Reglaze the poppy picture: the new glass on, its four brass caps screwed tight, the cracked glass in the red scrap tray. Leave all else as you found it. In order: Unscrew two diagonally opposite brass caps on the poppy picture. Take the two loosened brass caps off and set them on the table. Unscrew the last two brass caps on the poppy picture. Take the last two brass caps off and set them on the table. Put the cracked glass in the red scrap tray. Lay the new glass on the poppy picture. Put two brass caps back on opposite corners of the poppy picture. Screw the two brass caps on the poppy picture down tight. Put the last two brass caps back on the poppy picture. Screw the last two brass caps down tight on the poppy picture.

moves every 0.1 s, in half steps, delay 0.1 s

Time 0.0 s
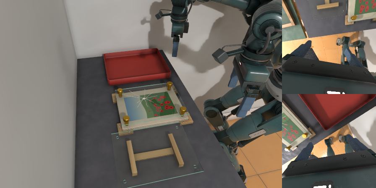C542 R540615455500600500513500599110e578569519 L567597352500600500514500599110e637557327

hold
B500501500
B502504500
B504509500
B506514499
B507519499
B509522499
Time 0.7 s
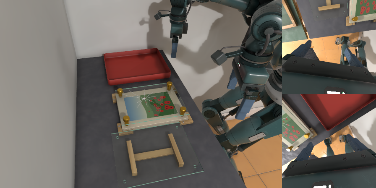C542 R538615452500600500514500599110e576569516 L566597349500600500514500599110e635557324

B511526499
B512529499
B513533499
B514535499
B515537499
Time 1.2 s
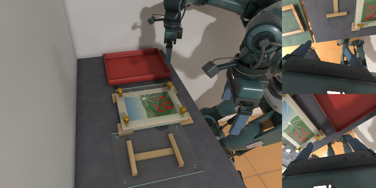C542 R531615440500600500514500599110e569569504 L558597336500600500514500599110e627557311

B516538499
B516539499
B516540498
B516540498
B516539498
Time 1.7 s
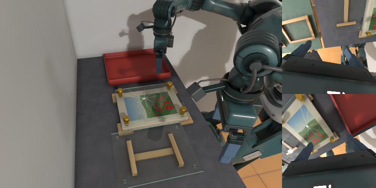C542 R520615422500600500514500599110e558569486 L546597318500600500514500599110e615557293

B516537499
B515535499
B514533499
B512531499
B511528499
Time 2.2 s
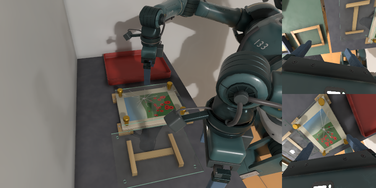C542 R509615405500600500515500599110e548569468 L535597301501600500515500599110e604557275

B510524499
B508519499
B506515500
B504511500
B503507500
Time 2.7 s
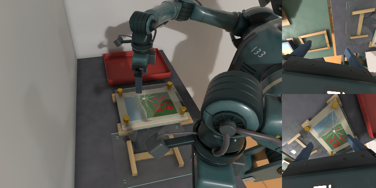C542 R503615394501600500515500599110e541569458 L528597290501600500515500599110e597557265

hold
hold
hold
hold
hold
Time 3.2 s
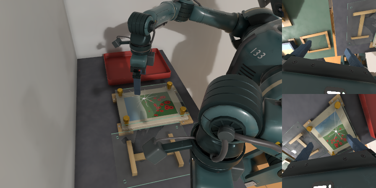C542 R502614393500600500515500599110e540569456 L527597289500600500515500599110e596557263

R509502507500532500496 L502532496500526500483
R518506516500568500490 L505566493500556500460
R524508522500598500500 L505594491500580500460e513538487
R527510525500612500484 L503600494500592500460
R529510529498620500500 L499592508500598500460
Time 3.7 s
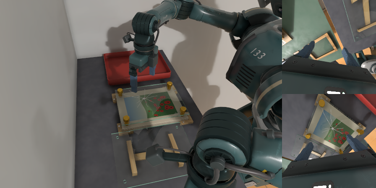C542 R506616396500600500562500579109e541568460 L528611288501600500554499584086e597563261

R531510529498620500484 L489576527500598500500
R531510527500620500500 L477554553498598500500
R529510527500620500494e515480533 L467534574500598500500
R529510527498618500500e518478534 L462516586500596500500
R527508527498614500494e517480532 L459506593500592500500e376640524
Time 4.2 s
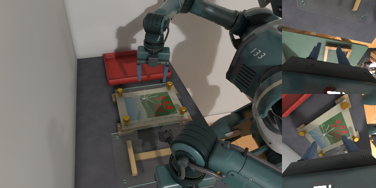C542 R513618403499600500599501484083e544566471 L523626300501600500599499511050e588576258

R529510527500614498500e517484530 L456502599500592500500e374608545
R529510527500618498494e519482528 L450498603502596500500e381554556
R531510529498620500500e521480530 L450500605502598500500e395512557
R531510529498620500494e523478530 L450500607502598502500e405484558
R531510527498620498500 L451500609502598502500e413466559
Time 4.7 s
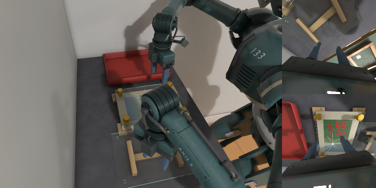C542 R521621411499600500536500407066e549561479 L511626326501600500573499432050e558598269

R529510527500622498494 L452498607502598502500e418464566
R529510527500622500500 L452498605502598502500e423462574
R531510529500622500494 L450500605502598502500e430476579
R531510529498620500500 L450500605502598502500e433492591
R529508527498618498497 L452500605502598502500e439498597
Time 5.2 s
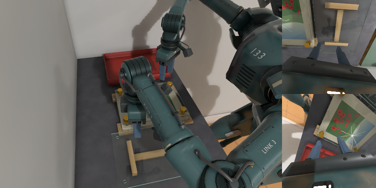C542 R529624418499600500435500424053e556555486 L498626353500600500494500400050e536589287

R524508524500602498500 L459500591502584502500e456496581
R520508518500580498500 L469500567502564502500
R513504509500546500500 L482502538502538500500
R504500504500520500500 L491502515
hold
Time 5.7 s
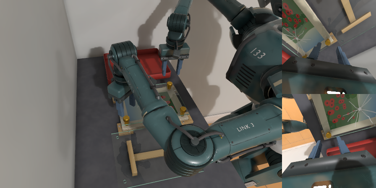C542 R534625423500600500401500484050e561550490 L490625371500600500441500420050e525588306

L500500500
hold
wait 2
R502526500500494500496 L498524502500500500495
R502550502500490500491 L497548506500502500490
R502560502500488500500 L497560508
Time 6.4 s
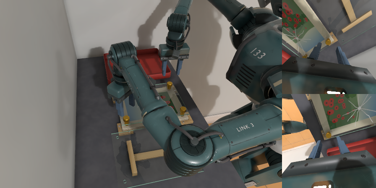C542 R534627423500600500401500483046e561551490 L490627371500600500441500419045e525589306

R500554502500490500493 L497552508500502500494
R500544502 L498542504
R500534500500498502466 L498532500500500500466
R500518500 L498518500
L500506500
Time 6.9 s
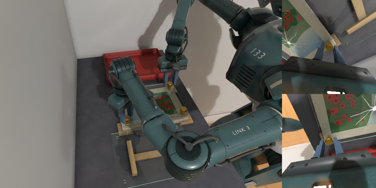C542 R534640423500600500403500477025e557557489 L489639373500600500440500420026e526595307

hold
R500504500500492498500 L500504500500492500500
R500504500500450498500 L500504500498450500500
R500504500500404500500e499512506 L500504500498404500500e500502500
R500502500500378500500 L500504500500378498500
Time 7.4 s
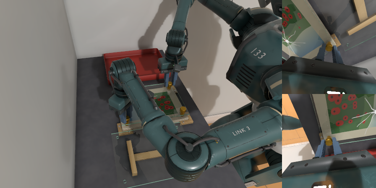C542 R534640423500600500407500464023e557558489 L489640373500600500450500413023e526596307

R500502500502374500500 L500504500500374498500
R500502500502374500500 L500504500500372498500
R500502500502372500500 L500504500500372498500
R500502500502372500500e498514504 L500504500500372498500e500504502
R500502500502372500500 L500504498498372498500
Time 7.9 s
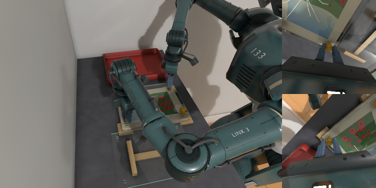C542 R534640423500600500489500401023e556562491 L489640373500600500554501416023e526597307

R500502498502374500500 L502504498498372498500
R500502498502374500500 L502504498500374498500
R500502498502372500500e496512502 L502504498500374498500
R500502498502372500500 L502504498500372496500
R500502498502372500500 L502504498500372496500
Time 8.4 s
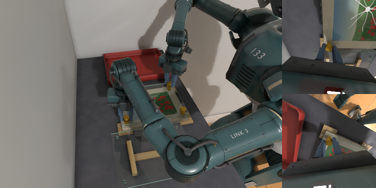C542 R534640423500600500584500446023e556566493 L489639373499600500599501512023e526599308

R502502498500372500500e498512502 L502504498500372496500e500508502
R502502498500372500500 L502504498500372498500
R502502498500372500500 L502504498500372498500e500502500
R502502498502372500500 L502504498500374498500e500492496
R502502498502374500500 L502504498500374498500
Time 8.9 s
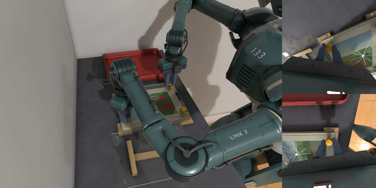C542 R534640423500600500585500553023e555569494 L489639373499600500532500595023e526601308

R502502498502374498500 L502504500502372498500
R502502498502372498500e498508502 L502504500502372498500e502508500
R502502500502372498500 L502504500500372498500
R502502500502372498500 L502504500500372498500e500494498
R502502500502372500500 L502504500500372498500e500490496
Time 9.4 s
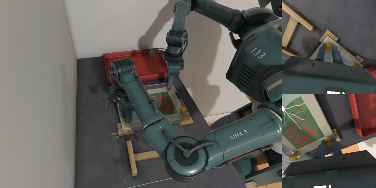C542 R534640423499600500490500599023e555572494 L489639373499600500429500570023e526601309

R502502500502380500500 L502504500500380498500
R502502500502416500500 L502504500500418498500
R502502500502466500511 L502504500500466498511
R502502500502534500500 L502504500500534498500
R502502500500590500500e500488496 L500502500502590500500
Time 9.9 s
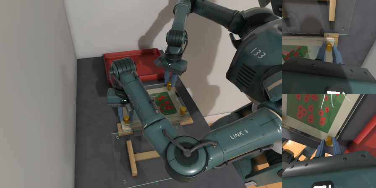C542 R534640423500600499421500561024e555574495 L489640373499600500400499497026e526600308

R500500500500620500500 L500498500502620500500
R500498500500626500500 L500498500500626500500
R500500500498626500500e502490498 L500500502500626500500e498486498
R500500502498626500500 L500500502500626500500
R500500502498626500500 L500500500500626502500
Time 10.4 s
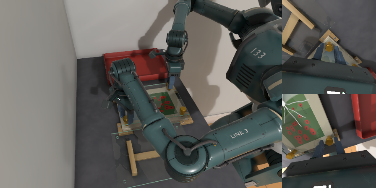C542 R534640423500600500505500600034e555572494 L489640373500600500441500580034e526598308

R498498500498626500500e502488498 L500500500502626500500
R500500500498626500500 L500500498502626500500
R500500498500626500500 L500500498500626500500e501488494
R500500500500626500500 L500500500500626502500
R500500500498626500500e502484496 L500500500500626502500
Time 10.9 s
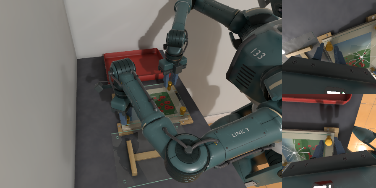C542 R534640423500600500592500539034e555569493 L489640373500600500547500588034e526596307

R500502500498626500500 L500500500500626500500
R500500500498626500500 L500500500500626500500
R500500500498626500500 L500500500500626500500
R500500500498626500500e504482496 L500500500502626502500
R500500500500626500500 L500500500502626502500e498490500
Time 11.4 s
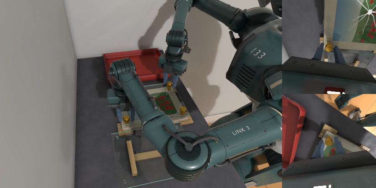C542 R534640423500600500575500434034e556566493 L489640373500600500600500497034e526595307

R500498500500626500500 L500500500500626502500
R500500500498626500500 L500500500500626502500
R500500500498626500500 L500500502500626500500
R500500500498626500500e503478492 L500500500500626500500e498492498
R500500500500626500500 L500500500500626502500
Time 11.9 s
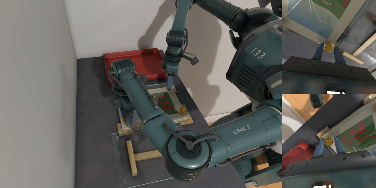C542 R534640423500600500473500404034e556562491 L489640373500600500540500408034e526594307

R500500500500624500500 L500500500502624502500
R500500498498618500466 L500500500500618500466
R500500500498582500500 L500500500500582500500
R500500500500542500500 L500500500500542500500
hold
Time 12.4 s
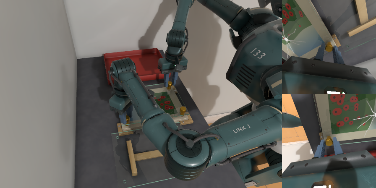C542 R534640423500600500404500471023e557557489 L489640373500600500445500417024e525593307

hold
L500500500500500500500
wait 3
R500500500500450500500 L500500500500450500500e498494502
R500500500500400500500 L500500500500400500500
R500500500502376500500e496516504 L500500500500376500500
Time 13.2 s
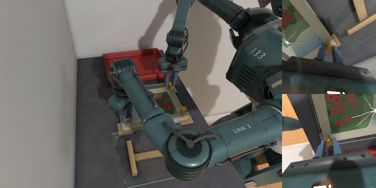C542 R534640423500600500406500465023e557558489 L489640373500600500449500414023e525593307

R500500500502376500500 L500500500500376498500
R500500500502376500500 L500500500500374498500
R500500500502374500500 L500500500500374498500
R500500500502374500500e496514502 L500500500500374498500e498500498
R500500500502374500500 L500500498500374498500
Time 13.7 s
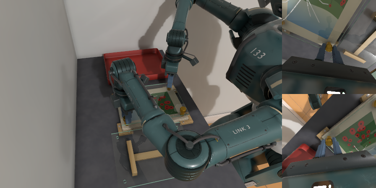C542 R534640423500600500489500401023e556563492 L489640373500600500555500416023e526594307

R500500498502374500500 L500500498498374498500
R500500498502374500500e496512500 L500500498498374498500
R500500498502374500500 L502500498498374498500
R500500498502374500500 L502500498500374498500
R500500498502374500500 L502500498500374498500e500502500
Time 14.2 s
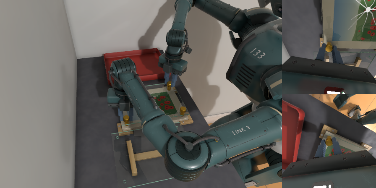C542 R534640423500600500585500447023e556566493 L489640373499600500599501513023e526595307

R500500498500374500500 L502500500500374498500
R502500498500374500500e500506504 L502500500500374496500
R502500498500374500500 L502500500500374496500
R502500498500372500500 L502500500500374498500
R502500498500372500500 L502500500500374498500
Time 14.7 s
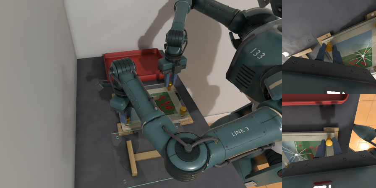C542 R534640423500600500585500553023e555569493 L489640373500600500532500595023e526596307

R502500498502374500500e498506500 L502500500500374498500e502504500
R502500500502374500500 L502500500500374500500
R502500500502374500500 L502500500500374500500
R502500500502374500500 L502500500500374500500
R502500500502374500500e500502502 L502500500500374498500
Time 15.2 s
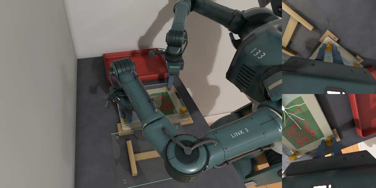C542 R534640423500600500489500599023e555572494 L489640373500600500428500570023e526598308

R502500500502380500500 L502500500500380498500e500506502
R502500502502418500500 L502500502500418498500
R502500502502468500511 L502500502500468500511
R502500502502536500500 L500500502500536500500
R502500500500592500500 L500500502500592500500
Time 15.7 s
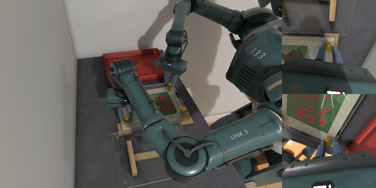C542 R534640423500600500421500561024e555573494 L489640373499600500400499496023e526600308

R500500500500620500500 L500498500500620500500
R500500500500626500500e502488498 L500500498500626500500e500486496
R500500500500626500500 L500500498500626500500
R500500500498626500500 L500500500500626500500
R500500500498626500500e502488498 L500498502502626500500
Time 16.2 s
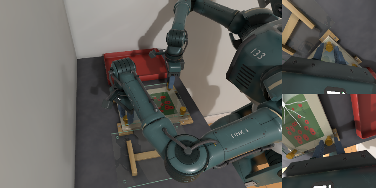C542 R534640423500600500505500600034e555572494 L489640373500600500441500580034e526598308

R500500500500626500500 L500500500502626500500
R500498500500626500500 L500500498500626502500
R500500500498626500500 L500502498500626502500e500486496
R500500500498626500500 L500500500500626502500
R500500500500626500500e502482496 L498498500500624500500
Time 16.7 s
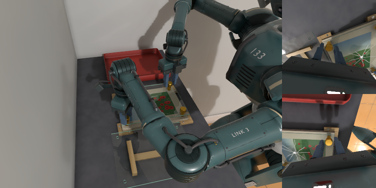C542 R534640423500600500592500539034e555569494 L489640373500600500547500588034e526596307

R498500500500626500500 L500500500500626500500
R500500500500626500500 L500500500500626500500
R500500500498626500500e502486496 L500500500500626502500
R500500500498624500500 L500500500500626502500
R500500500500624500500 L500500500500626500500
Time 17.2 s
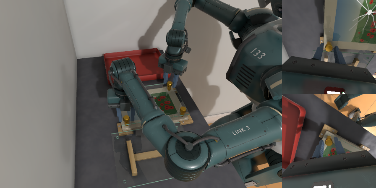C542 R534640423500600500575500434034e556566492 L489640373500600500600500497034e526595307

R500500500500626500500e501484492 L500500500500626500500e500492498
R500500500500626500500 L500500500502626500500
R500500500498626500500 L500498500502626502500
R500500498498626500500e503480492 L500500502500626502500
R500500500498626500500 L500500502500626502500
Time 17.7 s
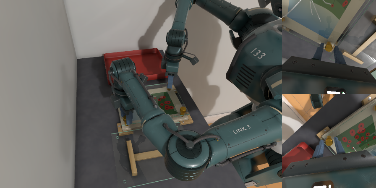C542 R534640423500600500473500404034e556562491 L489639373500600500541500409034e526593307

R500498500500626500500 L500500500500626500500e498490502
R500500500500618500466 L500500500500618500466
R500500500500582500500 L500500500500582500500
R500500500500532500500 L500500500500532500500
R500498500500464500500 L500500500500464500500
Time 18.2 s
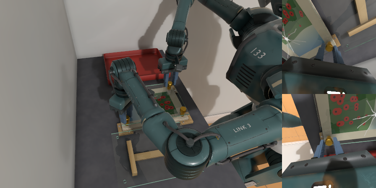C542 R534640423500600500404500471024e557557489 L489640373500600499445500417023e525592307

R500498500500408500500 L500500500500408500500
R500498500500380500500 L500500500500380500500e500502500
R500498500502374500500 L500500500500374500500
R500498500502374500500e498512504 L500500500500374500500
R500498500502374500500 L500500500500374498500
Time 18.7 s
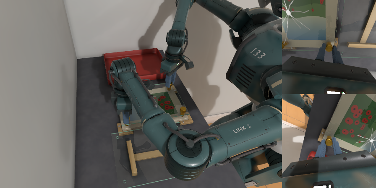C542 R534640423500600500447500415022e556561491 L489640373500600500513500401022e526593307

R500498500502374500500 L500500500500374498500e498502504
R500500500502374500500 L500500500500374498500
R500500500502374502500 L500500500500374498500
R500500500502374502500 L500500500500374498500
R500500500502374502500e498508500 L500500500498374498500e500500502
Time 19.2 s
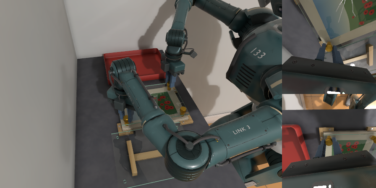C542 R534640423501600499553499415022e556565493 L489639373500600500595500469022e526594307

R500500500502374502500 L500500500498374498500
R500500500502374502500 L502500500500374498500
R500500500502374502500 L502500500500374498500
R500500500502374502500e498506500 L502500500500374498500
R500500500500374502500 L502500500500374498500
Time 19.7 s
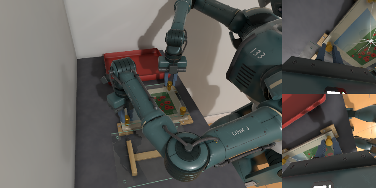C542 R534640423501600500599499511022e555569493 L489639373499600500570501572022e526596307

R500500500500374502500 L502500500502374498500e500502500
R502498500500374502500 L502500500502374498500
R502498500500374502500 L502500500500374498500
R502500500500374500500e500508502 L502500500500374498500
R502498500500374500500 L502500500500374500500
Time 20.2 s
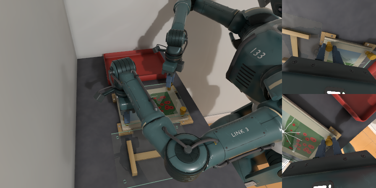C542 R534640423500600500533500594022e555571494 L489639373500600500466500594022e526597308

R502498500502374500500 L502500500500374500500e498504504
R502498500502374500500 L502500500500374498500
R502498500502380500500 L502500500500382498500
R502500500502418500500 L500500500500418498500
R500500500500460500500 L500500500500458498500
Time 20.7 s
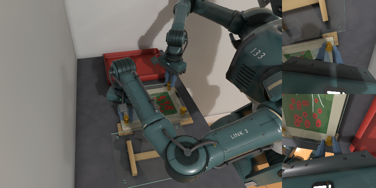C542 R534640423500600500431500572022e555574495 L489639373500600500401500512022e526600308

R500500500500486500500
Re500492496 L500500500500496500500
hold
hold
R500500500500550500511 L500500500500550500511
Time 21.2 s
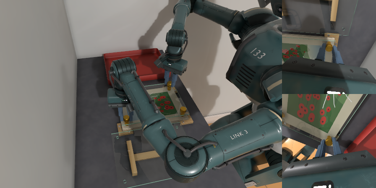C542 R534640423500600500418500558022e555574494 L489639373500600500400500493022e526600308

R500500500500600500500 L500500500500600500500e500488496
R500500500500624500500 L500500500500624500500
R500498502500626500500e502488500 L500498500500626500500
R500500502500626500500 L500500500500626500500
R500500500500626500500 L500500500500626500500
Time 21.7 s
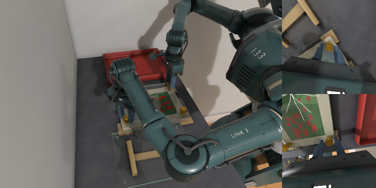C542 R534640423500600500483500598033e555572494 L489639373500600500424500565033e526598308

R500500498498626500500e502488498 L500500500502626500500e500490498
R500500500498626500500 L500500500502626500500
R502500500498626500500 L500500500500626502500
R500500500500626500500e502484498 L500500500500626502500
R500500500500626500500 L500498500500626500500
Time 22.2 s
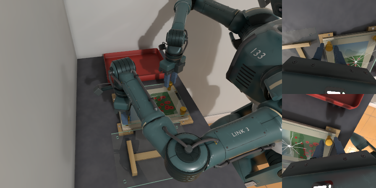C542 R534640423500600500581500558033e555570494 L489639373500600500526500597033e526596307

R500498500500626500500 L500500500500626500500e500490498
R500500500498626500500 L500500500500626500500
R500500500498626500500 L500500500502626502500
R500500500498626500500e504484498 L500500500502626500500
R500500500500626500500 L500500500500626500500
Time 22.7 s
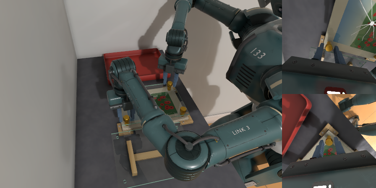C542 R534640423500600500588500452033e556567493 L489639373500600500598500519033e526595307

R500500500500626500500 L500500500500626502500e500490498
R500500500500626500500 L500500500500626502500
R500500500498626500500 L500500500500624502500
R500500500498626500500e503480494 L500500500500626500500
R500498500498626500500 L500500500500626500500
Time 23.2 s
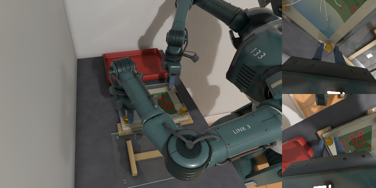C542 R534640423500600500495500400033e556563492 L489639373500600500560500420033e525593307

R500498498500624500500 L500500500502626500500
R500500498500624500500 L500500500502626502500e500494498
R500502500500618500467 L500500500502618502466
R500500500498582500500e503484494 L500500500500582502500
L500500500500532500500
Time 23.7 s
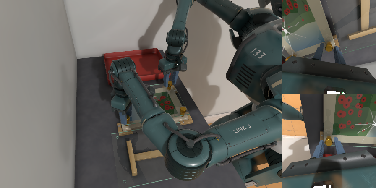C542 R534640423500600500409500459031e557558490 L489639373500600500456500410033e526592306

R500500500500464500500 L500500500500464500500
R500500500502408500500 L500500500500408498500
R500500500502380500500 L500500500500380498500e498496502
R500500500502374500500 L500500500500374498500
R498500500502374500500e497518506 L500500500498374500500
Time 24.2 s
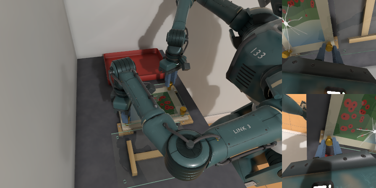C542 R534640423500600500430500429023e556560490 L489639373500600500491500400022e526593307

R498500500502374500500 L500500500498374498500
R498500500502374500500 L500500500500374498500
R498500500502374500500e499512506 L500500500500374498500
R498500500502374500500 L500500500500374498500
R498500500502374500500 L500500500500374498500
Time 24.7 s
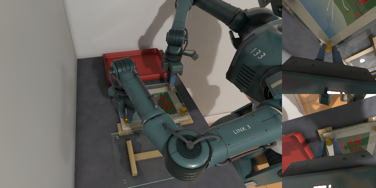C542 R534640423500600500534500406023e556564492 L489639373500600500586500448022e526594307

R498500500500374502500e498510500 L500500500500374498500
R500500498500374502500 L500500500500374498500
R500500498500374502500 L500500500500374498500e500498500
R500500498500374500500 L502500500500374496500
R500500498500374500500 L502500500500374496500
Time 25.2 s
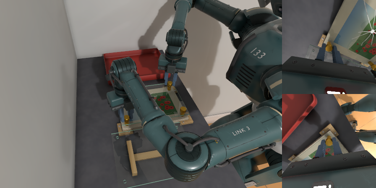C542 R534640423500600500599500489023e556567493 L489639373499600500584501555022e526595307

R500500498500374502500 L502500500500374498500
R500500498502374502500e498506500 L502500500502374498500
R502500498502374500500 L502500500502374498500
R502500500500374500500 L502500500500374498500
R502500500500374500500 L502500500500374498500e500502500
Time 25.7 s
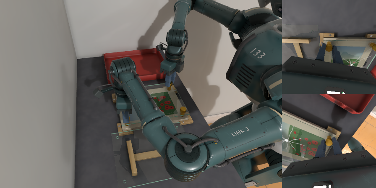C542 R534640423500600500553500585023e555570494 L489639373500600500487500599022e526597307

R502500500502374500500 L502500500500374500500
R502500500502374500500e498506498 L500500500500374500500
R502500500502374500500 L500500500500374498500
R502500500502380500500 L500500500500382498500
R502500502502418500500 L500500500500418498500
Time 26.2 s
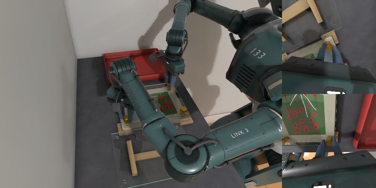C542 R534639423500600499447501585023e555573495 L489639373500600500405500532022e526598308

R502500502502468500511 L500500500500466500511
R502500502502536500500e500490496 L500500500500536500500
R500500500500590500500 L500500500500592500500
R500500500500620500500 L500498500500620500500e498484498
R500500500500626500500 L500500500500624500500
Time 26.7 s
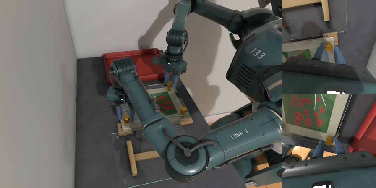C542 R534639423500600500442500581034e555573495 L489639373500600500404499526033e526599308

R500500500500626500500e500486496 L500498500500626500500
R500500500500626500500 L500500500500626500500
R500498500498626500500 L500500500500626500500
R500500500498626500500e502488496 L500502500500626500500
R500500500498626500500 L500500500502626500500
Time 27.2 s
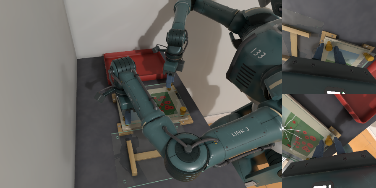C542 R534639423500600500548500588034e555571494 L489639373500600500481500598033e526597308

R500500500500626500500 L500498500502626502500
R500500500500626500500 L500498500500626502500e500486496
R498500500500626500500e502484496 L500500500500626502500
R500500500498626500500 L500500500500626500500
R500500500498626500500 L500500498500626500500
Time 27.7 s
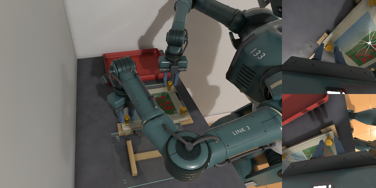C542 R534639423500600500600500495034e555568493 L489639373500600500580500560033e526594307

R500500500498626500500e501484494 L500500500500626500500
R500500500500626500500 L500500500500626502500
R500498498500626500500 L500500500500626502500
R500500500498626500500 L500500500500626500500
R500500500498626500500e503482494 L500500500500626500500e500492498
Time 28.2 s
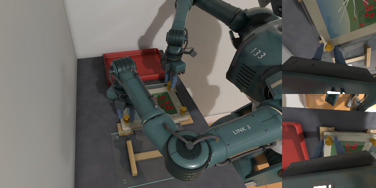C542 R534639423500600500539500408034e556564492 L489639373500600500589500454033e526594307

R500500500500626500500 L500500500502626500500
R500498500500624500500 L500500500502626502500
R500500500498624500500 L500500500500626502500
R500500500498626500500e503478492 L500500502500626502500e500492500
R500500500500620500466 L500500500500618500466
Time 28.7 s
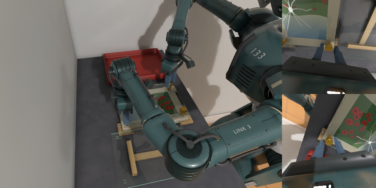C542 R534639423500600500434500425034e557560491 L489639373500600500497500400033e526593307

R500500500500582500500 L500500500500582500500
R500500500500540500500 L500500500500540500500
R500500500500514500500 L500500500500514500500
hold
hold
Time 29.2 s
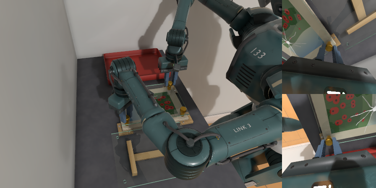C542 R534639423500600500403500477023e557557489 L489639373500600500440500420023e525592307

hold
hold
R500500500500450500500 L500500500500450500500
R500500500500400500500 L500500500500400500500
R500500500500376500500 L500500500500376500500e500502500
R500500500502374500500 L500500500500374498500
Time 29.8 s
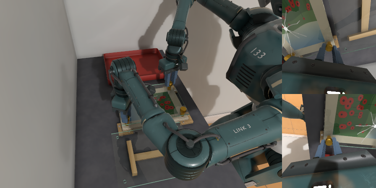C542 R534639423500600500422500437023e557559490 L489639373500600500480500402023e526593307

R500500500502374500500e498512504 L500500500500374498500
R500500500502374500500 L500500500500374498500
R500500500502374500500 L500500500500374500500e500502500
R500500500502374500500 L500500500498374498500
R500500500502374500500 L500500500498374498500
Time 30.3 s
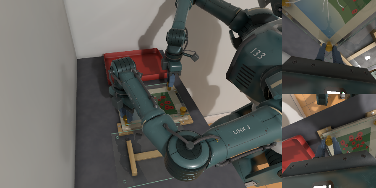C542 R534639423500600500523500403023e556563492 L489639373500600500579500439023e526594307

R500500500502374500500e498512502 L500500500500374498500e502502502
R500500500502374500500 L500500500500374498500
R500500500502374502500 L500500500500374498500
R500500500502374502500 L500500500500374498500
R500500500500374500500e498508502 L500500500500374498500e498502500
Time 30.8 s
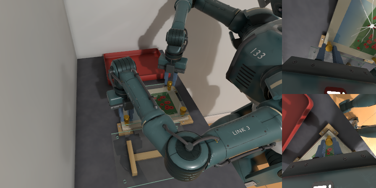C542 R534639423500600500598500478023e556567493 L489639373499600500589501545023e526595307

R500500500500374500500 L502500500500374498500
R500500500500374500500 L502500500500374498500
R500500500502374500500 L502500500500374498500
R500500500502374502500e498508500 L502500500500374498500
R500500500502374500500 L502500500500374498500
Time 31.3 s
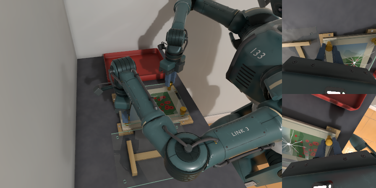C542 R534639423500600500562500578023e555571494 L489639373500600500498500600023e526596307

R500500500502374500500 L502500500500374498500e500500500
R500500500500374500500 L500500500500374500500
R502500500500374500500e500506500 L500500500500374500500
R500500500502374500500 L500500500500374500500
R500498500502382500500 L500498500500382500500
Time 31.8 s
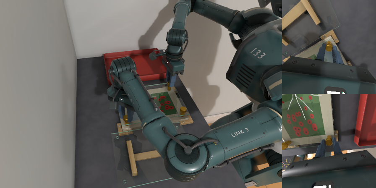C542 R534639423500600500457500590023e555573495 L489639373500600500409500542023e526598308

R500496500500424500500 L500496500500424500500
R500494500500470500500 L500494500500470500500
L500496500
R500498500
L500498500500500500500
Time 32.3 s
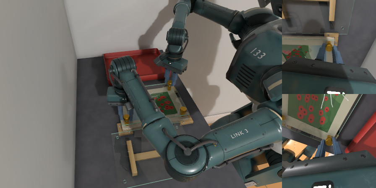C542 R534638423500600500422500562023e555574495 L489638373500600500400500498023e526599308

hold
R500496500500504500500 L500496500500502500500
R500482502500526500500 L498482498500518500500
R503468506500552500500 L493470495500540500500
R508474519500584500500e520474518 L476474482500568500500
R514488535498608500500e531480529 L459488468500590500500
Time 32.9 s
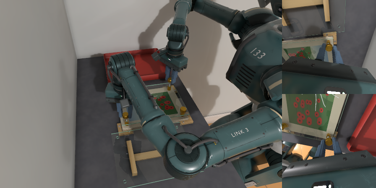C542 R535634424500600500440500580023e556572495 L488634372500600500402500517023e525597308

R515496545498620500500e538488538 L450498459500600500500
R517498549500622500500e540492540 L448500459500604502500
R517500549500622500500e540494536 L447500457500604502500
R517502549500622500500e542496536 L448500459500604502500
R516506543498622500500e539498530 L452506463500606502500
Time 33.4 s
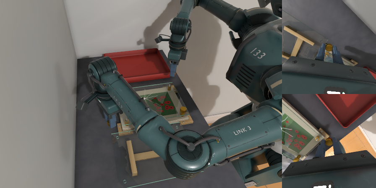C542 R539633436500600500541500591023e565568504 L475633361500600500452500588023e525593307

R514512537498622500500e532502523 L463520470500604500500
R508526521500622500500e516506515 L476540480500596500500
R503542510500614500500e500512504 L491558493500582502500
R500562502500580500500e490520499 L498564498500550502500
R500568500500542500500 L500558500500520500500
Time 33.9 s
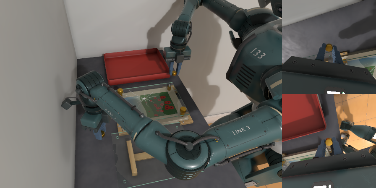C542 R541640442500600500599500511023e571570509 L468642356500600500531500595023e525594307

R500556500500516500500 L500542500
R500536500 L500526500
R500516500 L500512500
R500506500498500500517 L500504500500500500517
hold
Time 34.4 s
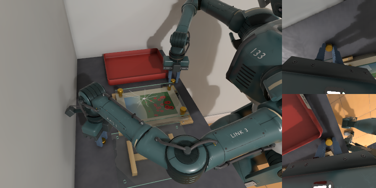C542 R541651442500600500600500500024e569575508 L468650356500600500535500594024e526599307

R500500500500500500500
hold
hold
hold
R500478500 L500474500
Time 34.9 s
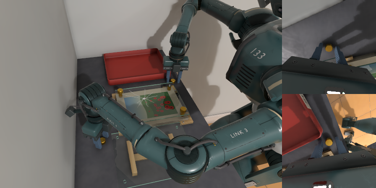C542 R541651442500600500600500500040e569575509 L468650356500600500535500594040e526599307

R500456500500502500504 L500448500500504502506
R500442500500516500500 L500430500500526502500
R498442500500534500506 L506434501500556500510e498462496
R490444497500562500500 L521444506500586500500
R477450492498586500500e497466486 L543460512500604500500
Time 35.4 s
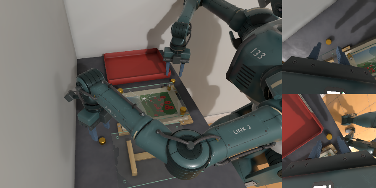C542 R541639442500600500599500483050e571570509 L469637356500600500558500581050e525593307

R458470486500598500500 L564480516500614500500
R438488480500600500500 L576494519500616500500
R429500477500602500500 L582502520500616500500
R425500475498602500500e457488456 L585502522500616500500e515500470
R427500477498602500500e461488454 L585500522500616500500e516496476
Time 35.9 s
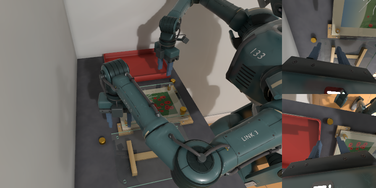C542 R527634437500600500550500413050e565565502 L487633361499600500600501493050e529592300

R425500477500600502500e461490454 L584500520500616500500e510498481
R427500477500600502500e463494451 L584500520500616498500e509502485
R427500477500602502500e465494449 L582498520500616498500
R429500475498602500500e464496445 L583500522500616498500
R429498473498602500500 L583500524502616500500
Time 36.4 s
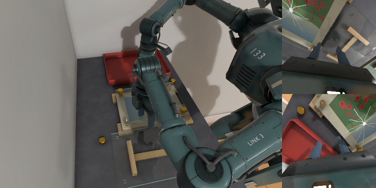C542 R508634431500600500462500407050e555563490 L509633366500600500545500411050e531592295

R433498469500602500500 L581500528502616500500
R436498462500600502500 L578498534500618498500
R439496456500600502500 L573496543500618498500
R443496453500600502500 L569496547500616500500
R447494449500600500500 L569494549502614500500e477474549
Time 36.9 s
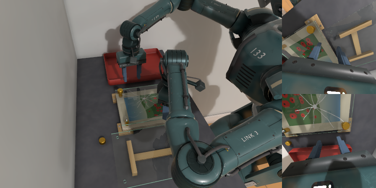C542 R491633421501600500404501473050e546563473 L529633375500600500445500417050e529593299

R451494449498596502500 L565494550502610500500e475466555
R460496458498578502500e485512433 L553494543500592500500e479478552
R471500471500556500500 L539498532500570498500
R484494483500530500500 L520496518502538500500
hold
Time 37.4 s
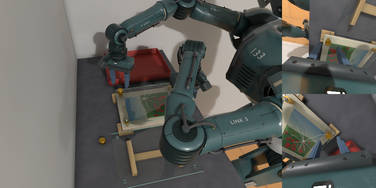C542 R481632411501600500408501540050e541565455 L542631385500600499401500483050e523588313

L500500502
hold
hold
R498500500
hold
hold
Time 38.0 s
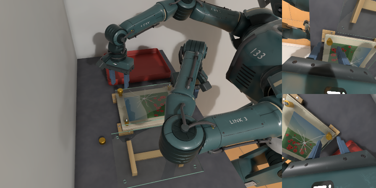C542 R481632411500600500409500541050e541566453 L543631386500600500401500485050e523589313

R500520498500500502491 L500520496500502500491
R498538498500498502484 L499538492500502500484
R498544498 L501544492
R498536498500500500462 L500534496500500500460
R500520500 L500520500
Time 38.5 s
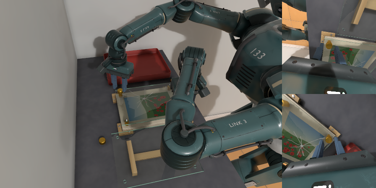C542 R480638410500600500408500540034e540569453 L543637384500600500401500485034e524592312

L500508500
L500506500
R500506502500492500500 L500506500500492500500
R500506502500450500500 L500506500500450498500
R498506502502404500500 L500506500498404498500
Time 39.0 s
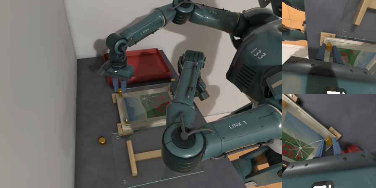C542 R480640410499600500408500539023e540570453 L543639384500600500401500484023e524593311

R498504502502378500500 L500506500498378498500
R498506502502374500500 L500506500500372498500
R498506502502372500500 L500506500500372500500
R498506502502372500500 L498506500498372498500e500500500
R498506502502372500500 L498506500498374498500
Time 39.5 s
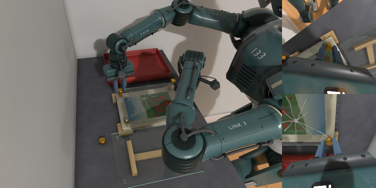C542 R480640410500600500417499445023e540573455 L543639384500600500459500409023e524595312

R498506502502374500500 L498506498498372498500
R498506500502374500500 L498506498498372500500
R498506500502372500500 L498506498498372500500
R498506500502372500500 L498504498498372498500
R498506500502372500500 L498504498498372498500
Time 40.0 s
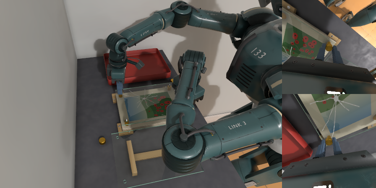C542 R481640410500600500513500401023e539575456 L543639385500600501564501423023e524595312

R498506500502372500500 L500504498498372498500e500502500
R498506500502372500500 L500504496498372498500
R498506500502372500500 L500504496498374498500
R498506500502374500500 L500504496500374498500
R498506498502374500500 L500504496500372498500e500500500
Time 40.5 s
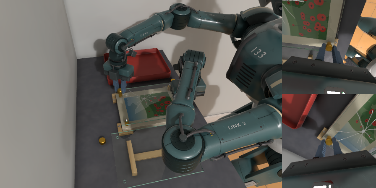C542 R480640410500600500595500469023e539577456 L543639385499600501597501524023e524596312

R500506498500372500500e498504498 L502504496500372498500
R500506500500372498500 L502504498498372496500
R500506500502372498500 L502504498500372496500
R500506500502372500500 L502504498500372498500
R500506500502372500500 L502504498500374498500
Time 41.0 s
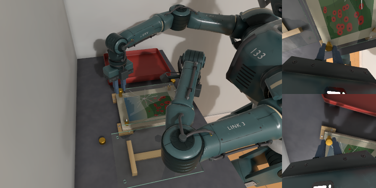C542 R480639410500600500570500572023e539578457 L542639385499600500520500598023e524596312

R500506500502372498500 L502504498500374498500
R500506500502380498500 L502504498500380498500
R500506500502416500500 L502504498500416498500
R500506500502466500511 L502504500500466498511
R500506502500534500500 L502504500500534498500
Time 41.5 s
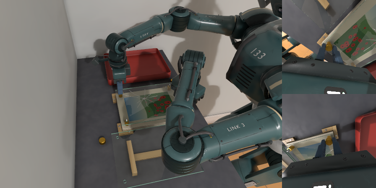C542 R480639410499600500477500597023e539580457 L543639384499600500429499570023e524597312

R500506502500590500500 L500502500500590500500
R500500502500620500500 L500500500500620500500
R502498498500626500500 L500500500500626502500
R500498500500626500500 L498500500500626500500
R500500500498626500500 L500500500500626500500e500492496
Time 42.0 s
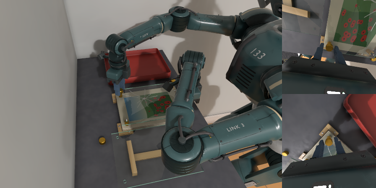C542 R480640410500600501546500589034e539580457 L543640384500600500492500600034e524597312

R500500500498626500500 L500500500500626500500
R500500500500626500500 L500500500502626500500
R500500500500626500500 L500500500502626500500
R500500500500626500500 L500500500502626500500
R500500500498626500500e502484498 L500500500500626502500
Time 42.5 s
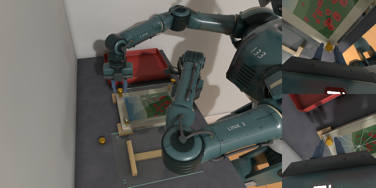C542 R480640410501600500600499497034e539578456 L543640384500600500586500551034e524596312

R500500500500626500500 L500500500500626502500e498490500
R500498500500626502500 L500500500500626500500
R500500500500626502500 L500500500500626500500
R500500500498626500500 L500500500500626500500
R500500498498626500500 L500500500500626500500
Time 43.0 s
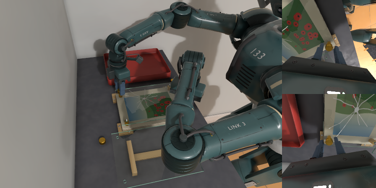C542 R480640410500600500541500409034e539575456 L543640384500600500583500445034e524595312

R500500500500626500500 L500500500500626500500
R500500500500624500500 L500500500502626500500
R498500500500626500500 L500500500502626500500e500490498
R500500498498626500500 L500500500502626500500
R500500498498626500500 L500500500500626502500
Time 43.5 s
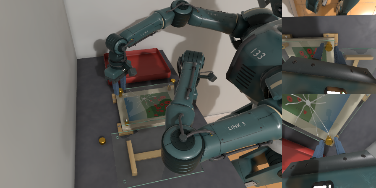C542 R480640410500600500436500423034e539573455 L543640384501600500486500401034e524594312

R500500500500626500500 L500500500502624502500
R500498500500626500500 L500500500502626500500
R500500500500618500466 L500500500500618500466
R500500500498582500500 L500500500500582500500
R500500500500540500500 L500502500500540500500
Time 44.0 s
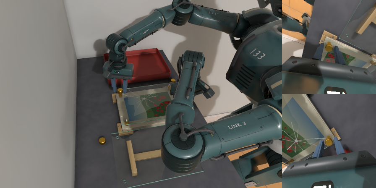C542 R480640410500600500403500523028e540571454 L543640384500600500405500467029e524594312

R498500502500514500500 L500500500500514500500
hold
hold
R498500500500448500500 L500500500500450500500
R498500500500400500500 L500500500500400500500
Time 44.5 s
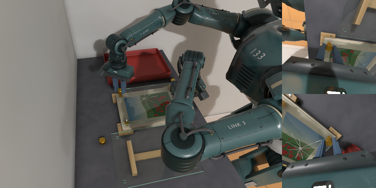C542 R480640410500600500409500541022e540571454 L543640384500600500401500486023e524594312

R498500502500376500500 L500500500500376500500e500494498
R498500502500372500500e501504506 L500500500500374500500
R498500502502372500500 L500500500500374500500
R498500502502372500500 L500500500500374498500
R498500502502372500500 L500500498500374498500
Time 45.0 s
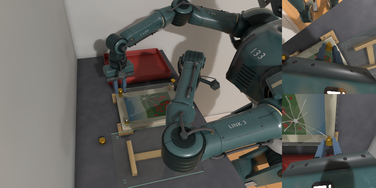C542 R480640410500600499416500445022e540572455 L543640384500600500459500409023e524593311

R498500502500372500500 L498500498498374498500
R498500500500372500500 L498500498498374500500
R498500500502372500500 L500500498498374500500
R498500500500372500500 L500500498498374500500
R498500500500372502500 L500500498498374498500
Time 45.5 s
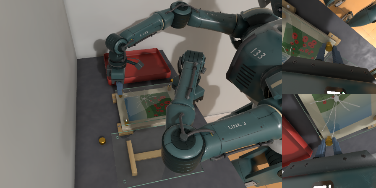C542 R480640410501600500513499401022e539575456 L543639385500600501564501423023e524595311

R498500500500372502500 L500500498498374498500
R498500500500372500500 L500500498498374498500
R498500500502374500500 L500500498500374498500
R498500500502374500500 L500500498500374498500
R500500500500374500500 L502500498498374498500
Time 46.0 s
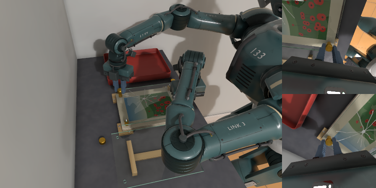C542 R480640410501600500595499469022e539578456 L543639385499600501597501524023e524596312

R500500500500374500500 L502500498498374498500
R500500500500374500500 L502500498500374498500e500496498
R500500500500374500500 L502500498500374498500
R500500500500374500500 L502500498500374498500
R500500500502374500500 L502500500500374498500
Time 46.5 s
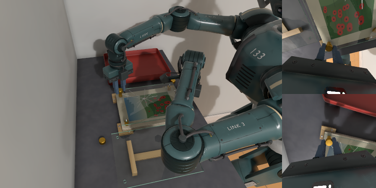C542 R480640410500600500569500572022e539580457 L542639384499600500520500598023e524596312

R502500500502374500500e500498500 L502500500500374498500
R502500500500382500500 L502500500500380498500
R502500500500418500500 L502500500500418498500
R502500502502466500512 L502500500498468500511
R502500502500536500500 L502500500498536500500
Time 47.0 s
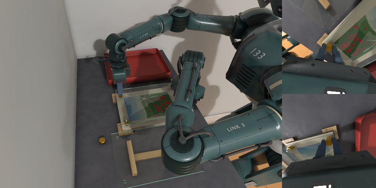C542 R480640410500600500476500597022e539580457 L543639384500600500428500570023e524597312

R500500500500592500500 L500500500500592500500
R500500500500620500500 L500500500502620500500
R500500498500626500500 L500500500502624500500
R500500500500626500500 L500500500500626500500
R500500500498626500500 L498500500500626500500
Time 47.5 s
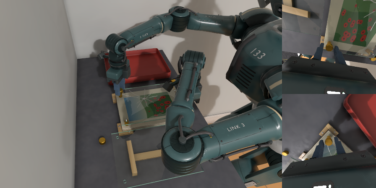C542 R480640410500600501546499589034e539580457 L543639384500600500492500600034e524597312

R500500500498626500500 L500500500500626500500e500492498
R500500500500626500500 L500500500500626500500
R500500498500626500500 L500500500502626502500
R500500500500626500500 L500500500502626500500
R500498500500626502500e504486502 L500500500500626500500
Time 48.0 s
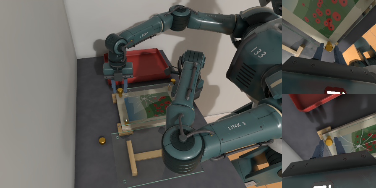C542 R480640410501600500600499497034e539578456 L543639384500600500586500551034e524596312

R500498500500626502500 L500500502500626502500
R500500500500626500500 L500500500500626502500
R500500500498626500500 L500498500500626500500e498488498
R500500500498626500500 L500500500500626500500
R500500500500626500500 L500500500500626500500
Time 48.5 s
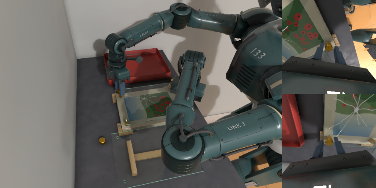C542 R480640410500600500541500409034e539576456 L543639384500600500583500445034e524595312

R498500500500626500500 L500500500502626500500
R500500498500624500500e504484496 L500500500502626500500
R500500500500624500500 L500500500500626500500
R500498498500626500500 L500500500500626500500
R500500500498626500500 L500500500500626500500
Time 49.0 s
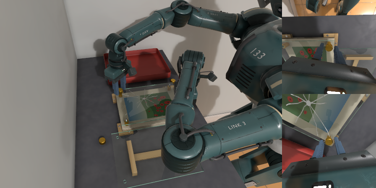C542 R480640410500600500436500423034e539573455 L543639384500600500486500401034e524594312

R500500500498626502500 L500500500502626500500
R500500500500626500500 L500500500502626502500e500490496
R500500500500618500466 L500500500502618502466
R500500500500582500500 L500500500500582500500
R500498502500534500500 L500500500500532500500
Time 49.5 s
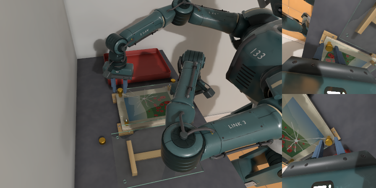C542 R480640410500600500403500523034e540571454 L543639384500600500405500468029e524593312

R500498500500464500500 L500500500500464500500
R498498500500408500500 L500500500500408500500
R500498500500380500500 L500500500500380500500
R500498500500374500500 L500500500500374500500
R500498500502374500500 L500500500500374498500
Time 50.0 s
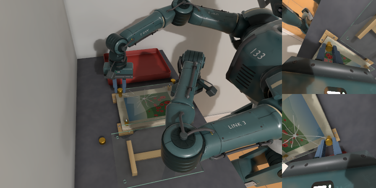C542 R480640410500600500401500486023e540572455 L543639384500600500424500436022e524594312

R500498500502374500500 L500500500500374498500
R498498500502374500500 L500500500500374500500
R500500500500374500500 L500500500500374500500
R500500500500374500500 L500500500498374500500
R500500500502374500500e500502498 L500500500498374498500e500496500
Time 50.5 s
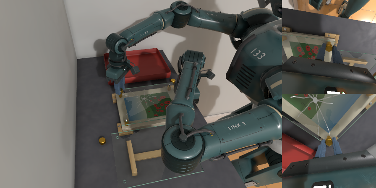C542 R480640410500600499469499405023e539575456 L543639385500600501525501403022e524595312

R500500500502374500500 L500500498500374498500
R500500500502374500500 L500500498500374498500
R500500500502374500500 L500500498498374498500
R500500500502374500500 L500500498498374498500
R500500500502374500500 L500500498498374498500
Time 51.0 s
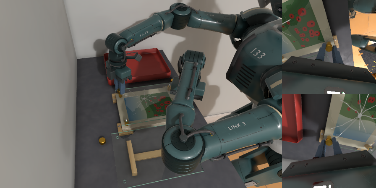C542 R480640410501600500572499431023e539577456 L543639385499600501598501480022e524595311

R500500500500374500500 L500500498498374498500
R500500500500374500500 L502500498498374498500
R500500500500374500500 L502500498500374498500
R500500500500374500500 L502500498500374498500e500498498
R500500500502374500500 L502500498500374498500
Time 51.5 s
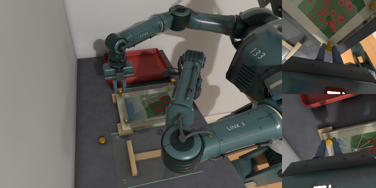C542 R480640410500600500594500535023e539579456 L542639385499600500561500579022e524596312

R500500500502374500500 L502500498500374498500
R500500500500374500500 L502500500500374498500
R500500502502374500500e500498502 L502500500500374498500
R500500502502380500500 L502500500500380498500
R500500502502418500500 L502500500500418498500
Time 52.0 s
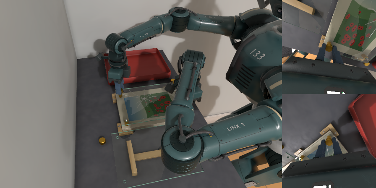C542 R480640410500600500509500600023e539580457 L542639384499600500455500589022e524596312

R500500502502460500500 L502500500500460500500
R500500502500486500500 L502500500500486500500
hold
hold
R500500502502550500511 L502500500500550500511
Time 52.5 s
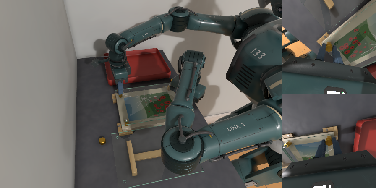C542 R480640410500600500470500595023e539580457 L543639384499600500424499565022e524596312

R500500502500600500500 L502500500500600500500
R500500500500626500500 L500500500500626500500
R500500498500628500500 L500500500500626500500
R500500498500626500500 L500500500500626500500
R500500500500626500500 L500498500500626500500
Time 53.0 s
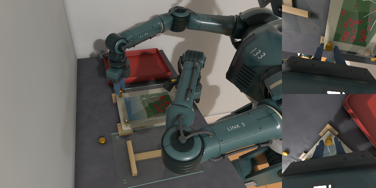C542 R480640410500600501546499589034e539580457 L543639384500600500492500600033e524596312

R500498500498626500500 L498498500500626500500e500492498
R500498500498626502500 L498500500500626500500
R500500500500626502500 L500502500502626500500
R500502500500626500500e502490496 L502502502502626500500
R500500498498626500500 L500498500502626502500
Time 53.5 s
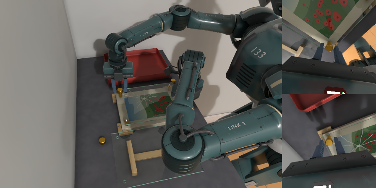C542 R480640410500600500600500497034e539578457 L543639384500600500586500551033e524596312

R500498500498626500500 L500498500500626502500e498490500
R500498500500626500500 L500498500500626500500
R500500500500626500500 L500500500500626500500
R500500498500624500500 L500500500500626500500
R500500500498624500500 L500500500500626502500
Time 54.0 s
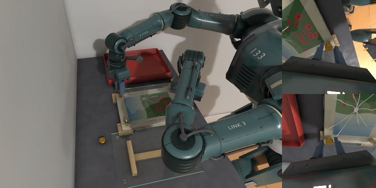C542 R480639410500600500541500409034e539576456 L543639384500600500583500445033e524595311

R500500500500626500500 L500500500502626500500
R500500500500626500500 L500500500502626500500
R500500500500626500500e502486496 L500500500500626500500e498492500
R500500500498626502500 L500500500500626502500
R500498500500626500500 L500500500502626502500
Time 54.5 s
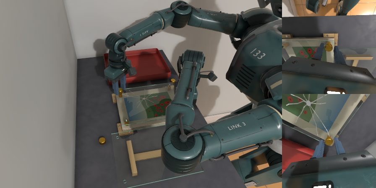C542 R480640410500600500436500423034e539574455 L543639384501600500486500401033e524594312

R500500500498626500500 L500502500502626500500
R500500500500626500500 L498500500500626500500
R500500500500618500466 L500500500500618500467
R500500498500582500500 L500500500500582500500
R500500500498534500500 L500500500500532500500
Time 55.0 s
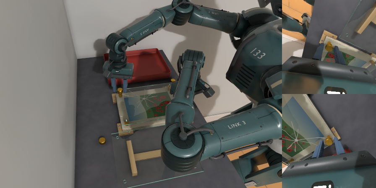C542 R480640410500600500403500523031e540571454 L543639384500600500405500467030e524594312

R500500502500464500500 L500500500500464500500
R500500502500408500500 L500500500500408500500e500494496
R500500502502380500500e498506502 L500500500500380500500
R500500502502374500500 L500500500500374500500
R498500502502374500500 L500500500500374500500
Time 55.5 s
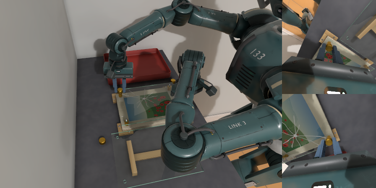C542 R480640410500600500401500486023e540572455 L543639384500600500424500436022e524593311

R498500502500374500500 L500500500498374498500
R498500502502374500500 L500500500498374498500
R498500502502374500500 L500500500498374500500
R498500502502374500500 L500500500498374500500
R498500500502374500500 L500500500498374500500
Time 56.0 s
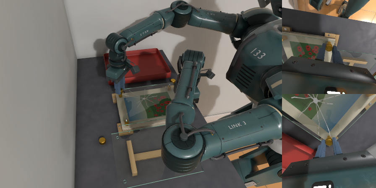C542 R480639410500600499470500405023e539575456 L543639384500600500525500403022e524594311

R498500500500374500500 L500500500500374498500
R498500500500374500500 L500500498500374498500
R498500500500374502500 L500500498500374498500
R498500500500374502500 L500500498498374498500
R498500500502374500500 L500500498498374498500
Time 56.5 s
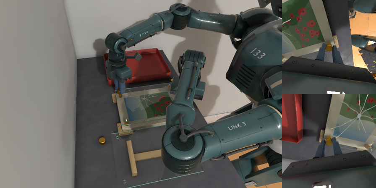C542 R480639410501600500573499431023e539577456 L543639385499600501598501480022e524595311

R500500500502374500500 L500500498498374498500e498496502
R500500500500374502500e498500502 L502500498500374498500
R500500500500374500500 L502500498500374498500
R500500500500374500500 L502500498500374498500
R500500500500374500500 L502500498500374498500
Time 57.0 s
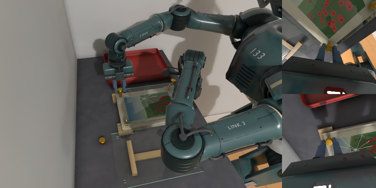C542 R480639410501600500594499535023e539578456 L543639385499600500561500579022e524595312

R500500500500374500500 L502500500500374498500
R500500500500374500500 L502500500500374498500
R500500500502374500500 L502500500500374498500
R500500500502382500500 L502500500500380498500
R500500502500418500500 L502500500500418498500
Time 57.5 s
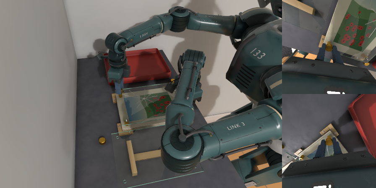C542 R480639410500600500509500600023e539580457 L542639384499600500455500589022e524596312

R500500502500466500511 L502500500500468498511
R500500502500536500500 L502500500500536500500
R502500500500592500500 L502500500500592500500
R500500498500620500500 L500500500500620500500
R500500498500626500500 L498500500500624500500
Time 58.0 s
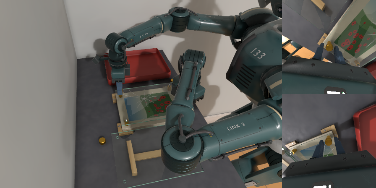C542 R480639410500600500503500600034e539580457 L543639384499600500450500586033e524596312

R500500500500626500500e504488500 L498500500500626500500e500494498
R500500500500626500500 L500500500502626500500
R500500500500626500500 L500500500502626500500
R500500500500626502500 L500500500500626500500
R500498500500626502500 L500500500500626500500
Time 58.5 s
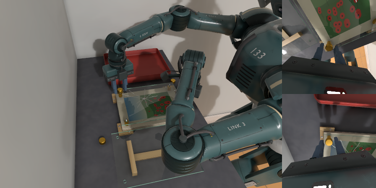C542 R480639410501600500591499541034e539579456 L543639384500600500555500583033e524596312

R500498500498626500500 L500500500500626500500e500494500
R500500498498626500500 L500500500502626500500
R500502500500626500500 L500500500502626502500
R500502500500626500500 L500500500500626502500
R500498500498626500500 L500498500500626502500
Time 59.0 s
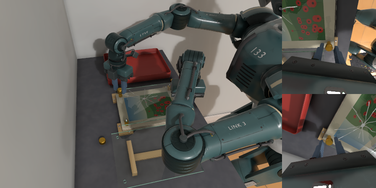C542 R480639410501600500576500435034e539577456 L543639384500600501599500486033e524595311

R500498500498626502500 L500498500500626500500
R500500500500626500500 L500500500500626500500
R500500500500624500500e501486494 L500500500500626500500e498492500
R500500500500624500500 L500500500500626500500
R500498500500626500500 L500500500502626500500
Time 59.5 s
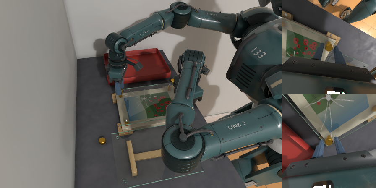C542 R480639410500600500475500403034e539575456 L543639384500600500531500405033e524594312

R500498498498626500500 L500500500502626500500
R500500500498626500500 L500500500502626500500
R500502500498626500500 L500500500500626502500
R500500500500626500500 L500500500500626502500
R500500498500618500466 L500500500500618500466e498490500
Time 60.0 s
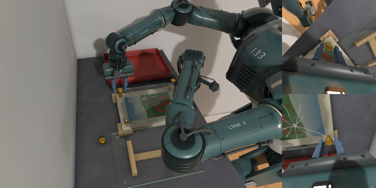C542 R480639410500600499402499480034e540572455 L543639384500600500428500431033e524594312

R500498500500582500500e501486490 L500500500502582500500
R500500502500542500500 L500500500502540500500
R500498500500514500500 L500500500500514500500
hold
hold
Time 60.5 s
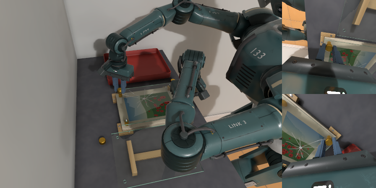C542 R480639410500600500409500541023e540570454 L543639384500600500401500486023e524593312

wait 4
R500496502
hold
hold
R500496502500450500500 L500500500500450500500
R500496502500400500500 L500500500500400500500
R500496502500376500500 L500500500500376500500
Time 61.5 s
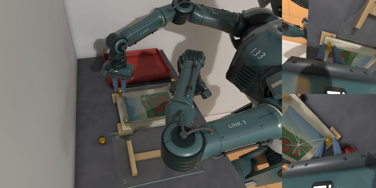C542 R480639410500600500402500518023e540570454 L543639384500600500407500464023e524593312

R500496500502376500500 L500500500500374500500
R500496500502374500500 L500500500500374500500
R500496500500374500500 L500500500500374498500
R500496500500374500500 L500500500500374498500
R500496500502374500500 L500500500498374500500
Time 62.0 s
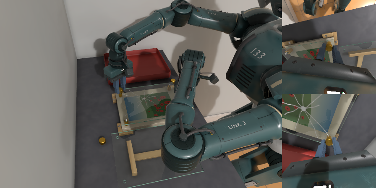C542 R480639410500600499440500420023e540573456 L543639384500600500491500400023e524594312

R498496500502374500500 L500500500498374500500
R500496500500374500500 L500500500498374500500
R500496500500374500500 L502500498500374498500e502498498
R500496500500374500500 L502500498500374498500
R500498500500374500500 L502500498498374498500
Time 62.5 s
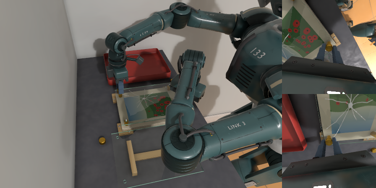C542 R480639410501600500546499411023e539576456 L543639385500600501586501449023e524595312

R500498500500374500500 L502500500498374498500
R500498500502374500500 L502500500498374498500
R500498500502374500500 L502500498500374498500e500498498
R500498500500374500500 L502498498500374498500
R500498500500374500500 L502498500500374498500
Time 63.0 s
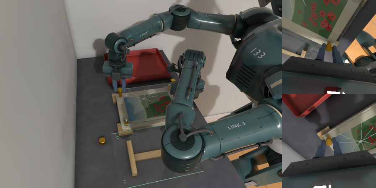C542 R480639410501600500600499502023e539578456 L542639385499600500583501555023e524595312

R502498500500374500500 L502498500500374498500
R502498500500374500500 L502498500500374498500
R502500500502374500500 L502500500500374498500
R500500500502374500500 L502500500500374498500
R502500500502374500500 L502500500500374500500
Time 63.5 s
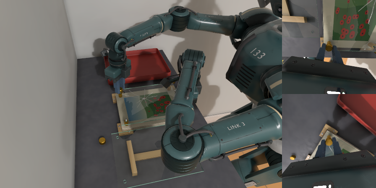C542 R480639410500600501541500591023e539580457 L542639384500600500486500599023e524596312

R502500500500382500500 L502500500498382500500
R502496500500424500500 L502496500500424500500
R502494500500470498500 L502494500500470498500
L502494500e500492498
R500496500500500500500 Le500492500
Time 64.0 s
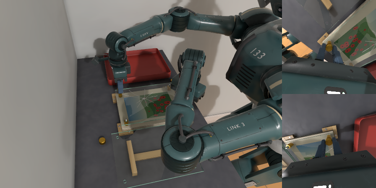C542 R480638410500600500475500597023e539580458 L543638384500600500427500569023e524596312

hold
hold
hold
hold
R500486500500506500500 L489482495500508500500
R500474502500516500500 L473466491500518500500e500462484
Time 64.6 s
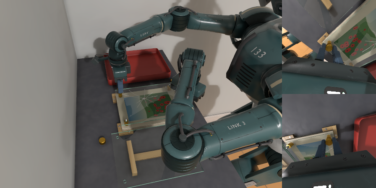C542 R480638410500600500475500597023e539580457 L543638384500600500428500569023e524595312

R500474516500534500500e503482510 L440472480500530502500e506456463
R499486532500552500500 L412488469500538502500e516478454
R497490547500564500500 L398498462502540500500e520494454
R499502552500566498500 L396502462500542500500
R498500557500568500500 L394500464500544502500
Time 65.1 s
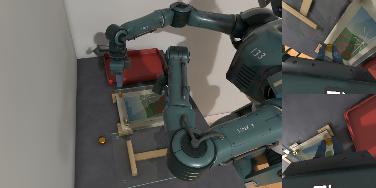C542 R480633416500600500510500600023e540577461 L526633378500600500448500585023e527589303

R501502554500568500500 L396500468500544502500
R508498543500568500500 L395500476500542502500
R517500532500568500500 L394500484500542502500
R522512516500568500500 L391500495500544502500
R520528504498566500500 L390498505500544502500
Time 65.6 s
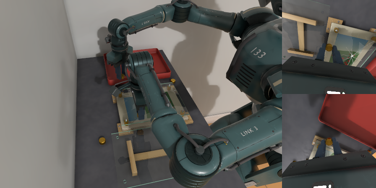C542 R481633428500600500565500576023e542575471 L499633371500600500483500599023e527589302

R512544499498558500500 L391498511500544502500e478486559
R504552500500548500500e498516500 L395504513500542502500e476486565
R500552500500528500500 L419528510500542502500
R500542498500510500500 L447554509500540502500
R500534500500502500500 L475572507500526502500
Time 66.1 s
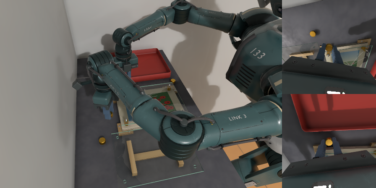C542 R484644429500600500592500539023e543579474 L473635373501600500520500598023e522588316

R500522500 L490570505
R500516500 L500554502500502502500
R500512500 L502532500
R500508500 L502514500
R500502500500500500517 L500506500500500500517
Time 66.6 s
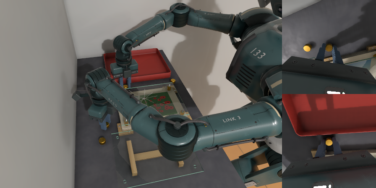C542 R484650429500600500592500538023e543582474 L469650373500600500532500595023e522595319

hold
hold
hold
hold
hold
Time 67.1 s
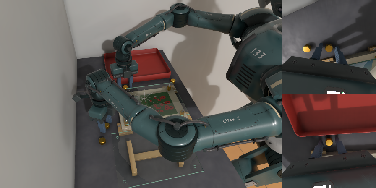C542 R484651429500600500592500538040e543582474 L469650373500600500532500595040e522595319

hold
hold
R500502500
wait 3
R500482500 L500470500
R500460500500500500524 L504440500500498500482
R502438500498502500500 L518426496502490500500
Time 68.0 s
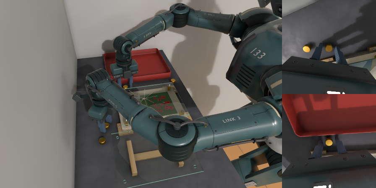C542 R484650429500600500592500539040e543582474 L469649373500600500532500595040e522594319

R506432499498506500529 L537436490502480500500
R527450505498510500500 L566462481502472500500
R551474509496514498500 L592484477502468500500
R569490503496514498500 L606500475504468498500
R573498491496514498500 L609500481504470498500
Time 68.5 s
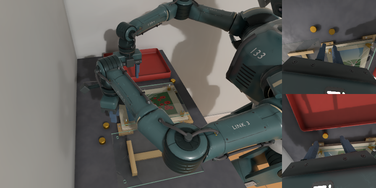C542 R490637430500600498595500532070e546575480 L482636370499600502514499599022e525591307

R569506483496512498500 L609502485504470498500
R556512480496510498500 L610502491502468496500e527504451
R532522483 L608504493502468496500e524498459
R513530487 L600506496502472498500
R503532492 L566522501502482498500
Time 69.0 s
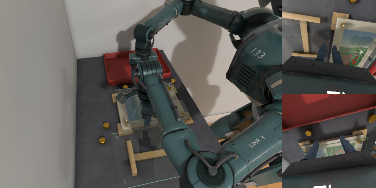C542 R505639426501600495597501523070e550574488 L510636366499600504486496599022e533593292

R501524494 L531536509502492498500
R501516494 L507538511
R501506492 L499528510
R503500490 L497516510
R503500488 L497506514
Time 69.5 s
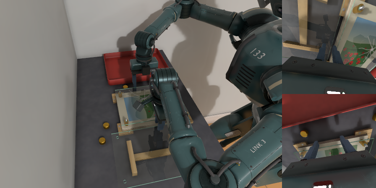C542 R506644424501600495597500523070e549577487 L519643368499600505478495597022e534596291

R503500488e495494490 L496500517
R503500486e495494490 L496500519
R502500484e497496494
R502500484496500498500
L495500515504500502500
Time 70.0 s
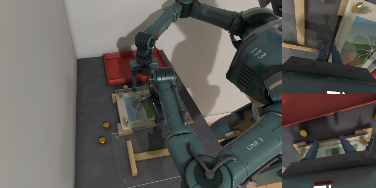C542 R506644424501600497597500523070e548576485 L518643369499600503477496597019e533596293

hold
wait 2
R506500481
R506498479 L495498515
R506490479494498499500 L498488516
R504478480 L498478516
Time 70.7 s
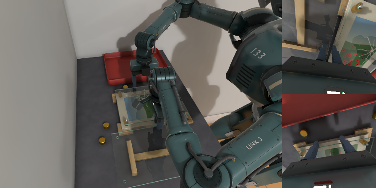C542 R506644424501600497597500523070e548576485 L518643369500600503477497597019e533596294

R504464483 L496464520
R503462492 L493460529
R498472516 L489470551
R492486539 L483486574
R489494553 L481494588
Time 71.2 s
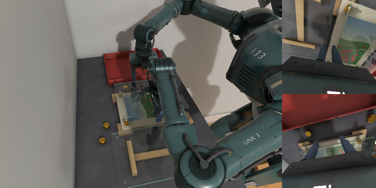C542 R504638428501600497597500523070e550573487 L517637374500600502477498597019e530594297

R489498555 L479494591
R489498555 L479494591
R489498555 L481494590
R489496555 L481494590
R489496555 L481494590
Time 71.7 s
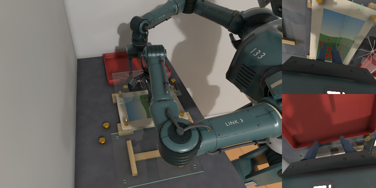C542 R500638447501600497597500522070e556575496 L513637393500600502477498597019e523594315

R489496555e518498520 L479494591e488490578
R489498555 L479494591e492486579
R489496555496496498500 L479492591
R489496555 L481492590508500501500
R489496555 L481492590
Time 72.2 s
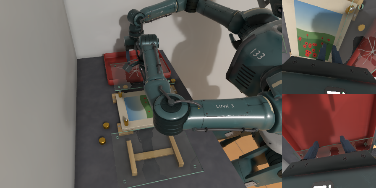C542 R496638466501600497598500522070e561576502 L508637412500600502477498597019e520592335

R489498555 L481494590
R489498555 L481494588
R487498554 L481494588
R487496554 L481492588
R489496551 L480492584
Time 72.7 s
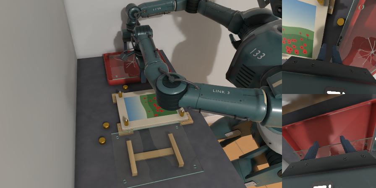C542 R491638485501600497598500521071e564578505 L504638431501600502477498597019e523591355

R492498539 L483494574
R494498523 L488494558
R498498504 L492494539
hold
hold
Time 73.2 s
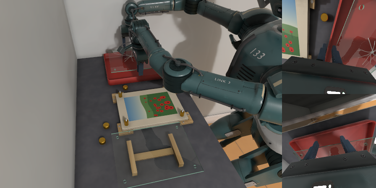C542 R489638497500600497598500520071e564579505 L501637442500600502477498597019e529589371

hold
hold
R502506484 L498502518
R501516486 L498514520506498503500
R500530484 L498528520
R502538482 L498536516
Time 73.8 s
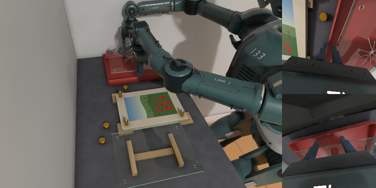C542 R489640497500600497598501521071e563580505 L501640443500600502477498597019e529590372

R504540480 L497536514e502514502
R504536480 L499532514
R504530480 L499524514
R504522480 L497516514
R502510480 L497506514
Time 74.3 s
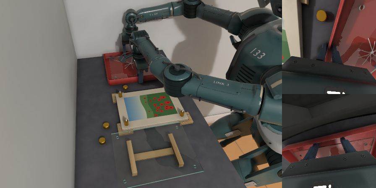C542 R489649498500600497598500521071e563584505 L501649443500600502477498597019e530594372

hold
R502498478496490498500
hold
R502500478
R502500480
R502500484 L499496508
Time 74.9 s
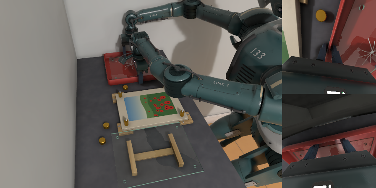C542 R488650497500600497598500521071e563584505 L501650443500600503477497597019e530595372

R501500490 L500496502
R499500492 L500496500
R500500496 L500496500
R500500498 L500496500
R500494500 L500490500
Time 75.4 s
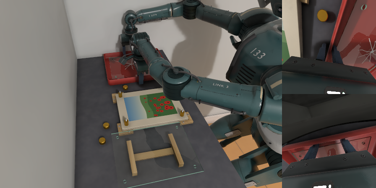C542 R488650497501600496597500523070e562585504 L501650443499600504477496597021e529596370

R500470500 L500468500
R500440500 L498442500
R502422498 L498424496
R505422489e508458501 L495422492500500500510
R516444460 L485440467500502498500
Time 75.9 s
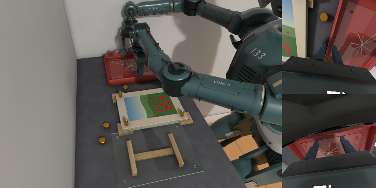C542 R488638497501600495597500524070e563581504 L501638442499600505477495597022e528591369

R531468431500502500500 L472464439500506498518e474482444
R547488411500516500500 L461484415500508498500e468492425
R557494408500530500500 L456494406498508498517e474498418
R565496409500538500500 L456496400498508498500
R567498409500542498500 L456498398498508498516
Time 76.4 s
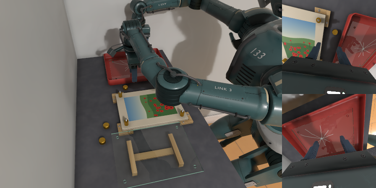C542 R499632478500600496599500511070e568574508 L493631424500600504482496598057e522586355

R565498407500544498500 L456498398498508498500
R561498405500544500500 L458498400498508498500
R555498402498544500500 L460498399498508496500
R550498399498544500500e480480480 L462496399498508496500e501494434
R544498395498544498500e469476469 L460498398498508498500e503492433
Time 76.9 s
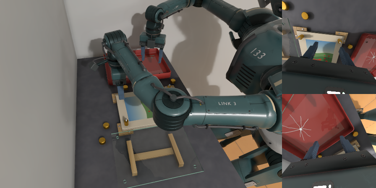C542 R516631454499600496596500473070e570572509 L482630398503600503489498599070e520588334

R540498394498544500500e462476462 L462496397498508498500e506494437
R537500392498546500500 L464498397498508498500e506496441
R535498392498546500500 L466498401498508498500
R533498390498544500500 L472498418
R533498390498544500500 L480498440498504498500
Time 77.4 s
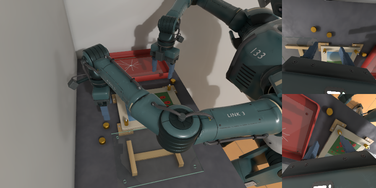C542 R526631427497600497578500438070e560565498 L472629371505600501496499600070e522586318

R533500390498544500500 L489500469
R533500390498544500500e457474408 L495500488
R533498390498544500500e464470401
R533498392498544500500
R535498392498544500500
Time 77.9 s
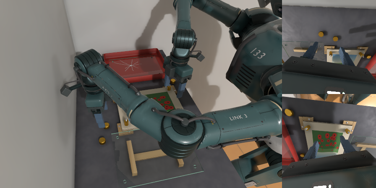C542 R535630399496600498549500413070e548559475 L470629366506600500497500600070e522586315

R535498392498544500500
R533498392498544500500
R532500396498542500500
R527500413500534500500
R522500436500526500500
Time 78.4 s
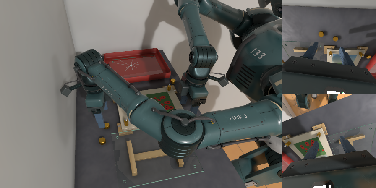C542 R544630371495600500513500401070e544555447 L470629366506600500497500600070e522586315

R511498467498514500500
R503500490498506500500
R500500500
R500500500
B500500501
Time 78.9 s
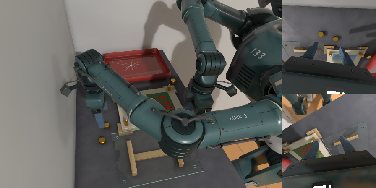C542 R546630365495600500503500400070e545555437 L470629366506600500497500600070e522586315

B501500511
B502500528
B503500546
B504499556
B504499557
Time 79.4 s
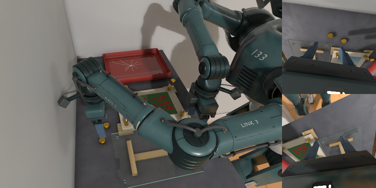C542 R548630359495600499513500401070e542555432 L472629352506600500488500599070e527586309

B503500549
B502500532
B501500513
hold
hold
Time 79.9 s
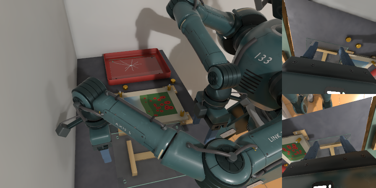C542 R551630351495600499525500403070e535555421 L477629335505600501476500597070e539586297

hold
hold
hold
R498532504500502500500 L500532500500502500500
R495564507 L500564500
R492578505 L502582500500502500500
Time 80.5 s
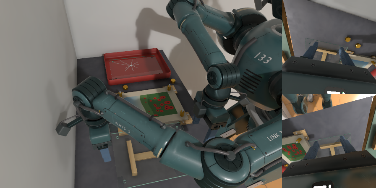C542 R551632351495600499524500403070e535556421 L477631335505600501477500597070e538587297

R494570501 L504574500
R496554500 L506556499
R492538499 L508538501
R488520497 L510518501
R486506497 L514506503
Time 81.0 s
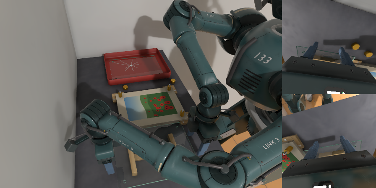C542 R549648352495600499523500403070e533563419 L478648336505600501478500597070e540596296

R486500497 L517500504
R484498498500502500500 L517500504
hold
hold
hold
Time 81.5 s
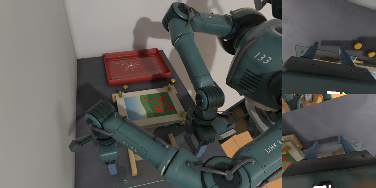C542 R548649351497600499523500403070e532565419 L479648335503600501477500597070e541596293

R480498496
R480496496 L515500507
R480478496 L517484506
R480460496 L515464507
R478448500 L515452513e498474500
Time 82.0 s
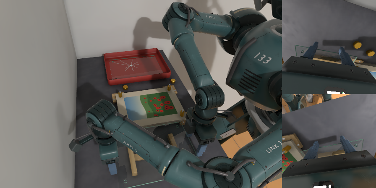C542 R548647351498600500523500403070e532565419 L479646335503600501477500597070e541596293

R477450508 L514456519
R476460524 L514466535501502494500
R476472541 L513478551
R475482555 L513488567
R476490565 L512496577
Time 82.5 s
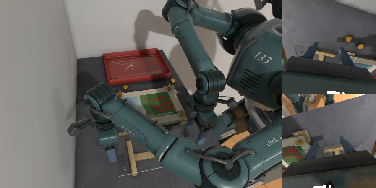C542 R548639358498600500524500403070e532559425 L479637342502600501477500597070e539591296

R477494569 L512500583
R477494569 L512500583
R477494569 L512498581
R477494571 L512498581e482496558
R477494571 L512498583e482492562
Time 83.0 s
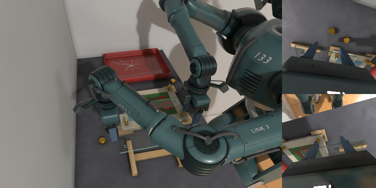C542 R547638376498600499523500403070e530556442 L478637360502600501477500597070e534591308

R479494570 L512500583e486492562
R479494568 L514500583
R479494568e518488575 L514498583
R479494568 L514498581
R478494564 L514498579
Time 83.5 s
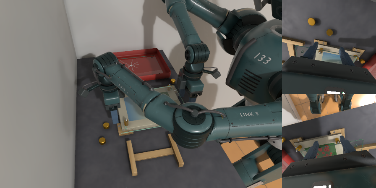C542 R546638395498600499524500403070e532555461 L478637378502600500477500597070e530589324

R479494552 L515500567
R480494538 L513498553
R480492520 L515498533
hold
hold
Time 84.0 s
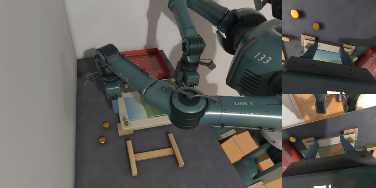C542 R546638406498600499524500403070e536555475 L477637389502600500477500597070e530589336

hold
R481494496
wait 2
R482498498 L515502513501504494500
R483504496499506508500 L516506517501506494500
R483508496 L516512517
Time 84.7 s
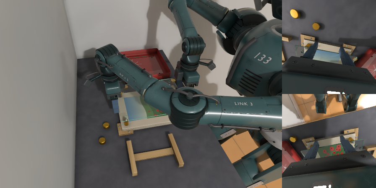C542 R546639406498600499524500403070e536555475 L477638390502600501477500597070e530589337

R483508496499504506500 L517514512
R482506498 L517514510
R482506498 L517514510
R481506496 L517514510
R481506496 L517512510
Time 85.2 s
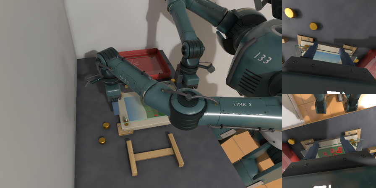C542 R546642406498600500523500403070e535557474 L477641391502600501478500598070e530591337

R481506496 L517512510
R481506496 L517512510
hold
L515502509
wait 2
R488498497 L509502509
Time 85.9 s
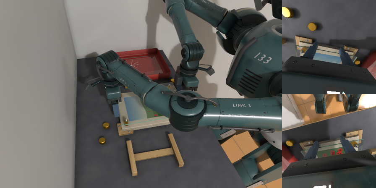C542 R546644406498600500523500403070e534559473 L477644391502600501478500598070e530592338

R494498499 L503502506
R498498500 L500502504
R502498500 L498502502
R504498500 L496500500
R506494501 L494496501
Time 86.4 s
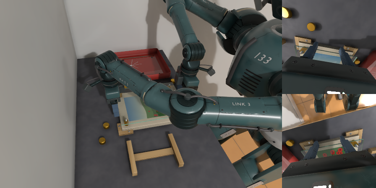C542 R546644406496600499522500402070e534558473 L477644391505600501479500598070e530592340

R504474502e511480505 L496476500
R502454504500494500474e520470516 L498456498500498500474
R498446516500466500500 L496446484500486500500
R496452537504434498500 L493452467498470502500
R490472563504410498500 L484470443498458502500
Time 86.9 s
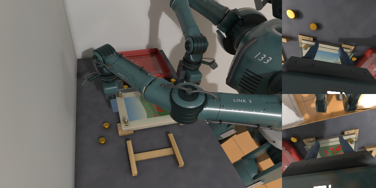C542 R547637407495600499531500405060e538554477 L476637390505600501476500597060e530588340

R486490582504400498500e547558606 L480490422498454502500
R485500594504398498500 L479500410498452502500e499500430
R486502598506398499500 L479502408498452502500
R485502596506396499500 L479502410498452502500
R485506594506394499500 L479508414498452500500
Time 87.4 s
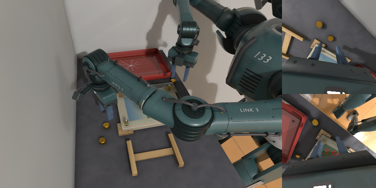C542 R543633427498600498592501460044e552565502 L471633371502600501439500580044e530587325

R487516574504404500500 L483516433498456500500
R494532541504424500500 L490530463498464502500
R497532514504450500500 L497532488498478502500
R498518502502476500500 L500518498498490500500
hold
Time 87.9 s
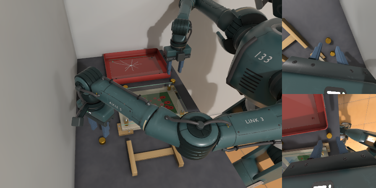C542 R541638442500600500595500532044e564574513 L468638357500600500416500554044e532590316

L500498500
hold
R500500500
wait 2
R502520500 L500520498
R502540500 L501538494e503516492
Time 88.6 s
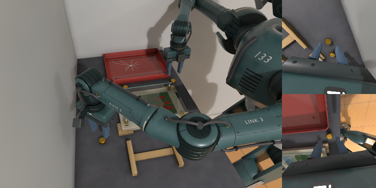C542 R541639442499600500594500535044e564574513 L468639357500600500415500553044e531591317

R502550500 L501548494e503518492
R500546498500500500492 L502544498500500500492e502514496
R500534500 L500534500e502514500
R500524500e493502495 L500524500
R500512500 L500512500
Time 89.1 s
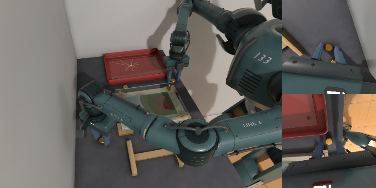C542 R541650442500600500594500535036e562579513 L468649356500600500415500553036e532594316

R500504500
hold
R502500500500498500464 L500500502500500500464
hold
R500500500500500500500 L500500500
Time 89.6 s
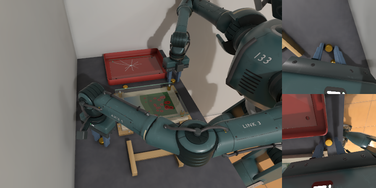C542 R541651442500600500594500535030e562578512 L468650356500600500415500553030e532595316

hold
hold
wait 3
R500474500 L500482500
R500448500500496500500 L500464500
R500438498500470500500 L500452500500498500500
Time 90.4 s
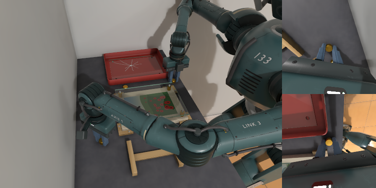C542 R541649442500600500594500535022e562578513 L468650356500600500415500553022e532595316

R500444498500440498500 L500450500500494500500
R498448496500410498500e504478498 L502444504500484500500
R497452492502392500500e495480494 L509440509500472500500
R492464477502382500500e476478484 L526450520500462500500
R484478461502380500500e457482470 L544468534500460498500
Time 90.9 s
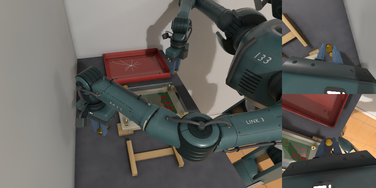C542 R541634441500600500559500581022e563573513 L469636357500600500410500544022e532589315

R479486452500380500500e450482461 L555480545500460498500
R481488450500380500500e452484463 L559484548500460498500
R481488450500380500500e454486460 L559486548500462500500
R481488452500386500500e456490458 L555488543502464500500
R484490459500404500500 L542490534502472500500
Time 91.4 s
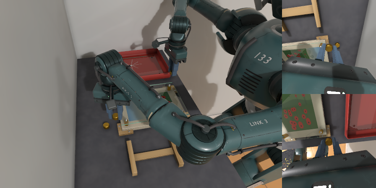C542 R536630430500600500457500590022e552568503 L482630367500600500400500510022e532588312

R489492471500428500500 L530492523500480498500
R494496484500460500500 L518496514500488498500
hold
R500500500500498502500
hold
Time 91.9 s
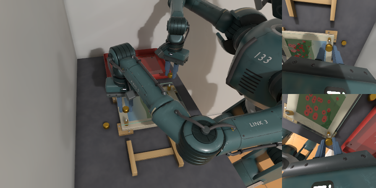C542 R534628423500600500417500555022e546568497 L489628373500600500400500493022e532588312

R500500500500500500500
hold
hold
hold
R502522500 L498522498
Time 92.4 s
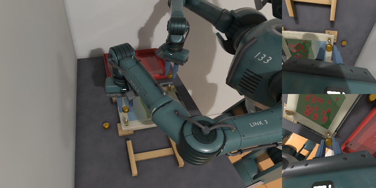C542 R534629423500600500417500555022e546568497 L489628373500600500400500494022e532588312

R502544498 L496544498
R502548498 L498550498
R500538498 L498540498
R500526500 L500528500
R500520500 L500518500
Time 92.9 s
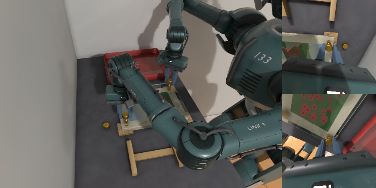C542 R534637423500600500417500555022e544572497 L488637373500600500400500494022e533593312

L500508500
hold
R502502500
hold
R502502500500508500500e502492502 L498502498498508500500
R502502500498550500500e502492500 L498502498500550502500e498492496
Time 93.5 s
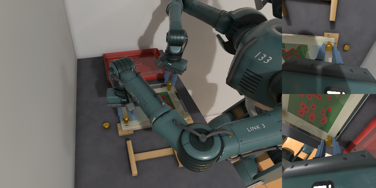C542 R534639423500600500417500555022e544573497 L489639373500600500400500494022e533594312

R502504500498594500500 L498502498500596502500
R502504500498620498500 L498504500500620502500
R502504500498626498500e500496496 L498504500500626502500
R502504500498628498500 L500502500500626502500
R502504500498628498500e502492498 L500502500500626502500e502492498
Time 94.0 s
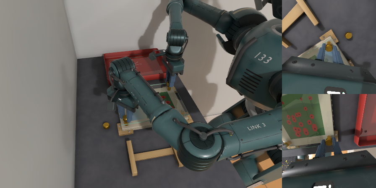C542 R534639423499600500479500598022e544572496 L489639373500600500424500565022e533593312

R502504500498628498500 L500502500500628502500
R502504498496626500500 L500502500502628502500
R502504498496626500500e502494500 L502502500502626500500e500496496
R502504498496628500500 L502502500502626500500
R502504498498628500500 L502502500500626500500
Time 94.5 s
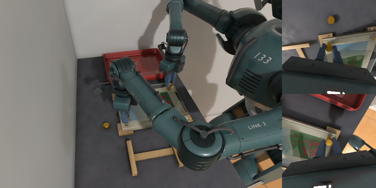C542 R534639423500600501579500562022e544570496 L489639373500600500526500596022e533591311

R502504498498628500500e502492502 L502502498500626500500e502496500
R502504498498626500500 L502502498500626500500
R500504498498626500500 L502502498500626502500
R500504498498628500500e502492502 L502502498500626500500e502496500
R500504498498628500500 L502502496500626500500
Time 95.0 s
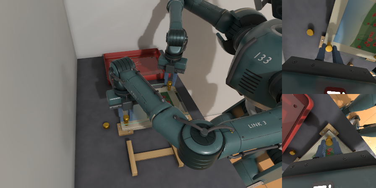C542 R534639423500600501590500456022e544568496 L489639373500600500598500518022e533591311

R500504498498628500500 L502502496500626502500
R500504498498628500500e500494496 L500502496500626502500e498494496
R500504498498628500500 L500502496500626502500
R500504498498626500500 L500502496500626502500
R500504500498626500500e502490498 L498502496500626502500
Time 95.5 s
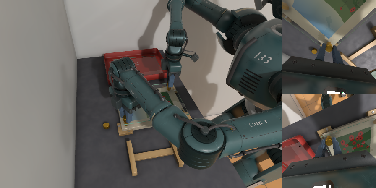C542 R534639423500600500499500400022e544566495 L489639373500600500559500419022e533589311

R500504500498628500500 L498502496500626502500
R500504500498628500500 L498502496500624502500
R500502500498620500500e504492500 L498502496500616502500e500494498
R500500500498578500500 L498500498500576500500
R500498500 L498498498500532500500
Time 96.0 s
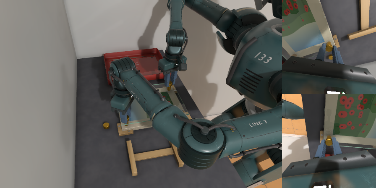C542 R534639423501600501410501455022e545564494 L489639373500600500455500411022e533589311

L498496498
hold
hold
R500498500500504502512 L498498498500500500511
R500500500500496502500 L498500498500494500500
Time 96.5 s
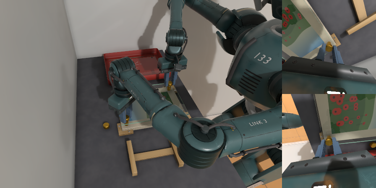C542 R534639423501600500405501468022e545563494 L489639373500600499443500418022e533589311

R500500500500454500500 L498500500500452500500
R500502500500406500500 L500500500500404500500
R500502500500380500500e498510500 L500500502500380500500e498500500
R500500498500374500500 L500500500500374500500
R500500500502374500500 L500500502500374498500
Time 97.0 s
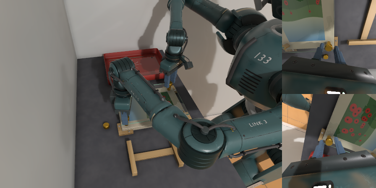C542 R534640423500600500444500417034e545565495 L489639373500600500505500400033e533589311

R500500500502374500500e498508502 L500502500500374498500
R500500500500374500500 L500500500500374498500e500502500
R500500500500374500500 L502500500500374498500
R500500500500374500500 L502500500500374498500
R500502500500374500500e500506502 L500502500498374498500e500500500
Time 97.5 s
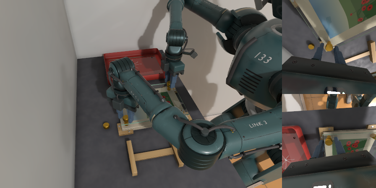C542 R534639423500600500550500413034e544567495 L489639373500600501592500461033e533590311

R500500500500374500500 L500500500498374498500
R500500500502374502500 L500498500498374500500
R500500500502374502500 L500500500500374500500
R500500500500374500500e500506502 L500502500500374498500e498500498
R500500500500376498500 L500500500500374498500
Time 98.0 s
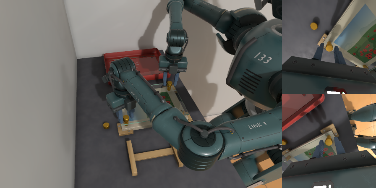C542 R534640423500600500600500507034e544569496 L489639373500600500575500566033e533591311

R500500500502376500500 L500498500500374500500
R500500500502374500500e498506500 L500500500500374500500
R500500500500372500500 L500500500500374498500
R500500500500374500500e500504502 L500500500500374498500e498502500
R500500500502374500500 L500502500500374498500
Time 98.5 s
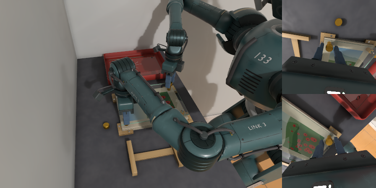C542 R534639423500600500537500593034e544571496 L489639373500600500473500596033e533592311

R500500500502374500500 L500500500500374500500
R500500500500374500500e500506500 L500500500500374498500
R500500500500374500500 L500500500500376498500
R500500500500382500466 L500500500498382498467e500500502
R500502500502422500500 L500502500498422500500
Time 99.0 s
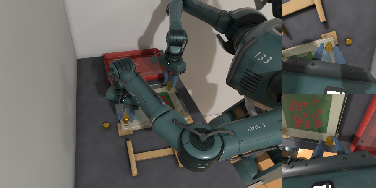C542 R534639423500600500433500574034e544573497 L489639373500600500402500519033e533593311

R500500502500474500500 L498500500500474500500
R502500500500542500500e500494496 L500500500502542502500
R502500500500594500500 L500500500500594502500
R502500500500620500500 L500500500500622502500
R502500500498626500500e502492498 L500500500500626502500
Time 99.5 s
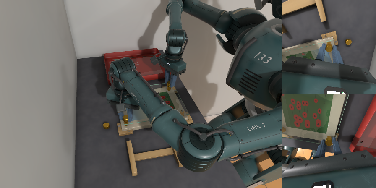C542 R534640423500600500448500585023e544573497 L489639373500600500407500537022e533593311

R502500500498626500500 L500500500500626500500
R502500500498626500500 L500500500500626502500e500492498
R502500500498626500500 L500500500502626502500
R502500498498626500500e500492496 L502500500502626500500
R502500498498626500500 L502500498502626500500
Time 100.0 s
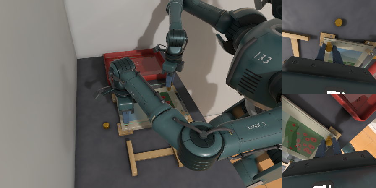C542 R534640423500600501554500584023e544571496 L488639373500600500493500600022e533592311

R502500498498626500500e502490498 L502500498500626500500e502492500
R500500500498626500500 L500500498500626502500
R500500500498626502500 L500500498502626502500
R500500500498628502500e504492502 L500500498500626500500e502494500
R500500500498626502500 L500500498500626500500
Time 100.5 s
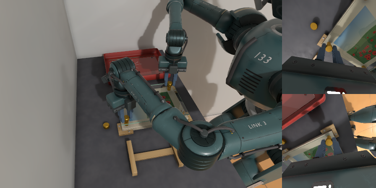C542 R534640423500600500599500488023e544569496 L489639373500600501587500549022e533591311

R500500500498626502500 L500500498500626502500
R500500500498626500500e502490498 L500500496500626502500
R500500500498626500500 L500500496500626502500
R500500500500626500500 L498500496500624502500e502492496
R500500500498626500500e502492496 L498500498500624502500
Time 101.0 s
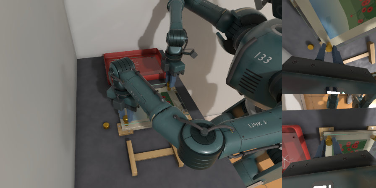C542 R534640423500600500532500405023e544567495 L489639373501600500582499443022e533590311

R500500500498626500500 L498500498500626502500
R500500500498626500500 L498500498502626504500
R500500500498626500500e502490498 L496500498502626504500
R500500500498626500500 L496500498502626502500
R500500500498620500500 L496500498502618502500
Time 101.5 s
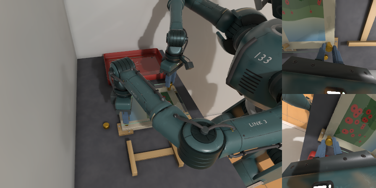C542 R534640423500600501429500430023e544565495 L489640373501600499485499401022e533589311

R500500500498582500500e504490500 L496500500502582502500e498494498
R500500500498532500511 L496500500502534502511
R500500500500464500500 L496500500500464502500
R500500500500410500500 L498500500500408500500
R500500500500380500500 L500500500500380500500
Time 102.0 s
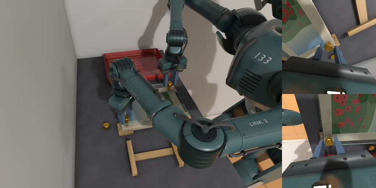C542 R534640423500600500412500452034e545564494 L488640372500600499459499409033e533588311

R500500500500374500500e498508502 L500500500500374500500e498500498
R500500500502374502500 L500500500500374498500
R500500500502374502500 L500500500500374498500
R500500500500374500500 L500502502500374498500
R500500500500374500500e500508500 L502500502500374500500e498500498
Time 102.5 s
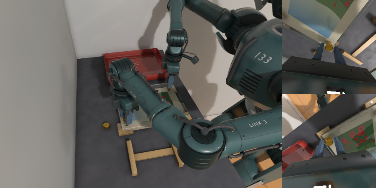C542 R534640423500600500504500400034e544566495 L488640372500600500563500423033e533590311

R500500500500374500500 L502500500500374500500
R500500500502374500500 L500498498500374498500
R498500500502374500500e498506500 L500500500500374498500
R500502500502374500500 L500500500498374498500
R500500500500374500500 L500500500498374498500e502498498
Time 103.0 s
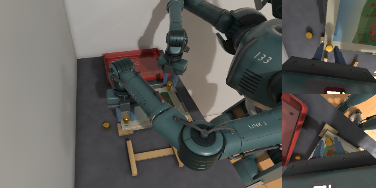C542 R534640423500600500592500460034e544569496 L489640373500600500597500523033e533591311

R500500500500374500500e502504504 L500500500500374498500
R500500500500374500500 L498500500500374500500
R500500500502374500500 L500500500500374500500
R500500500502374500500e498506500 L500502500500374498500
R500500500500374500500 L500500500500374498500
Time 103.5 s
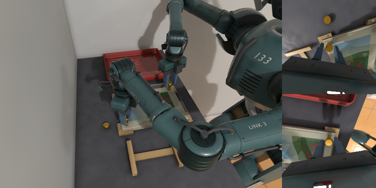C542 R534640423500600500576500565034e544570496 L489640373500600500521500598033e533591311

R500500500500374500500 L500500500500374498500
R500500500502374500500e500502502 L500500500500374500500e502502502
R500500500502374500500 L500500500500374500500
R500500500502374500500 L500500500500374500500
R500502500500374500500 L500502500500374498500e498504504
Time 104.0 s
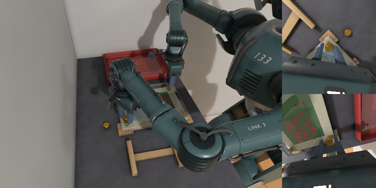C542 R534640423500600500474500597034e544572496 L489639373499600500421499562033e533592311

R500500500500382500466 L500500500500382498466
R500500500500418500500 L500498500500418500500
R500500500502460500500e498496496 L500500500500460500500
R500500500500486500500 L500500500500486500500
hold
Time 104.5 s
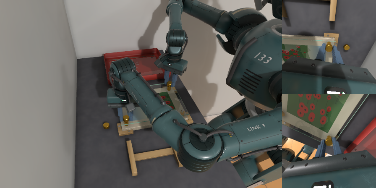C542 R534640423500600500417500556023e544573497 L489640373500600500400500494023e533594311

hold
hold
hold
R500500500500550500500 L498500500500550500500
R500500500500600500500 L498500500500600500500
R500500500500624500500e500492498 L498500500500624502500e500490498
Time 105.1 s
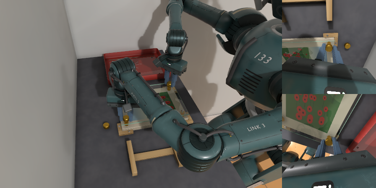C542 R534640423500600500431500572023e544573497 L489640373500600500401500516023e533594312

R500500500498626500500 L500500500500626502500
R500500500498626500500e502490498 L500500500502626502500
R500500500498626500500 L500500500502626502500
R500500500498626500500 L500500500502626502500
R500500500498626500500e502494500 L500500500500626502500e500492498
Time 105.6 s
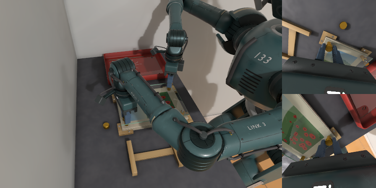C542 R534640423500600500534500594023e544571496 L489640373500600500471500596023e533592311

R500500500498626500500 L500500500500626502500
R500500500498626500500 L500500500502626500500
R500500500498626502500e502492500 L500500498500626500500
R500500500498626502500 L500500498500626502500
R500500500498626502500e502490500 L500500498502626502500e498492496
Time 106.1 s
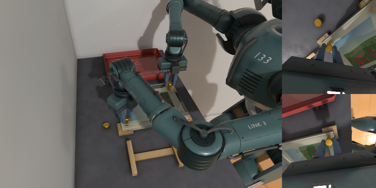C542 R534640423500600500600500510023e544570496 L489640373500600500573500568023e533591311

R500500500498626500500 L500500498500626502500
R500500500500626500500e502488500 L500500498500626502500
R500500500500626500500 L500500498500626502500
R500500500500626500500 L500500498500626502500e498494502
R500500500498626500500 L498500498500626502500
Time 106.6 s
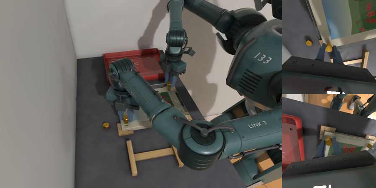C542 R534640423500600500552500415023e544568495 L489640373501600500593499463023e533590311

R500500500498626500500e502490498 L498500498500626502500
R500500500498626500500 L498502498500626504500
R500500500498626500500 L498502498502626504500
R500500500498626500500e502494496 L498502498502626502500e500494496
R500500500498626500500 L498500498502626502500
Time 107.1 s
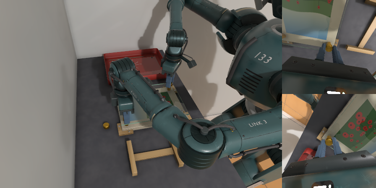C542 R534640423500600500446500416023e544566495 L489640373500600500508499400023e533590311

R500500500498620500500e504488498 L498500498502618502500
R500500500498584500500 L498500500502582502500
R500500500498534500511 L498500500500534500511
R500500500500464500500 L498500500500464500500
R500500500500408500500 L498500500500408500500
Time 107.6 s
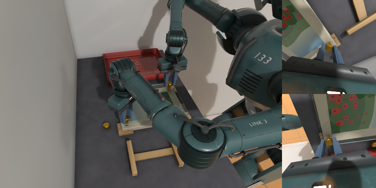C542 R534640423500600500405500468029e545564494 L489640373500600499444499417029e533589311

R500500498500380502500e498508502 L500502500500380500500e500500498
R500500500500374502500 L500500500500374500500
R500502500502372500500 L500500500500374500500
R500502500502374500500e498508502 L500500500500374498500
R500500500500374500500 L500502500500374498500
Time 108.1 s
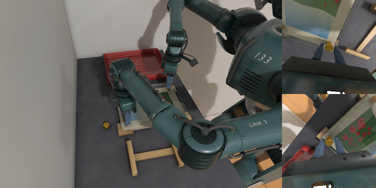C542 R534640423500600500482500402034e544566495 L489640373500600500545500410034e533590311

R500500500500374500500 L502500502500374498500e500500500
R500500500502374500500 L502500502500374498500
R500498500502374500500e500502502 L500498500500374498500
R500500500500374500500 L500500498500374498500
R500500500500374500500 L500500498498374498500e500498500
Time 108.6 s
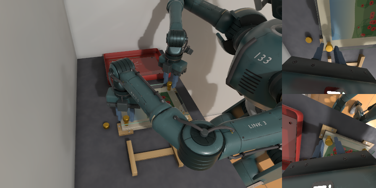C542 R534640423500600500581500441034e544568495 L489640373500600501600500501034e533590311

R500500500502374500500 L500502500498374498500
R500500500502374500500e498504500 L500500502498374500500
R500500500500374500500 L500500500500374500500
R500500500500376500500 L500500500500374500500
R500500500500374500500e500504502 L500500500500374498500e500502500
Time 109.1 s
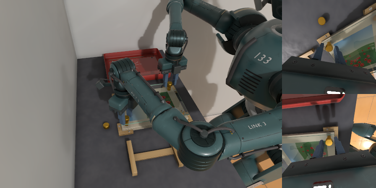C542 R534640423500600500588500547034e544570496 L489640373500600500542500591034e533591311

R500500500502374500500 L500500500500374498500
R500500500502374500500 L498500500500374500500
R500500500502374500500e498506498 L500502500500374500500
R500500500500374500500 L500500500500374498500e500500500
R500500500500374500500 L500500500500374498500
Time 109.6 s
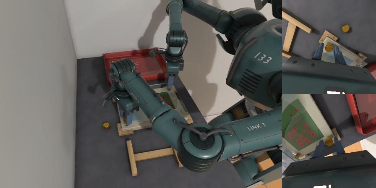C542 R534640423500600500497500600034e544572496 L489640373500600500437500578034e533593311

R500502500500374500500e500504500 L500498500500374500500
R500500500502382500466 L500502500500382500466
R500500500502418500500 L500500498500418498500
R500500500500468500500 L500500500500468498500
R500500500498536500500 L498500500500536500500
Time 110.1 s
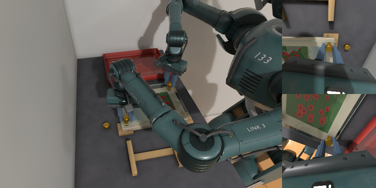C542 R534640423500600500419500558023e544573496 L489640373500600500400500497023e533594311

R500500500500592500500 L498500500500592502500
R500500500500620500500e500492498 L500500500500620502500e500490498
R500500500498626500500 L500500500500626502500
R500500500498626500500e502490500 L500500500502626502500
R500500500498626500500 L500500500502626502500
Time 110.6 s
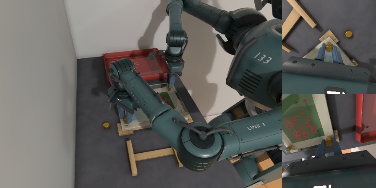C542 R534640423500600500491500600023e544572496 L489640373500600500432500574023e533593312

R500500500498626500500 L500500500502626502500
R500500500498626500500e502494500 L500500500500626502500e500492498
R500502500498626500500 L502500500502626502500
R500502500498626500500 L502500500502626502500
R500502500498626500500e504490504 L502500498500626500500
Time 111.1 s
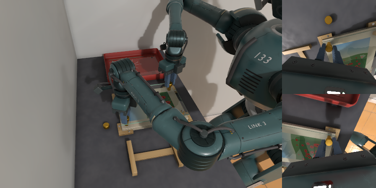C542 R534640423500600501585499552023e544570496 L489640373500600500537500593023e533591311

R500502500498626502500 L502500498500626500500
R500502500498626502500 L500500498500626500500e500494500
R500502500498626502500 L500500498500626500500
R500502500498626500500 L500500498500626502500
R500502500500626500500e500492498 L500500498500626502500e500492498
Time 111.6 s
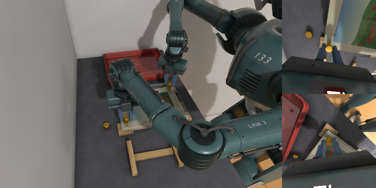C542 R534640423500600500584500446023e544569496 L489640373501600500600499507023e533591311

R500502500500626500500 L500500498500626502500
R500502500498626500500 L498500496500626502500
R500502500498626500500e502490498 L498500498500626502500
R500502500498626500500 L498500498500626502500
R500500500498626498500 L498500498502626504500e501492494
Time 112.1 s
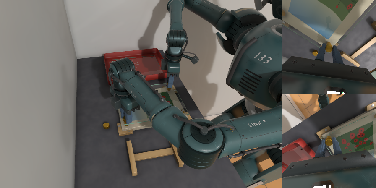C542 R534640423500600500488500401023e544567495 L489640373501600499550499413023e533590312

R500500500498626498500 L498500498502626504500
R500500500498626500500e502490498 L496500498502626502500
R500500500498620500500 L496500498502618502500
R500500500498582500500 L496500500502582502500
R500500500500540500500 L496500500502542502500
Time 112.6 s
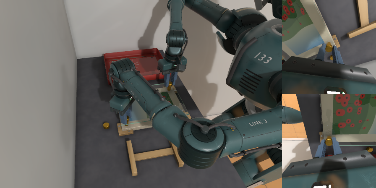C542 R534640423500600500407500464023e545565494 L489640373500600499448500415023e533589311

R500500500500514500500
hold
hold
L500500500500500500500
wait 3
R500500500500450500511 L498500500500450500511
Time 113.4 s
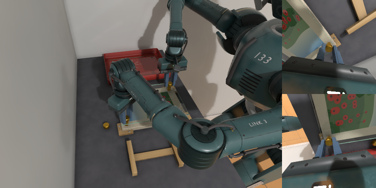C542 R534640423500600500404500474023e545565495 L489640373500600499439500421023e533589311

R500500500500400500500 L498500500500400500500
R500502500500376500500e500506502 L498500502500376500500
R500502500500374500500 L500500502500374500500e500502500
R500500500502374502500 L500500500500374498500
R500500500502374502500 L500500500500374498500
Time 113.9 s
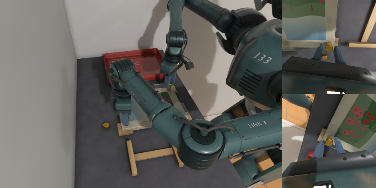C542 R534641423500600500450500413034e544566495 L489640373500600500512500401034e533590311

R500500500502374500500 L500502500500374498500e498500502
R500500500500374500500 L500500500498374498500
R500500500500374500500e500508502 L500498498498374498500
R500500500500374500500 L502500500500374500500
R500500500502374500500 L500500500500374500500
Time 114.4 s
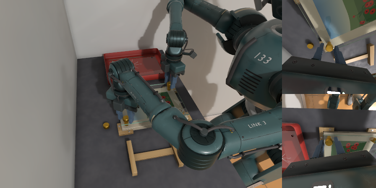C542 R534640423500600500556500417034e544569496 L489640373501600500595499468034e533591311

R500500500502374500500e500502502 L500502500500374498500
R500500500502374500500 L500500500500374498500e498498502
R500500500500374500500 L500500500500374498500
R500500500500374500500 L500498500500374500500
R500500500500374500500 L500500500498374498500
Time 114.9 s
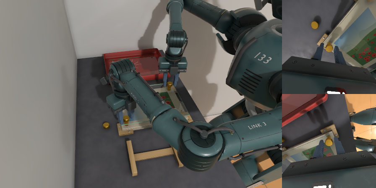C542 R534640423500600500599500515034e544570496 L489640373500600501570500571034e533591311

R500500500502374500500e498504498 L500500500500374498500
R500500500502374500500 L500502500500374498500
R500500500502374500500 L500500500500374500500e500504500
R500500500500376500500 L500500500500374498500
R500500500500376500500e500504500 L500500500500374498500
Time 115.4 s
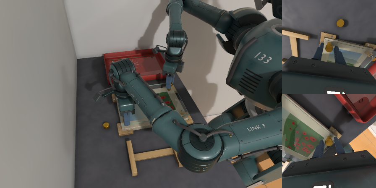C542 R534640423500600500530500596034e544572496 L489640373500600500466500594034e533594311

R500500500500374500500 L500500500498374498500
R500500500502374500500 L500500500498374500500e498502504
R500500500502380500466 L500500500500382500466
R500500500500418500500e500500496 L500500498500418500500
R500500500500468500500 L500500500500468500500
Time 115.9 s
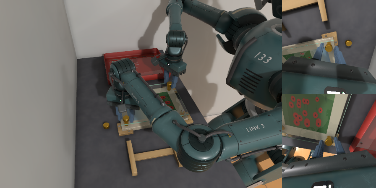C542 R534640423500600500428500570031e544574497 L489640373500600500401500512031e533595312

R500500500500536500500 L498500500500536500500
R500500500500592500500 L498500500500592500500e500488498
R500500500500620500500 L498500500500620502500
R500500500498626500500e502492498 L500500500502626502500
R500500500498626500500 L500500500502626502500
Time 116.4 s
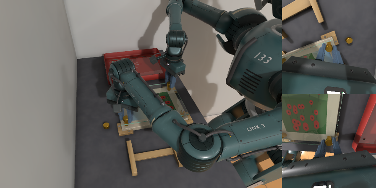C542 R534640423500600500458500591022e544573496 L489640373500600500412500547023e533594312

R500500500498626500500 L500500500502626502500
R500500500498626500500e502494500 L500500500500626502500e500492498
R500500500498626500500 L500500500500626502500
R500500500498626502500 L500500500502626502500
R500500500498626502500e502492502 L500500500502626502500
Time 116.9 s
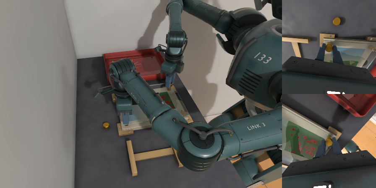C542 R534641423501600500564499577022e544571496 L489640373500600500504500600023e533593312

R500500500498626502500 L500500500502626502500
R500500500498626502500 L500500498500626502500e500494498
R500500500498626502500e504490504 L500500498500626500500
R500500500498626502500 L500500498500626500500
R500500500498626502500 L500500498500626502500e500490498
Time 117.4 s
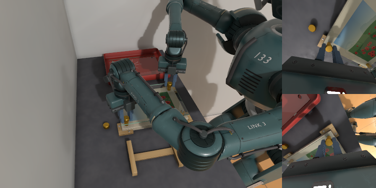C542 R534641423501600500597499476022e544570496 L489640373500600500592500540023e533592311

R500500500500626502500 L500500498500626502500
R500500500500626500500e500492496 L500500498500626502500
R500500500500626500500 L498500498500626502500
R500500500500626500500 L498500498500626502500
R500500500498626500500e502490498 L498500498502628502500
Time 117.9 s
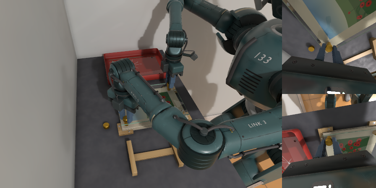C542 R534641423500600500521500402022e544568495 L489640373501600500576499435023e533590311

R500500500498628500500 L498500498500628502500
R500500500498630500500 L500500500500628502500e498492502
R500500500500628500500 L502500500500630500500
R500500500500620500500e502488498 L502500500502620500500
R500500500498580500500 L502502498500580500500
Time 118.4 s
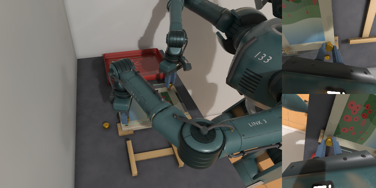C542 R534641423500600500422500438023e544566495 L488640373500600500476500403023e533589311

R500500500498534500500
L500500498500508500500
hold
R500500500500502500513 L500500498500502500513
hold
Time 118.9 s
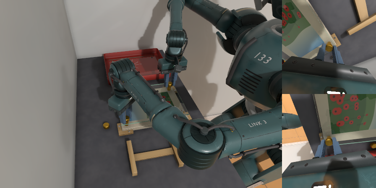C542 R534641423500600500405500468023e545565495 L489640373500600500444500417023e533590311

hold
hold
R500496500500498500506 L500498502500498500503
R500478500500484500500 L500482502500482500500
R496458500500466500500 L500466502500462500505
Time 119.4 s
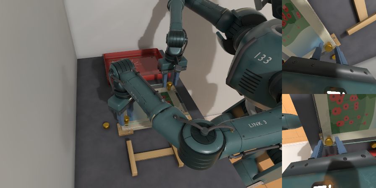C542 R534640423500600500405500468042e545565495 L489640373500600500444500417039e533590311

R472460503502434500500 L494462501500430500500e496478504
R444476508502406500500 L486472501500402500500e497480508
R425492512502392500500e494504497 L474486501500388498500e496488519
R419498512500390500503e489518495 L464494504500386498500e495494527
R417502512502390500500e485522491 L460500504500384498500e493498533
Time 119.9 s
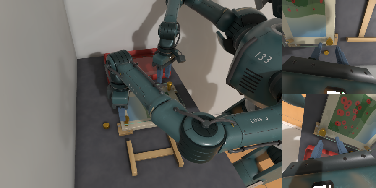C542 R524633424500600500442500419042e545564495 L486633373500600500507500400044e532586313

R417502512502388502500 L458500504500384500500e493500533
R415500513500388502500e489504491 L460502502498386500500e493498535
R417500512500388502500e482518482 L460502502498386498500e492496537
R417500512502388500500 L460502502500384500500
R417500512502388500500 L462504504500384500500
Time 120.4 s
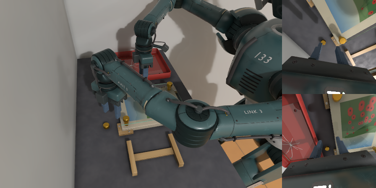C542 R503633427500600500535500406045e541568491 L475633374501600500589499454044e530585323

R423504510500390502500 L472514503500386500500
R433512509500394502500 L484524502500390498500
R458524506500412500500 L492526499500408498500
R484532502500434500500 L498520498498432500500e500504500
R498524502500464502500 L500512500498464500500
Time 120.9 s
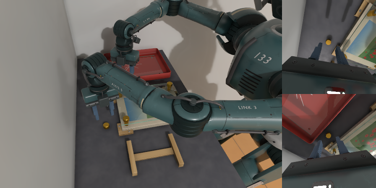C542 R485636429500600500596500472045e535574485 L469637374501600500588499547044e530588330

L500504502500486500500
R500500500
R500500500500500500500
hold
hold
hold
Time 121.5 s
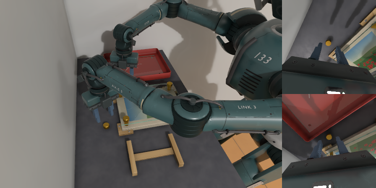C542 R485639430500600500599500488045e535576485 L469639374500600500579500561044e530587330

R500518496 L502520496
R497538494 L503538494
R498550496 L503548494
R498544498500500500491 L502542496500500500492
R500534500e495508494 L502534498
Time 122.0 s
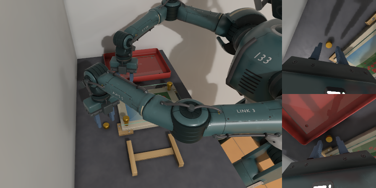C542 R484646429500600500599500488045e534579484 L470646373500600500579500561044e530591328

R500524500 L500524500
R500512500 L500514500
hold
hold
R500498500500500500464 L500498500500500500464
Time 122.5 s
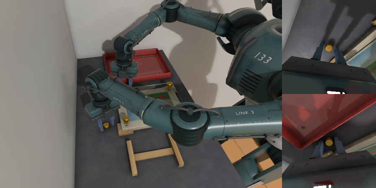C542 R484651429500600500599500488036e534580484 L470650373500600500579500561036e530594328

hold
hold
R500500500
hold
L500500500
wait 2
R500480500 L500474500
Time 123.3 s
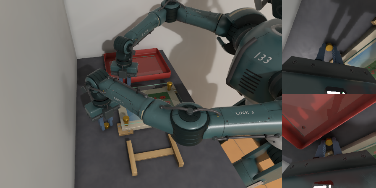C542 R484651429500600500599500488022e534580484 L470650373500600500579500561023e530594328

R500462500500498500500 L500448500500498500500
R500450498500492500500 L502424500500484502500
R502452500500480500500 L510422499500466500500
R500452500500454500500 L540438496500448498500e502472456
R500454500500428500500 L576462494500436498500e509488425
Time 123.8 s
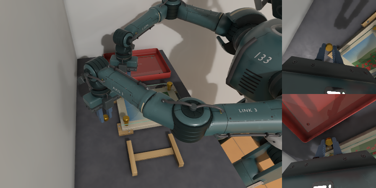C542 R484642429500600500600500494022e534577484 L470637373500600500572500570023e530588327

R492456501502412500500 L601480490500432498500e513500410
R484464502502410500500 L612488491500430498500e518504418
R480472496502408500500 L614492497500430498500
R479480486500408500500 L615492505500430498500
R487488471500408500500 L614494515500430496500
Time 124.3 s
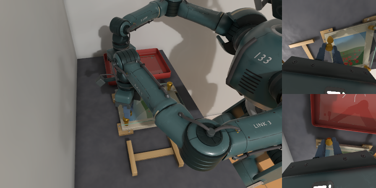C542 R482632429500600500578500562022e534574483 L495631371499600500520500598023e534587307

R496494460502408500500 L611494525500430496500
R501496454502408500500 L610494535500430498500
R501494454500410500500 L610494539500430498500e493492513
R503494453500412500500 L609496541500430498500
R502494458500416500500e489494469 L605496542500432498500
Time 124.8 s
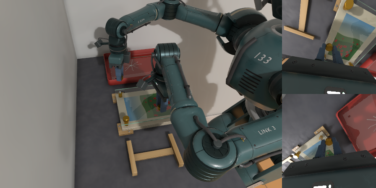C542 R480630419500600500508500600022e530575475 L523629378499600500459500591023e535587304

R501494466500432500500 L588496535500444498500
R502496476500452500500 L565496526500458498500
R503498486500474500500 L536498515500476498500
hold
hold
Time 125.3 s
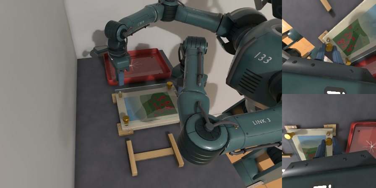C542 R481628411500600500457500590022e528574469 L542628385500600499424500565023e533585311

hold
hold
R496522498 L502522500
R493544495 L502544498502500500500
R495552494 L502550496
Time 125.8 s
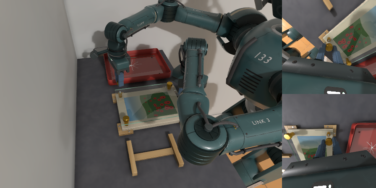C542 R480631411500600500456500590022e528575469 L543631385500600500424501565023e533586311

R498540496 L500538498
R500528500 L500526500
R500518500 L500518500
R500508500 L500510500
hold
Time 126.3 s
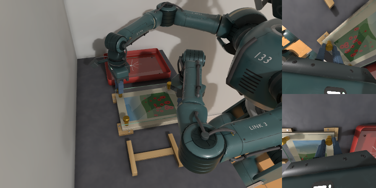C542 R480639410500600500456500590022e527579468 L543639385500600500424500565023e533591310

L500500500500500500500
hold
R500506502500508500500 L500500500500508500500
R500506502500548500500 L500502500500550500500
R500506500500594500500 L502502500500594500500
R502506500500620500500 L502502498500620500500
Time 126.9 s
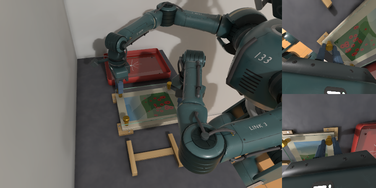C542 R480639410500600500468500595022e527579468 L543639385500600500433500575023e533592310

R502506498498626500500 L502502498500626502500
R500506500498628500500e500490498 L502502498502626502500
R500502498498626500500 L500502498502626500500
R500502498498626500500 L500502500500626500500e500496496
R500502498498626500500 L500502500500626500500
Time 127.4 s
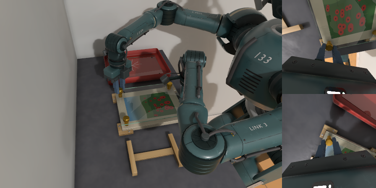C542 R480639410500600500570500572022e527577468 L543639384500600500535500594023e533592309

R500502496498626500500 L500502500500626500500
R500502496498626502500 L500502500500626500500
R500502496498626502500 L500502500502626500500
R498502496498626502500 L500502500502626500500
R498502496498626502500e502490496 L500502502500628500500e502492500
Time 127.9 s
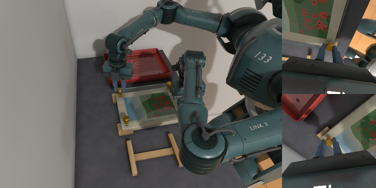C542 R480639411501600501595500469022e527576468 L543639384500600500600500509023e533591309

R496502496498628502500 L500502502500628500500
R496502496498628502500 L500502502500626500500
R496502496498626502500 L500502502502626500500
R496502498498626502500 L502502502502626500500
R496502498500626502500e502486496 L502502502502626500500
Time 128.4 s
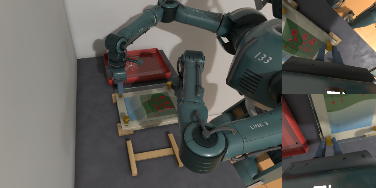C542 R481639410501600500513500401022e528574467 L542639384500600499551500414023e533590309

R494502499500626502500 L502502502502626500500
R494502499500626502500 L502502502502626500500
R494502501500626502500 L502502502502628500500e500494502
R496502500500626502500 L502504502500628500500
R496502500500626502500 L502504500500626500500
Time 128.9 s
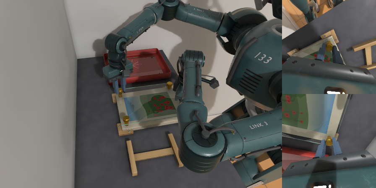C542 R480639410501600500417501445022e528571466 L542639385499600500445499416023e533590310

R496500500500618502500e503480494 L502502500502618500500
R496498500500578502500 L502500500500576500500
R496496500500532502500 L502498500500530500500
hold
hold
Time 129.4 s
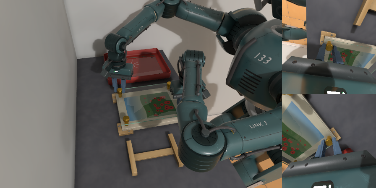C542 R480639410501600500402501521022e528568465 L542639385499600500402499480023e533590310

R498498500500502502511 L502498500500502500511
R498498500500494502500 L502500500500496500500
R498498500500452502500 L500500500500454498500
R500500500500406500500 L498502500500406498500
R500502502502380500500 L500500498500378500500
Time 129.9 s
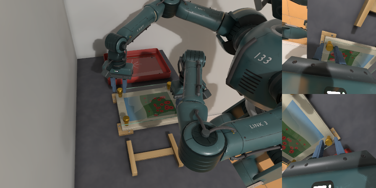C542 R480639410500600500400500509033e528568465 L543639385500600500405500469034e533590310

R500500502502374500500 L502500496498374500500
R500500500502374500500 L502500498498374500500e500496496
R500500500500374500500 L500500500500374498500
R500502500500374500500 L500500500500374500500
R500502500500374500500 L500502500500374500500
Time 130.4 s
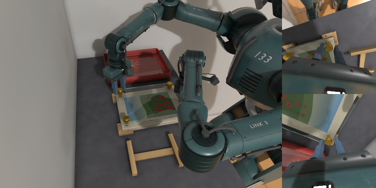C542 R480639410500600500446500416033e528572467 L543639385500600500484500401034e533590310

R500500500500374500500 L500500500498374500500e498496502
R500500500502374500500e500508500 L500500500498374498500
R500500500502374500500 L500500500500374498500
R500498500500374500500 L500498500500374500500
R502502500500374500500 L500500500500374500500
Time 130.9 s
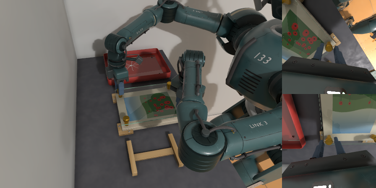C542 R480639410500600501553500415033e527574467 L543639385500600500582500443034e533590310

R500500500500374500500 L500500500500374498500
R500500500500374500500 L500500500500374498500
R498500500502376500500 L500500500498374498500
R500500500502376500500 L500500500498374500500
R500500500500374500500e498502498 L500502500500374500500
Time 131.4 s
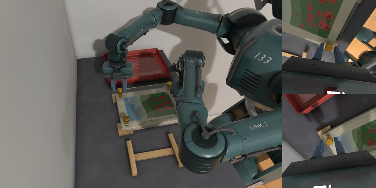C542 R480639410500600500599500510033e527577468 L543639385500600500587500549034e533591310

R500500500500374500500 L500500500500374500500
R500500500500374500500 L500500500500374498500
R502502500502374500500 L500500500500374498500e500494502
R500502500502374500500 L500500500500374500500
R500500500500374500500 L500500500498374500500
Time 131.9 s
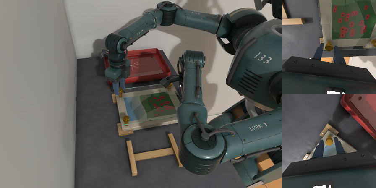C542 R480639410500600500534500594033e527579468 L543639385500600500494500600034e533591309

R500498500500382500467e500498502 L500500500500382498466
R500500500502422500500 L500500500500422498500
R500500500502474500500 L500500498500474500500
R500502500500542500500 L500502500500542500500
R500502500498594500500 L500502500500594500500
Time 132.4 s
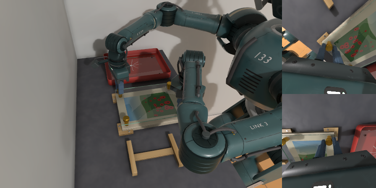C542 R480639410500600500458500591023e527579468 L543639385500600501425500566023e533590309

R500502500500620500500 L500502500500622502500
R500502500498626500500 L500502500500628502500
R500502498498626500500 L500502500502628500500
R500502498498626500500e500488496 L500502500502626500500
R500502498498626500500 L500502500502626500500
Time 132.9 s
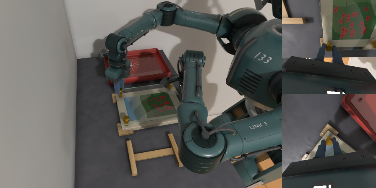C542 R480639410500600500552500585023e527579468 L543639385500600500514500599023e533591310

R500502498498626500500 L500502500502628500500
R500502498498626500500 L500502502502628500500
R498502498498626502500 L500502502502626500500e500496500
R498502498498626502500 L500502502502626500500
R498502498498626502500 L500502502502626500500
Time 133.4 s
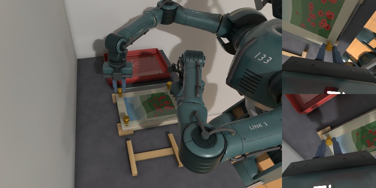C542 R480639410501600501600500490023e527576468 L543639384500600499595500531023e533591310

R498502496498626502500 L502502502502626500500
R498502498498626502500 L502502502502626500500
R496502498498626502500e502486498 L502502502502628500500
R496502498500626502500 L502502502502628500500
R496502498500626502500 L502502502502626500500e500492498
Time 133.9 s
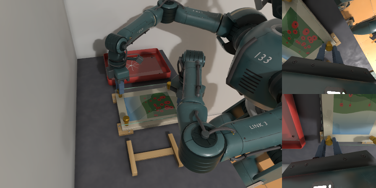C542 R480639410501600500535500406023e528574467 L542639384500600499569500428023e533591310

R496500498500626502500 L502502502502626500500
R496500498500626502500 L502502500502628500500
R496500498500626502500 L502502500502628500500
R496500500500626502500 L502502500502626500500
R496500500498626502500e502482496 L502502500502626498500
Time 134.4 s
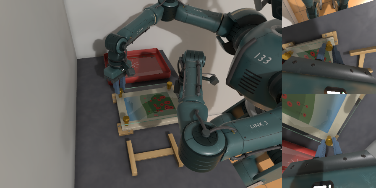C542 R480639410501600500431501428023e528572466 L542639385499600500465499406023e533590310

R496500500498626502500 L502502500500626498500
R496500500500620502500 L502502500500620500500
R498500500500582502500 L502502500500582500500
R498500500500532502511 L502502500500532500511
R498500500500464502500 L502502500500464498500e500494500
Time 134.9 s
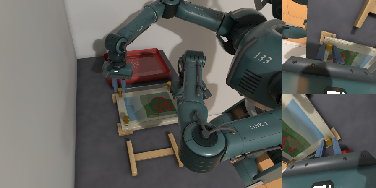C542 R480639410501600500402501520023e528569465 L543639385499600500402499479023e533590310

R498500500500410502500 L502502500500408498500
R500502500500380500500 L498500500500380500500
R500502500502374500500 L500500500500376500500
R500500500502374500500 L500500498500374500500
R500498500500374500500 L500500500500374500500
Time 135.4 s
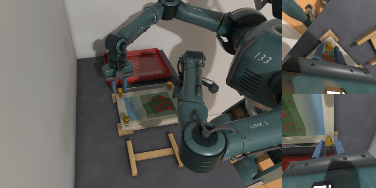C542 R480640410500600500413500450034e528571466 L543640385500600500440500420034e533590310

R500500500500374500500 L500500500498374500500
R500502502500374500500 L500500500498374498500
R500500500502374500500 L500500500500374498500e500494502
R500502500502374500500 L500500500500374500500
R500500500500374500500e500502502 L500500500498374500500
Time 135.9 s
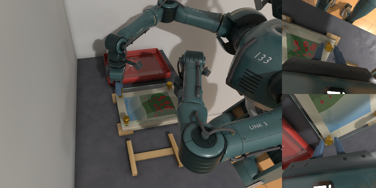C542 R480640410501600500507500400034e528575467 L543640385500600500546500411034e533590310

R500500502500374500500 L500500500500374500500
R500500500500374500500 L500500500500374498500
R500502500500374500500 L500500500500374498500
R500500500500374500500 L500500500498374498500
R500500500502376500500 L500500500498374500500
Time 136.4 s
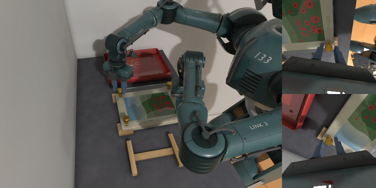C542 R480640410500600500593500463034e527576468 L543640385500600500600500503034e533591309

R500500498502374500500 L500500500500374500500
R500500500500374500500 L500500500500374500500
R500500502500374500500 L500500500500374500500
R500500500500374500500 L500500500500374498500e500494502
R500500498502374500500e500500498 L500500500500374498500
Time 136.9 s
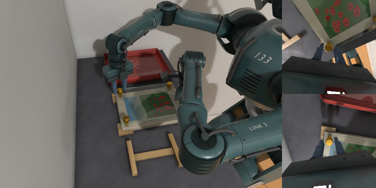C542 R480639410500600500574500567034e527579469 L543640385500600500541500591034e533592310

R500500500502374500500 L500500500498374498500
R500498500500374500500 L500500500498374500500
R500502500500382500466 L500502500500382500466
R498500500500418500500 L500500500500418500500
R500500500502460500500 L500500500500460500500
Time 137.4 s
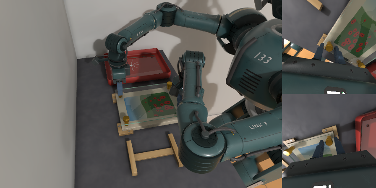C542 R480639410500600499473501596033e527580469 L543640385500600500437500578029e533591310

R500500500502486500500 L500500500500486500500
hold
hold
hold
hold
R500500500500550500500 L500500500500550500500
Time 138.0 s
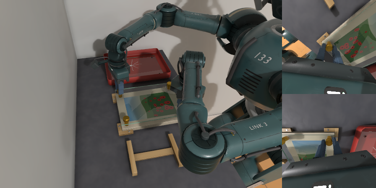C542 R480639410500600500456500590023e527580468 L543640385500600500424500565023e533591309

R500502500500600500500 L500500500500600500500
R500502500500624500500e502490500 L500500500500624500500
R502502500500626500500 L500500500500626500500
R502502500498626500500 L500500500502626500500
R500502498498626500500 L500500500502626500500
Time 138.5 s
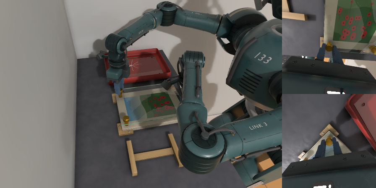C542 R480639410500600500542500591023e527579468 L543640385500600500503500600023e533591310

R500500498498626500500 L500500500502626500500
R500500498498626500500e500492498 L500500500502626502500
R500500496498626500500 L500500502502626500500
R500500496498626502500 L500500502502626500500e500494496
R498500496498626502500 L500500502502626500500
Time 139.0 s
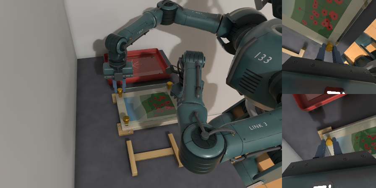C542 R480640411500600501600500501023e527577468 L543640384500600499591500541023e533591310

R498500496498626502500 L500500502502626500500
R498500496498626502500e500490496 L502500502502626500500
R496500496498626502500 L502500502502626500500
R496500498498626502500 L502500502502628500500
R496500498498626502500 L502500502502628500500
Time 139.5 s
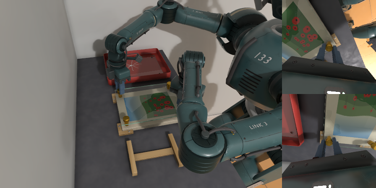C542 R481640410501600500545500411023e527575467 L542640384500600499577500436023e533591310

R496500498500626502500e502484496 L502500500502626500500e500494498
R496500498500626502500 L502500500502626500500
R494500501500626502500 L502500500502626500500
R494500501500626502500 L502500500502626500500
R496500500500626502500 L502500500502626500500
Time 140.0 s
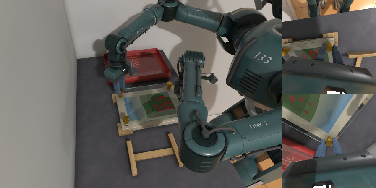C542 R481640410501600500439501420023e528573467 L542640385500600500476500403023e533590310

R496500502500626502500 L502500500502626500500
R496500502500626502500 L502500500500626500500e500496496
R496500502500620502500 L502500500500620500500
R498500502500584502500e502486496 L502500498500584500500
R498500502500534502511 L502500498500534500511
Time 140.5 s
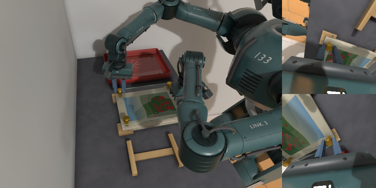C542 R480640410501600499401501515023e528570466 L543640385500600500403500475023e533590310

R498500502502464502500 L502500498500464500500
R498500502502408502500 L500500500500408500500
R500500500500380500500 L500500500500378500500
R500500500500374500500 L500500500500374498500e500494502
R500500500500374500500 L500500500500374498500
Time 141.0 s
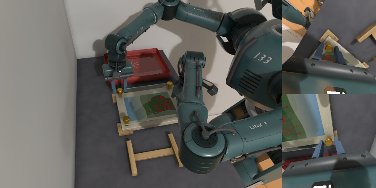C542 R480640410501600500408500461034e528571466 L543640385500600500432500427034e533590309

R500502500502374500500 L498500500498374500500
R500502500500374500500 L500500500498374500500
R500500500500374500500 L500500500500374500500
R500500502500374500500e500502502 L500500500500374500500
R500500500500374500500 L500500500500374498500
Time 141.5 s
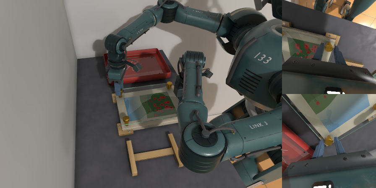C542 R480640410501600500496500400034e528574467 L543640385500600500536500407034e533590310

R500498500500374500500 L500500500500374498500
R500500500500374500500 L500500500498374500500
R500500500500374502500 L500500500498374500500
R500500500502374502500 L500500500500374500500
R500500500502374500500 L500500500500374498500e500496500
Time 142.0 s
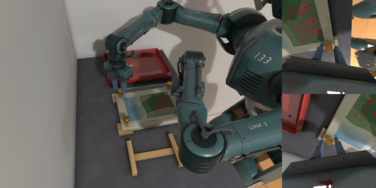C542 R480640410500600500588500453034e527576468 L543640385500600500600500491034e533591310

R500500500502374500500e500504502 L500500500500374498500
R500500500500376498500 L500500500500374500500
R500498500500374500500 L500500500500374500500
R500504500502374500500 L502502500500374498500
R500502500502374500500 L500500500500374498500
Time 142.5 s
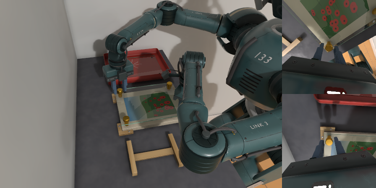C542 R480640410500600500581500559034e527578468 L543640385500600500551500586034e533590309

R500500500500374500500 L500500500498374500500
R500500500500374500500 L500500500498374500500
R500500500502374500500 L500500500500374500500
R500500498502382500466 L500500500500382500466
R500500500500418500500 L500500500500418498500
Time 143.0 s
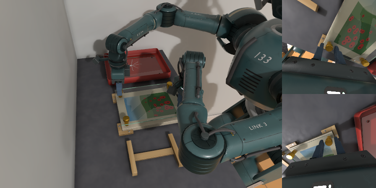C542 R480640410499600500483500598034e527580469 L543640385500600500445500584034e533592310

R500500502500468500500 L500500500500468498500
R500500500500536500500e500492498 L500500500500536500500
R500500500500592498500 L500500500500592502500
R500500500500620500500 L500500500502620502500
R500500500500626500500 L502500500502626500500
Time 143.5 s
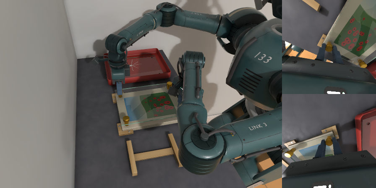C542 R480640410500600500499500600023e527580468 L542640385500600500459500591023e533592310

R500500500500626500500 L502500500500626500500
R500500500500626500500e502492500 L502500500500626500500
R500500500498626500500 L502500500502626500500
R500500500498626500500 L502500500502626500500e500490500
R500500498498626502500 L502500500502628500500
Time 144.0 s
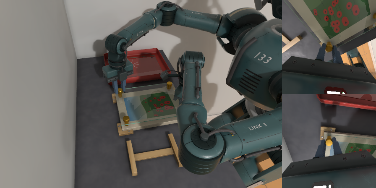C542 R480640410500600500589500545023e527578468 L543640385500600500564500577022e533592310

R500500498500626502500e500490496 L502500500502628500500
R498500498500626502500 L502500500502626500500
R498500498498626502500 L502500500502626500500
R498500498498626502500 L502500500500626500500
R498500498498626502500e502488500 L502500500500626500500
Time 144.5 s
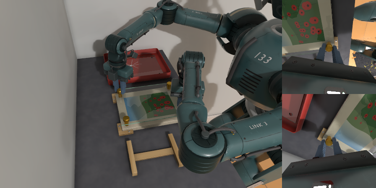C542 R480640410501600500579500439023e527577468 L543640385500600500597500475022e533591310

R498500498498626502500 L502500500502626500500
R496500498500626502500 L502500500502626500500
R496500498500626502500 L500500500502626500500e500492498
R496500500500626502500e502488498 L500500500502626502500
R496500500498626502500 L500500500502626502500
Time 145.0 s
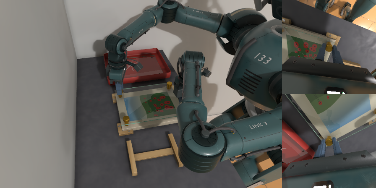C542 R480640410501600500480500402023e528575467 L543640385500600499520499402022e533590310

R496500500498626502500 L500500500502626500500
R496500500498626502500 L500500500502628500500
R496500500500626502500e504482496 L500500500502626500500
R496500500500626502500 L500500500502626500500
R498500500498620502500 L500500500502618500500
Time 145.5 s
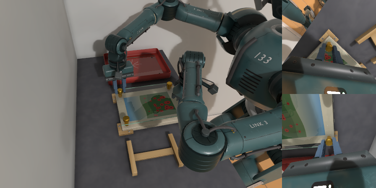C542 R480640410501600500403501475023e528571466 L543640384499600499421499439022e533590310

R498500500498584502500 L500500500502582500500
R498500500500542500500 L502500500502542498500
R498500500500514500500
hold
hold
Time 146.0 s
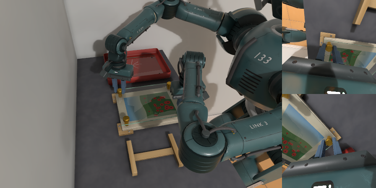C542 R480640410500600500404500526023e528569465 L543640385499600500401499485022e533590310

R498500502500450500511 L502500500500450498511
R498500502500400500500 L502500500500400498500
R500500500500374500500 L500500500500376498500e500496500
R500500500500374500500 L498500500500374500500
R502500500502374500500e498506500 L498500500500374500500
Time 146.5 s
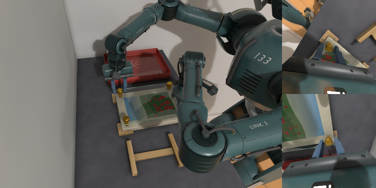C542 R480640410500600499408500461034e528572466 L543640384500600500431500427033e533590310

R500500500502374500500 L500500500500374500500
R500500500500374500500 L500502500500374500500
R500502500500374500500 L500502500500374498500
R500500500500374500500 L500500500500374498500
R500500500500374500500 L500500500498374498500
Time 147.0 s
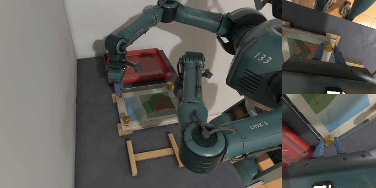C542 R480640410500600500496500400034e528574467 L543640385500600500536500407033e533590309

R500500500500374500500 L500500500498374500500
R500502502502374500500 L500500502498374500500
R500500500502374500500 L500500500500374500500
R500500500500374500500e500502502 L500500500500374500500e500498498
R500500500500374500500 L500498500500374498500
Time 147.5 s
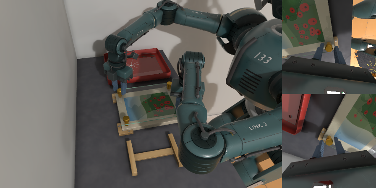C542 R480640410500600501588500453034e527577467 L543640385500600500600500492033e533591310

R500500500500374500500 L502498500500376498500
R500500500500374500500 L500500500500374498500
R500500500500374500500 L500502500498374500500
R500500500502374500500 L500500500498374500500
R500500500502374500500 L500500500500374500500
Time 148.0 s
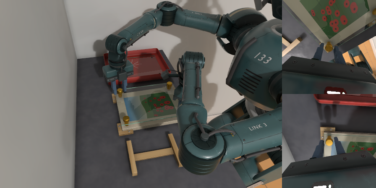C542 R480640410500600500581500559034e527579468 L543640385500600500551500586033e533592310

R500500500502374500500 L500500500500374498500e500496500
R500500500500374500500e500502502 L500500500500374498500
R500500500500374500500 L500500500500374500500
R500500500500382500466 L500500500500382500467
R500502500502418500500 L500502500500418498500
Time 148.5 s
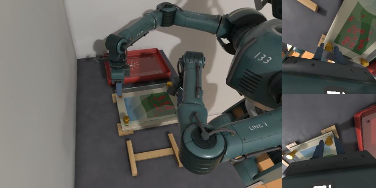C542 R480640410499600499483500598033e527580469 L543640385500600500445499584033e533591309

R500500500502468500500 L500500500500468500500
R500500500500536500500 L500500498500536500500
R500500500500592500500 L500500498500592500500
R500500500500620500500e500488496 L500500498500620500500
R500500500500626500500 L500500500500626502500
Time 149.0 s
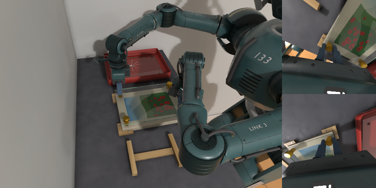C542 R480640410500600500499500600022e527580469 L543640385500600500459500591023e533592309

R500500500498626500500 L500500500500626502500
R500500500498626500500 L500500500502626502500
R500500500498626500500 L500500500502626500500
R500500498498626500500 L500500500502626500500
R500500498498626500500 L500500500502626500500e500490502
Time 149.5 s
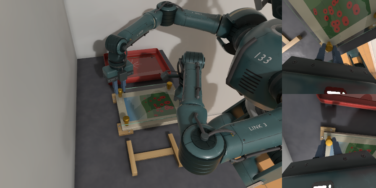C542 R480640410500600501589500545022e527578468 L543640384500600500564500577023e533592310

R498500498498626502500 L500500500502626500500
R498500498498626502500e502486500 L500500502502626500500
R498500498498626502500 L500500502502626500500
R498500498498626502500 L502500502502628500500
R498500498500626502500 L502500502502628500500
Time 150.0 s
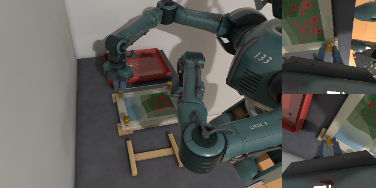C542 R480640410501600500579500439022e527576468 L543640384500600499597500476023e533591310

R498500498500626502500 L502500502502626500500
R498500498500626502500 L502500502502626500500
R496500500500626502500e502488498 L502500502502626500500
R496500500500626502500 L502500500502626500500
R496500500500626502500 L502500500502626500500e501494494
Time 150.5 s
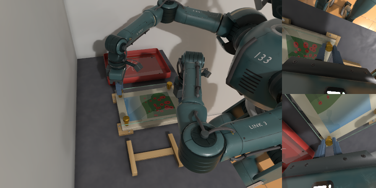C542 R480640410501600500480500402022e527575467 L542640385500600499520499402023e533591310

R496500500500626502500 L502500500502626500500
R496500500500626502500 L502500500502628500500
R498500500500626502500 L502500500502630500500
R498500500498628502500 L500500502502628500500
R498500500498620502500 L500500502502620500500
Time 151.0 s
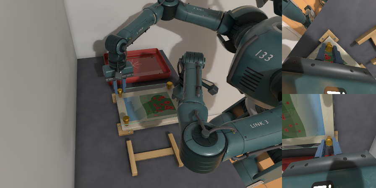C542 R480640410500600500403500474023e528571466 L543640384500600500421500438023e533590309

R498500500500580500500 L500500502500580500500
L502500500500534500500
hold
hold
R498500500500502502511
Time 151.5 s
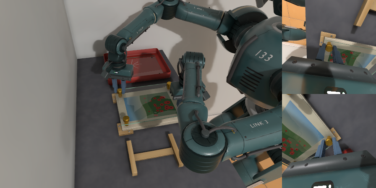C542 R480640410501600500402501520023e528570466 L543640385500600500402500480023e533590309

R498500500500498502500
R498500500500460500500
R500500500500416500500
R500500502500394500500
R502500502500390500500
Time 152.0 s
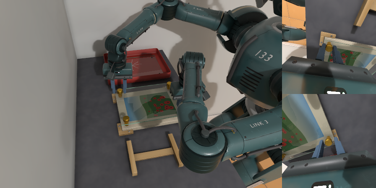C542 R480640410500600500401500483034e528571466 L543640385500600500402500480023e533590309

R502500500500388500500
R500500500502396500466
R500500500502430500500
R500500500500476500500
R500500500500536500500
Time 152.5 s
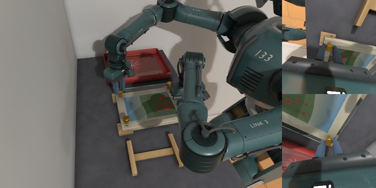C542 R480640410500600500443501418023e527574467 L543640385500600500402500480023e533590309

R500500498498584500500
R500500498498608500500
R500500498498614502500e502484498
R498500498500614502500
R498500498500608500500
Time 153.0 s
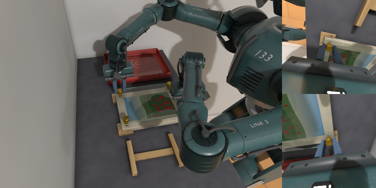C542 R480641410500600500402500479023e528572467 L543640385500600500402500480023e533590309

R498500498498572500500
R498500500
hold
hold
L500500500500500500500
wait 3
L500500500500502500511
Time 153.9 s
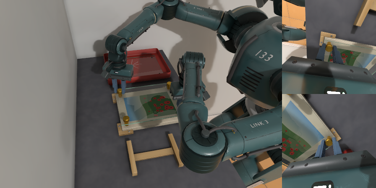C542 R480641410500600499402500520023e528571466 L543640385499600500402499480023e533590309

L502500500500496500500
L502500500500458500500
L500500500500416498500
L498500500500394498500
L498500500500390500500
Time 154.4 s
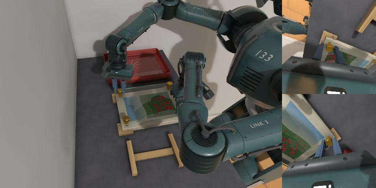C542 R480641410500600499402500520023e528571466 L543640385500600500411500454034e533590309

L500500500498390500500
L500500500498396500466
L500500500500430500500
L500500500500476500500
L500500500500536500500
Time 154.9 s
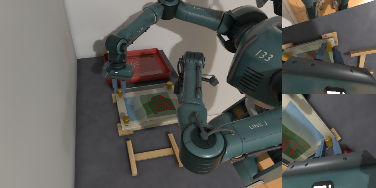C542 R480641410500600499402500520023e528571466 L543640385499600500479500402023e533592310

L500500500500584500500
L500500500500608500500
L500502500500612500500e500492496
L500502502502612500500
L500502502502608500500
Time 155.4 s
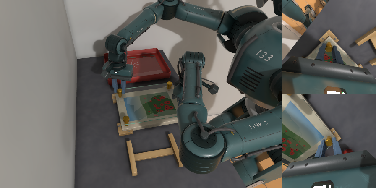C542 R480641410500600499402500520023e528571466 L543640384500600500425499434023e533591310

L502500500500572500500
L502500500
hold
hold
R498500500502500500513 L502500502500502500513
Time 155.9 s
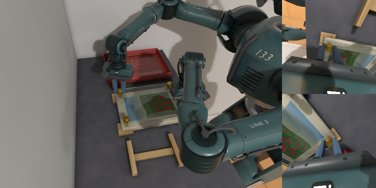C542 R480641410500600499402500520023e528570467 L543641384499600500402499480023e533590309

hold
R500500500500500500500
hold
R500486500 L498486500
R500462500 L498462500
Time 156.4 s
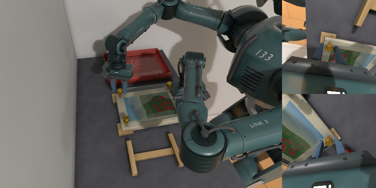C542 R480640410500600500402500521036e528570466 L543640385499600500402499481036e533590310

R509442505500494500506 L497444490502492500506
R522440516500484500500 L495440474502482500500
R539442530500468500521 L491442451500466498518
R559442546502450500500 L485442427500450498500
R572442557502438500522 L481442409500438498521e543462411
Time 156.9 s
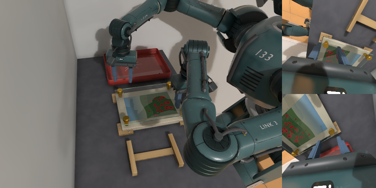C542 R486626414500600500400500504055e531564472 L541627378500600500407500464055e535584304

R578442561502434500500 L480442403500434500500e551468410
R570450555500440500514 L483448413500442500514e551472427
R555460545500452500500 L487460431498454498500
R535474529502470498500 L492474457498470498500
R517490512502486498500 L496490480
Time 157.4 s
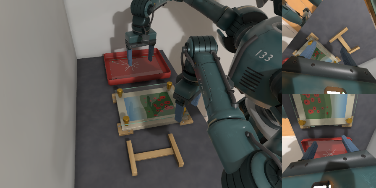C542 R502614428499600500410499456080e543560491 L537614356500600501435501424080e547577284

L498498496500498500500
L498502500500500500500
hold
R500500500
hold
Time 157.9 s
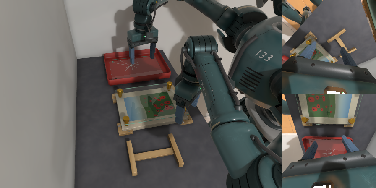C542 R503613429500600500412500453080e544559492 L537613355500600501438501422080e548576282

hold
hold
hold
hold
hold
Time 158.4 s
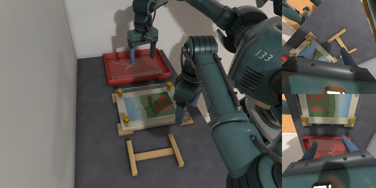C542 R503613429500600500412500453080e544559492 L537613355500600501438501422080e548576282

done
